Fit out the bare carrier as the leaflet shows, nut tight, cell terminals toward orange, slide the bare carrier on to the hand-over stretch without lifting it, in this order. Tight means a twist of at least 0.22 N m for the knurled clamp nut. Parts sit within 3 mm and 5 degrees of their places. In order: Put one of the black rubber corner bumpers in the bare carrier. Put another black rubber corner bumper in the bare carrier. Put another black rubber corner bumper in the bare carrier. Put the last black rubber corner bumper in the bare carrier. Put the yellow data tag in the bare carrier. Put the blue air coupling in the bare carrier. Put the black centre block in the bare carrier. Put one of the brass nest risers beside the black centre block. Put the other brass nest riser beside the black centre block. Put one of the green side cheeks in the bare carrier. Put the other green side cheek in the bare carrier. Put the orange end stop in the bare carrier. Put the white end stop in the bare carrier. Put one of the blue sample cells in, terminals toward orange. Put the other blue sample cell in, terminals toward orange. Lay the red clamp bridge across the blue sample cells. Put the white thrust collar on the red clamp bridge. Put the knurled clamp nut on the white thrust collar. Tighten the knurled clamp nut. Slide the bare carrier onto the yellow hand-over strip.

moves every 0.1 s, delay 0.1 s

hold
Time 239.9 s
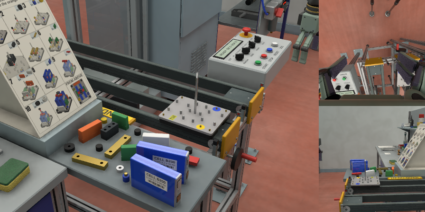C533 R624649552500600500436500423120e706624543

Re498506505
Re494515513
Re492518516
hold
hold
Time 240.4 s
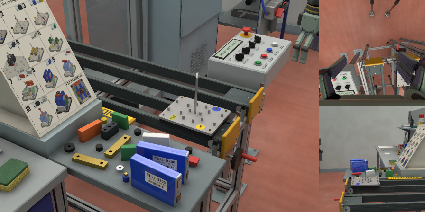C533 R623649552500600500436500423120e703630548

hold
hold
B500503498
B501508494
B502512491
B503515489
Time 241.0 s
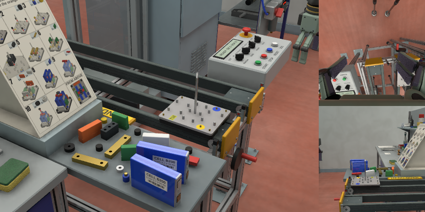C533 R623649551500600500435500424120e703630546

B503519487
B503523483
B504526481
B505530479
B505533477
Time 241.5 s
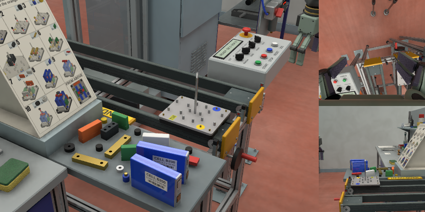C533 R620649547500600500430500429120e699630537

B505534475
B506537472
B506539471
B507541470
B507542470
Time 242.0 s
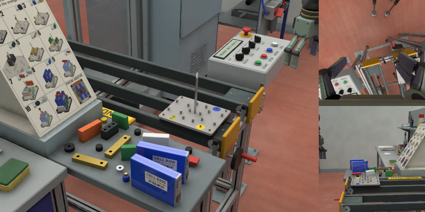C533 R615649541500600500422500437120e693630523

B507543469
B507543469
B507543468
B507542469
B507542469
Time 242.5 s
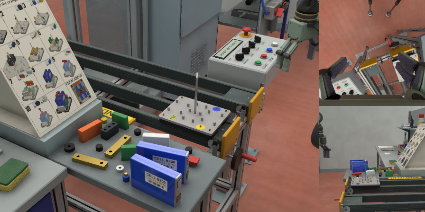C533 R609649535500600500416500446120e684630507

B507542469
B507541470
B506538473
B506536474
B505534475
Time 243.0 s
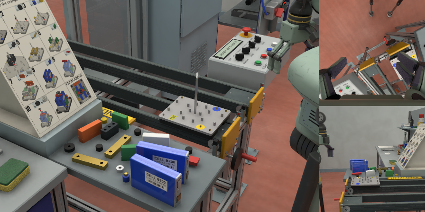C533 R603649531500600500411500455120e674630494

B505531477
B504528480
B504525482
B503522484
B503519486
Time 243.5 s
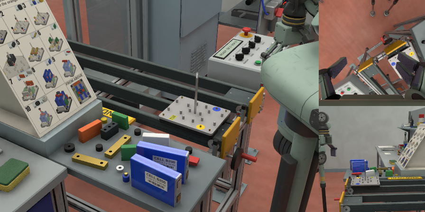C533 R598649528500600500407500462120e667630486

B502514490
B502510493
B501506495
hold
hold
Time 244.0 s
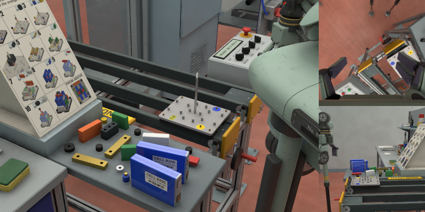C533 R597649527500600500406500465120e664630484

hold
hold
hold
R489500495500501500460e497488495
R477501489500503500460e493481496
R466505484500507500460e490488509
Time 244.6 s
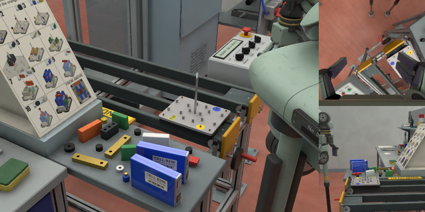C533 R592649524500600500406500467115e662626483

R460510482500510500460e487496522
R457513481500512500460e484496526
R456514480500514501460e481494526
R456515480500514501460e479491523
R456517480500513501460e476491525
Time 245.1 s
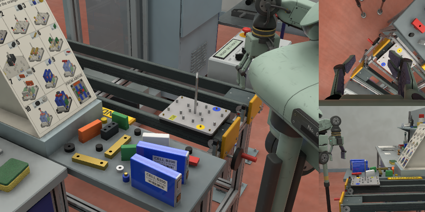C533 R569656514501600500401501489071e653621495

R457518481499513501468e473494529
R458519481499513501500e469501535
R459520481500513501500e464510541
R459521482500513501500e459515543
R459523482500513501500e456514539
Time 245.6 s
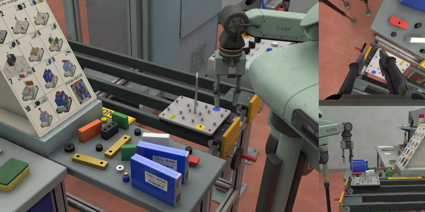C533 R546667503501600500401501514039e633622515

R460526482500513501500e454512533
R463529483500514501500e455513528
R467531485500513501500e458518525
R474533488500510501500e467517519
R482532492500507501500
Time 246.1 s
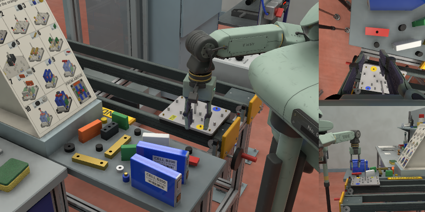C533 R528681495501600500407501536039e610629529

R491524496
R497517499
R500509500
hold
hold
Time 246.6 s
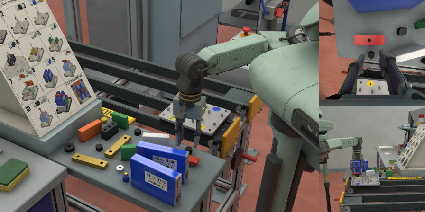C533 R525691493500600500408500540039e607632531

hold
R501509502
R503518503
R503519502
R501514501
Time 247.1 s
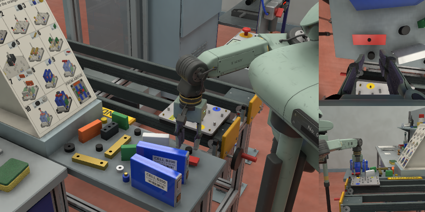C533 R525696494500600500408500540039e608634532

R500507500
hold
hold
R500500500500500500472
hold
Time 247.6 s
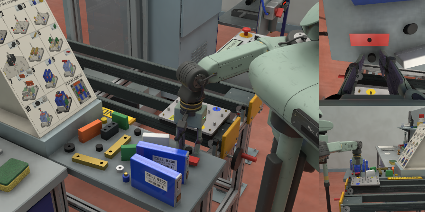C533 R526699494500600500408500540037e608635532

hold
hold
hold
hold
hold
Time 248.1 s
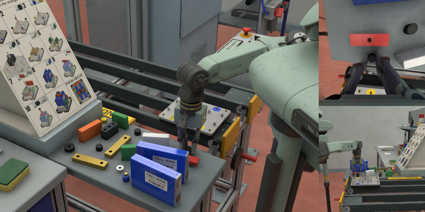C533 R526699494500600500408500540019e608635532

hold
R500500500500500500504
hold
hold
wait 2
R501487501500502500500
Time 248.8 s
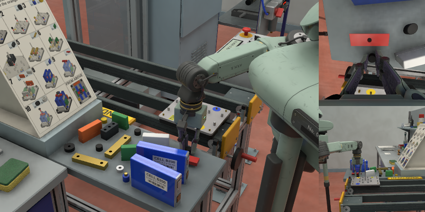C533 R526699494500600500408500540018e608635532

R504475504500505500500
R512471512500511500500
R520474520500515500500
R526480526500517500500
R528488529500517499500
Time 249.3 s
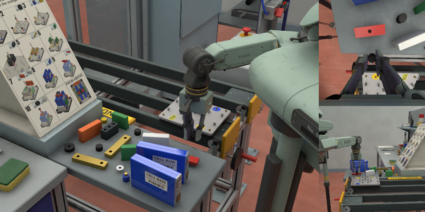C533 R532686501499600500417499556018e621631526

R526496527500515499500
R522502522500512499500
R514508513500507500500
R506511506
R501508501
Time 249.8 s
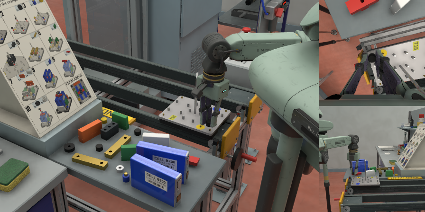C533 R543687512500600500431500572018e633634521

hold
hold
hold
R500503501
R500507502500500499500
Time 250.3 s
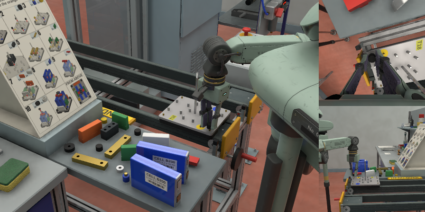C533 R543689512500600500431500572018e633634521

R500509502
R500509501
R500508500
R500508500
R500511500
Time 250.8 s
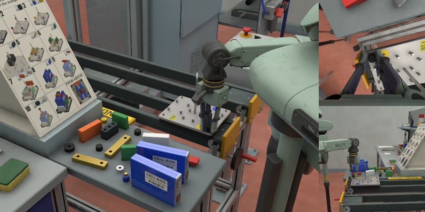C533 R543692513501600500431500572019e633635522

R500512500
hold
hold
hold
R499504500
R499499500
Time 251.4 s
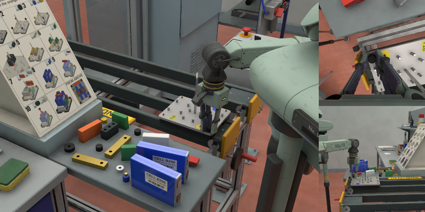C533 R543693513501600500431500572019e633636522

hold
R500499500
R500500500
hold
hold
R500501500
R500502500
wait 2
R500502500500500500510
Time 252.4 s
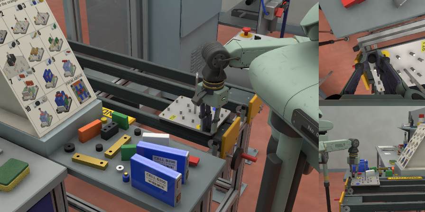C533 R543692513501600500431500572020e633636522

hold
hold
hold
hold
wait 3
R500494501
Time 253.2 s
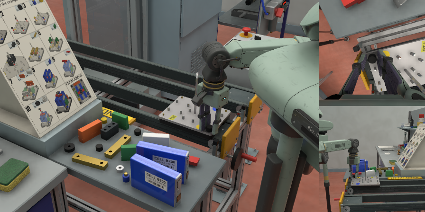C533 R543692512500600500431500572029e633636522

R500487501
R500486500
R500490499500500500470
R499495501
R498498502
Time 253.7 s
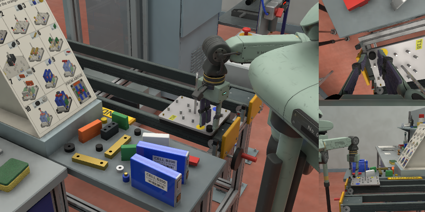C533 R543687513500600500431500572026e633634521

hold
hold
hold
hold
hold
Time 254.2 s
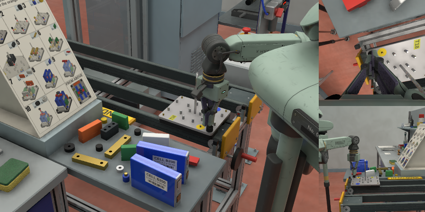C533 R543687513500600500431500572000e632634521

hold
hold
R500501500
hold
hold
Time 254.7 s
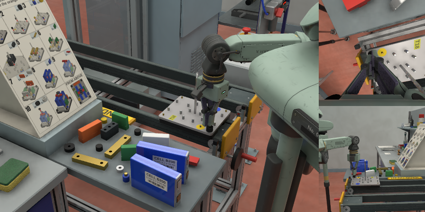C533 R543687513500600500431500572000e632634521

hold
R500503500
R500506500
R500506500
R500506500
R500507500
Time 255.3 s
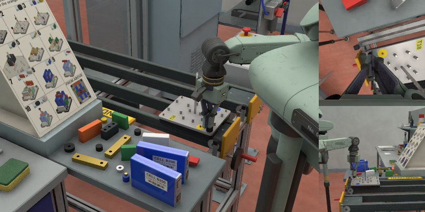C533 R543689513500600500431500572000e632634522

R500510500
R500513500
R500514500
R500515500
hold
R500515500499500500500
hold
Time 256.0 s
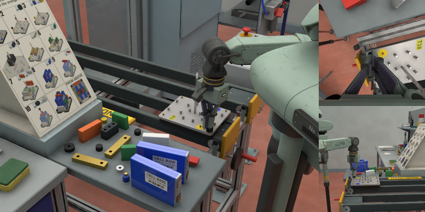C533 R543689513500600501431499572000e633635522

R500513500
R500507500
R500499500
R499494500
R500490500
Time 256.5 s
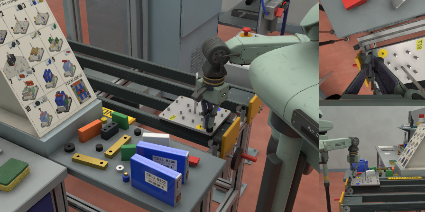C533 R543688513500600500431500572000e632634521

R500493500
R500498500
hold
hold
R494492496500502500535
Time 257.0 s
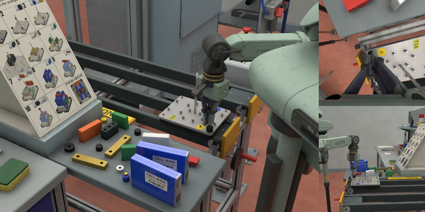C533 R543686513500600500431500572000e632634521

R486485491500506500500
R476485486500511500500e474482506
R470489482500515500500e465490513
R468493481500517500500e461495515
R467497480500517500500e459500516
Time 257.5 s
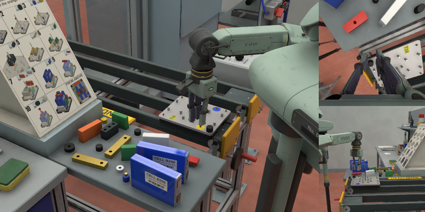C533 R530680505500600500448500586031e617627526

R467500479500517500500e456508517
R467502480500517501500e457506513
R466504480500517501500e456506510
R466506480500517501500e457503506
R468510481500517500500e460502503
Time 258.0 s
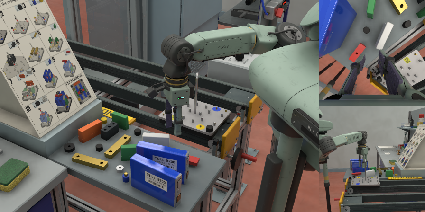C533 R511681494500600500478500598035e592629532

R469513482500517500500e461508504
R474519484500514501500e467511503
R481522489500511501500
R490520493
R497515498500502501500
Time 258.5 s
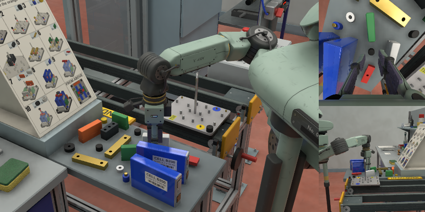C533 R499691486501600500502500600035e576632533

R500509500
hold
hold
hold
R500507501
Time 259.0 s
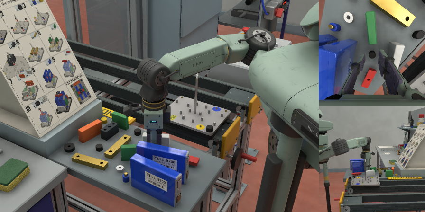C533 R499693486500600500502500600035e576633533

R501514501
R501515501
R500511500
R500506500
hold
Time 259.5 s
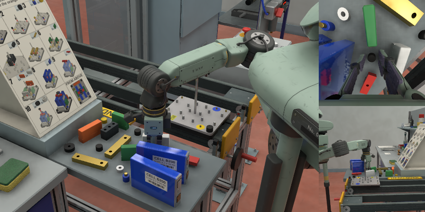C533 R499699487500600500502500600035e576636534

hold
R500499500500500500477
hold
R500500500
hold
hold
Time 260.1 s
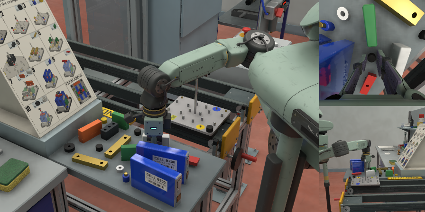C533 R499699487500600500502500600020e576636534

hold
hold
hold
hold
hold
R501487500500501500500
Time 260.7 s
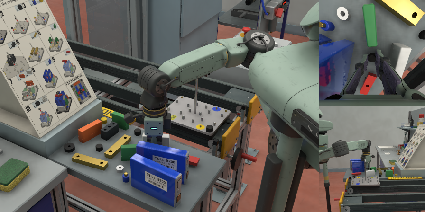C533 R499699487500600500502500600018e576636534

R502472502500503500500
R508462507500508500500
R514458513499513500500
R521461519500516499500
R527467524500517499500
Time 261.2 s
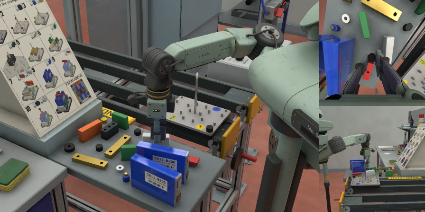C533 R505679492499600500520500598018e587627531

R531473528500518499500
R534478530500519499500e543497494
R536484532500519499500
R536489532500518499500
R537492534500518499500
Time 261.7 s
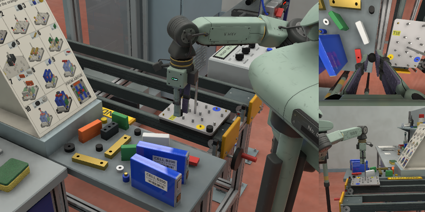C533 R524668508500600500552500585018e611625527

R538496534500518500500
R538500533500518499500
R537503533501518499500
R537508533501518499500
R537512533500519500500
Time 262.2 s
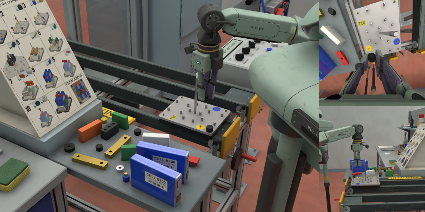C533 R542668525500600500576500565018e632628519

R535518531500519500500
R532525528501517499500
R523530521501513499500
R515532514501509500500e512518497
R507527507501505500500
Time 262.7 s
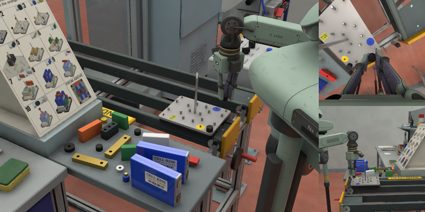C533 R559683540500600500593500538018e644637514

R502519502
R500509499
R500502500
R500500500500500500504
hold
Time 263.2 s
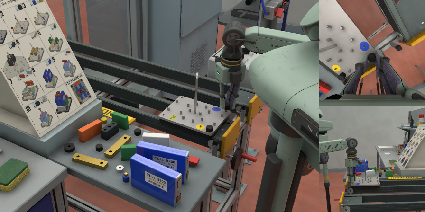C533 R560688541500600500593500536019e645639514

hold
hold
hold
R500504501
R500508501
R500509500
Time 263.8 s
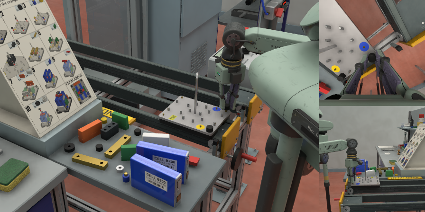C533 R560690541500600500593500536019e646640514

R500509500
R501508500
R500509500
R500511500
R500512500
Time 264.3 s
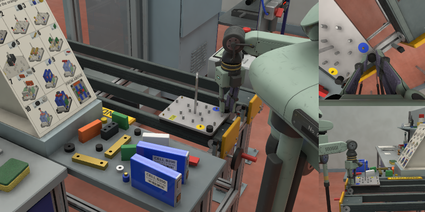C533 R560692541500600501593500536020e646641514

R500512500
hold
hold
hold
R500504500
R500500500
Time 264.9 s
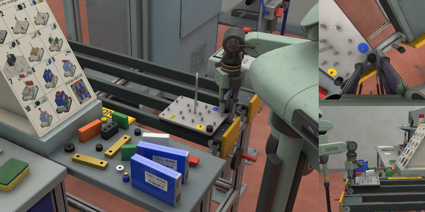C533 R560692541500600501593500536020e646641514

R500499500
hold
hold
R500499500499500500510
hold
hold
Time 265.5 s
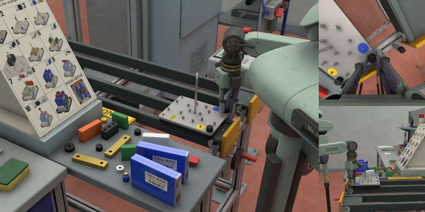C533 R560692541500600500593500536026e646641514

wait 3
R500500500
hold
hold
R500487500
R499475500500500500510
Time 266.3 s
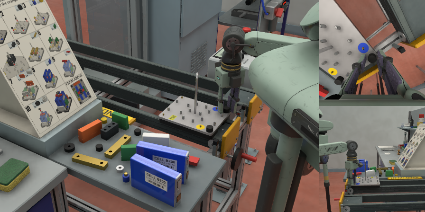C533 R560688541500600500593500536030e646640514

R495472496
R489474490
R477481480500502499500
R464486472500504500500
R457492470500505500500
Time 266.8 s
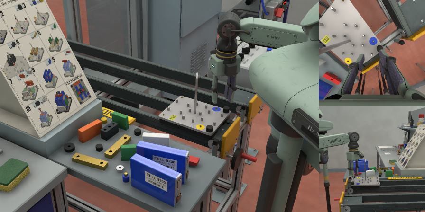C533 R548677531500600500595500532040e638630516

R454495472500505500500e462486518
R452498475500505500500e456500525
R450500478499505501500e452501524
R449502483499505501500e450497518
R449504487500506501500e447506519
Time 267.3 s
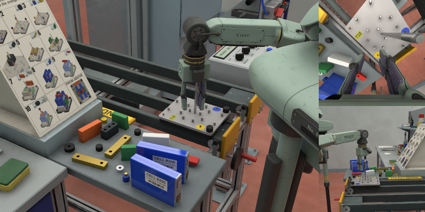C533 R524677520501600500597499524040e613626527

R446506490500505501500e444509517
R447509495500505500500e447503509
R448513499501505501500
R450516502501505501500
R457521504500504501500
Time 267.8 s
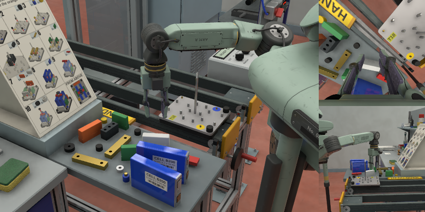C533 R492683517501600500599499513040e583629532

R466526505500503501500
R481525504
R493519502
R499510502
hold
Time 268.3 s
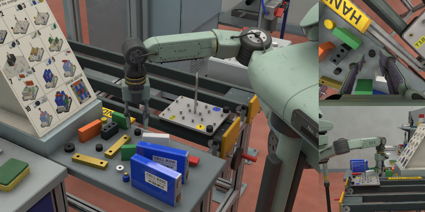C533 R485693518500600500599500511040e574634533

hold
hold
R501508500
R501515500
R501515500
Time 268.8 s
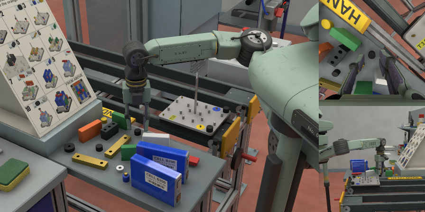C533 R485697518500600500599500511040e574635533

R500511500
R500505500
hold
R500500500500501500472
hold
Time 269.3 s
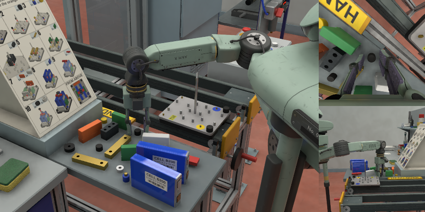C533 R485699518500600500599500511038e574636534

hold
hold
hold
hold
hold
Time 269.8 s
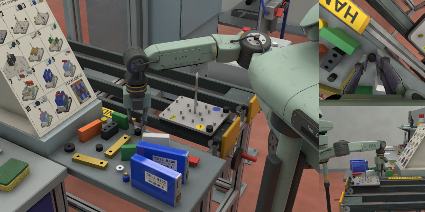C533 R485699518500600500599500511019e574636534

hold
hold
hold
R502490501
R505480504500502500500
R516475513500507500500
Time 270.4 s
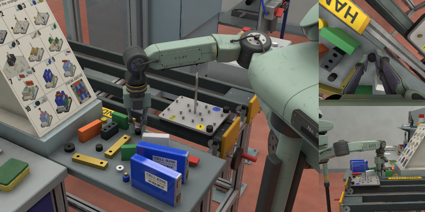C533 R486696519500600500599500510018e576634533

R526477521500510500500
R532481526500512500500e534493500
R533485527500513499500
R530491525500511499500
R525497520500507499500
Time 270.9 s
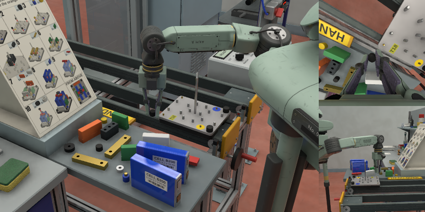C533 R501685531500600500599500490018e593630533

R515505511500504500500
R505510504
R500508501
hold
R500500499500500500504
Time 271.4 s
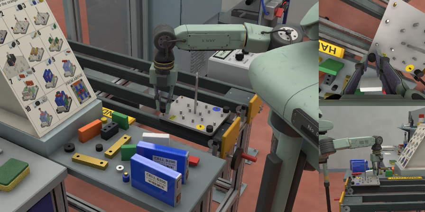C533 R506688535500600500599500485019e596631533

hold
hold
hold
R499504500
R500508500
R500509500
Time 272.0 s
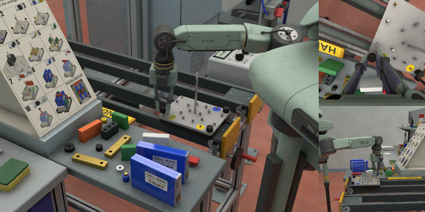C533 R506690535500600500599500485019e596632533

R500508500
R500508500
R500509500
R500511501
R500512501
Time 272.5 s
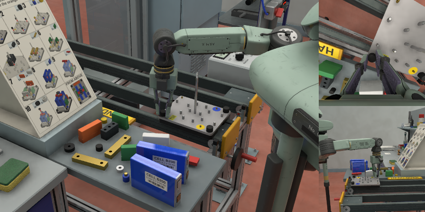C533 R506692535500600501599500485020e597632533

R499512501
hold
hold
hold
R500504500
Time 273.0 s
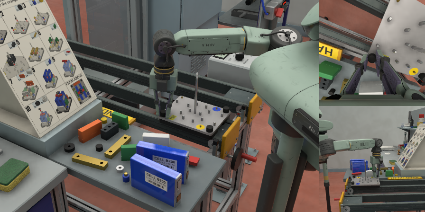C533 R506692535500600500599500484020e596633533

R500500500
R499499500
hold
R499498500
hold
R500498500500500500510
hold
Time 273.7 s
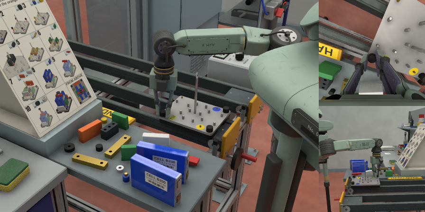C533 R506692535500600500599500484020e597632533

R500499500
hold
hold
hold
R499489499
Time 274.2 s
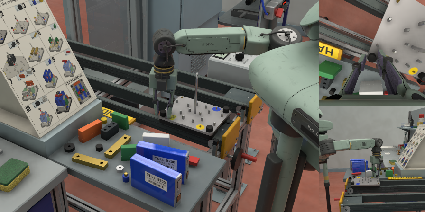C533 R506691535500600500599500484030e597632533

R496479497499498500505
R486477490500493499500
R475482482500488500500
R469488477500485500500
R467493475500483500500
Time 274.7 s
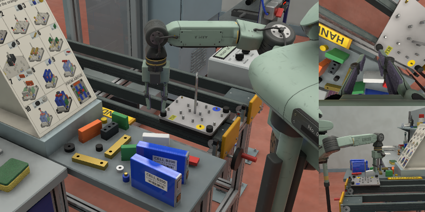C533 R496682528500600500600500501035e586628532

R467496475500482500500e464504499
R466498474500481500500
R466500475500482501500
R466501474500482501500
R467503475500482500500
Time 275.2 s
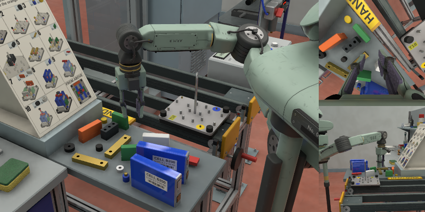C533 R476681512501600500592500539035e566630530

R466505475500482500500
R467508475500482501500
R468511476500482501500
R471516479500484501500
R476519482500488501500
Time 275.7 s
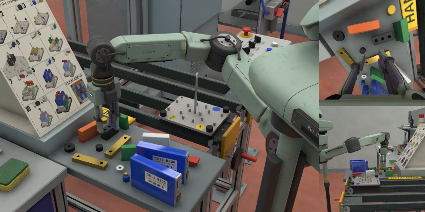C533 R460686500501600500576500565035e546635524

R487519489500493501500
R495516496
R499509500
hold
hold
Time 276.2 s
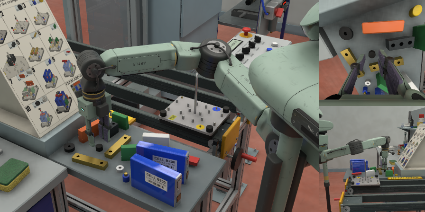C533 R456693497500600500572500569035e543638523

hold
R501508500
R501515500
R501516500
R500511500
R500505500
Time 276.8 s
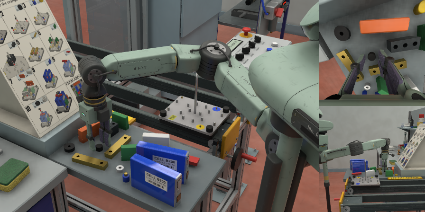C533 R457698497500600500572500569035e543641524

hold
R500500500500500500477
hold
hold
hold
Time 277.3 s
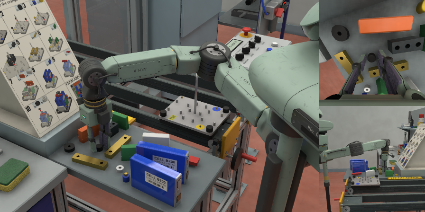C533 R456699497500600500572500569021e543641524

hold
hold
hold
R500500500500500500504
hold
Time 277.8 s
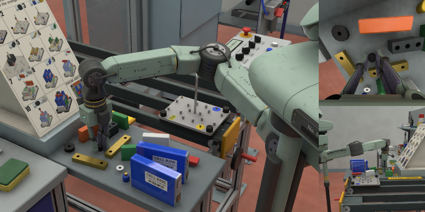C533 R456699497500600500572500569018e543641524

hold
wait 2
R500487500
R501474501
R508469507501498500500
R517470516501495500500
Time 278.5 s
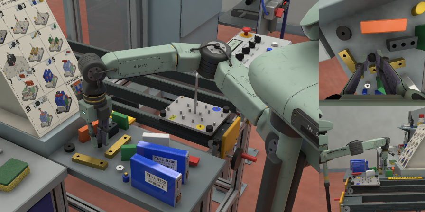C533 R458690499500600500571500570018e545636524

R526476525500490500500
R532482532499486500500e534499515
R536488535499485499500e537504516
R536492536500485499500
R536494536500485499500
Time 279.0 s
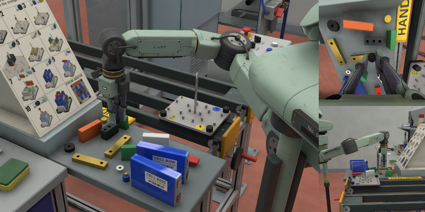C533 R475680516499600500552500585018e564635531

R537495536500485499500
R538497537500484499500
R538498537500484499500
R538499537500484499500
R537500536500485500500e536500501
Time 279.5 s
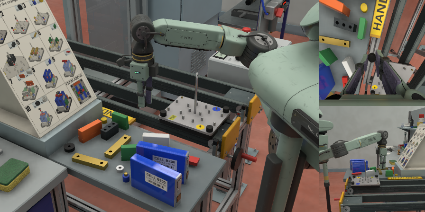C533 R496679536500600500524500597018e584638535

R537502536500485500500e536495498
R538503537501485500500
R538505538501484499500
R536508535500485499500
R531511530500489499500
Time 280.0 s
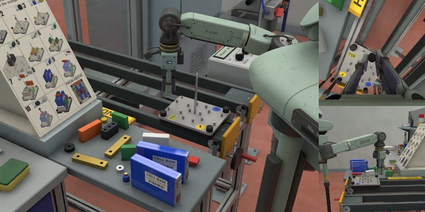C533 R517681556500600500495500600018e602640535

R524514524500493500500
R513515514
R505515505
R501509500
hold
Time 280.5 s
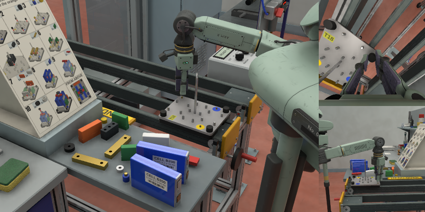C533 R524688563500600499489501599019e607644535

hold
R499503500
R499507500
R500509500
R500509500
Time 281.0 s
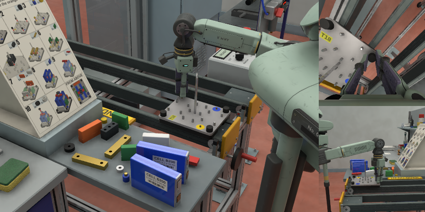C533 R523691563500600500489500599019e608645535

R500508500
R500509500
R500511500
R500513500
hold
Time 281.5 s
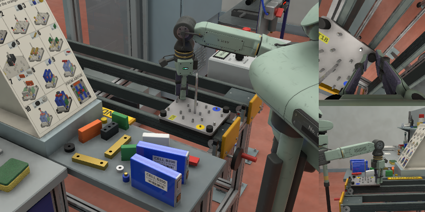C533 R523692563500600500489500599020e608646535

hold
hold
hold
R500504500
R500500500
R500499500
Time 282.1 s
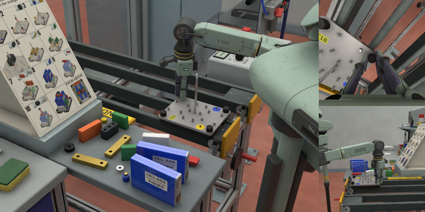C533 R523692563500600500489500599020e608646535

hold
hold
R500498500500500500510
hold
hold
hold
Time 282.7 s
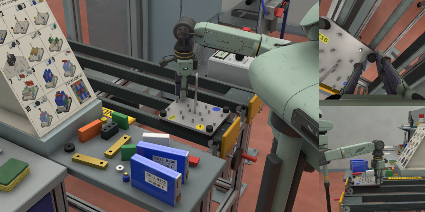C533 R523692563500600500489500599030e608646535

hold
hold
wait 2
R501490500
R504479499
R516475495500503500500e514474490
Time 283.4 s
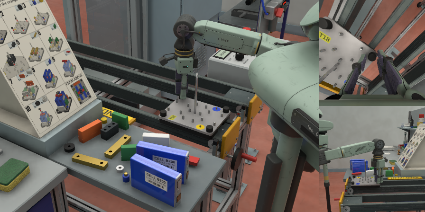C533 R524687563500600500489500599030e608644534

R530477491500506500500e527473485
R539481486500509500500
R542486482500511500500
R541490476500511500500
R538492469499511500500
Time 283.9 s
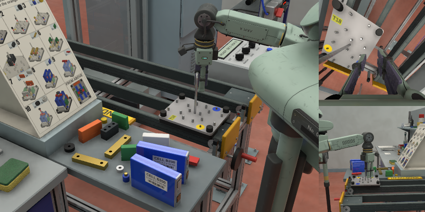C533 R544678554500600501506499600030e628635524

R530495461499511499500
R519498456499512499500
R507501452499512500500
R496503452499511500500e506497494
R487506454499511500500e495497502
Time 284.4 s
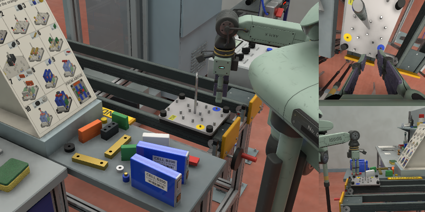C533 R552677531500600501527499596030e640631515

R482509456498511500500
R481512462499509500500
R483514470499506500500e484500511
R489514483e489509512
R495513494
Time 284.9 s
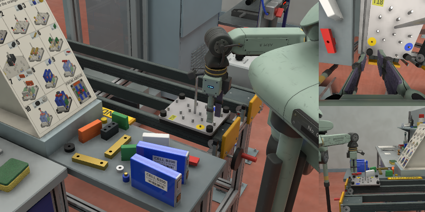C533 R543684513500600500540500592030e633629519

R498508498
hold
hold
hold
R501508501
R501515501
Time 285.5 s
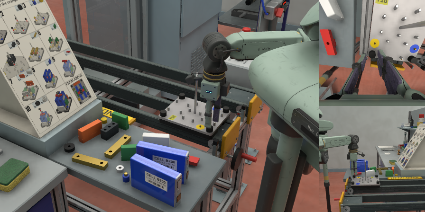C533 R543686513500600500540500592030e633631520

R501515501
R500511500
R500506500
hold
hold
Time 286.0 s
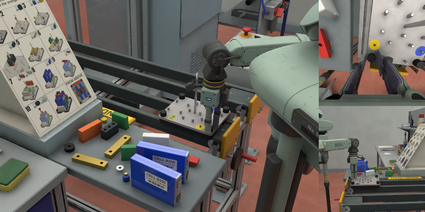C533 R543692513500600500540500592030e633633521

R500500500500500500482
hold
hold
hold
hold
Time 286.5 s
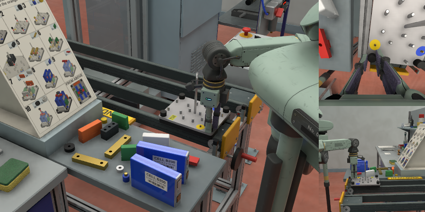C533 R543692513500600500540500592020e633633521

hold
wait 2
R500499500
R500498501
hold
R500498500
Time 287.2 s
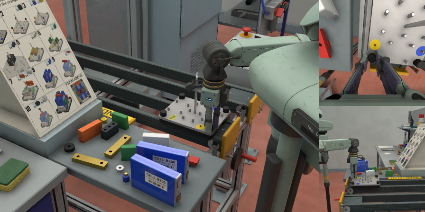C533 R543692513500600500540500592019e633633521

hold
hold
R500498500500501500510
hold
hold
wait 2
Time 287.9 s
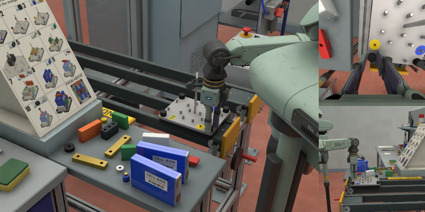C533 R543691513500600500541500591030e633633520

hold
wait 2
R499489500
R495479501500500500510
R480478505
R463482509500501500500e461495519
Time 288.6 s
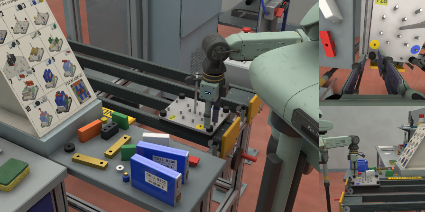C533 R539684514500600500541500591036e629629521

R453487512500502500500e450504525
R448491513500502500500e447501521
R447494513500502500500
R446495513501503500500
R447496514501503501500
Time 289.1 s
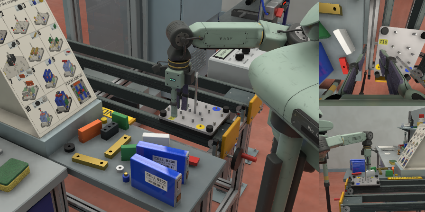C533 R512679521501600499545500590040e600628531

R446497514501502501500
R447498514501502501500
R448499514501503501500
R447500514501503501500
R446501514501503501500
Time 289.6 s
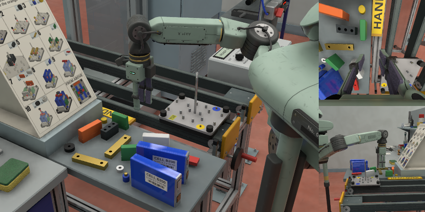C533 R479678529501600499549500587040e571628530

R447502514
R450503513501502501500
R458507511
R469512509
R483523505
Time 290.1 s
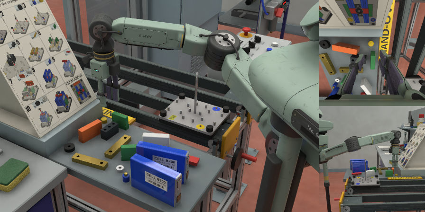C533 R457682534501600499552500586040e546633523

R494533502
R500530501
R501521501
R501510501
hold
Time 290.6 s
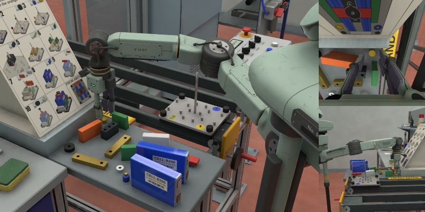C533 R456693534500600500551500586040e546639525

R500500500
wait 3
R499503501
R497506502
R498508502
R499509501
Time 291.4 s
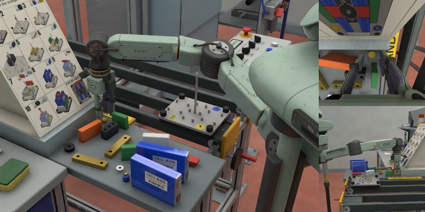C533 R456695535500600500551500586040e545640525

R500509500
R500509500
hold
hold
R500500500500500501472
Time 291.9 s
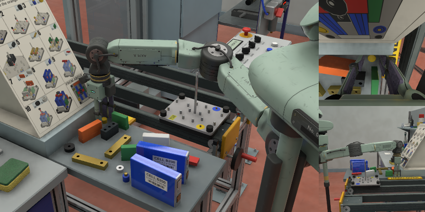C533 R456699535500600500552500586040e545642526

hold
hold
hold
hold
hold
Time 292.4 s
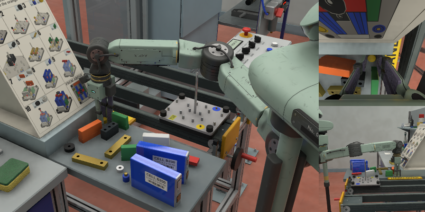C533 R456699535499600500552500586021e546642526

hold
hold
hold
hold
R502487499
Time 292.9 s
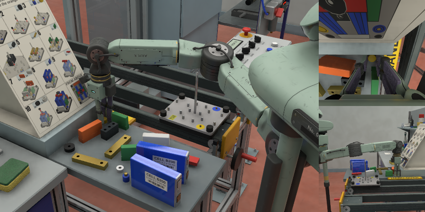C533 R456699535499600500552500586020e546642526

R503474498
R503464498
R506461498
R518465496
R533470493500499499500
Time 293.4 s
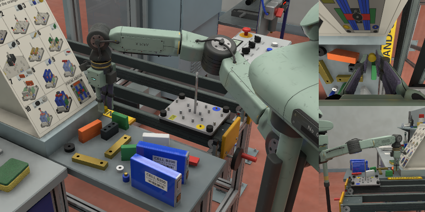C533 R458683534499600500551500586020e550633525

R543478491500498500500
R546485491499498500500
R549490490499497499500
R550493489
R551496489499498499500
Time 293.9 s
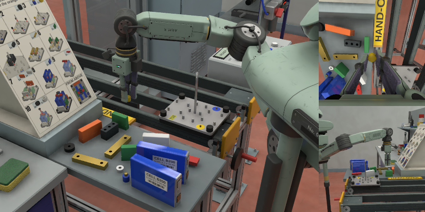C533 R485673528499600501548500588020e575625530

R551499489499497499500e548501504
R551501490499497499500
R551503490499498499500
R550505489499498499500
R550508489499498499500
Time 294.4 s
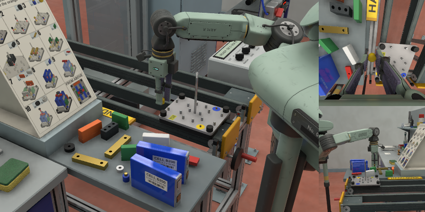C533 R510673523499600501544500590020e603626530

R548512490499497499500
R547517490
R539522491499498499500
R528525494
R515523497
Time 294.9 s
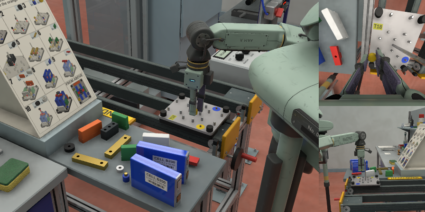C533 R534682518499600500540500591020e625633525

R505518499
R501509499
hold
R500500500
hold
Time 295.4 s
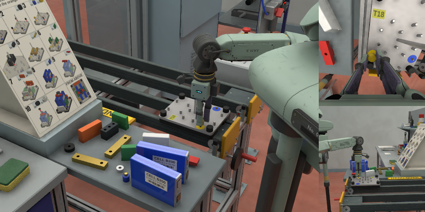C533 R536688517500600500540500591020e626635525

hold
R500504501500500501500
R500507501
R500509501
R500509501
R500508500
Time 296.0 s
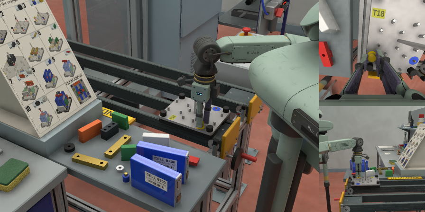C533 R536691518499600500540501591020e627637526

R500509500
R500511500
R500512500
hold
hold
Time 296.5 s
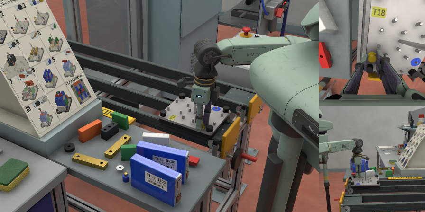C533 R536692518498600500540500591020e627637526

hold
R500504500
R500500500
R501499500
hold
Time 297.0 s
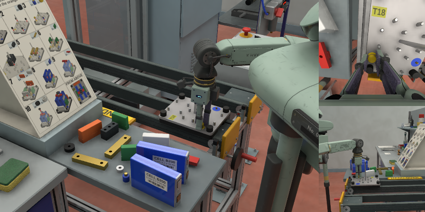C533 R536693518499600500540501592019e627637526

hold
R500499500
R500499500500500500510
hold
hold
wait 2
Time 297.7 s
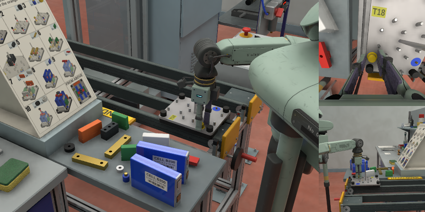C533 R536692518499600500540501591030e627637526

hold
R500489500
R498478498500500500497
R490472490
R480470481500501500500
R472473474500502499500
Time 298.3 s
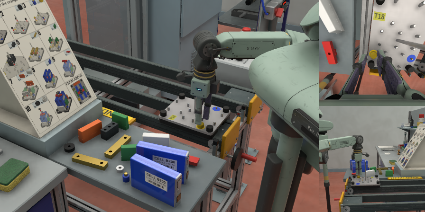C533 R533683515499600500541501591027e622630525

R468477469499503499500e457487510
R466482468e453497513
R465486467500502500500e452492508
R464487466500503500500e448496507
R463489465e448496503
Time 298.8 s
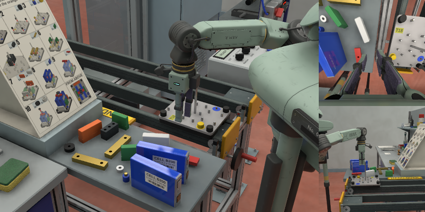C533 R513671496500600500545500589027e596625530

R463492465500502501500e446498500
R464493466500503500500e447500497
R464495465500503500500e448498493
R463497464500502501500e446504491
R463499465500502501500e449503487
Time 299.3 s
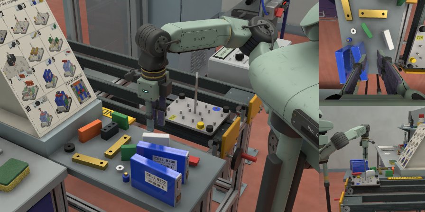C533 R493667476500600500549500587027e565624527

R465502467500502500500e455499483
R470507472500502501500
R477513478
R488524489
R496534497
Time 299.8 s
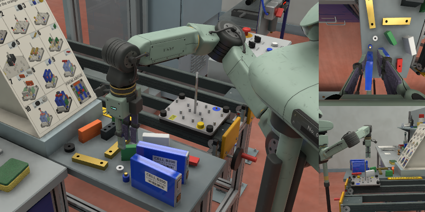C533 R479673462500600501552499586027e547625520

R500537500
R500535501
R500529501
R501519501
R501509500
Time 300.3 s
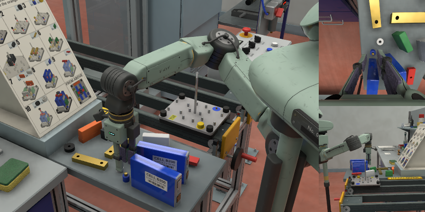C533 R479689462500600500552500586027e546631523

hold
hold
hold
R501503501
R502506502
R502507501
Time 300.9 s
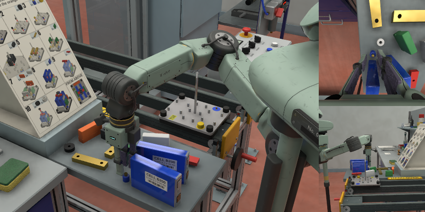C533 R479692463500600500552500586027e547632523

R501508500
R500510500500500499500
R500512500
R500512500
R500510500
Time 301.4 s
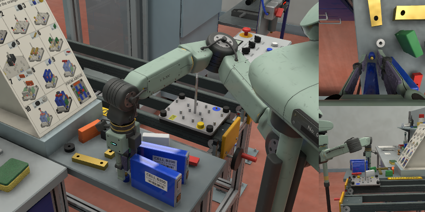C533 R479697463501600500552500586027e546634524

R500506500
hold
hold
R500500500500500500473
hold
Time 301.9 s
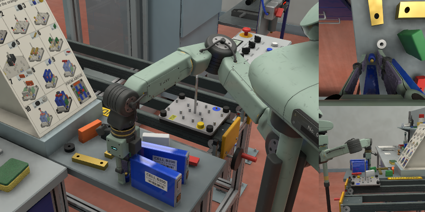C533 R480699463500600500552500586024e546635524

hold
hold
hold
hold
hold
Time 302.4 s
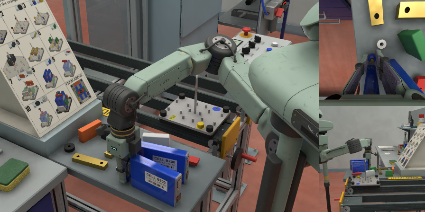C533 R479699463500600500552500586018e546635524

hold
hold
hold
R499487499
R498473499
R498464499e501488496
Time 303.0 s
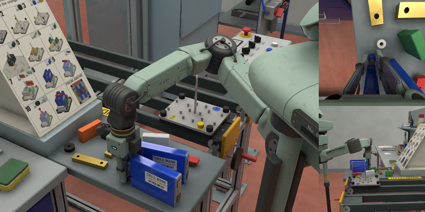C533 R479693463500600500552500586017e546632523

R499461499500500500500
R499459500
R501459501
R505465503
R511473506
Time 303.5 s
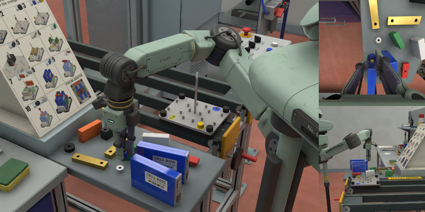C533 R480672463500600500552500586017e548624520

R524483514500499500500
R537490522500498500500
R544495528500497499500e544509521
R544498531500496499500
R542501531500496499500
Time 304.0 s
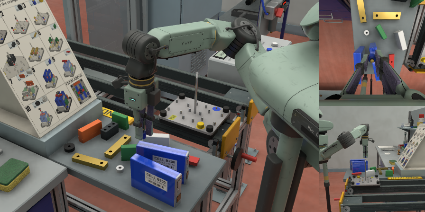C533 R498666475499600500548500588017e569626529

R542502533500496499500
R540503534500496499500
R539504536500496499500e554508503
R538505538500496499500e557505498
R536505538500497499500e555502493
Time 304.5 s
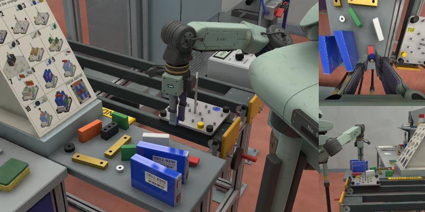C533 R518667492499600500542500591017e598632533

R535506540500496499500e556498487
R533507541501496499500e551499485
R531508542501497499500e544502485
R529509543501497500500e539505485
R528510544500496500500e535502483
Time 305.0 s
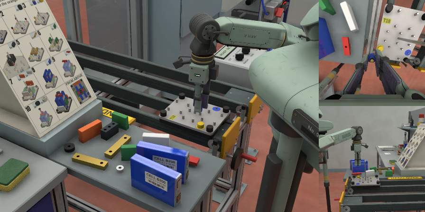C533 R538672517500600500535500594017e625634525

R526512545501496500500e529500484
R523514545501496500500e520508491
R521517543501497499500e517506492
R518522538501498499500e513501492
R513523530501498500500e509504495
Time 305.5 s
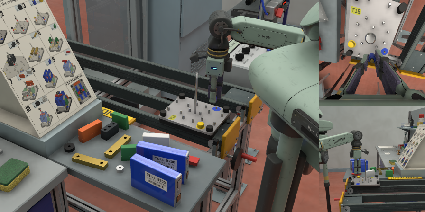C533 R550679539501600499529500596017e637636519

R507521517
R502517506
R499509500
R499503499
hold
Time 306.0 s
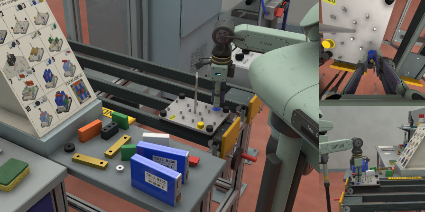C533 R552688545500600500528500596017e638639519

hold
R500504501
R500508501
R500509501
R500509500
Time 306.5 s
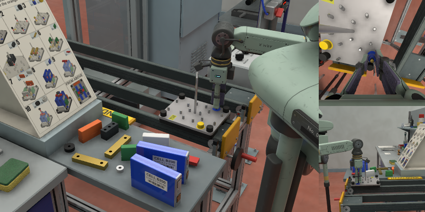C533 R552690545500600500528500596017e638640520

R500510500
R500512500
R500513500
R500512500
R500513500
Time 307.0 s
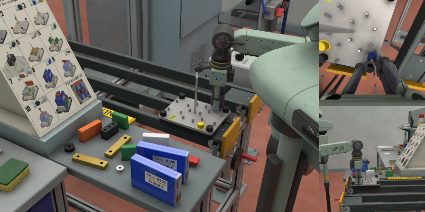C533 R552692545500600501528499596017e639641520

hold
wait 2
R500506500
R500500500
R500499500
hold
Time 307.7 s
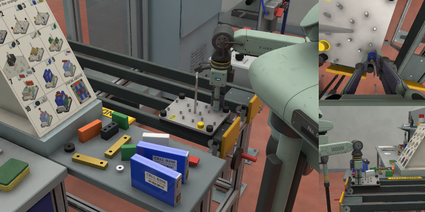C533 R552692545500600500528500596017e639641520

hold
R500499500500500500510
hold
hold
hold
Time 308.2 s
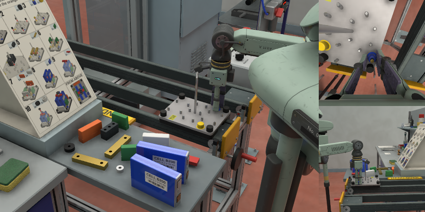C533 R552692545500600500528500596028e639641520

hold
hold
R500488500
R500475500
R500462500
R499456500
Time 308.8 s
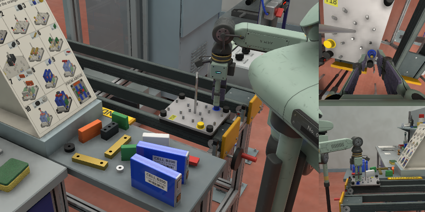C533 R553682545500600500528500596027e638636519

R498455501
R495459502500500500500
R481467506501501502500
R466473511501503504537
R456482512502504506500
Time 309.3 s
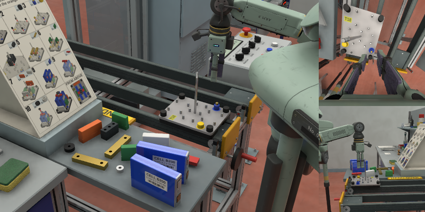C533 R544661548497600501530500595028e628626520

R451487512503505508500
R450491509503505509500
R447494505504505509500
R448497501504505509500e471507514
R449499496504505509500e470514516
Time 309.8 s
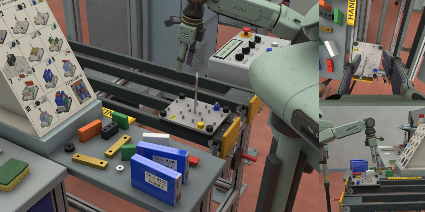C533 R516656551482598508539500592065e611624527

R448502491504505509500e472509511
R449503486505505509500e472510510
R451505480505506509500e473513510
R453508475505506509500e474509507
R457511471505505509500e478501502
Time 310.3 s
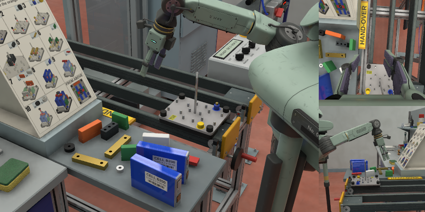C533 R487658541467593519549499587064e594629532

R462512469505505509500e480500501
R464515465505505509500e476511505
R467519464505505509500e474513505
R471524464505505508500e476508502
R475527466504504508500e478503499
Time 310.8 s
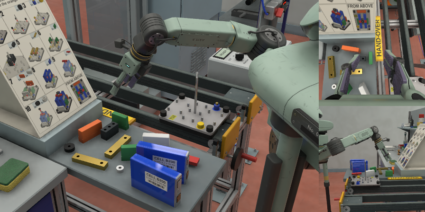C533 R470667524457585530557499582064e581632533

R482531473503503506500e482506500
R489532481503502504500
R495526491
R498519497500500501500
R500509500
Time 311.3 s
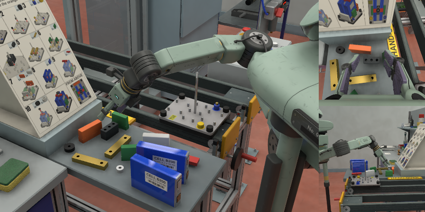C533 R464681515453581535560500580065e574636534

hold
hold
R500509499500499500500
R500519499
R500524499500499500500
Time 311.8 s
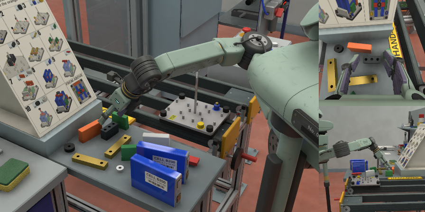C533 R465686515452581535559500581064e574639535

R500522500
R500518500
R500512499
R501506500
R501502500
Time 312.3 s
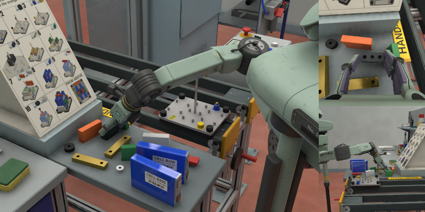C533 R465695515452581534558500581065e574642536

hold
R500500500500500499485
hold
hold
hold
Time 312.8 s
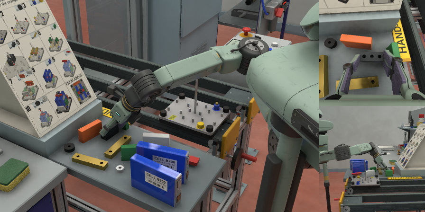C533 R465695515453581534558500581060e574642535

hold
hold
hold
hold
R500487500500498500500
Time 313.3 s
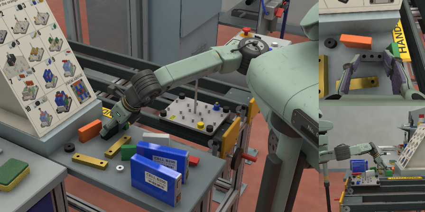C533 R465694515453581534558500581059e574642535

R501474501500496500500
R505466502500492500500
R508465502500488501500
R511465504500484501500
R514467505500482500500
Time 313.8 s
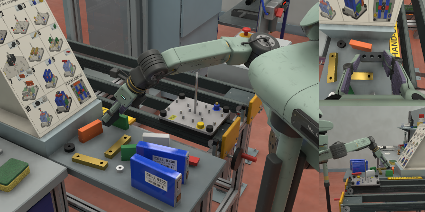C533 R469676516446581523539500592059e584638535

R517469506499481500500
R519471507499481500500
R521473508500482500500
R523473509500481500500
R524475510500481500500
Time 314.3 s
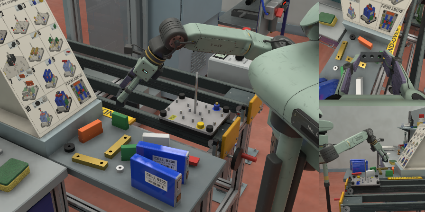C533 R479661520441581504508500600059e598642536

R525477510500482500500
R527479510500482499500
R528480510500481499500
R529482510500481499500
R529483511500482499500
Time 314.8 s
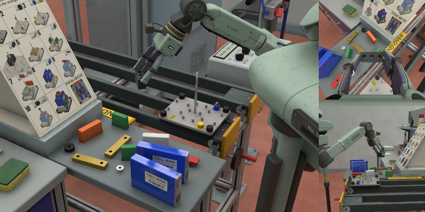C533 R496648526444581482469500595059e605648536

R531484512500481499500
R531485511500481499500
R531487512500482499500
R532488512500481499500e503498499
R532490512500481499500e508488496
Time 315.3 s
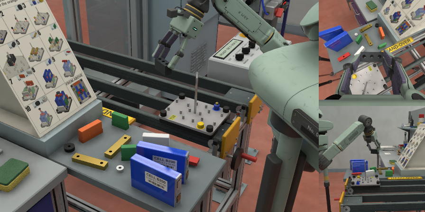C533 R512641532452581465440500580059e608650536

R533492512500482499500e513481493
R535494513500481499500e514480492
R534498513500482500500e513481492
R533507513500485499500e518485490
R529515511501489499500e518489491
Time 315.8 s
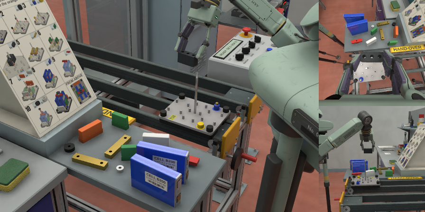C533 R532640539467581451417500555059e616641531

R517517507501494500500e516493492
R506516502e512495494
R501510500500499499500e506496496
hold
hold
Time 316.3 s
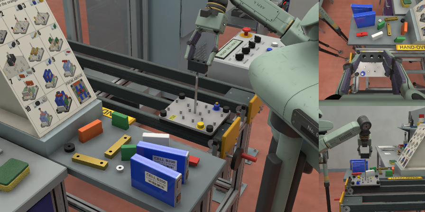C533 R535646540470581450414500551059e621638529

hold
R499504500
R499508500
R500511501e504502499
R501512500e506499497
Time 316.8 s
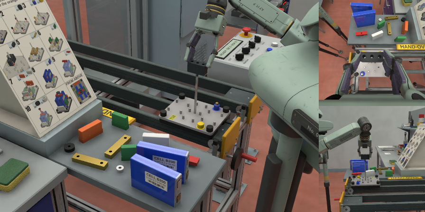C533 R534649541470581450414500551059e622639529

R500512500e506499497
R500512500e506499497
R500507500e504499498
R500502500e501498499
hold
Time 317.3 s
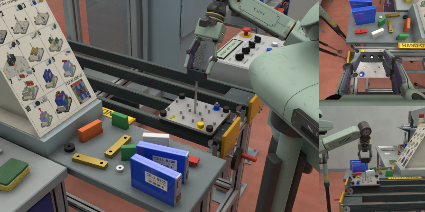C533 R534654540470581450414500551059e624638527

hold
R500512500
R500525500
R500535500
R500539500
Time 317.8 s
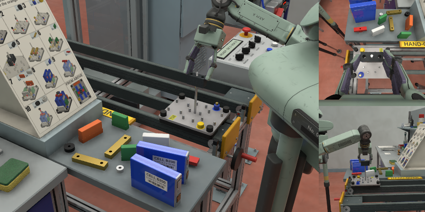C533 R535663540470581450414500551059e626644528

R500541500
R500538500
R500531500e506514499
R501524500e504508499
R501517500
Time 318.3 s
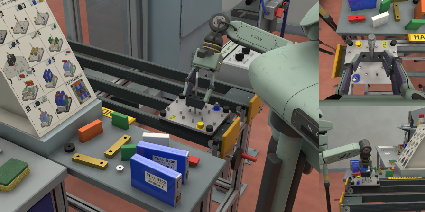C533 R535683540470581450414500551059e630653528

R500512500
R500510500
R500509500
R500506500
hold
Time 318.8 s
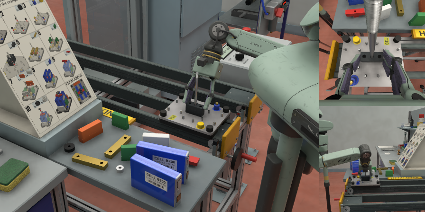C533 R535687540470581450414500551059e630656528

hold
R500501500500500500510
R500501500500500500509
hold
hold
R500500500
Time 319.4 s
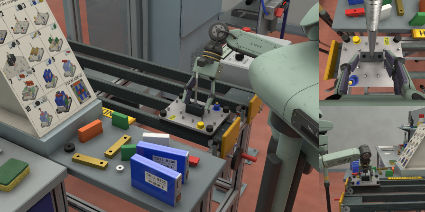C533 R535687540470581450414500551068e630657528

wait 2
R500490500
R500478500
R500467500
R500460500500500500470
R500453500
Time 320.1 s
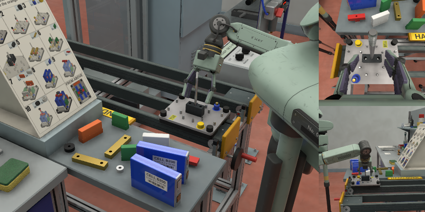C533 R535674540470581450414500552067e629650528

R500449500e490471499
R500447500e489469498
R498449499e487471498
R491457495501501500500
R483467490501503499500
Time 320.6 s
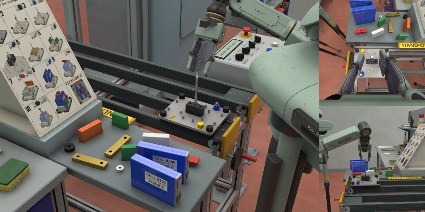C533 R533647540469582451415499552038e622634527

R470481483502508498500
R459492477504513497500
R456500474506516496500e487481496
R456504474506518495500e481492503
R457506476505518495500e474503510
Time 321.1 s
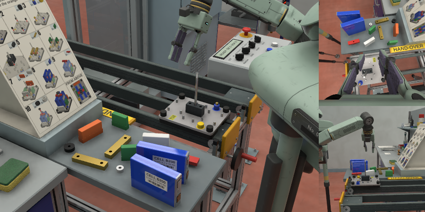C533 R513642528466587466429500571038e613625526

R456509476505518495500e467506512
R457510475505518495500e462508512
R458511476504518494500e459502508
R458513476503518494500e455500505
R459515476503518494500e451504503
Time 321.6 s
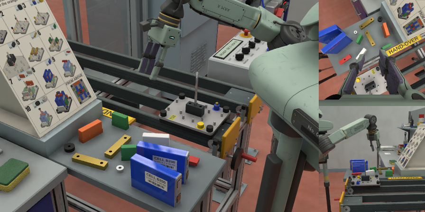C533 R491647515468593483454500589038e591627531

R460517476503518493500e450500498
R460518477503517493500e448499494
R460519476502517493500e448497490
R461521477501518493500e451496486
R462522478501518493500e448505485
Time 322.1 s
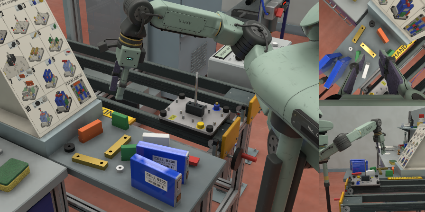C533 R469657502478597496486500599038e562626527

R463525478501518493500e448509483
R464528479500517493500
R465531479499518493500
R469534481499518493500
R472538483498517493500
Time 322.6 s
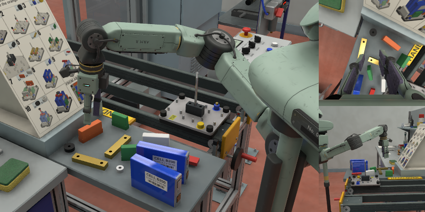C533 R449672490492600502520500598038e536631515

R479541488498513495500
R487540492499509497500
R493532496499505499500
R497521499
R500510501500500500500
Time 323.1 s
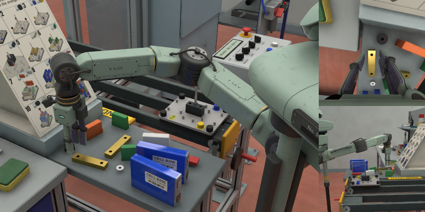C533 R441692485500600500538500593038e527639511

hold
hold
R500500500
R500502500
R500508499
R500515499
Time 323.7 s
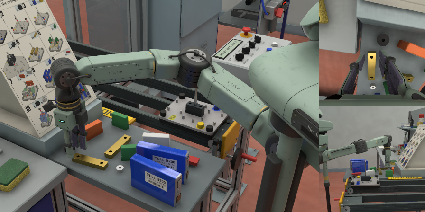C533 R441694485500600500538500593038e527640512

R501516500
R500512500
R500506500
hold
hold
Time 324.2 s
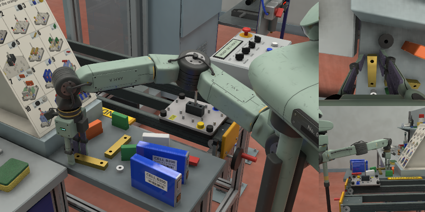C533 R441700485500600500538500593038e527643512

R500500500500501500476
hold
hold
hold
hold
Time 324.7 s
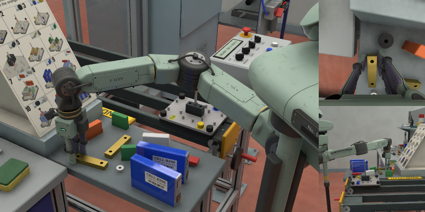C533 R441700485500600500539500592025e527643512

hold
hold
hold
hold
hold
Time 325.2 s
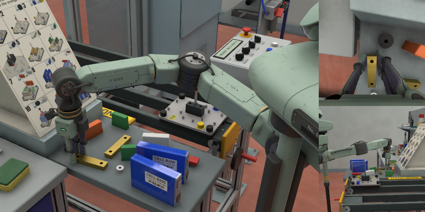C533 R441700485500600500539500592024e527643512

R501486501
R503472503
R511460508
R519456514500501500500
R526457520500502500500
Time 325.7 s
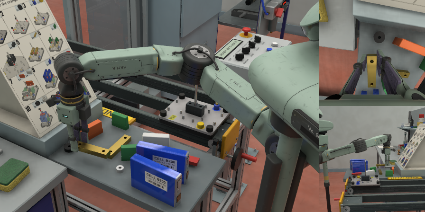C533 R447682490499600501540500592024e532635514

R531461523499502499500
R533467524499502499500
R535469526500502499500
R537472527500502499500
R538474529
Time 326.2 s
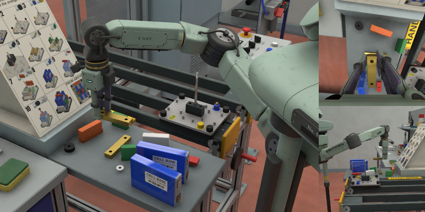C533 R463667502499600501543500590024e550626522

R540476529499502499500
R539478528
R539479530500502498500e534495508
R540480531500502498500e534497507
R540482530499502499500e535498506
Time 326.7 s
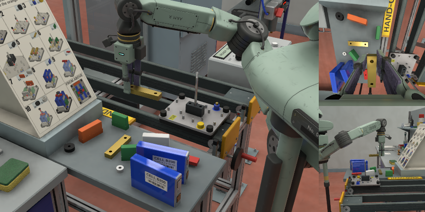C533 R487654520499600500546500589024e571622527

R540483530499502499500
R542484531500502499500
R541486531500502499500
R541487531500502499500
R541488531500502499500
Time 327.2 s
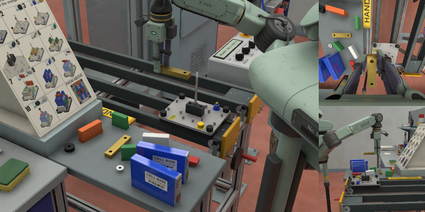C533 R508647536499600500549500587024e591621529

R540491530500502499500
R540495529500502499500
R531503523
R522512516
R510528508
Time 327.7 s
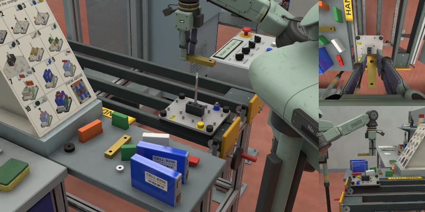C533 R527648550499600501551500586024e606624528

R503542503e514512502
R500549500e514512501
R500548499e511517504
R500545499
R500540500
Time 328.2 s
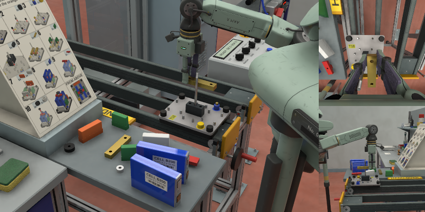C533 R527675550500600501551500586024e613634530

R500530500
R500518500
R500508499
hold
hold
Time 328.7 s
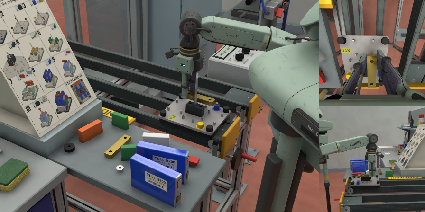C533 R527682550500600501551500586024e614638531

hold
R501503500499501499500
R501507501
R500510501
R500511500
R500511499
R500510499
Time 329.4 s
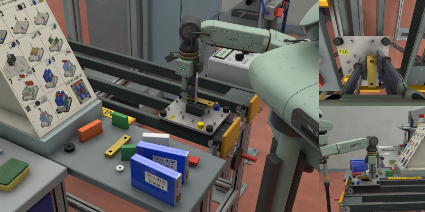C533 R527688550500600500552500586024e614641532

R500510500
R501509500
R501505500
hold
R500500500
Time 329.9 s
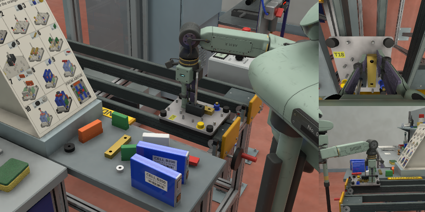C533 R527692550500600500552500586024e615643532

hold
R500501500499500500510
R500501500499500500508
hold
hold
hold
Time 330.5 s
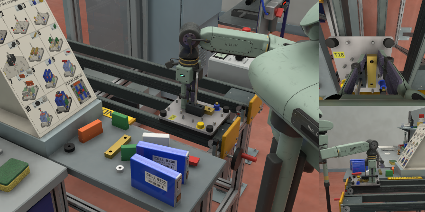C533 R527692550500600499552501586033e615643532

hold
R500488500
R500475500500500500510
R498465498501498500500
R495461496500494500500
R490464492500488500500
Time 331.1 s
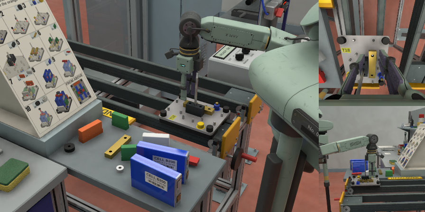C533 R526678549500600499548501588043e613636531

R485472488500484500500
R481478484500482500500
R478482483500481500500
R477486482500481500500
R476490480500481500500
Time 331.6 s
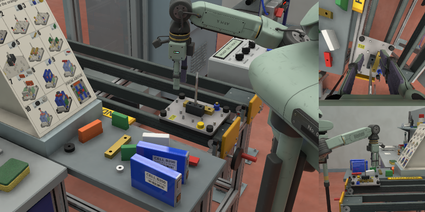C533 R516666541500600500516500599043e602631532

R476493480500481500500
R475495480500481500500
R475498480500482500500
R475500479500482500500
R475503480500482500500
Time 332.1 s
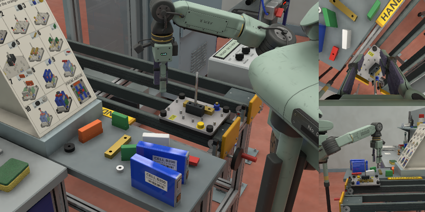C533 R502664529501600500481500598043e588631533

R475505480500481501500
R475507480500481501500
R476509480500481500500
R477512481500482500500
R478515482500482501500e480504498
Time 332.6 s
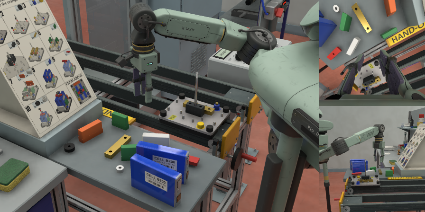C533 R489668519501600500448500585043e574633533

R479518483500481501500e483501497
R481520485500482500500e484504498
R483524486500481500500
R486527489500482501500
R490530492499484501500
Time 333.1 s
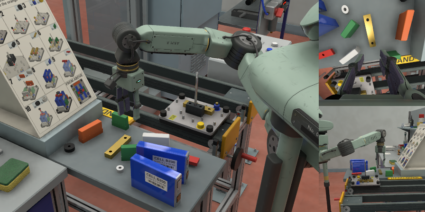C533 R479681510500600500421500562043e564638532

R493531494500487500500
R496526497500492500500
R499519499
R500510500
R501503500500500501500
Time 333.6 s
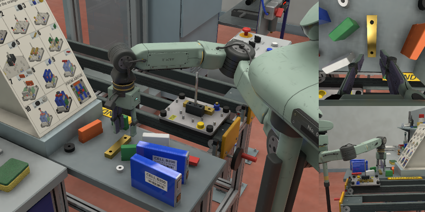C533 R477693509500600500414500550043e563644533

hold
hold
R499508500
R499515500500500499500
R500515500
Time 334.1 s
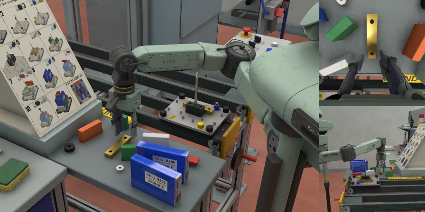C533 R477697509501600500414501550043e563646534

R500511500
R500506500
hold
hold
R500500500500500500472
hold
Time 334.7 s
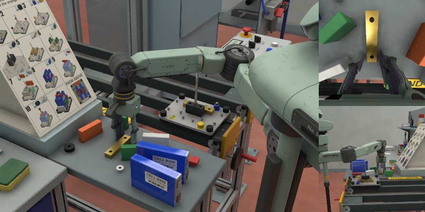C533 R477699509501600500414500550043e563647534

hold
hold
hold
hold
hold
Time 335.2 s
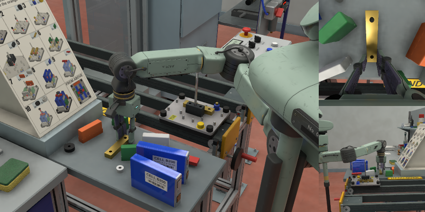C533 R477699509500600500414500550025e563647534

hold
hold
hold
R500485500
R501471500500499500500
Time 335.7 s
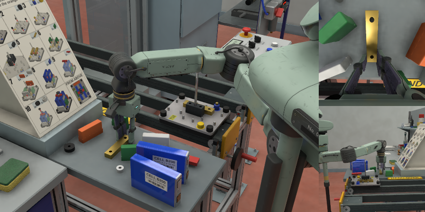C533 R477699509501600500414501550024e563646534

R502460501500493501500
R505458503499486501500
R508463506499483500500
R510471507500482500500e509485498
R513475509500482500500e514480497
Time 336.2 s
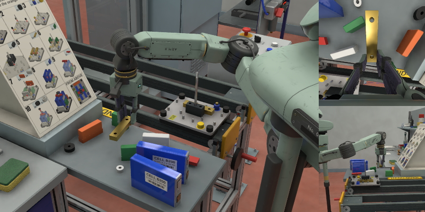C533 R480678511500600500404500527024e566637532

R515477511500482500500e516485499
R517479512500481500500e516493501
R519481513500481500500
R521484514499481500500
R522487514499481499500e521495501
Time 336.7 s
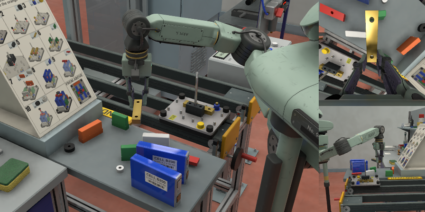C533 R489668517500600501400500495024e575633533

R523489515500481499500e524490499
R523491516500482500500e524495500
R524493516499482500500e523503502
R524496516499482499500e524499500
R524499516500481499500e526495498
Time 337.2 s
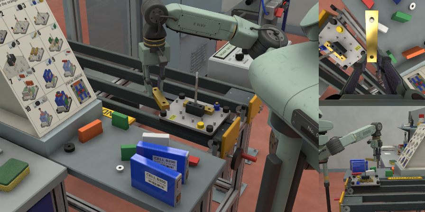C533 R502663526500600500408500460024e588631533

R524502516500481500500e524502500
R523506516499482500500e523508501
R522510516499482499500e524500497
R521514514500481499500e523504498
R518517511500481500500e518514502
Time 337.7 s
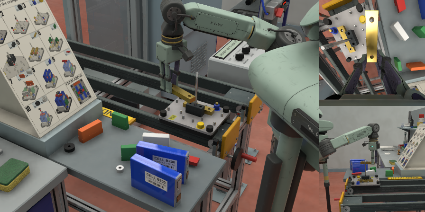C533 R515668535500600501431500427024e602633532

R513524509500483500500e515515502
R509528507500487499500e513504498
R505524503499492499500e509501498
R502517501e504503500
R501509500
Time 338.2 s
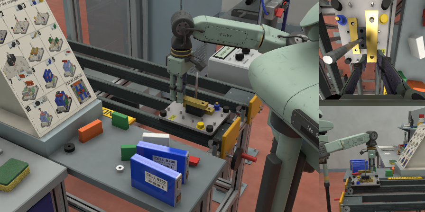C533 R520680538500600500448500415024e608637533

R500502500500500499500
R500498499
hold
R500500500
R500503500
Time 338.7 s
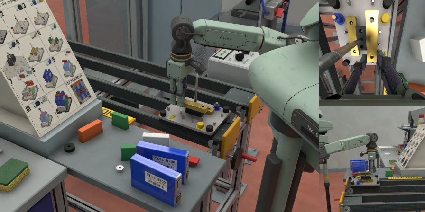C533 R520682538500600501448501415024e608638533

R501508499
R501511499
R500512500
R500511500
R500509500
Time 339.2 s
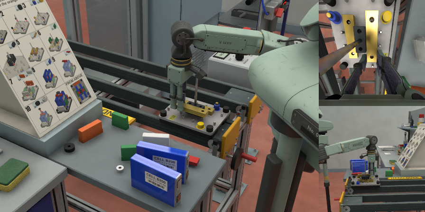C533 R520688538500600500448500415024e609641533

R501509500
R501510500
R500506500
hold
R500501500500499499500
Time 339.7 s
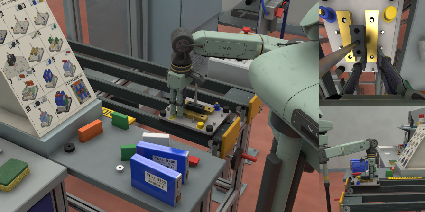C533 R520692538500600500448500415024e609643534

hold
hold
R500502500500500500510
R500502500500500500508
hold
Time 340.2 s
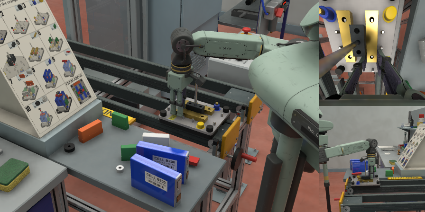C533 R520692538500600501449501414030e610643534

hold
hold
hold
R500489500
R499477500500500500507
R497471499
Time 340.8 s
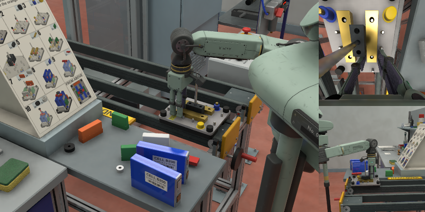C533 R520689538500600501449501414033e609640533

R492472498
R478475496
R463482493500501500500
R455488491
R452493491500501500496
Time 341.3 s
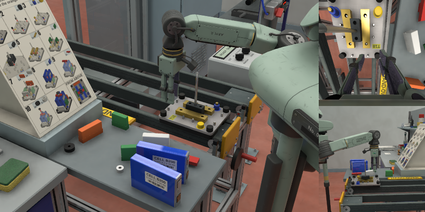C533 R505676535500600500448500415040e593634534

R453498491500502500500
R452501490
R452505490500501501500
R453508491500501501500
R460514493
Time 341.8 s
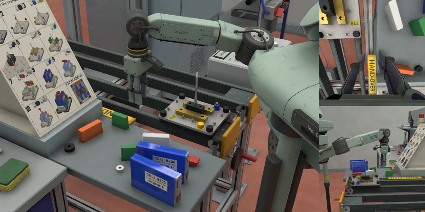C533 R482676531501600499446500416036e567633531

R469518495501501501500
R482518497
R494515499
R499509500
hold
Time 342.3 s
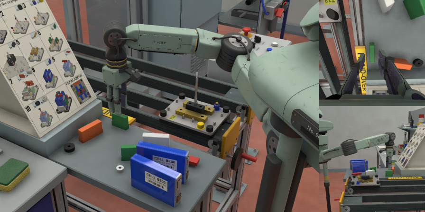C533 R470684528500600500445500417036e559637530

hold
hold
R500509500500499500500
R500518500500498500500
R500520500
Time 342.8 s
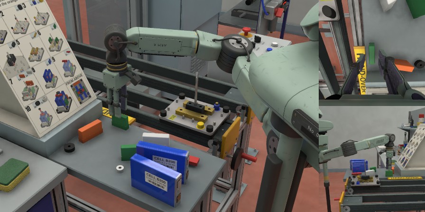C533 R470688529500600500446500416036e560639531

R500514500
R500507500
hold
hold
R500500500500500500464
hold
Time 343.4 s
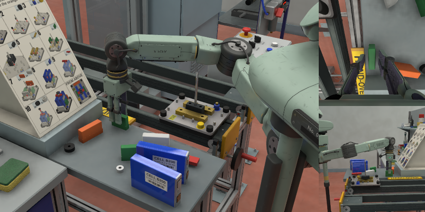C533 R470692529500600500446500416036e560641532

hold
hold
hold
hold
hold
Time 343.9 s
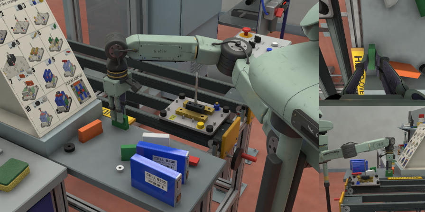C533 R470692529500600500446500416017e560641532

hold
hold
hold
R504489500
R510478500
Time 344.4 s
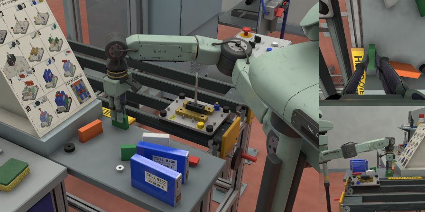C533 R470692529500600500446500416017e561640532

R525475499
R541477499499499500500
R549481499e547487505
R551486499499499499500
R553488499
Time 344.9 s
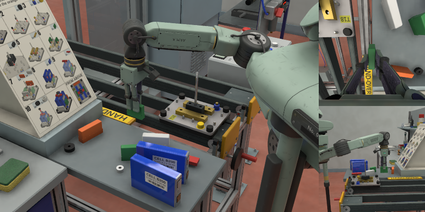C533 R492679528499600500448500415017e581633534

R553491499
R554492498500499499500
R552494498
R548497499
R539501499
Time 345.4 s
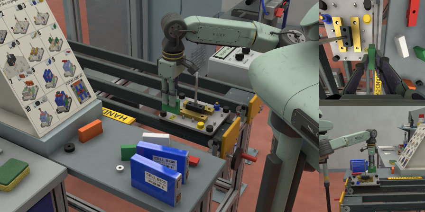C533 R518675527499600501449501414017e609634531

R524507499
R510511500
R502508500
R500503500
hold
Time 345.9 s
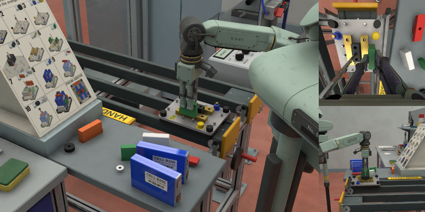C533 R527679527500600500449500414017e615637530

hold
R500503500
R501507500500499501500
R501509500
R500509500
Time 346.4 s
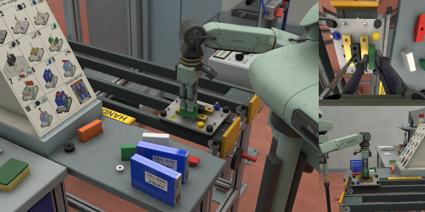C533 R527682527499600500449500414017e616638531

R499509500
R500509500
R500506500
hold
hold
R500501500500500500510
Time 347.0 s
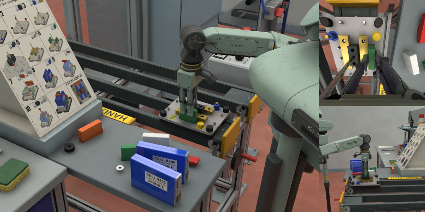C533 R527685527500600500449500414017e616640531

R500501500500500500509
hold
hold
hold
hold
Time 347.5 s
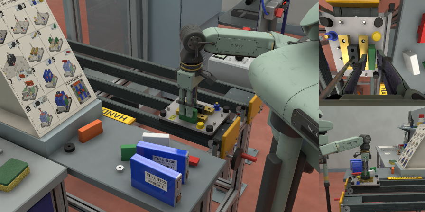C533 R527685527500600500449500414026e616640531

R500489500
R500478500500500500505
R499473498
R495476495500499500500e493484497
R484483487500496500500
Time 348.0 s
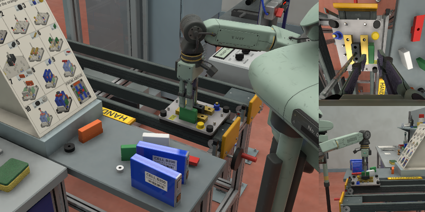C533 R525674526499600501450500413031e614634530

R474491477500492500500
R467497470500488500500
R465499468500486500500
R464501467500485500500
R463502466500485500500
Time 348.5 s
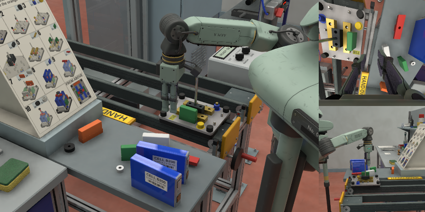C533 R508672510500600501471500404031e594631533

R463504467499485500500
R464505467499485500500e456497497
R464508467500485500500
R466511469500486501500
R470516472500488501500
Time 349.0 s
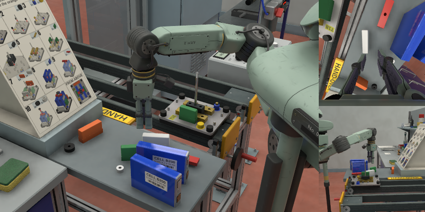C533 R488676492501600500499500400031e568630531

R477519480500491501500
R487518488
R496515496
R500509500
hold
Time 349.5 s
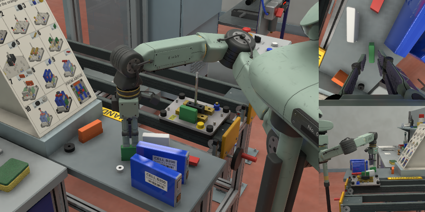C533 R482685486500600500507500400031e560634530

hold
hold
R500509500500499500500
R500518500
R500518500
R500513500
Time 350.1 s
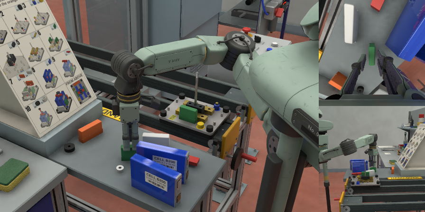C533 R482689486500600500508500400031e560637531

R500507500
R500502500
hold
R500500500500500500469
hold
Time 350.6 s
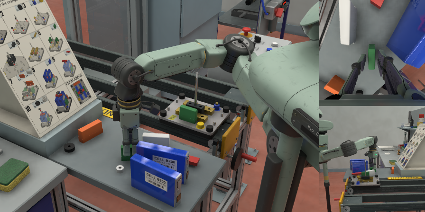C533 R482692486500600500508500400031e560638531

hold
hold
hold
hold
hold
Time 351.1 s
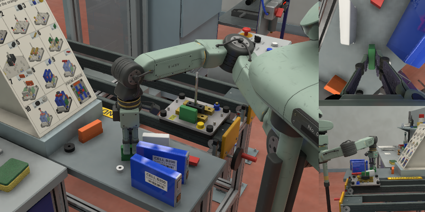C533 R482692486500600500508500400017e560638531

hold
hold
hold
R500486500
R500471501
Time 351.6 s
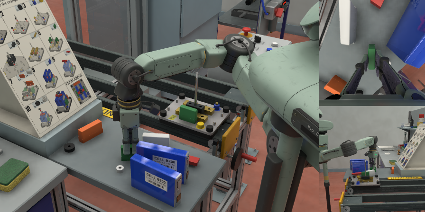C533 R482688487500600500508500400017e560637531

R503460503500502500500
R506453506500504500500
R511451512500506500500
R517454517500508499500
R522459523500509499500e526480497
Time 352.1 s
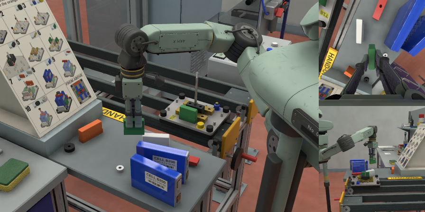C533 R487665492500600500499500400017e567626528

R524464527500509500500
R527468530500509500500
R530471532500510499500
R531475533500510499500
R532477535500509499500
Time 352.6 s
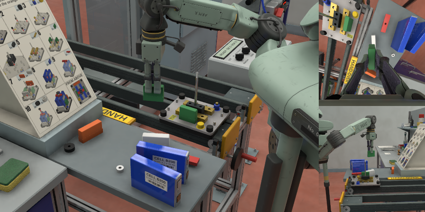C533 R502648508500600500481500402017e584620528

R533481536500509500500
R534484537501509500500e532498497
R534488538501509499500e531498496
R535491538500509499500e530500496
R536496539500510499500e531501495
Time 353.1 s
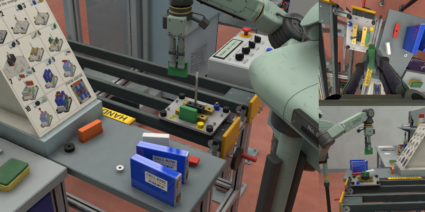C533 R523639531500600499463499407017e601620527

R536501539501510499500e531501493
R535509537501509500500e529506495
R532518535500508500500e527513498
R523531525500506500500
R514543515500504499500
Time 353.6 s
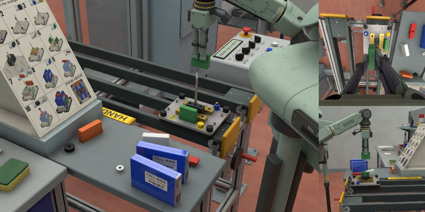C533 R539650548500600500449500414017e617626526

R505549506
R501550501e513523504
R500547500e514511498
R500541500e512506497
R500529500e508507499
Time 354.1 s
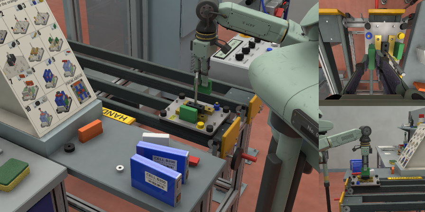C533 R540675549501600500449500414017e624635526

R500519500
R500509500
hold
R500499499
hold
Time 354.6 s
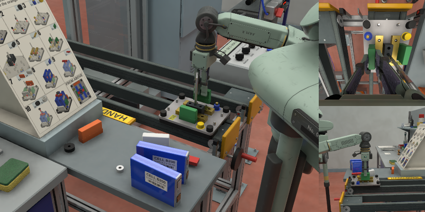C533 R540679549501600500449500414017e625637527

R500500500
R500503500501500501500
R500507500
R500509500
R500509500
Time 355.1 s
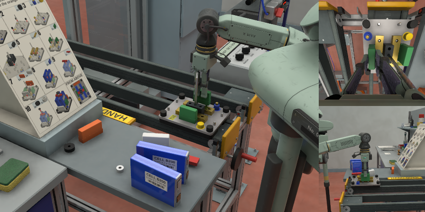C533 R540681549500600501449500414017e626639527

R500509500
R500509500
R500506500
hold
hold
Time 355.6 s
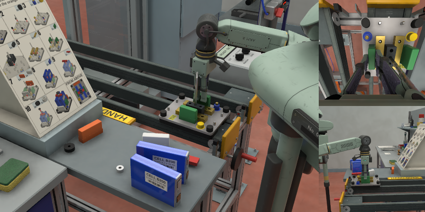C533 R540685549500600500449500414017e626640527

R500501500500500500510
R500501500500500500509
hold
hold
R500500500
hold
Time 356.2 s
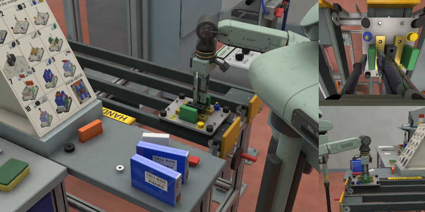C533 R540685549500600500448500414026e626641527

hold
R500488500
R500474500500500500509
R500461500
R499455500
R497454501
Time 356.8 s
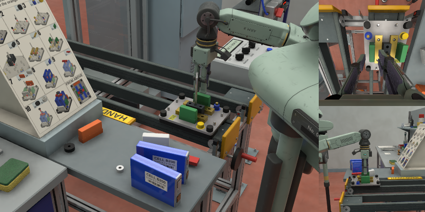C533 R539667549500600501449500414035e624633526

R493459502500502500500
R479468506500507500500
R464476510500512500500
R459485510500516499500
R459490509500519500500
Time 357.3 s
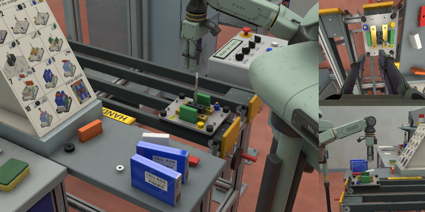C533 R524653553500600500433500426035e607623527

R459493506501519500500
R459495504501519500500e460488499
R459498502501519500500
R459499500501519501500
R459500497500519501500
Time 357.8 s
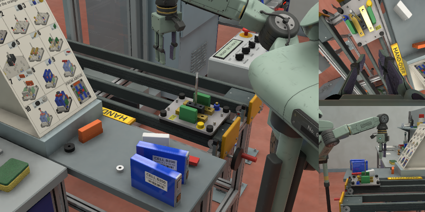C533 R504650554500600500412500452035e585618527

R460502494500519501500
R459503491501519500500
R460504488501519500500
R462506485501519501500
R464507483501519501500
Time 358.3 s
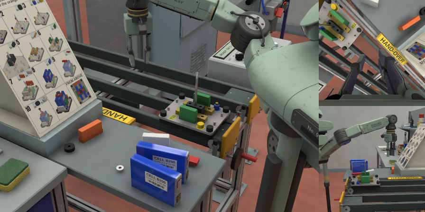C533 R480652547500600500401500490035e565618524

R465508481500518500500
R466509479500518500500
R469511477500518501500
R471513475500518501500
R473515473500519500500
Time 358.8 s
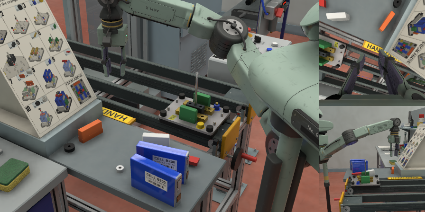C533 R464657536500600500402500521035e549620518

R474516473500519500500
R476518472501519501500e484501492
R478521472501519501500
R481524474500518500500e487513498
R483529476499518500500e487518501
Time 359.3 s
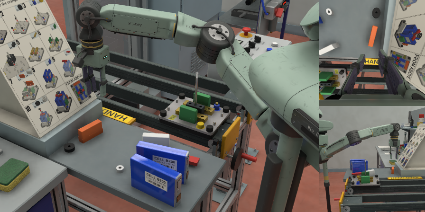C533 R452668521500600500416500554035e540624515

R487534481499515501500
R492535486500511501500
R496528493500506500500
R498521497
R500510500
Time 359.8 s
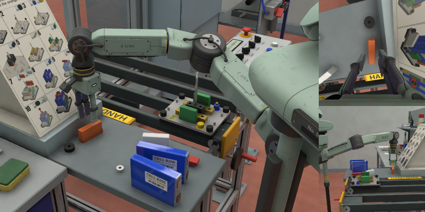C533 R447685514500600500427501568035e537631516

hold
hold
hold
R499508499
R499516498
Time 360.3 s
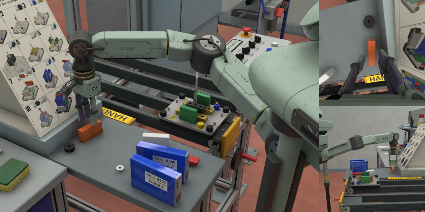C533 R447686514500600500427500568035e537631517

R499517499
R500512500
R500506500
hold
hold
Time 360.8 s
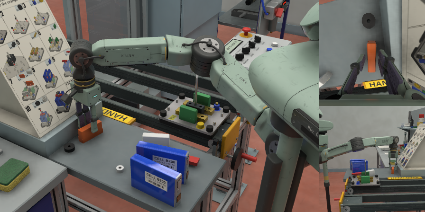C533 R447692514500600500427500568035e537634518

R500500500500500500477
hold
hold
hold
hold
hold
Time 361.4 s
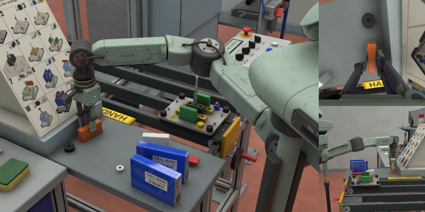C533 R447692514500600500427500568022e537634518

hold
hold
hold
hold
R503490501
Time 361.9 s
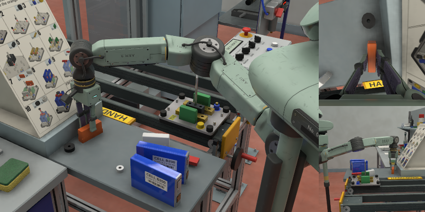C533 R447692514500600500427500568021e537634518

R508481504
R521479510500498500500
R533481517500497500500e533491516
R541485522500496500500e539499521
R544487523500496500500e542500520
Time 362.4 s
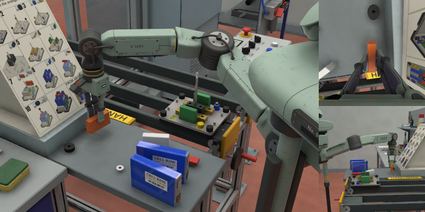C533 R460683521499600500424499565021e551630524

R545490523499496499500e544496516
R544491523499496499500e542495512
R546492524500496499500
R546493524500496499500
R545494523500495499500
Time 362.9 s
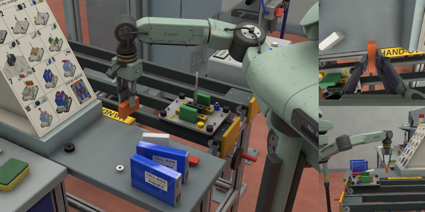C533 R483678533500600500420499560021e575628531

R546495524500495499500
R545497523499496499500
R544498523499496500500
R539499521500497500500
R533502517500498499500
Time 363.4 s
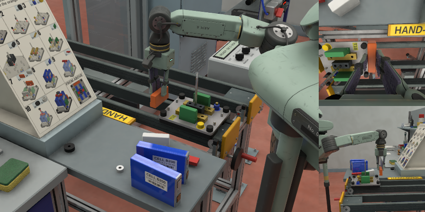C533 R507676545499600500415500553021e598629532

R520507510
R507510504
R501507501
hold
hold
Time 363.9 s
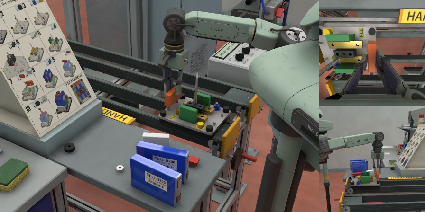C533 R515680549500600500414501552021e602631532

R500503500
R500507500
R500508500
R500508500
R500508500
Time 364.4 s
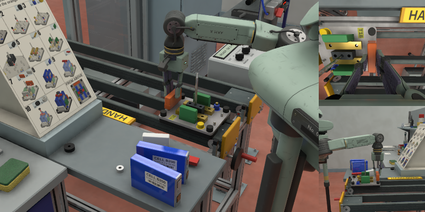C533 R515684549500600500414500552021e603632532

R500507500
R500504500
hold
hold
R500502500500500500510
R500502500500500500508
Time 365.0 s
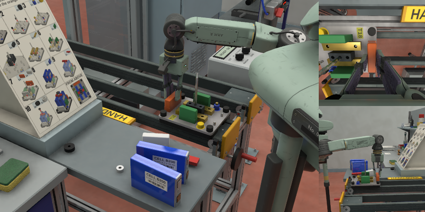C533 R515685549500600500414500552021e603633533

hold
hold
hold
hold
R500487499
R499474498500502500510
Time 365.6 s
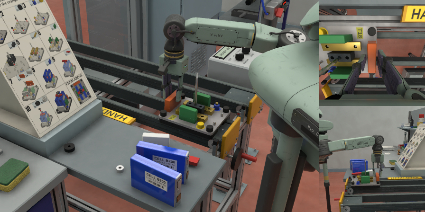C533 R515683549500600500414500552029e603632532

R497469490500508500500
R494471482500515500500
R493478475500518500500
R492485471500519500500e493494498
R491490470500519500500e492498500
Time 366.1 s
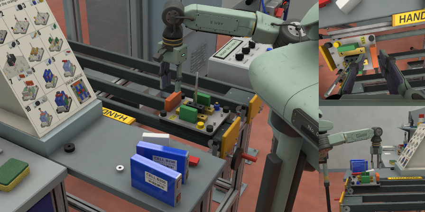C533 R512670538500600500431500572039e600625529

R490494470499519500500e491500501
R491496469499519500500e490502502
R491499469500518500500e490498500
R491502469500519500500e490496499
R490504469499519500500e487503503
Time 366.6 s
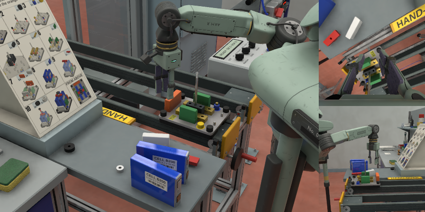C533 R507668522500600501461499592039e595623529

R490507469499519500500e487503503
R491510470500519500500e486504503
R492514471500519500500e486508504
R492518474499519500500e488506503
R493523480499518500500e490507503
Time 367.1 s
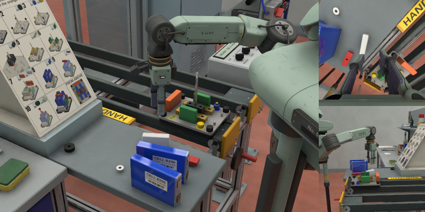C533 R502675505500600500496500600039e588626531

R495525485500514500500e490517507
R498524491500509500500e493520508
R499518497
R500510499499501501500
hold
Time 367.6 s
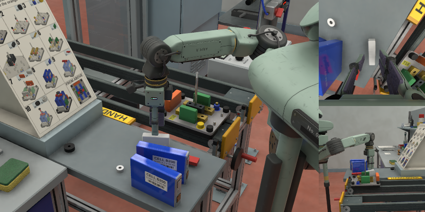C533 R500685501500600500511500599039e585633534

R500500501500500500500
hold
R500502500
R500510501500499500500
R500519501500498500500
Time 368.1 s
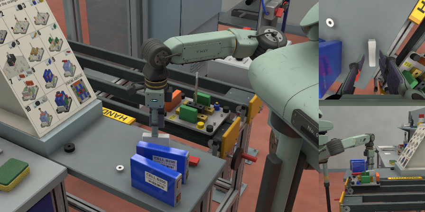C533 R500686501500600500511500599039e585634534

R500520501500498500500
R500515500
R500507500
hold
R500500500
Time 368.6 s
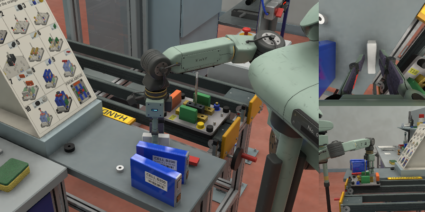C533 R500694502500600500509500600039e584636535

R500500500500500500472
hold
hold
hold
hold
hold
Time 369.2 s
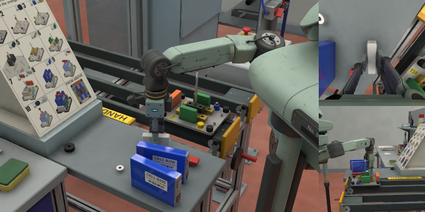C533 R500694502500600500509500600022e584636535

hold
hold
hold
hold
R501487500500498500500
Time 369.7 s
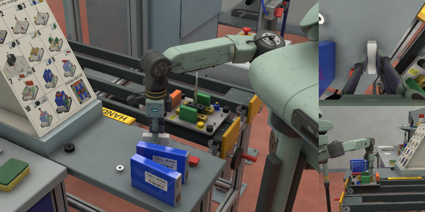C533 R500694502500600500509500600021e584636535

R503473501500496500500
R508465504500491500500
R514464507500485500500
R520468510500482499500
R525474512500482499500
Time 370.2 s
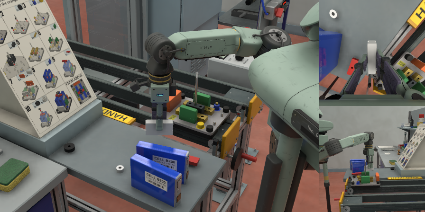C533 R505678504499600500491500600021e591632533

R528479514500482500500
R531483516500481500500e531502497
R533487516500481499500e535496493
R534491516500482499500e534500493
R535494517500482499500e537499490
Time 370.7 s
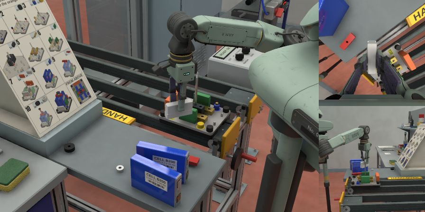C533 R524668513500600500454500589021e609633531

R534497517500482499500e538495486
R535500517500481500500e539497484
R535504517500481500500e538502484
R534509517500482499500e535505484
R531513516500483499500e532506484
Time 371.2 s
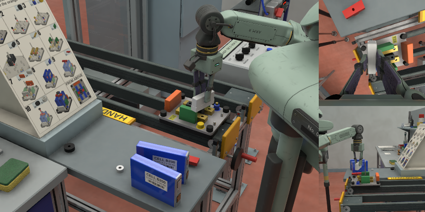C533 R541669522500600500428500569021e630634523

R526520513500484500500e528507485
R521526510500487500500e524504485
R512524506500493499500e515497488
R504516502e506496494
R500508500e502500499
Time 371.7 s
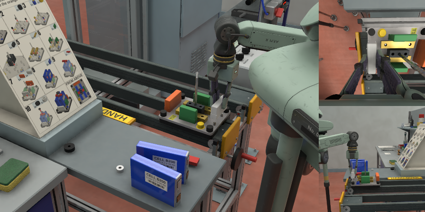C533 R552680527501600499415501552021e640635516

Re501501500
hold
hold
R500502500
R501506500501499501500
R501507500
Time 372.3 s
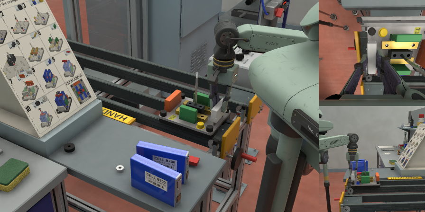C533 R552683527500600500414500552021e641636516

R500507500500500500500
R500507500
R500507500
R500504500
hold
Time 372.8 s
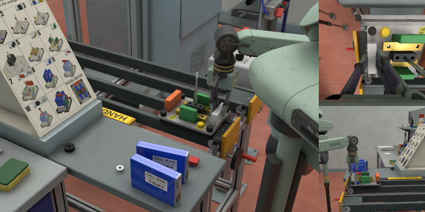C533 R552686527500600500414500552021e641637517

hold
R500501500500500500510
R500501500500500500509
hold
hold
hold
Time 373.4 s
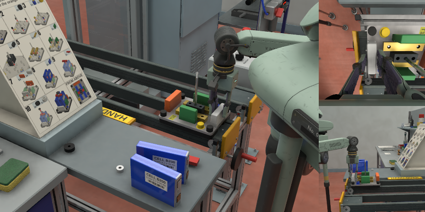C533 R552687527500600500414500552030e641638517

hold
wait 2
R500487500
R499473498500499500514
R493466491500495500500
R487464483500490500500
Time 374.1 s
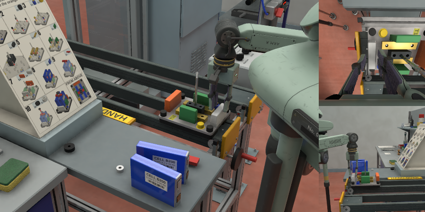C533 R550675524500600500412500547040e639633516

R482470476500486500500
R479477472500482500500
R478483470500481499500
R477486469499481500500
R476489468499481500500
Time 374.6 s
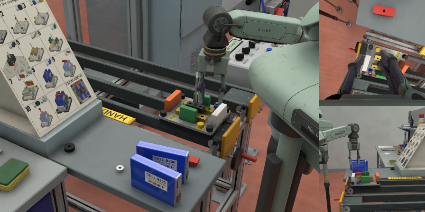C533 R540664510500600500402500519044e626627522

R476491468500481500500e469488509
R476492468500481500500e468488507
R476493467499481500500
R475495467499481500500
R475496467499480500500
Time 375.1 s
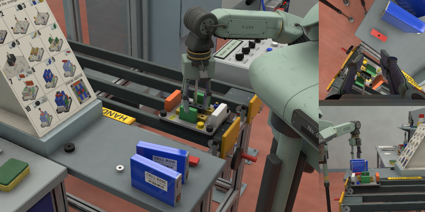C533 R526660492501600500402501482044e607621526

R476497466500481500500
R476498466500481501500e455500506
R476499467499481501500e450508507
R475501467499481500500e450506503
R475503467500481500500
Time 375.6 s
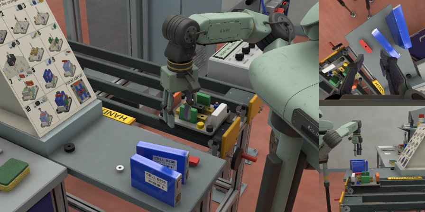C533 R511659472501600500417501445044e581620528

R476504467500481501500
R476506467499481501500
R477509469499482500500
R478515470500484500500e459508490
R480521473500487501500e458520493
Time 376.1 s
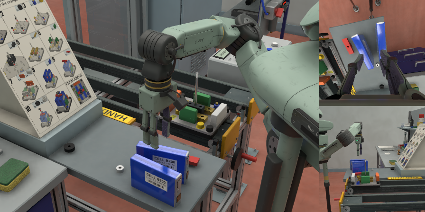C533 R500664456501600501438501422044e557621523

R487521483499493501500e473521499
R496517495499498501500e491513502
R500510500
hold
R500500500500500500500
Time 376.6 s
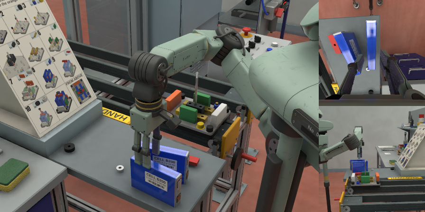C533 R497671451500600500443500418044e550628523

hold
R500501500
R500508501
R500515501500499500500
R500520501
R500520500
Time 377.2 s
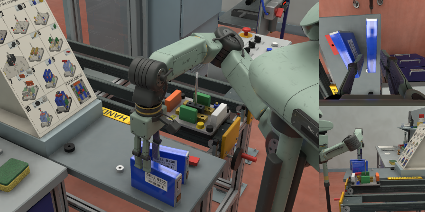C533 R497678452500600500444500417044e549630524

R500515500
R501510500
hold
R500502500
hold
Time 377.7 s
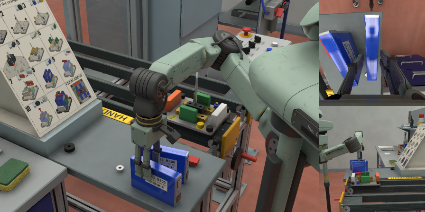C533 R497682452500600500444500417044e549632524

R500500500500500500472
hold
hold
hold
hold
hold
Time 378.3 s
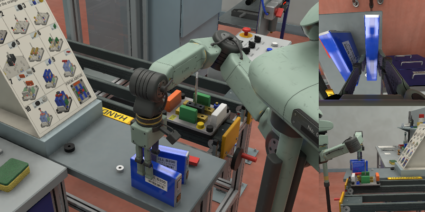C533 R497682452500600500444500417026e549632524

hold
hold
hold
hold
R500486500
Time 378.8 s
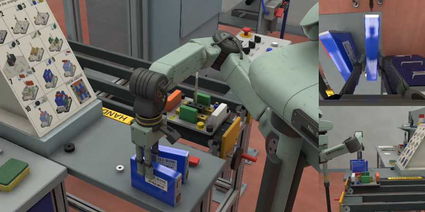C533 R497682452500600500444500417026e549632524

R500470500
R500454500
R500444500
R501440500500501500500
R504445501500504500500
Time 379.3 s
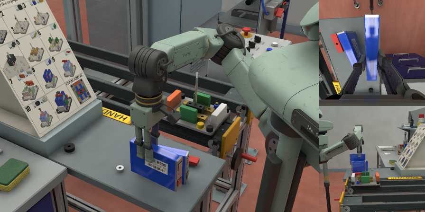C533 R497658452500600500443500418026e550622520

R510455504500510500500
R515466507500516500500
R517476509500518500500
R517482509500518500500
R517485509500519499500e516497504
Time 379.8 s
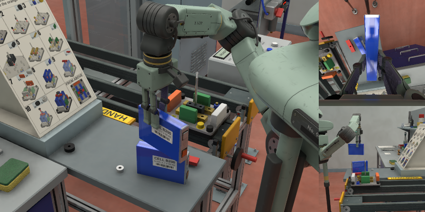C533 R504642456500600500423500436026e560613519

R517486510500519499500e513502506
R517487511499519500500e519498505
R518488511499518500500e526493503
R519488511500518499500
R518489513500519499500
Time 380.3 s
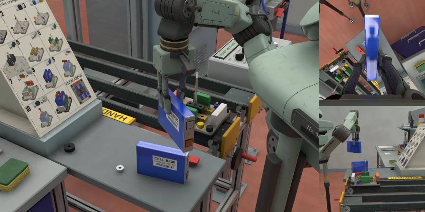C533 R514636462500600500405500468026e572611521

R517490513500519500500
R517491514499519500500
R517491514499518500500
R516491514500518499500
R515491515500519499500
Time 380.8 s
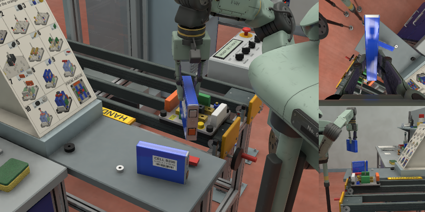C533 R523632469500600500400500500026e587609521

R515492516499519500500
R515493517499518500500
R515493518500518500500
R514493518500519500500
R514493518500519500500
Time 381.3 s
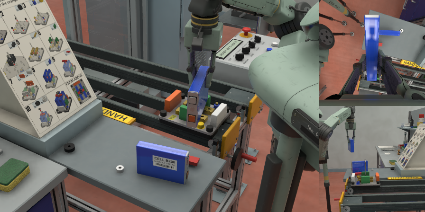C533 R531630478500600500407500536026e602609519

R512494518500518500500
R511494519500519500500e524499492
R511494520499519500500e523499492
R511495521500519500500e522499492
R509495520500518500500e519499492
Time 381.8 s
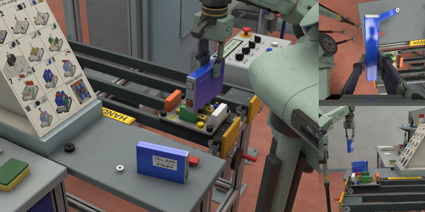C533 R537628489500600500426501567026e614608515

R508495521500519500500e517499492
R508496521500519501500e515499492
R507497521500518501500e513500494
R506496522500518500500e509500495
R505496523500518500500e507500496
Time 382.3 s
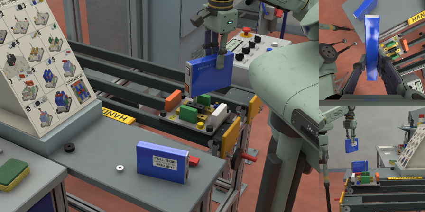C533 R542627501500600500454500589026e621608511

R504497522500519500500e506501498
R503497522500519501500e504501499
R502498522500518501500e503501499
R502498522500518501500e502501500
R501498523500519500500e500501501
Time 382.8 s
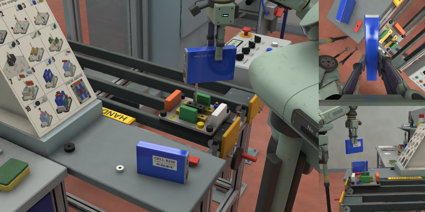C533 R543627515500600500492500600026e623608511

R500498523500519500500e499501501
R499499523501519501500e498501502
R499499522501518501500e498501502
R499499522500518501500e497501503
R498500523500519500500e496501503
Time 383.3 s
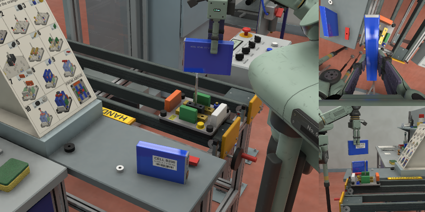C533 R543628528500600500528500596026e622609512

R496502526500518500500e494501504
R495505528501516501500e493502505
R496512524501511501500
R497521517501505501500
R498532507
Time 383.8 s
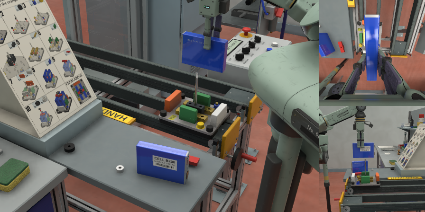C533 R541635541500600500551500586026e619611516

R500542502500501500500
R501544499
R501540499
R500528499
R500517499
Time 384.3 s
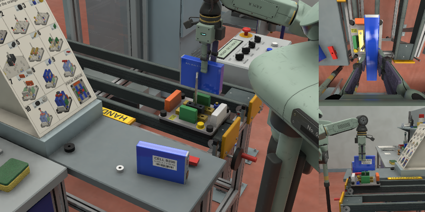C533 R541657542500600500552500586026e625621519

R500506499
hold
hold
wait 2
R500496500501500501500
hold
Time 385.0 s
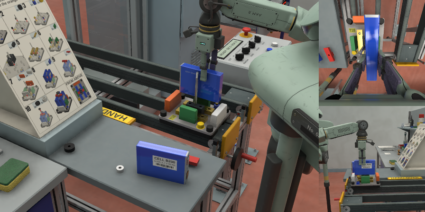C533 R541660542500600500552500586026e625622519

hold
hold
R500501499
R501505499
R501506499
R500506500500499501500
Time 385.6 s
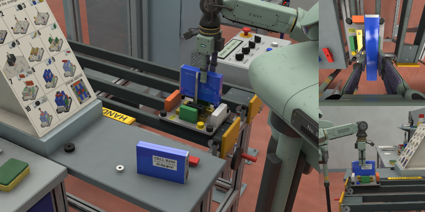C533 R541663541500600500551500586026e626623520

R500510500
R500514500500500500500
R500513500
R500509499
R501503499
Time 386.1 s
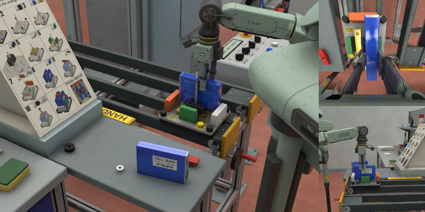C533 R541671541500600500551500586026e627626521

hold
hold
R500501500500500500510
R500501500500500500508
hold
hold
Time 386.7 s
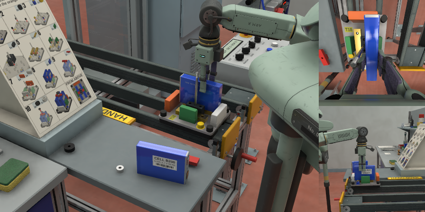C533 R541671541500600500551500586034e627626521

hold
hold
R500488500
R500476500500500500510
R500467500
R499464500
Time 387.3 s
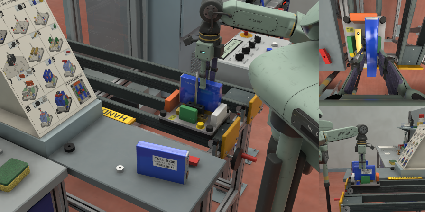C533 R541662541500600500551500586041e626623520

R499465499
R497470495
R490478482500499500500
R482486468500498500500
R478494460500497500500e484500508
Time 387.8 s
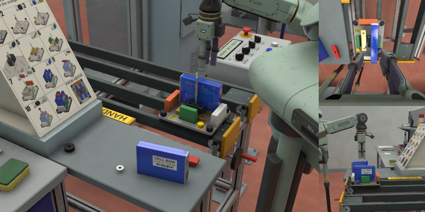C533 R537648534500600500550500587044e621615517

R476499456500497500500e480503511
R476503456500497500500e479498507
R475504455499496500500e474503511
R474506454499496500500e471502511
R475508456499496500500e468503511
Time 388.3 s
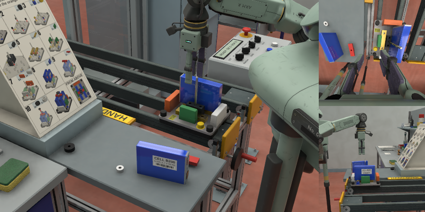C533 R523649509500600500544500590044e608615523

R476509456500496500500e465505511
R476511456500496500500e460508511
R475514455499496501500e457508508
R475516457499497501500e459505504
R476518458499497500500e455509504
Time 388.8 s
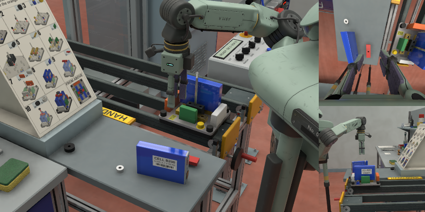C533 R511655487500600500538500593044e586618527

R477522459499496500500e455509501
R482526467e464511501
R487527476500498501500e469520504
R493524487e480520505
R497518496
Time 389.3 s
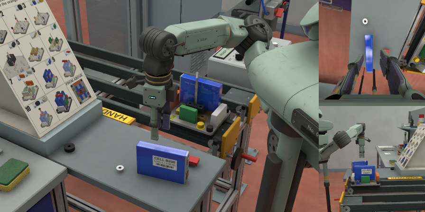C533 R501668469500600500533500595044e566626528

R500509500
hold
hold
hold
hold
R500508500
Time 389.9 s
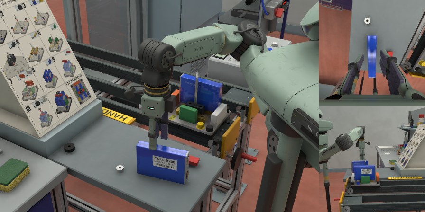C533 R501671468500600500533500594044e567627529

R499516500
R500520500
R500520500
R500516500
R500511500
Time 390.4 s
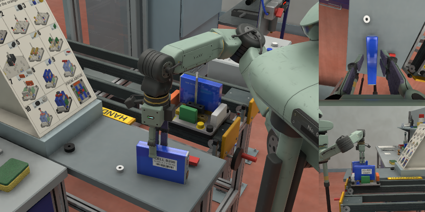C533 R501681468500600500533500594044e566630530

R500505500
hold
hold
R500500500500500500472
hold
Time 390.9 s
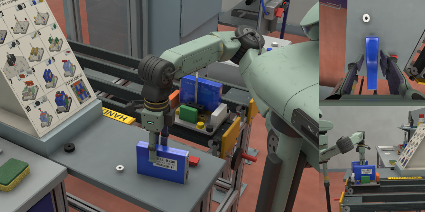C533 R501682468500600500533500594042e566631530

hold
hold
hold
hold
R500500500
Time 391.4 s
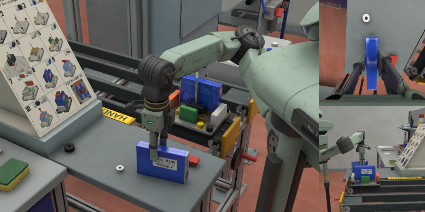C533 R501682468500600500533500595026e566631530

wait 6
R500501500
hold
hold
R501487501500497500500
R504474501500494500500
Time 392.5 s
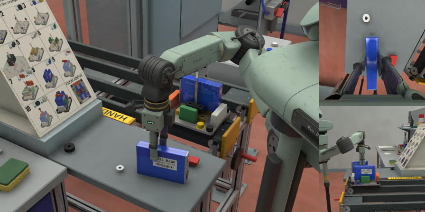C533 R501681469500600500531500595026e567631530

R509469502500489500500
R513472503500484500500e505503502
R514478504500481499500e504507504
R514482504500481499500
R514484504500481499500
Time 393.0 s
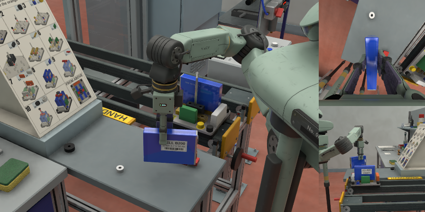C533 R508667471499600500498500600026e570631531

R515486504500481499500e511499502
R516487505500481500500e517494501
R516487506500481500500e516497502
R516488506500482499500e518495501
R515489507500482499500e519493499
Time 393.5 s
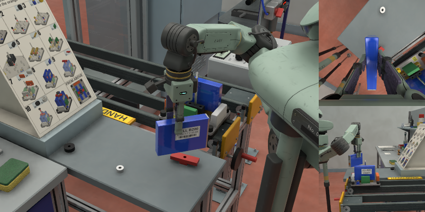C533 R516662474499600500466500594026e578631532

R516488508500481499500e522491498
R516488508500481499500e520494499
R516489509501481500500e521494498
R515490509501481500500e520497499
R515490510500482499500e521496498
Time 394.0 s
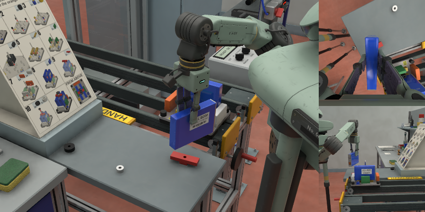C533 R525657479499600500432500573026e590629532

R514490511500482499500e519498498
R513491512501482499500e521497498
R513491513501481499500e524493495
R513491514500481499500e523495495
R512492514500482500500e519499496
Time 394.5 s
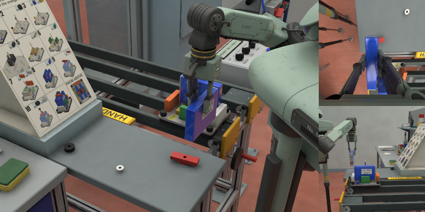C533 R532653485500600499412500548026e602628530

R510492516501481500500e520497495
R509492516501481500500e522493492
R508493516501482499500e521491491
R508494518501481499500e516497494
R507494518501481500500e513499495
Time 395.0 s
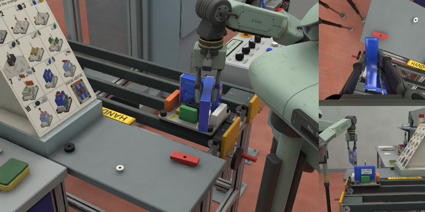C533 R537651495500600499400500509026e613627527

R505494518501482500500e515495493
R504495519501481500500e512495494
R502496519501481500500e509497496
R501496520501481500500e506498497
R501496518501482499500e505496496
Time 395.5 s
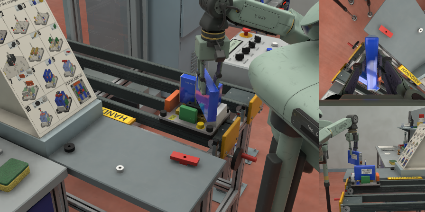C533 R539650505500600499403500476026e618626525

R500497519501482500500e504498497
R499497519501481500500e504497497
R498498519500481500500e502497498
R497499519501481500500e502495497
R497500519501482500500e502496497
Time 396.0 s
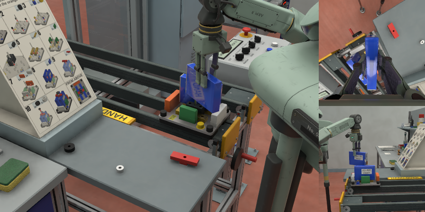C533 R538651517501600499420500441026e620625524

R496500518501482500500e499501501
R495501518501481501500e499500501
R494503518501481501500e499500501
R494509520501483500500e497507505
R494514520500486500500
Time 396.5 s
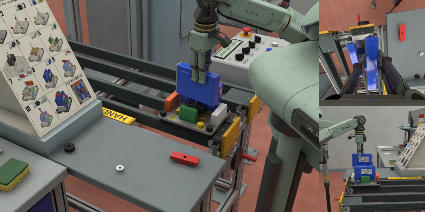C533 R535655528501600500444500417026e618627526

R496515512500492500500
R498513504501497501500
R500506499
hold
hold
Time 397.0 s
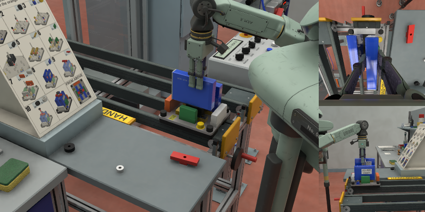C533 R534661530501600500448500414026e618632528

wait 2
R500501500
R500506500
R500512499
R500515499e507500497
R500515499e509491493
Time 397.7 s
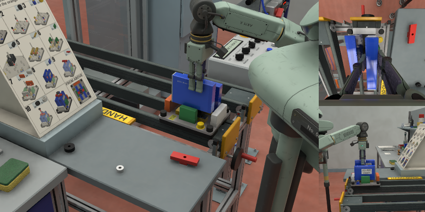C533 R534665530501600500448501414026e619633528

R500512500e508495495
R500506500e503500499
R500500500e502501500
Re501500500
hold
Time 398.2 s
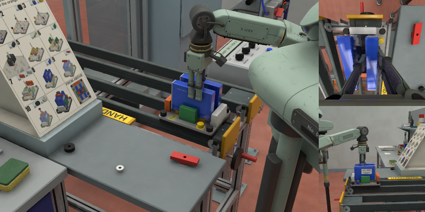C533 R534671530501600500448501414026e621632527

R500501500500500500510
R500501500500500500508
hold
hold
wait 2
R500489500
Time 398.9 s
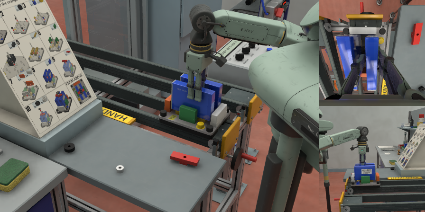C533 R534671530501600500448501414034e621633527

R500477500500500500510
R500469499
R501470498e497484494
R504475491500499500500e501485493
R507483482
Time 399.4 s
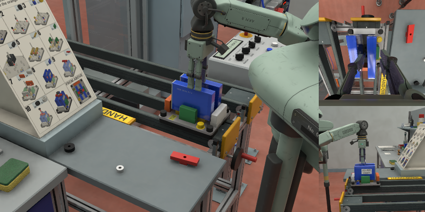C533 R534658529500600500448500414044e620626524

R509494469500499500500
R510504458500498500500
R506512454500497500500e507498495
R500517454499497500500e500496497
R492522456499497500500e491496501
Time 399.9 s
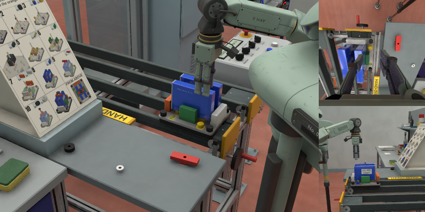C533 R538659507500600501452501412044e623623522

R486525459499497500500e482495505
R481528464499497500500e472504514
R477531467499497500500e463511520
R475535472498497500500e461512518
R477537478499497500500e461519518
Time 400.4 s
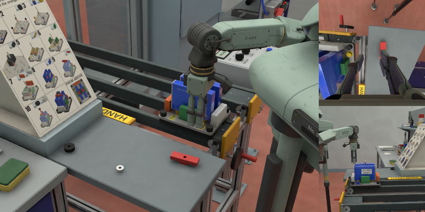C533 R527675488501600501457501410044e607625528

R483537484e468523516
R488535490499498501500
R494526495
R498518498
R499509500
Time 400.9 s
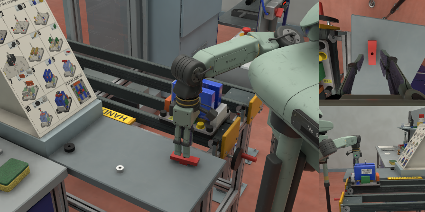C533 R522691483501600500460500408044e596633533

hold
R500500500
hold
R500501500
R500507500
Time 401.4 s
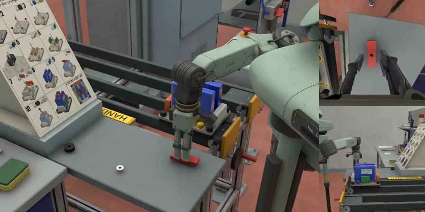C533 R522692483500600500460500408044e597634533

R501512500
R501512500
R500510500
R500505500
hold
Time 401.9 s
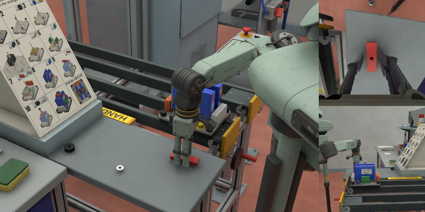C533 R522697483500600500460500408044e596636534

hold
R500500500501500500472
hold
hold
hold
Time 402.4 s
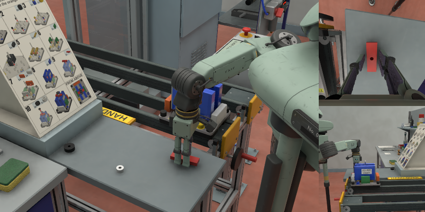C533 R522697483500600501460501408026e596636534

hold
hold
hold
hold
hold
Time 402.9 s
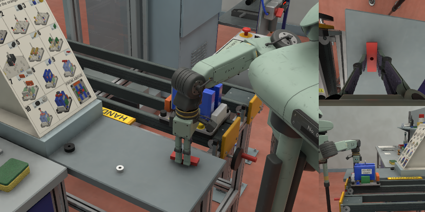C533 R522697483500600501460501408025e596636534

hold
R500486501500502500500
R500472502500505500500
R501468504500511500500
R502469507500516500500
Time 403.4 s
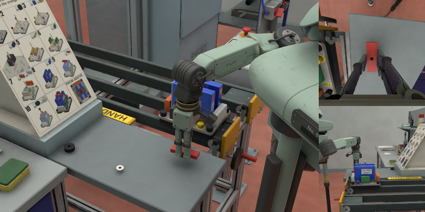C533 R522686484500600501449501414025e598631532

R502472510499518500500
R502474512499519500500e507498498
R503475515500519500500e507500499
R503477516500519499500
R503478516500519499500
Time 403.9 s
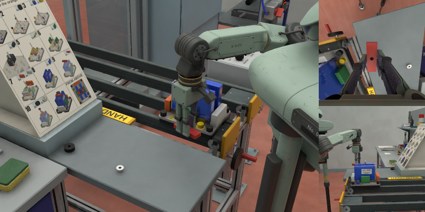C533 R524673491500600500424500435025e604627530

R504478517500519500500
R504479519501519500500
R504480520500518500500
R504481521500518500500
R504482521500519499500
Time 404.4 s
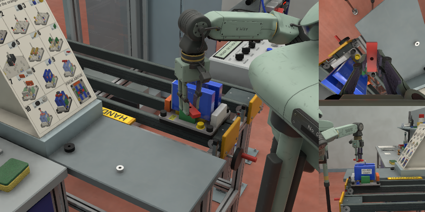C533 R526662501500600499406500465025e611621525

R504483521501519499500e504498497
R504483522501518500500e503503500
R505484523500518500500
R505485523500519500500
R505486524501519500500
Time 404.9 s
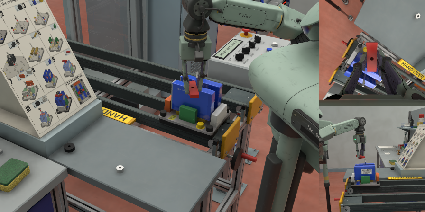C533 R529652515500600499400500505025e614619523

R505486525501519500500
R505487525500519500500
R505488525500519499500
R505490525501518499500e499501502
R505492526501517500500e498507506
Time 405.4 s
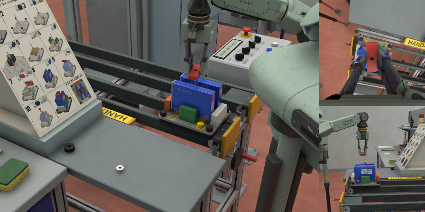C533 R531645529501600500408501539025e615616520

R505496528500515500500
R505502526500511500500
R503508516501506500500
R501512507
R500509501
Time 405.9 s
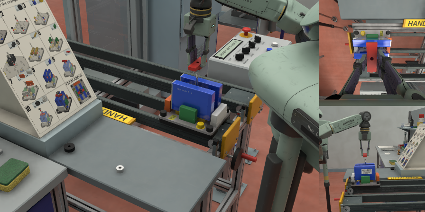C533 R533648538501600499415501552025e616618522

hold
hold
hold
R500504500
R501508500
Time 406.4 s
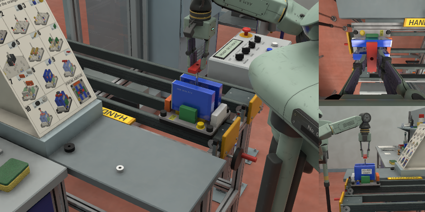C533 R533650538501600500414501552025e616619522

R501510500
R500512500
R499512500
R500512500
R500507500
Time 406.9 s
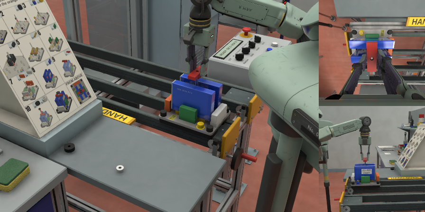C533 R533656538501600500414501552025e618622523

R500502500
hold
hold
R500508500
R500515500
R500515500
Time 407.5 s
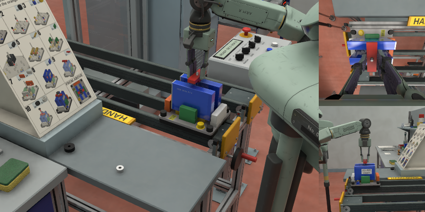C533 R533661538501600499414501552025e618623524

R500510500
R500505500
R500502500
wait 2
R500501500500499500510
R500501500500499500508
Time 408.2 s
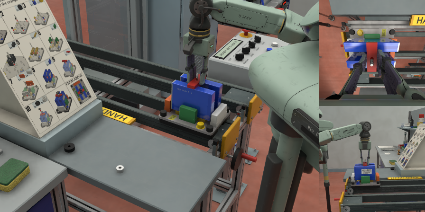C533 R533662538501600500414501551025e619625524

R500501500500500500500
hold
hold
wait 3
R500488500
R500475500500500500506
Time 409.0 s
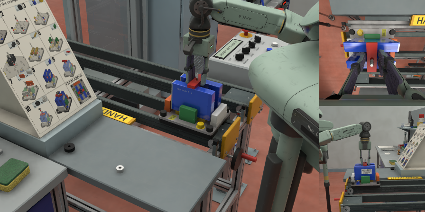C533 R533661538501600500414501551033e619624524

R500467500
R499466499
R492474491500498500500
R484485482500496500500
R475496473500491500500
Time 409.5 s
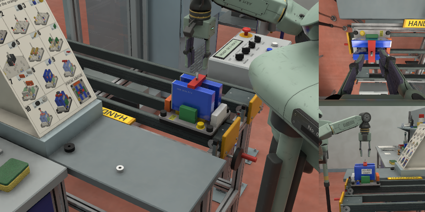C533 R530646534500600500413500549039e613617522

R468504466500486500500e475494504
R466509463500483500500
R467511463500482500500
R468513464499482500500
R468516464499482501500
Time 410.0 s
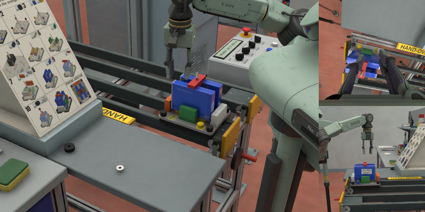C533 R512651515501600500402501520039e597616525

R468517465500483501500e461517512
R468518465500482500500e457520511
R469520466499482500500
R470521466499482501500
R471522467500483501500
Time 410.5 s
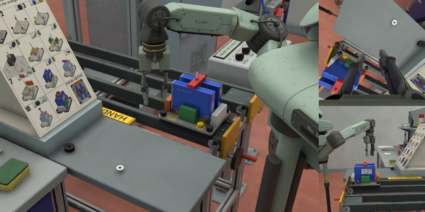C533 R497660497501600500401501489039e575623529

R470524467500482501500
R471527469500482501500
R473530471500482501500
R475533473500482501500
R478536476499484501500
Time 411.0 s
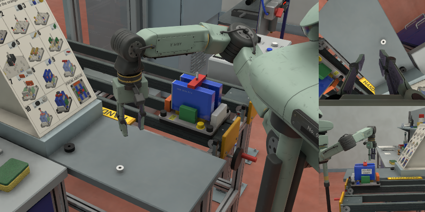C533 R481675480501600500410501456039e554630526

R484537482499487501500
R490535488500491500500
R495527495500495500500
R498518499
R500509500
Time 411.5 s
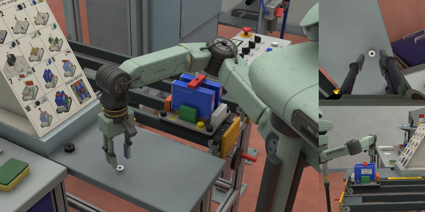C533 R474692473501600500420501440039e547639525

hold
hold
hold
R501507501500500501500
R501513501
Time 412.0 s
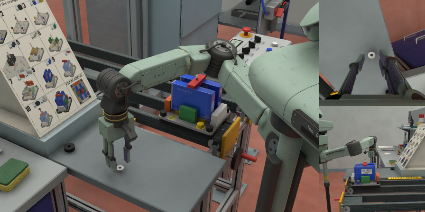C533 R475696473500600500420500440039e547640526

R500513500
R500510500
R500505500
hold
hold
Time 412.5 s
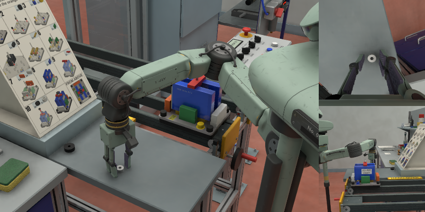C533 R474699473500600500420500440039e547642527

R500500500500500500473
hold
hold
hold
hold
hold
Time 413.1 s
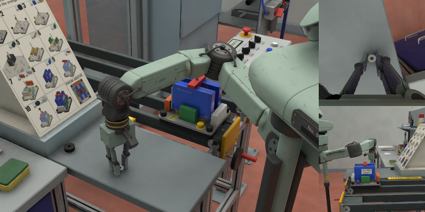C533 R475699473500600500420500440020e547642527

hold
R500500500500500500492
hold
hold
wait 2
R501487501
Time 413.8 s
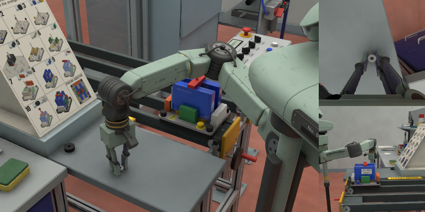C533 R475699473500600500420500440019e547642527

R503473503
R510464511
R517461519
R522463525
R526466529
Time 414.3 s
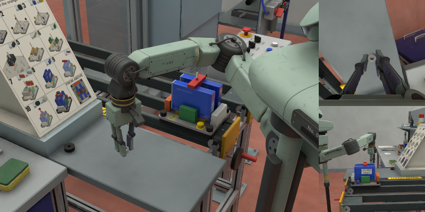C533 R481681480499600500420499440019e557634528

R528469532
R530472533
R531475534
R531476535
R531478535
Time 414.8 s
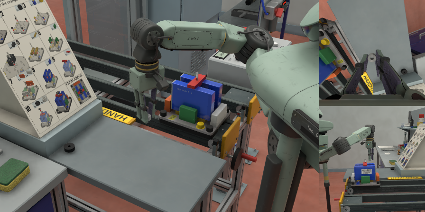C533 R497666498499600500420499440019e577631532

R531480535e536496501
R533480537e542486495
R533481536e539487493
R533482536e534495495
R532484536e532493493
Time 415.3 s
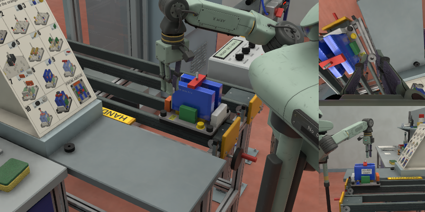C533 R515655518499600500420499440019e598628531

R532485537e533489489
R532485536e528494491
R530489534e522502495
R525494528e519498493
R515502517e515494492
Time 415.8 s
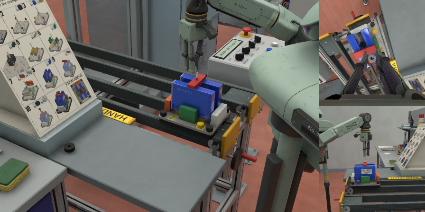C533 R533648538500600500420499441019e613625527

R506508507e509495494
R501507501e504498498
R500503500e501499499
hold
hold
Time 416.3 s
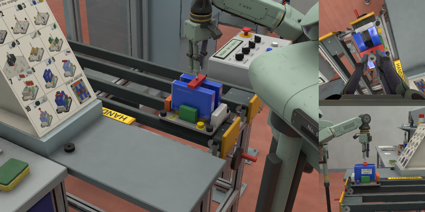C533 R533651538500600500420500440019e616624525

R500504500
R500509500
R500512501
R500514500
R500515500
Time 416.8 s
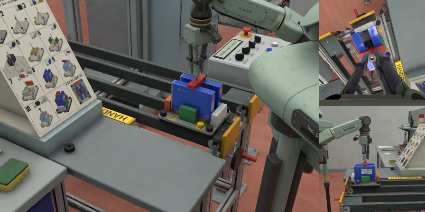C533 R533656538500600500420500440019e617627526

R500514500
R500509500
hold
hold
R500500500500500500510
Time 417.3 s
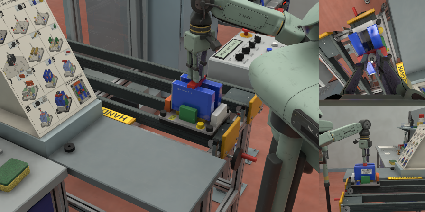C533 R533659538500600500420500440019e618629526

hold
hold
hold
hold
hold
R500488500
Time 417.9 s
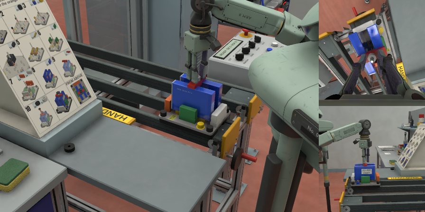C533 R533659538500600500420500441029e618629526

R499476500500500500522
R493474496
R483480493500499500500
R469490488500497500500
R457498483500495500500
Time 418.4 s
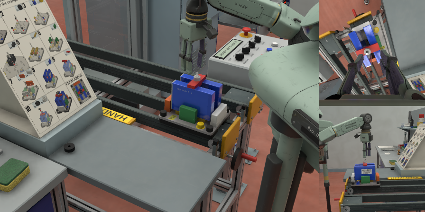C533 R523649534500600500422500438051e609622526

R452503480500493500500e457492505
R451506479500492500500e457494503
R452509480500492500500e457498502
R451511480500492501500e455500501
R451512480501492501500
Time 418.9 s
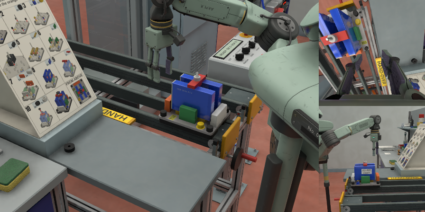C533 R499652524501600500431500428051e584620528

R453513480501492501500
R452514480500491501500
R451516481500491501500
R453517481500492501500
R453518480500492501500
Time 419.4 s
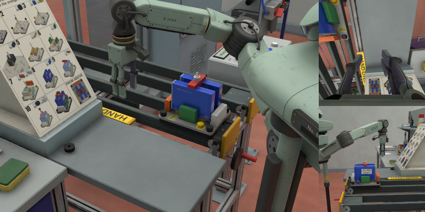C533 R470661512501600500444500417051e558624525

R454519482500494500500
R454521482500496501500
R456524482
R457526483
R459530484
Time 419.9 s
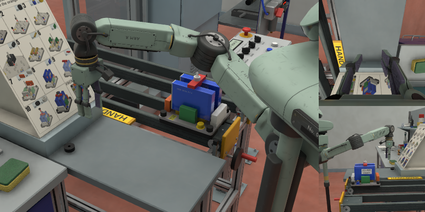C533 R446674502501600499448500414051e535631515

R461534485
R470537488
R479536492
R489529496
R496520500
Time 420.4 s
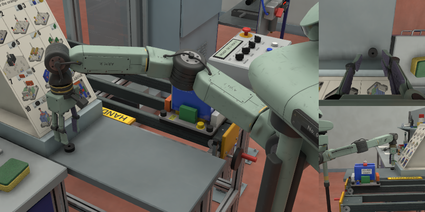C533 R433690496500600500448500414051e522641507

R500511501
R500504500500500500500
hold
hold
R500507500
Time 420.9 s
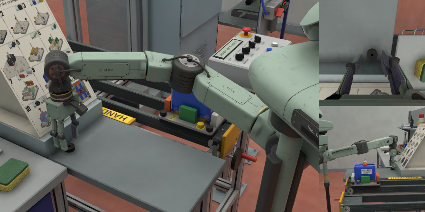C533 R433693497500600500448500414051e522642507

R500514499
R500515499
R500511500
R500506500
hold
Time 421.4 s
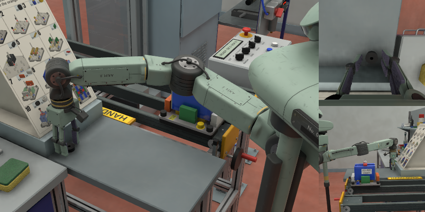C533 R433699496500600500448500414051e522645509

hold
R501499501501500500472
hold
R500500500
hold
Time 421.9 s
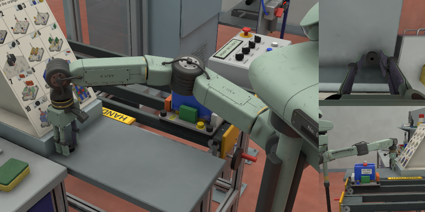C533 R433699496500600501448501414032e522645509

hold
hold
hold
hold
hold
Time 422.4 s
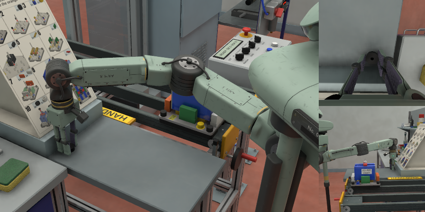C533 R433699496500600501448501414031e522645509

hold
R501487500
R504473502
R512463505
R521460509499499500500
R529461512499498500500
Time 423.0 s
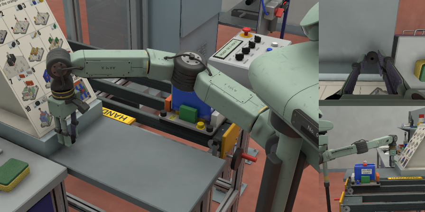C533 R437686498500600501449501414031e527637511

R534465514
R538469516500498499500
R541471517500498499500e537480517
R541475517500498499500
R542476518
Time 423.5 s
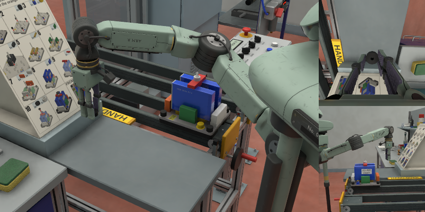C533 R457668506499600501452500413031e546627521

R544478519499498499500
R545479519499498499500
R545481519500498499500
R545482519
R545483519500498499500
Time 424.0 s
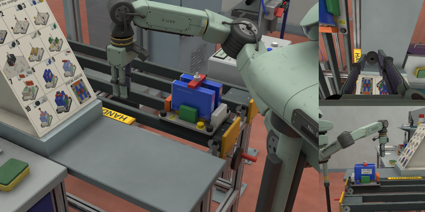C533 R481657516499600501455500411031e569623527

R545484519
R546486519499498499500
R546487520
R546489520500498499500e540500500
R547490520e540500498
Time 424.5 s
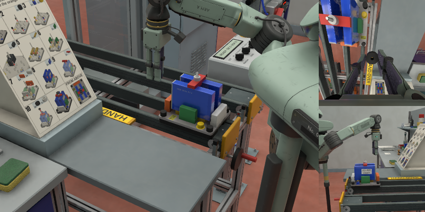C533 R506649527499600501457500410031e592622529

R548491520500499499500e539504497
R546494519499498499500e536507497
R540499518
R533504514
R519510508
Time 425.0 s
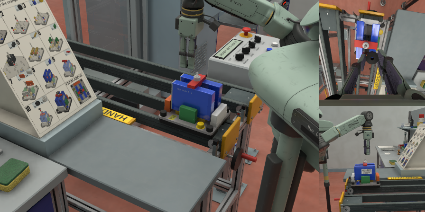C533 R531646537500600500460500408031e611626528

R507513504
R500509501
hold
hold
hold
R500503500501500500500
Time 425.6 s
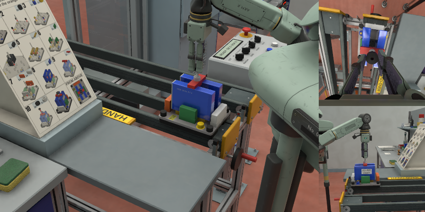C533 R533650538500600500460500408031e613629528

R501506499
R501508500
R500508500
R500508500
R500507500
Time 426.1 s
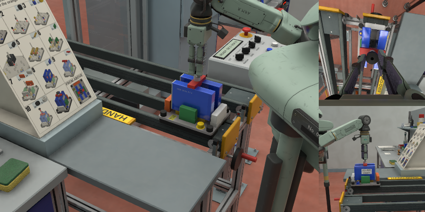C533 R533654538500600501460501408031e615631529

R500505500
hold
hold
R500502500500522500500
R500502500500545501500e508482489
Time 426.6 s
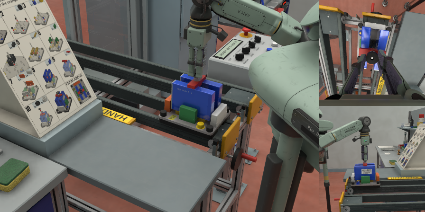C533 R533655538500600501441501419031e615630528

R500502500500553501500
R500502500500554501500
R500502500500554501500
R500502500500554501500e504487491
R500502500500553501500e502494496
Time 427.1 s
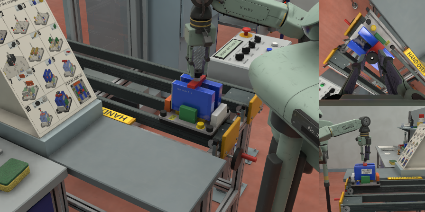C533 R533655538501600501400500508031e618619521

R500502500500554501500e502498498
R500502500500553501500e502501500
R500502501500554501500e502502500
R500502501500554502500e502503501
R500502501500553502500e502503501
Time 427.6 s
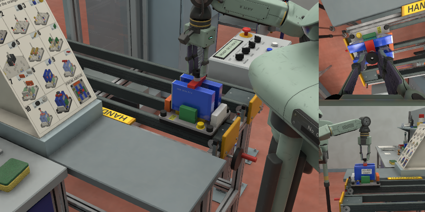C533 R533655538500600500444500583031e618619521

R500502501500554501500e502498498
R500502501501554500500e501500499
R500502501501554500500e500504502
R500502501500554501500e501500500
R500502501501554501500e502500500
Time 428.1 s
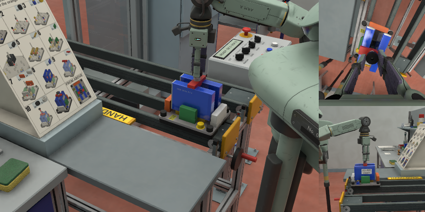C533 R533655538500600501550500587031e619619521

R501502501501554500500e501499499
R501502501500555500500e500499499
R501502501500554500500e500503502
R501502501500553500500e501501500
R501502501500554501500e501500499
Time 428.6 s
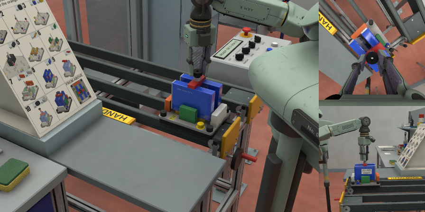C533 R533655538500600501600500504031e618619521

R501502501500555501500e502501500
R501502501500554501500e501501500
R501502501500554501500e501502501
R501502500500555501500e502498498
R501502500500553501500e503497497
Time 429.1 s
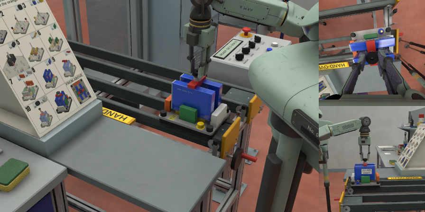C533 R533655538500600501563501423031e618618521

R501502500500549501500
R501502500500532501500e503492493
R501502500500511500500
hold
hold
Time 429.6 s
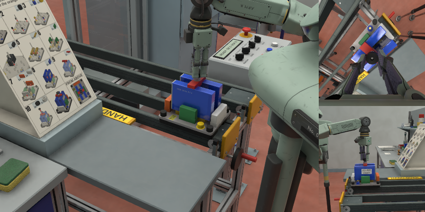C533 R533655538500600501521501402031e619616519

R501502500500500500511
hold
hold
hold
R500500500501488499500
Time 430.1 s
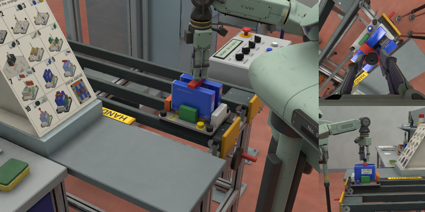C533 R533655538500600501521501402042e619616519

R500500500501467499500
R499500500500451500500e496523516
R499500500499447500500
R500500500500446499500
R500500500501447499500e496512507
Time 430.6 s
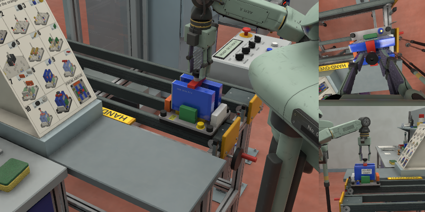C533 R533655538500600501587501451042e617626526

R500500500500447499500e498507504
R500500500500446499500e499501501
R500500500500447499500e501498499
R500500499500447499500e500500500
R500500500500446500500e501499499
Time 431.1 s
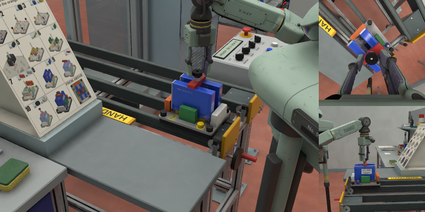C533 R533655538500600501581499558042e617628526

R500500500500447500500e501501500
R500500500500447499500e500499500
R500500500500446499500e500499500
R500500500500446500500e500501500
R500501500500447500500e501499499
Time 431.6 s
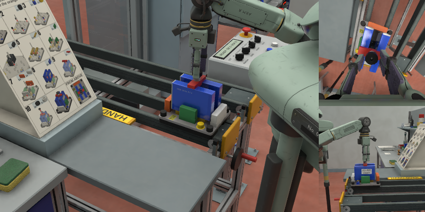C533 R533655538500600501504499600042e617628526

R500500500500447499500e500501500
R500500500500447499500e500500500
R500500500500447500500e500499500
R500500500500447500500e500500500
R500500500500447499500e500498499
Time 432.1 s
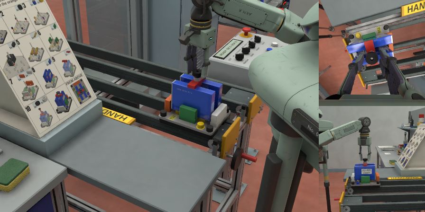C533 R533655538500600501412499548042e617628526

R500500500500446499500e499501501
R500500500500446500500e500499500
R500500500500445500500e501499499
R500500500501446499500e500500500
R500500500501447499500e500499499
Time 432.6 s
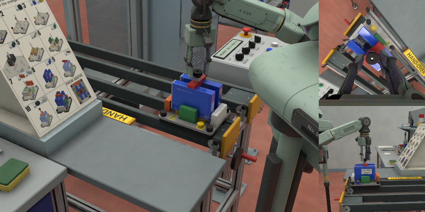C533 R533655538500600501409500458042e617627526

R500500500500448499500e499504502
R500500500500448499500
R500500500500459500500e495514508
R500501501500479500500
R500500500
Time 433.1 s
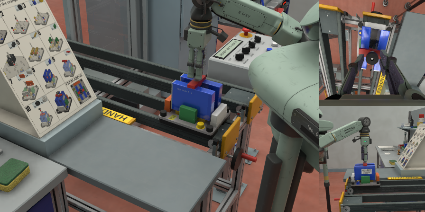C533 R533655538500600501465501406042e615632529

hold
R500500500500501500480
R500500500
hold
hold
hold
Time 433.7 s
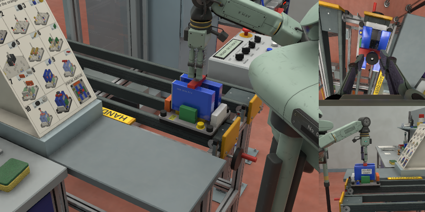C533 R533655538500600501465501406036e615632529

hold
hold
hold
hold
hold
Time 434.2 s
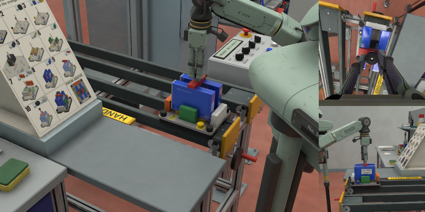C533 R533655538500600501465501406031e615632529

R500500500500512500500
R500500500500534500500
R501500500500550500500
R501500500500555500500e508476485
R500500500500555501500
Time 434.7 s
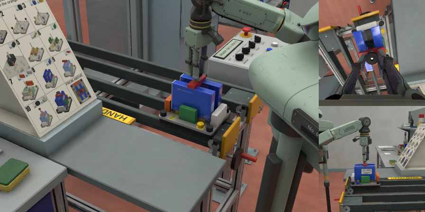C533 R533655538500600501410501456031e617624524

R500500500500554501500e505482488
R500500500500555501500e503489493
R500500500500554501500e502498498
R500500500500555501500e501502501
R500500500500555501500e502501500
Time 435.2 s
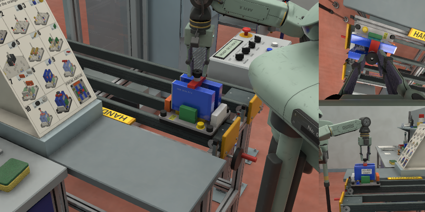C533 R533655538501600500412500547031e618619521

R500500500501554501500e502501500
R500500500501555501500e501502500
R500500501501555501500e502500499
R500500501501556501500e501500500
R500500501501554501500e501501500
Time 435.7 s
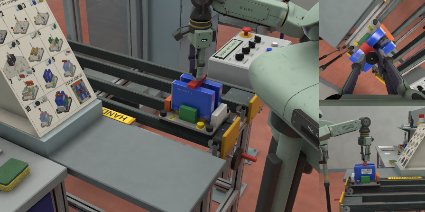C533 R533656538500600500506500600031e619619521

R500500501501554501500e501499499
R500500501501556500500e500500500
R500500501500556500500e500501501
R500500501500556500500e500499499
R500500501501555500500e500499499
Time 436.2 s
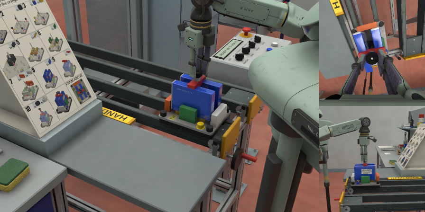C533 R533656538500600501585500553031e619619521

R501500501501554501500e501496497
R501500501500554501500e501497498
R501500501500556501500e500503502
R501500501500556501500e501500500
R501500501500555501500e501499499
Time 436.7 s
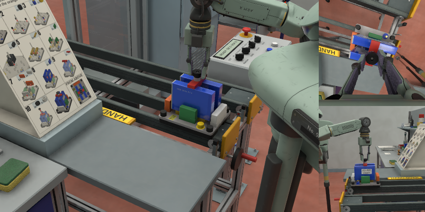C533 R533656538500600501583500444031e619619521

R501500501501554501500e501499499
R501500501501554501500e502497497
R501500500501555501500
R501500500501542500500
R501500500501520500500e501492494
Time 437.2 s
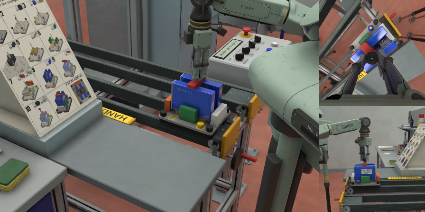C533 R533656538500600501509501400031e619614517

hold
hold
R501500500500500499511
hold
R501500500501500500500
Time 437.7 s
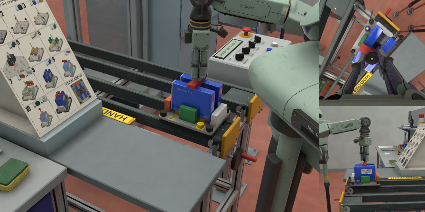C533 R533656538500600500508500400036e619614518

hold
R500500500500496500500
R500500500500476499500
R500500500500456499500
R500500500500447500500
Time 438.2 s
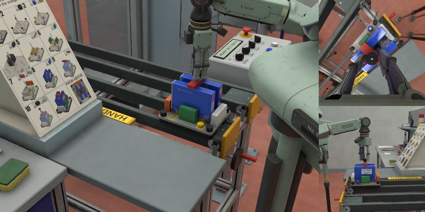C533 R534656538500600501551501414042e619618520

R499501500500445500500e495527517
R500501500500446499500
R500500500500445499500e495515509
R500500500500446499500e497506504
R500500500500445499500e499500501
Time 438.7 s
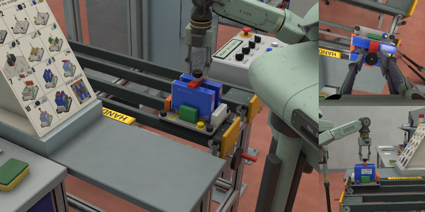C533 R534656538500600501599500489042e617628526

R499500500500445500500e502496498
R500500500500447500500e501499499
R500500500500445500500e502498498
R500500500500445500500e500500500
R500500500501446499500e499501501
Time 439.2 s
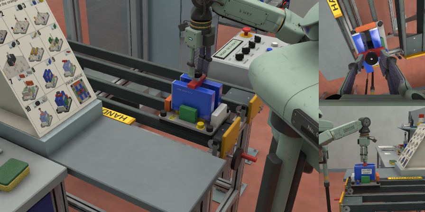C533 R533656538500600500559500581042e617627526

R500500500501445499500e500500500
R500500500500445499500e499501501
R500500500500446500500e500499499
R500500500500446500500e500501500
R500500500500445499500e499500500
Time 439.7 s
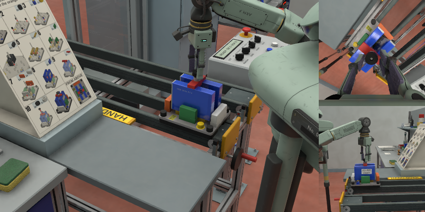C533 R533656538500600501450499587042e617628526

R500500500500445499500e499498500
R500500500500446499500e499501501
R500500500500446500500e500500500
R500500500500446500500e500501500
R500500500500446499500e500500500
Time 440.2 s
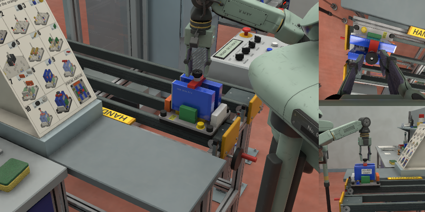C533 R533656538500600501400500501042e617628526

R500500500500446499500e501498499
R500500500500446499500e499501501
R500500500500445499500e500500500
R500500500500444500500e499505503
R500500500500448500500
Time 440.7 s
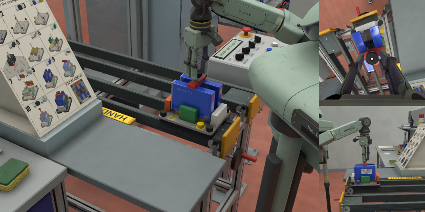C533 R533656538500600501449501414042e616629527

R500500500500469500500
R500501500500490499500
hold
R500500500501500500480
hold
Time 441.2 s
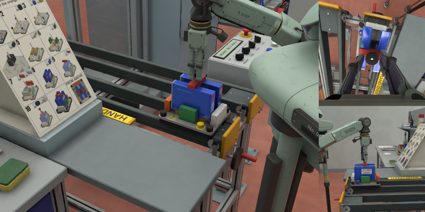C533 R533656538500600501465501406041e615632529

hold
hold
hold
hold
hold
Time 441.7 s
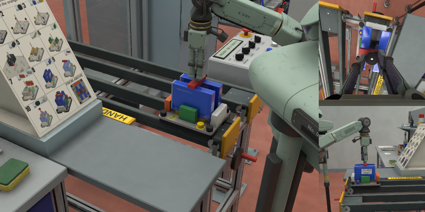C533 R533656538500600501465501406031e615632529

hold
R500500500500504500500
R500500500500523500500
R500500500500544501500e506481489
R500500501500553501500
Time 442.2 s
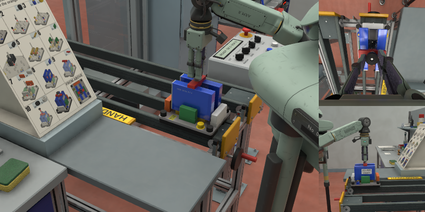C533 R533656538500600501435501424031e617628526

R500500501500554501500
R500500501500556501500
R500500501500554501500e503486491
R500500501500555501500e501497498
R500500501500555501500e501498499
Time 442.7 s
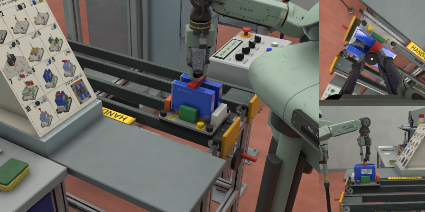C533 R533656538501600501402501518031e618619521

R500500501500555501500e501501500
R500500501500555501500e501504502
R501500501501555502500e503500499
R501500501501555501500e503500499
R501500501501555501500e501504501
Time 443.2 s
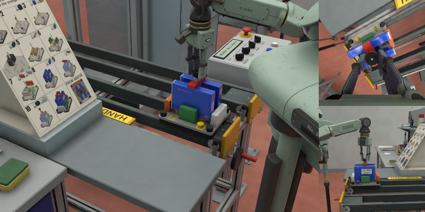C533 R533656538500600500465500594031e619619521

R501500501501556501500e502500499
R501500501501556501500e502500499
R501500501501554501500e502498498
R501500501500555500500e501498498
R501500500500555500500e500502501
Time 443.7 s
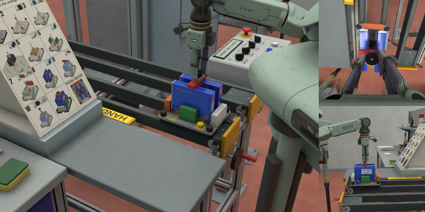C533 R533656538500600501564500576031e619619521

R501500500500554500500e501500500
R501500500500555500500e501499499
R501500500500555501500e501503502
R501500500500556501500e501500500
R501500500500555501500e501499499
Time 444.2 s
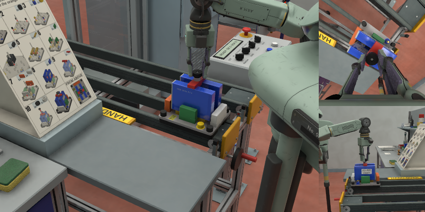C533 R533656538500600501596500473031e619619521

R501500500500555501500e501504502
R500500500500554501500e501501500
R500500500500556501500e502499498
R500500500501555501500e503491493
R500500500501551501500
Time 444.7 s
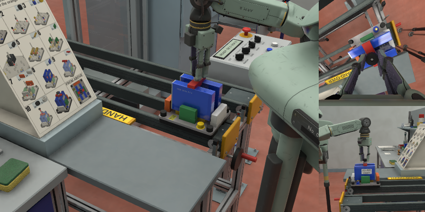C533 R533656538501600501535500406031e619617520

R500500500501531501500
R500500500501511501500
hold
hold
R499500500501500500511
hold
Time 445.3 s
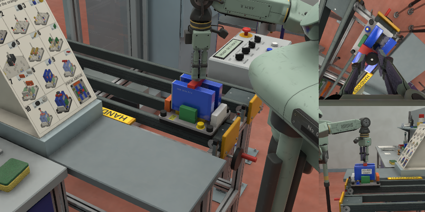C533 R534656538500600501507501400031e619613517

hold
hold
R501500500500496500500
R501500500500477500500
R500500500500456500500e498522515
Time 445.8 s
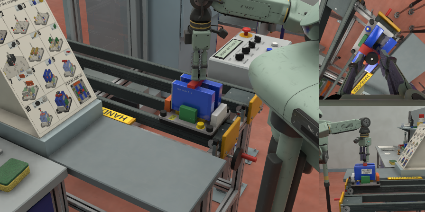C533 R534656538500600501522501402042e619615518

R499500500500447500500
R499500500500446499500
R500500500500446499500e493524515
R500500500500446499500e495516510
R500501500500446499500e497508505
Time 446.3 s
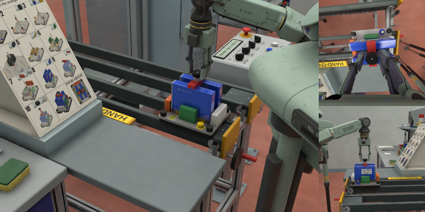C533 R533656538500600501591501458042e617627526

R500500500500444499500e500500500
R500500500500444500500e500500500
R500500500500446500500e501500500
R500500500500446499500e500498499
R500500500500445499500e499501501
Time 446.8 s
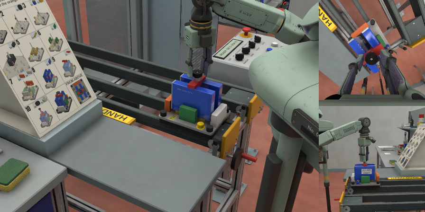C533 R533656538500600501575499567042e617628526

R500500500500446500500e500500500
R500500500500445500500e500501500
R500500500500445499500e500500500
R500500500500446499500e500498499
R500500500500445500500e500501501
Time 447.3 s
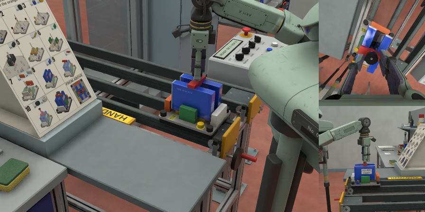C533 R533656538500600501480499598042e617628526

R500500500500446500500e501500500
R500500500500446499500e500500500
R500500500500446499500e500500500
R500500500500446500500e500499499
R500500500500444500500e500501500
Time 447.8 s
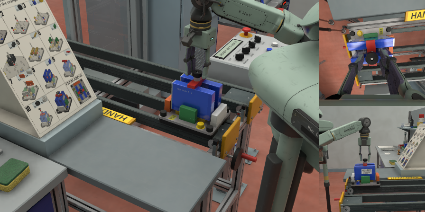C533 R533656538500600501410500543042e617628526

R500500500500445499500e500499500
R500500500500446499500e499500501
R500500500500445500500e500500500
R500500500500445500500e501499499
R500500500501446499500e499502501
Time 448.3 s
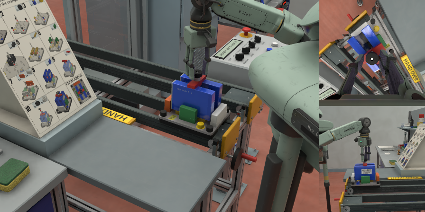C533 R533656538500600501418500443042e617628527

R500500500501449499500
R500500500500468500500
R500500500500490500500
hold
R500500500500500500480
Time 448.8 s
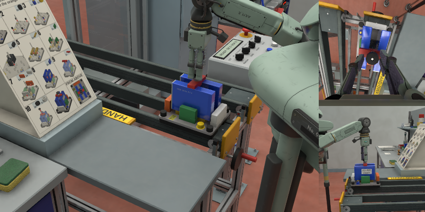C533 R533656538500600501464501407042e616632528

hold
hold
hold
R500500500
hold
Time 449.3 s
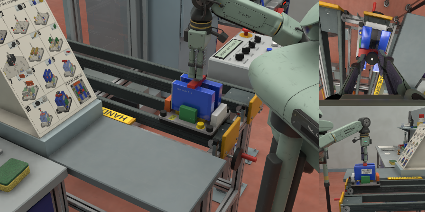C533 R533656538500600501464501407032e616632528

hold
hold
R500500500500504500500
R500500500500523500500e504488494
R500500500500544500500
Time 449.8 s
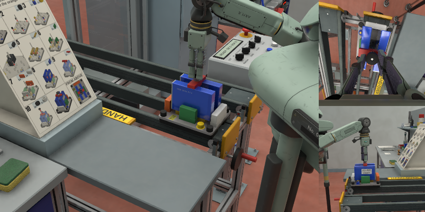C533 R533656538500600501451501413031e616630527

R500500500500554501500
R500500500500554501500e506476485
R500500500500555501500
R500500501500555501500e502490493
R500500501500555501500e500504502
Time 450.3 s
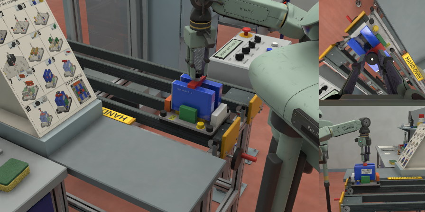C533 R533656538501600501400501498031e619619521

R500500501500554501500e501503501
R500500501500555501500e502499499
R500500501501555501500e502500499
R500500501501554501500e502501500
R500500501501554501500e502501500
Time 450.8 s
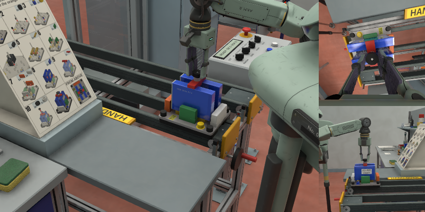C533 R533656538501600500447500585031e618619521

R500500501501555501500e502501500
R500500501501556501500e502501499
R501500501501555501500e502500499
R501500501501554500500e501500500
R501500501501555500500e500500500
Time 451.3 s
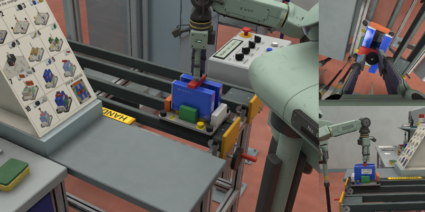C533 R533656538499600500547500588031e619620521

R501500501501556500500e500500500
R501500501500555500500e500500500
R501500501500555500500e500496498
R501500501500555500500e500499499
R501500500500555500500e500502501
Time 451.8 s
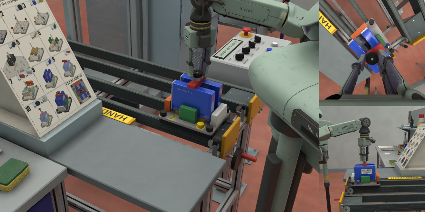C533 R533656538500600501599500513031e619619521

R501500500500554501500e501499499
R501500500500555501500e501500500
R501500500500555501500e501504502
R501500500500554501500e502500499
R501500500501555501500
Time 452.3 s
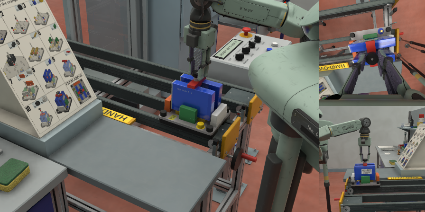C533 R533656538500600501562500421031e619619521

R501500500501551500500
R501500500501532500500e502486490
R500500500501511500500
R500500500501502500500
hold
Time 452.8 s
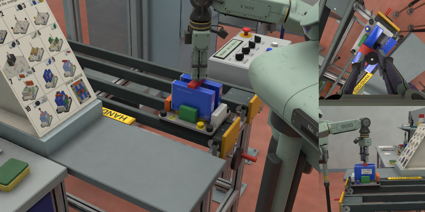C533 R533656538500600501507501400031e619613517

hold
R500500500501500500511
hold
hold
hold
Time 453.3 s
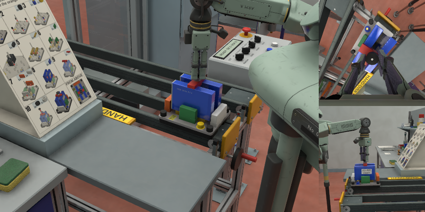C533 R533656538500600501506501400038e619613517

R500500500500496500500
R500500500500476500500
R500500500500456500500
R500501500500447499500
R500501500500446499500e495526517
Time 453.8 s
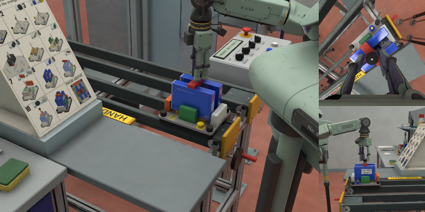C533 R533656538500600501559501419042e619620522

R500500500500446499500
R500500500500446499500e496515509
R500500500500446499500e498508504
R500500499500445500500e500501500
R499500500500445500500e500500500
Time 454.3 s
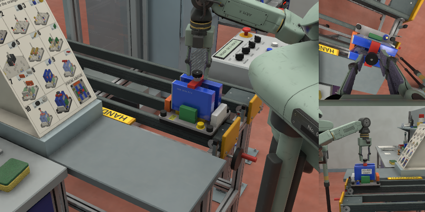C533 R533656538500600501600500509042e617628526

R500500500500444499500e500500500
R500500500500446499500e500498499
R500500500500445500500e500502501
R500500500500445500500e501500500
R500501500500445500500e500500500
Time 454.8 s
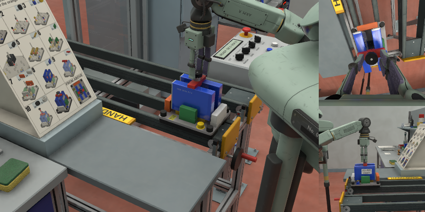C533 R533656538500600501542500591042e617628526

R500500500500445499500e500500500
R500500500500445499500e500500500
R500500500500445500500e500502501
R500500500500445500500e501499499
R500500500500446499500e500500500
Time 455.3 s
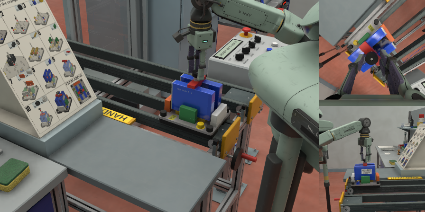C533 R533656538500600501442499581042e617628526

R500500500500450499500e500498499
R500500500500468500500
hold
hold
R499500500500500500480
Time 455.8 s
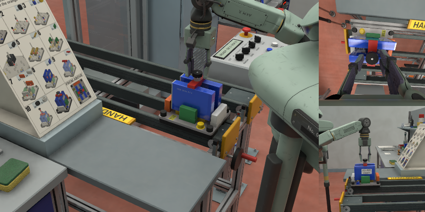C533 R534656538500600501411500545042e617628526

hold
R500500500
hold
hold
hold
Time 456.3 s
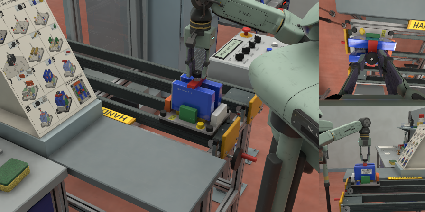C533 R533656538500600501410500544031e617628526

hold
hold
R500500500500504500500
R500500500500523500500
R500500500500544500500
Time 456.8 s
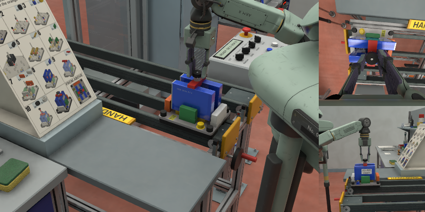C533 R533656538500600501418500558031e617626525

R500500500500552501500
R500500500500553501500e505483489
R500500500500555500500e502491494
R500500500500554500500e500499499
R500500500500553500500e500502501
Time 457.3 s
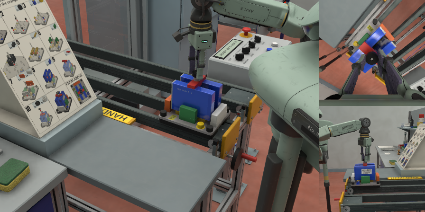C533 R533657538500600500507500600031e619619521

R500500500500553501500e500501501
R500500501501554501500e501502501
R500500501500555501500e500502501
R500500501500555501500e500497498
R500500501500555501500e501499499
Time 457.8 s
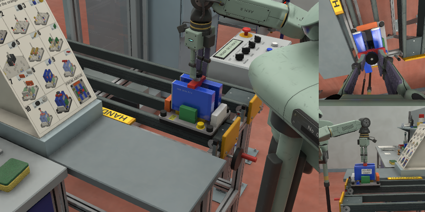C533 R533657538500600501583500556031e619619521

R500500501500555501500e500502501
R500500501500552501500e501500500
R500500501501532501500
R500500501501513501500
hold
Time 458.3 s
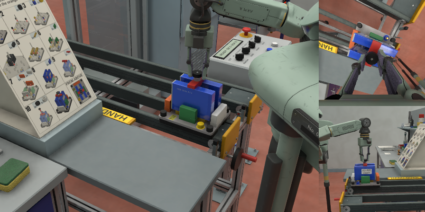C533 R533657538501600501598500482031e619619521

hold
R501500501501502501511
hold
hold
R500500500
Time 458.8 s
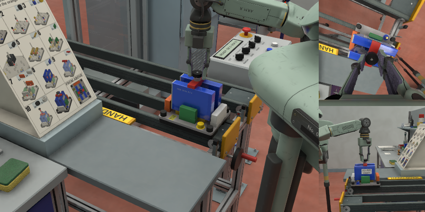C533 R534657538500600501598500480038e619619521

hold
hold
hold
R500487500
R501474499500498500508
R505463496501493499500
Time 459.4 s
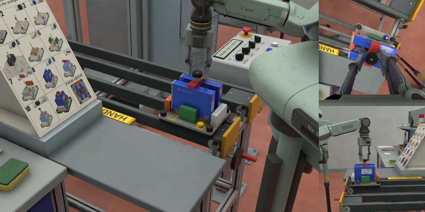C533 R534653538500600502598501479042e619616520

R512460493502487499500
R521467488503483500500e511498493
R529479483504482500500
R533498481504481499500
R532515482503481499500
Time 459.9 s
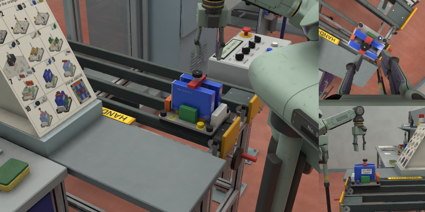C533 R544637532499600507600501507050e627616515

R529528485503481500500e536525492
R523535487503482501500e535524489
R517539489502481501500e532520486
R513541492502481501500e529520486
R510542494503482501500e526520486
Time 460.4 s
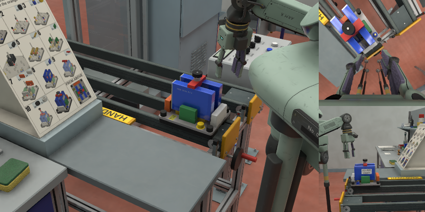C533 R557654525494599513591500542050e645629509

R508542496503482501500e523522488
R506544497502481502500e520531493
R503545497502482503500e515539498
R501543498502487502500e512536499
R501540499501492501500e508531499
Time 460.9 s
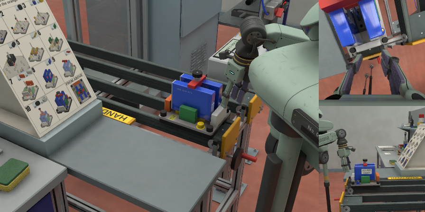C533 R560681523485598514570500571050e655646506

R501531500
R500521500500499500500
R500510500
hold
hold
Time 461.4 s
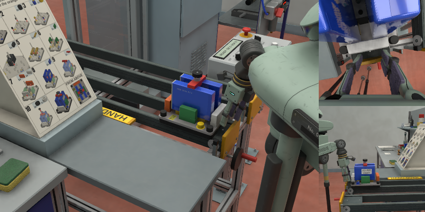C533 R560691523485598514568500574050e657653506

R497499502
R493500504
R490500506
R488500507
R480500512
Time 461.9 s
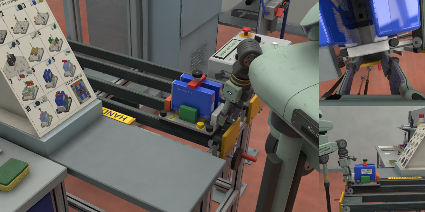C533 R558691524486598514568500573050e653651509

R474500515
R469500518
R466500520
R465500521
R465500521
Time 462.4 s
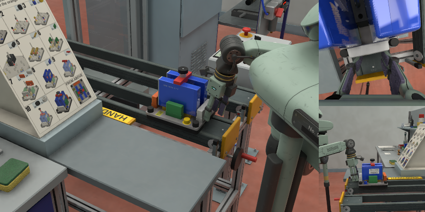C533 R542691534486598513568500573050e639647521

R465500521
R464500521
R465500521
R466500521
R465500521
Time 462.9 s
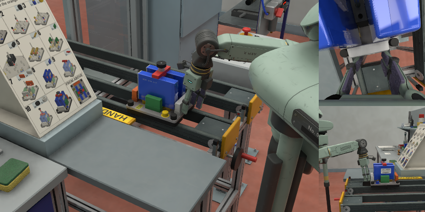C533 R527691543486598513568500574050e622645530

R465500521
R465500521
R465500521
R464500521
R464500521
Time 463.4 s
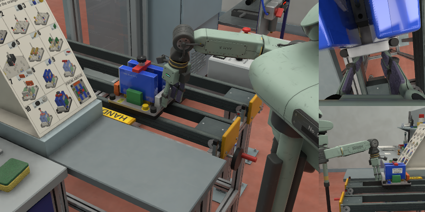C533 R509691553486598513568500574050e604644535

R466500520
R468500519
R472500516
R478500513
R484500509
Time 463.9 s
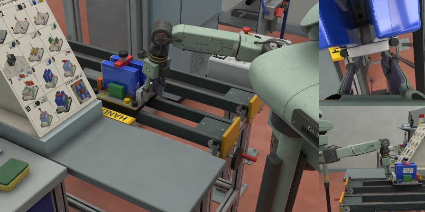C533 R494691562486598513568500574050e589644537

R489500507
R493500504
hold
hold
R506499496501501502530e511505501
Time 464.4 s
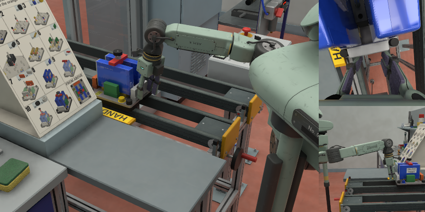C533 R491691564486598513568500574050e587644537

R517497490e522502500
R529492483
R533484480500500500500
R530474482
R524467485
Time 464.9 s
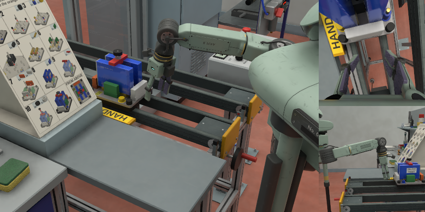C533 R505684556484598515568500573080e603641535

R516466490
R509467495
R503475498
R501483499
R500493500
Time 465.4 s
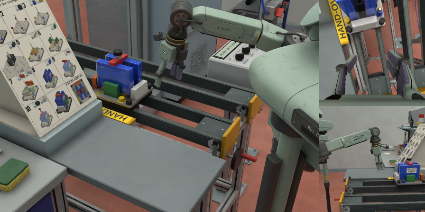C533 R510669553484598514568500573080e605634532

hold
R500500500
hold
hold
hold
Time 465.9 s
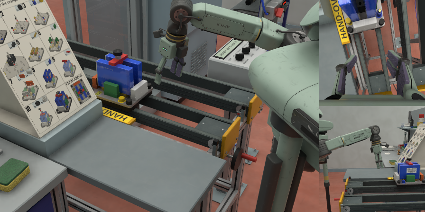C533 R510668553484598514568500573080e605634532

hold
hold
hold
hold
hold
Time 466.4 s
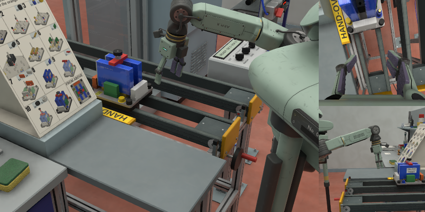C533 R510668553485598514568500573080e605634532

done
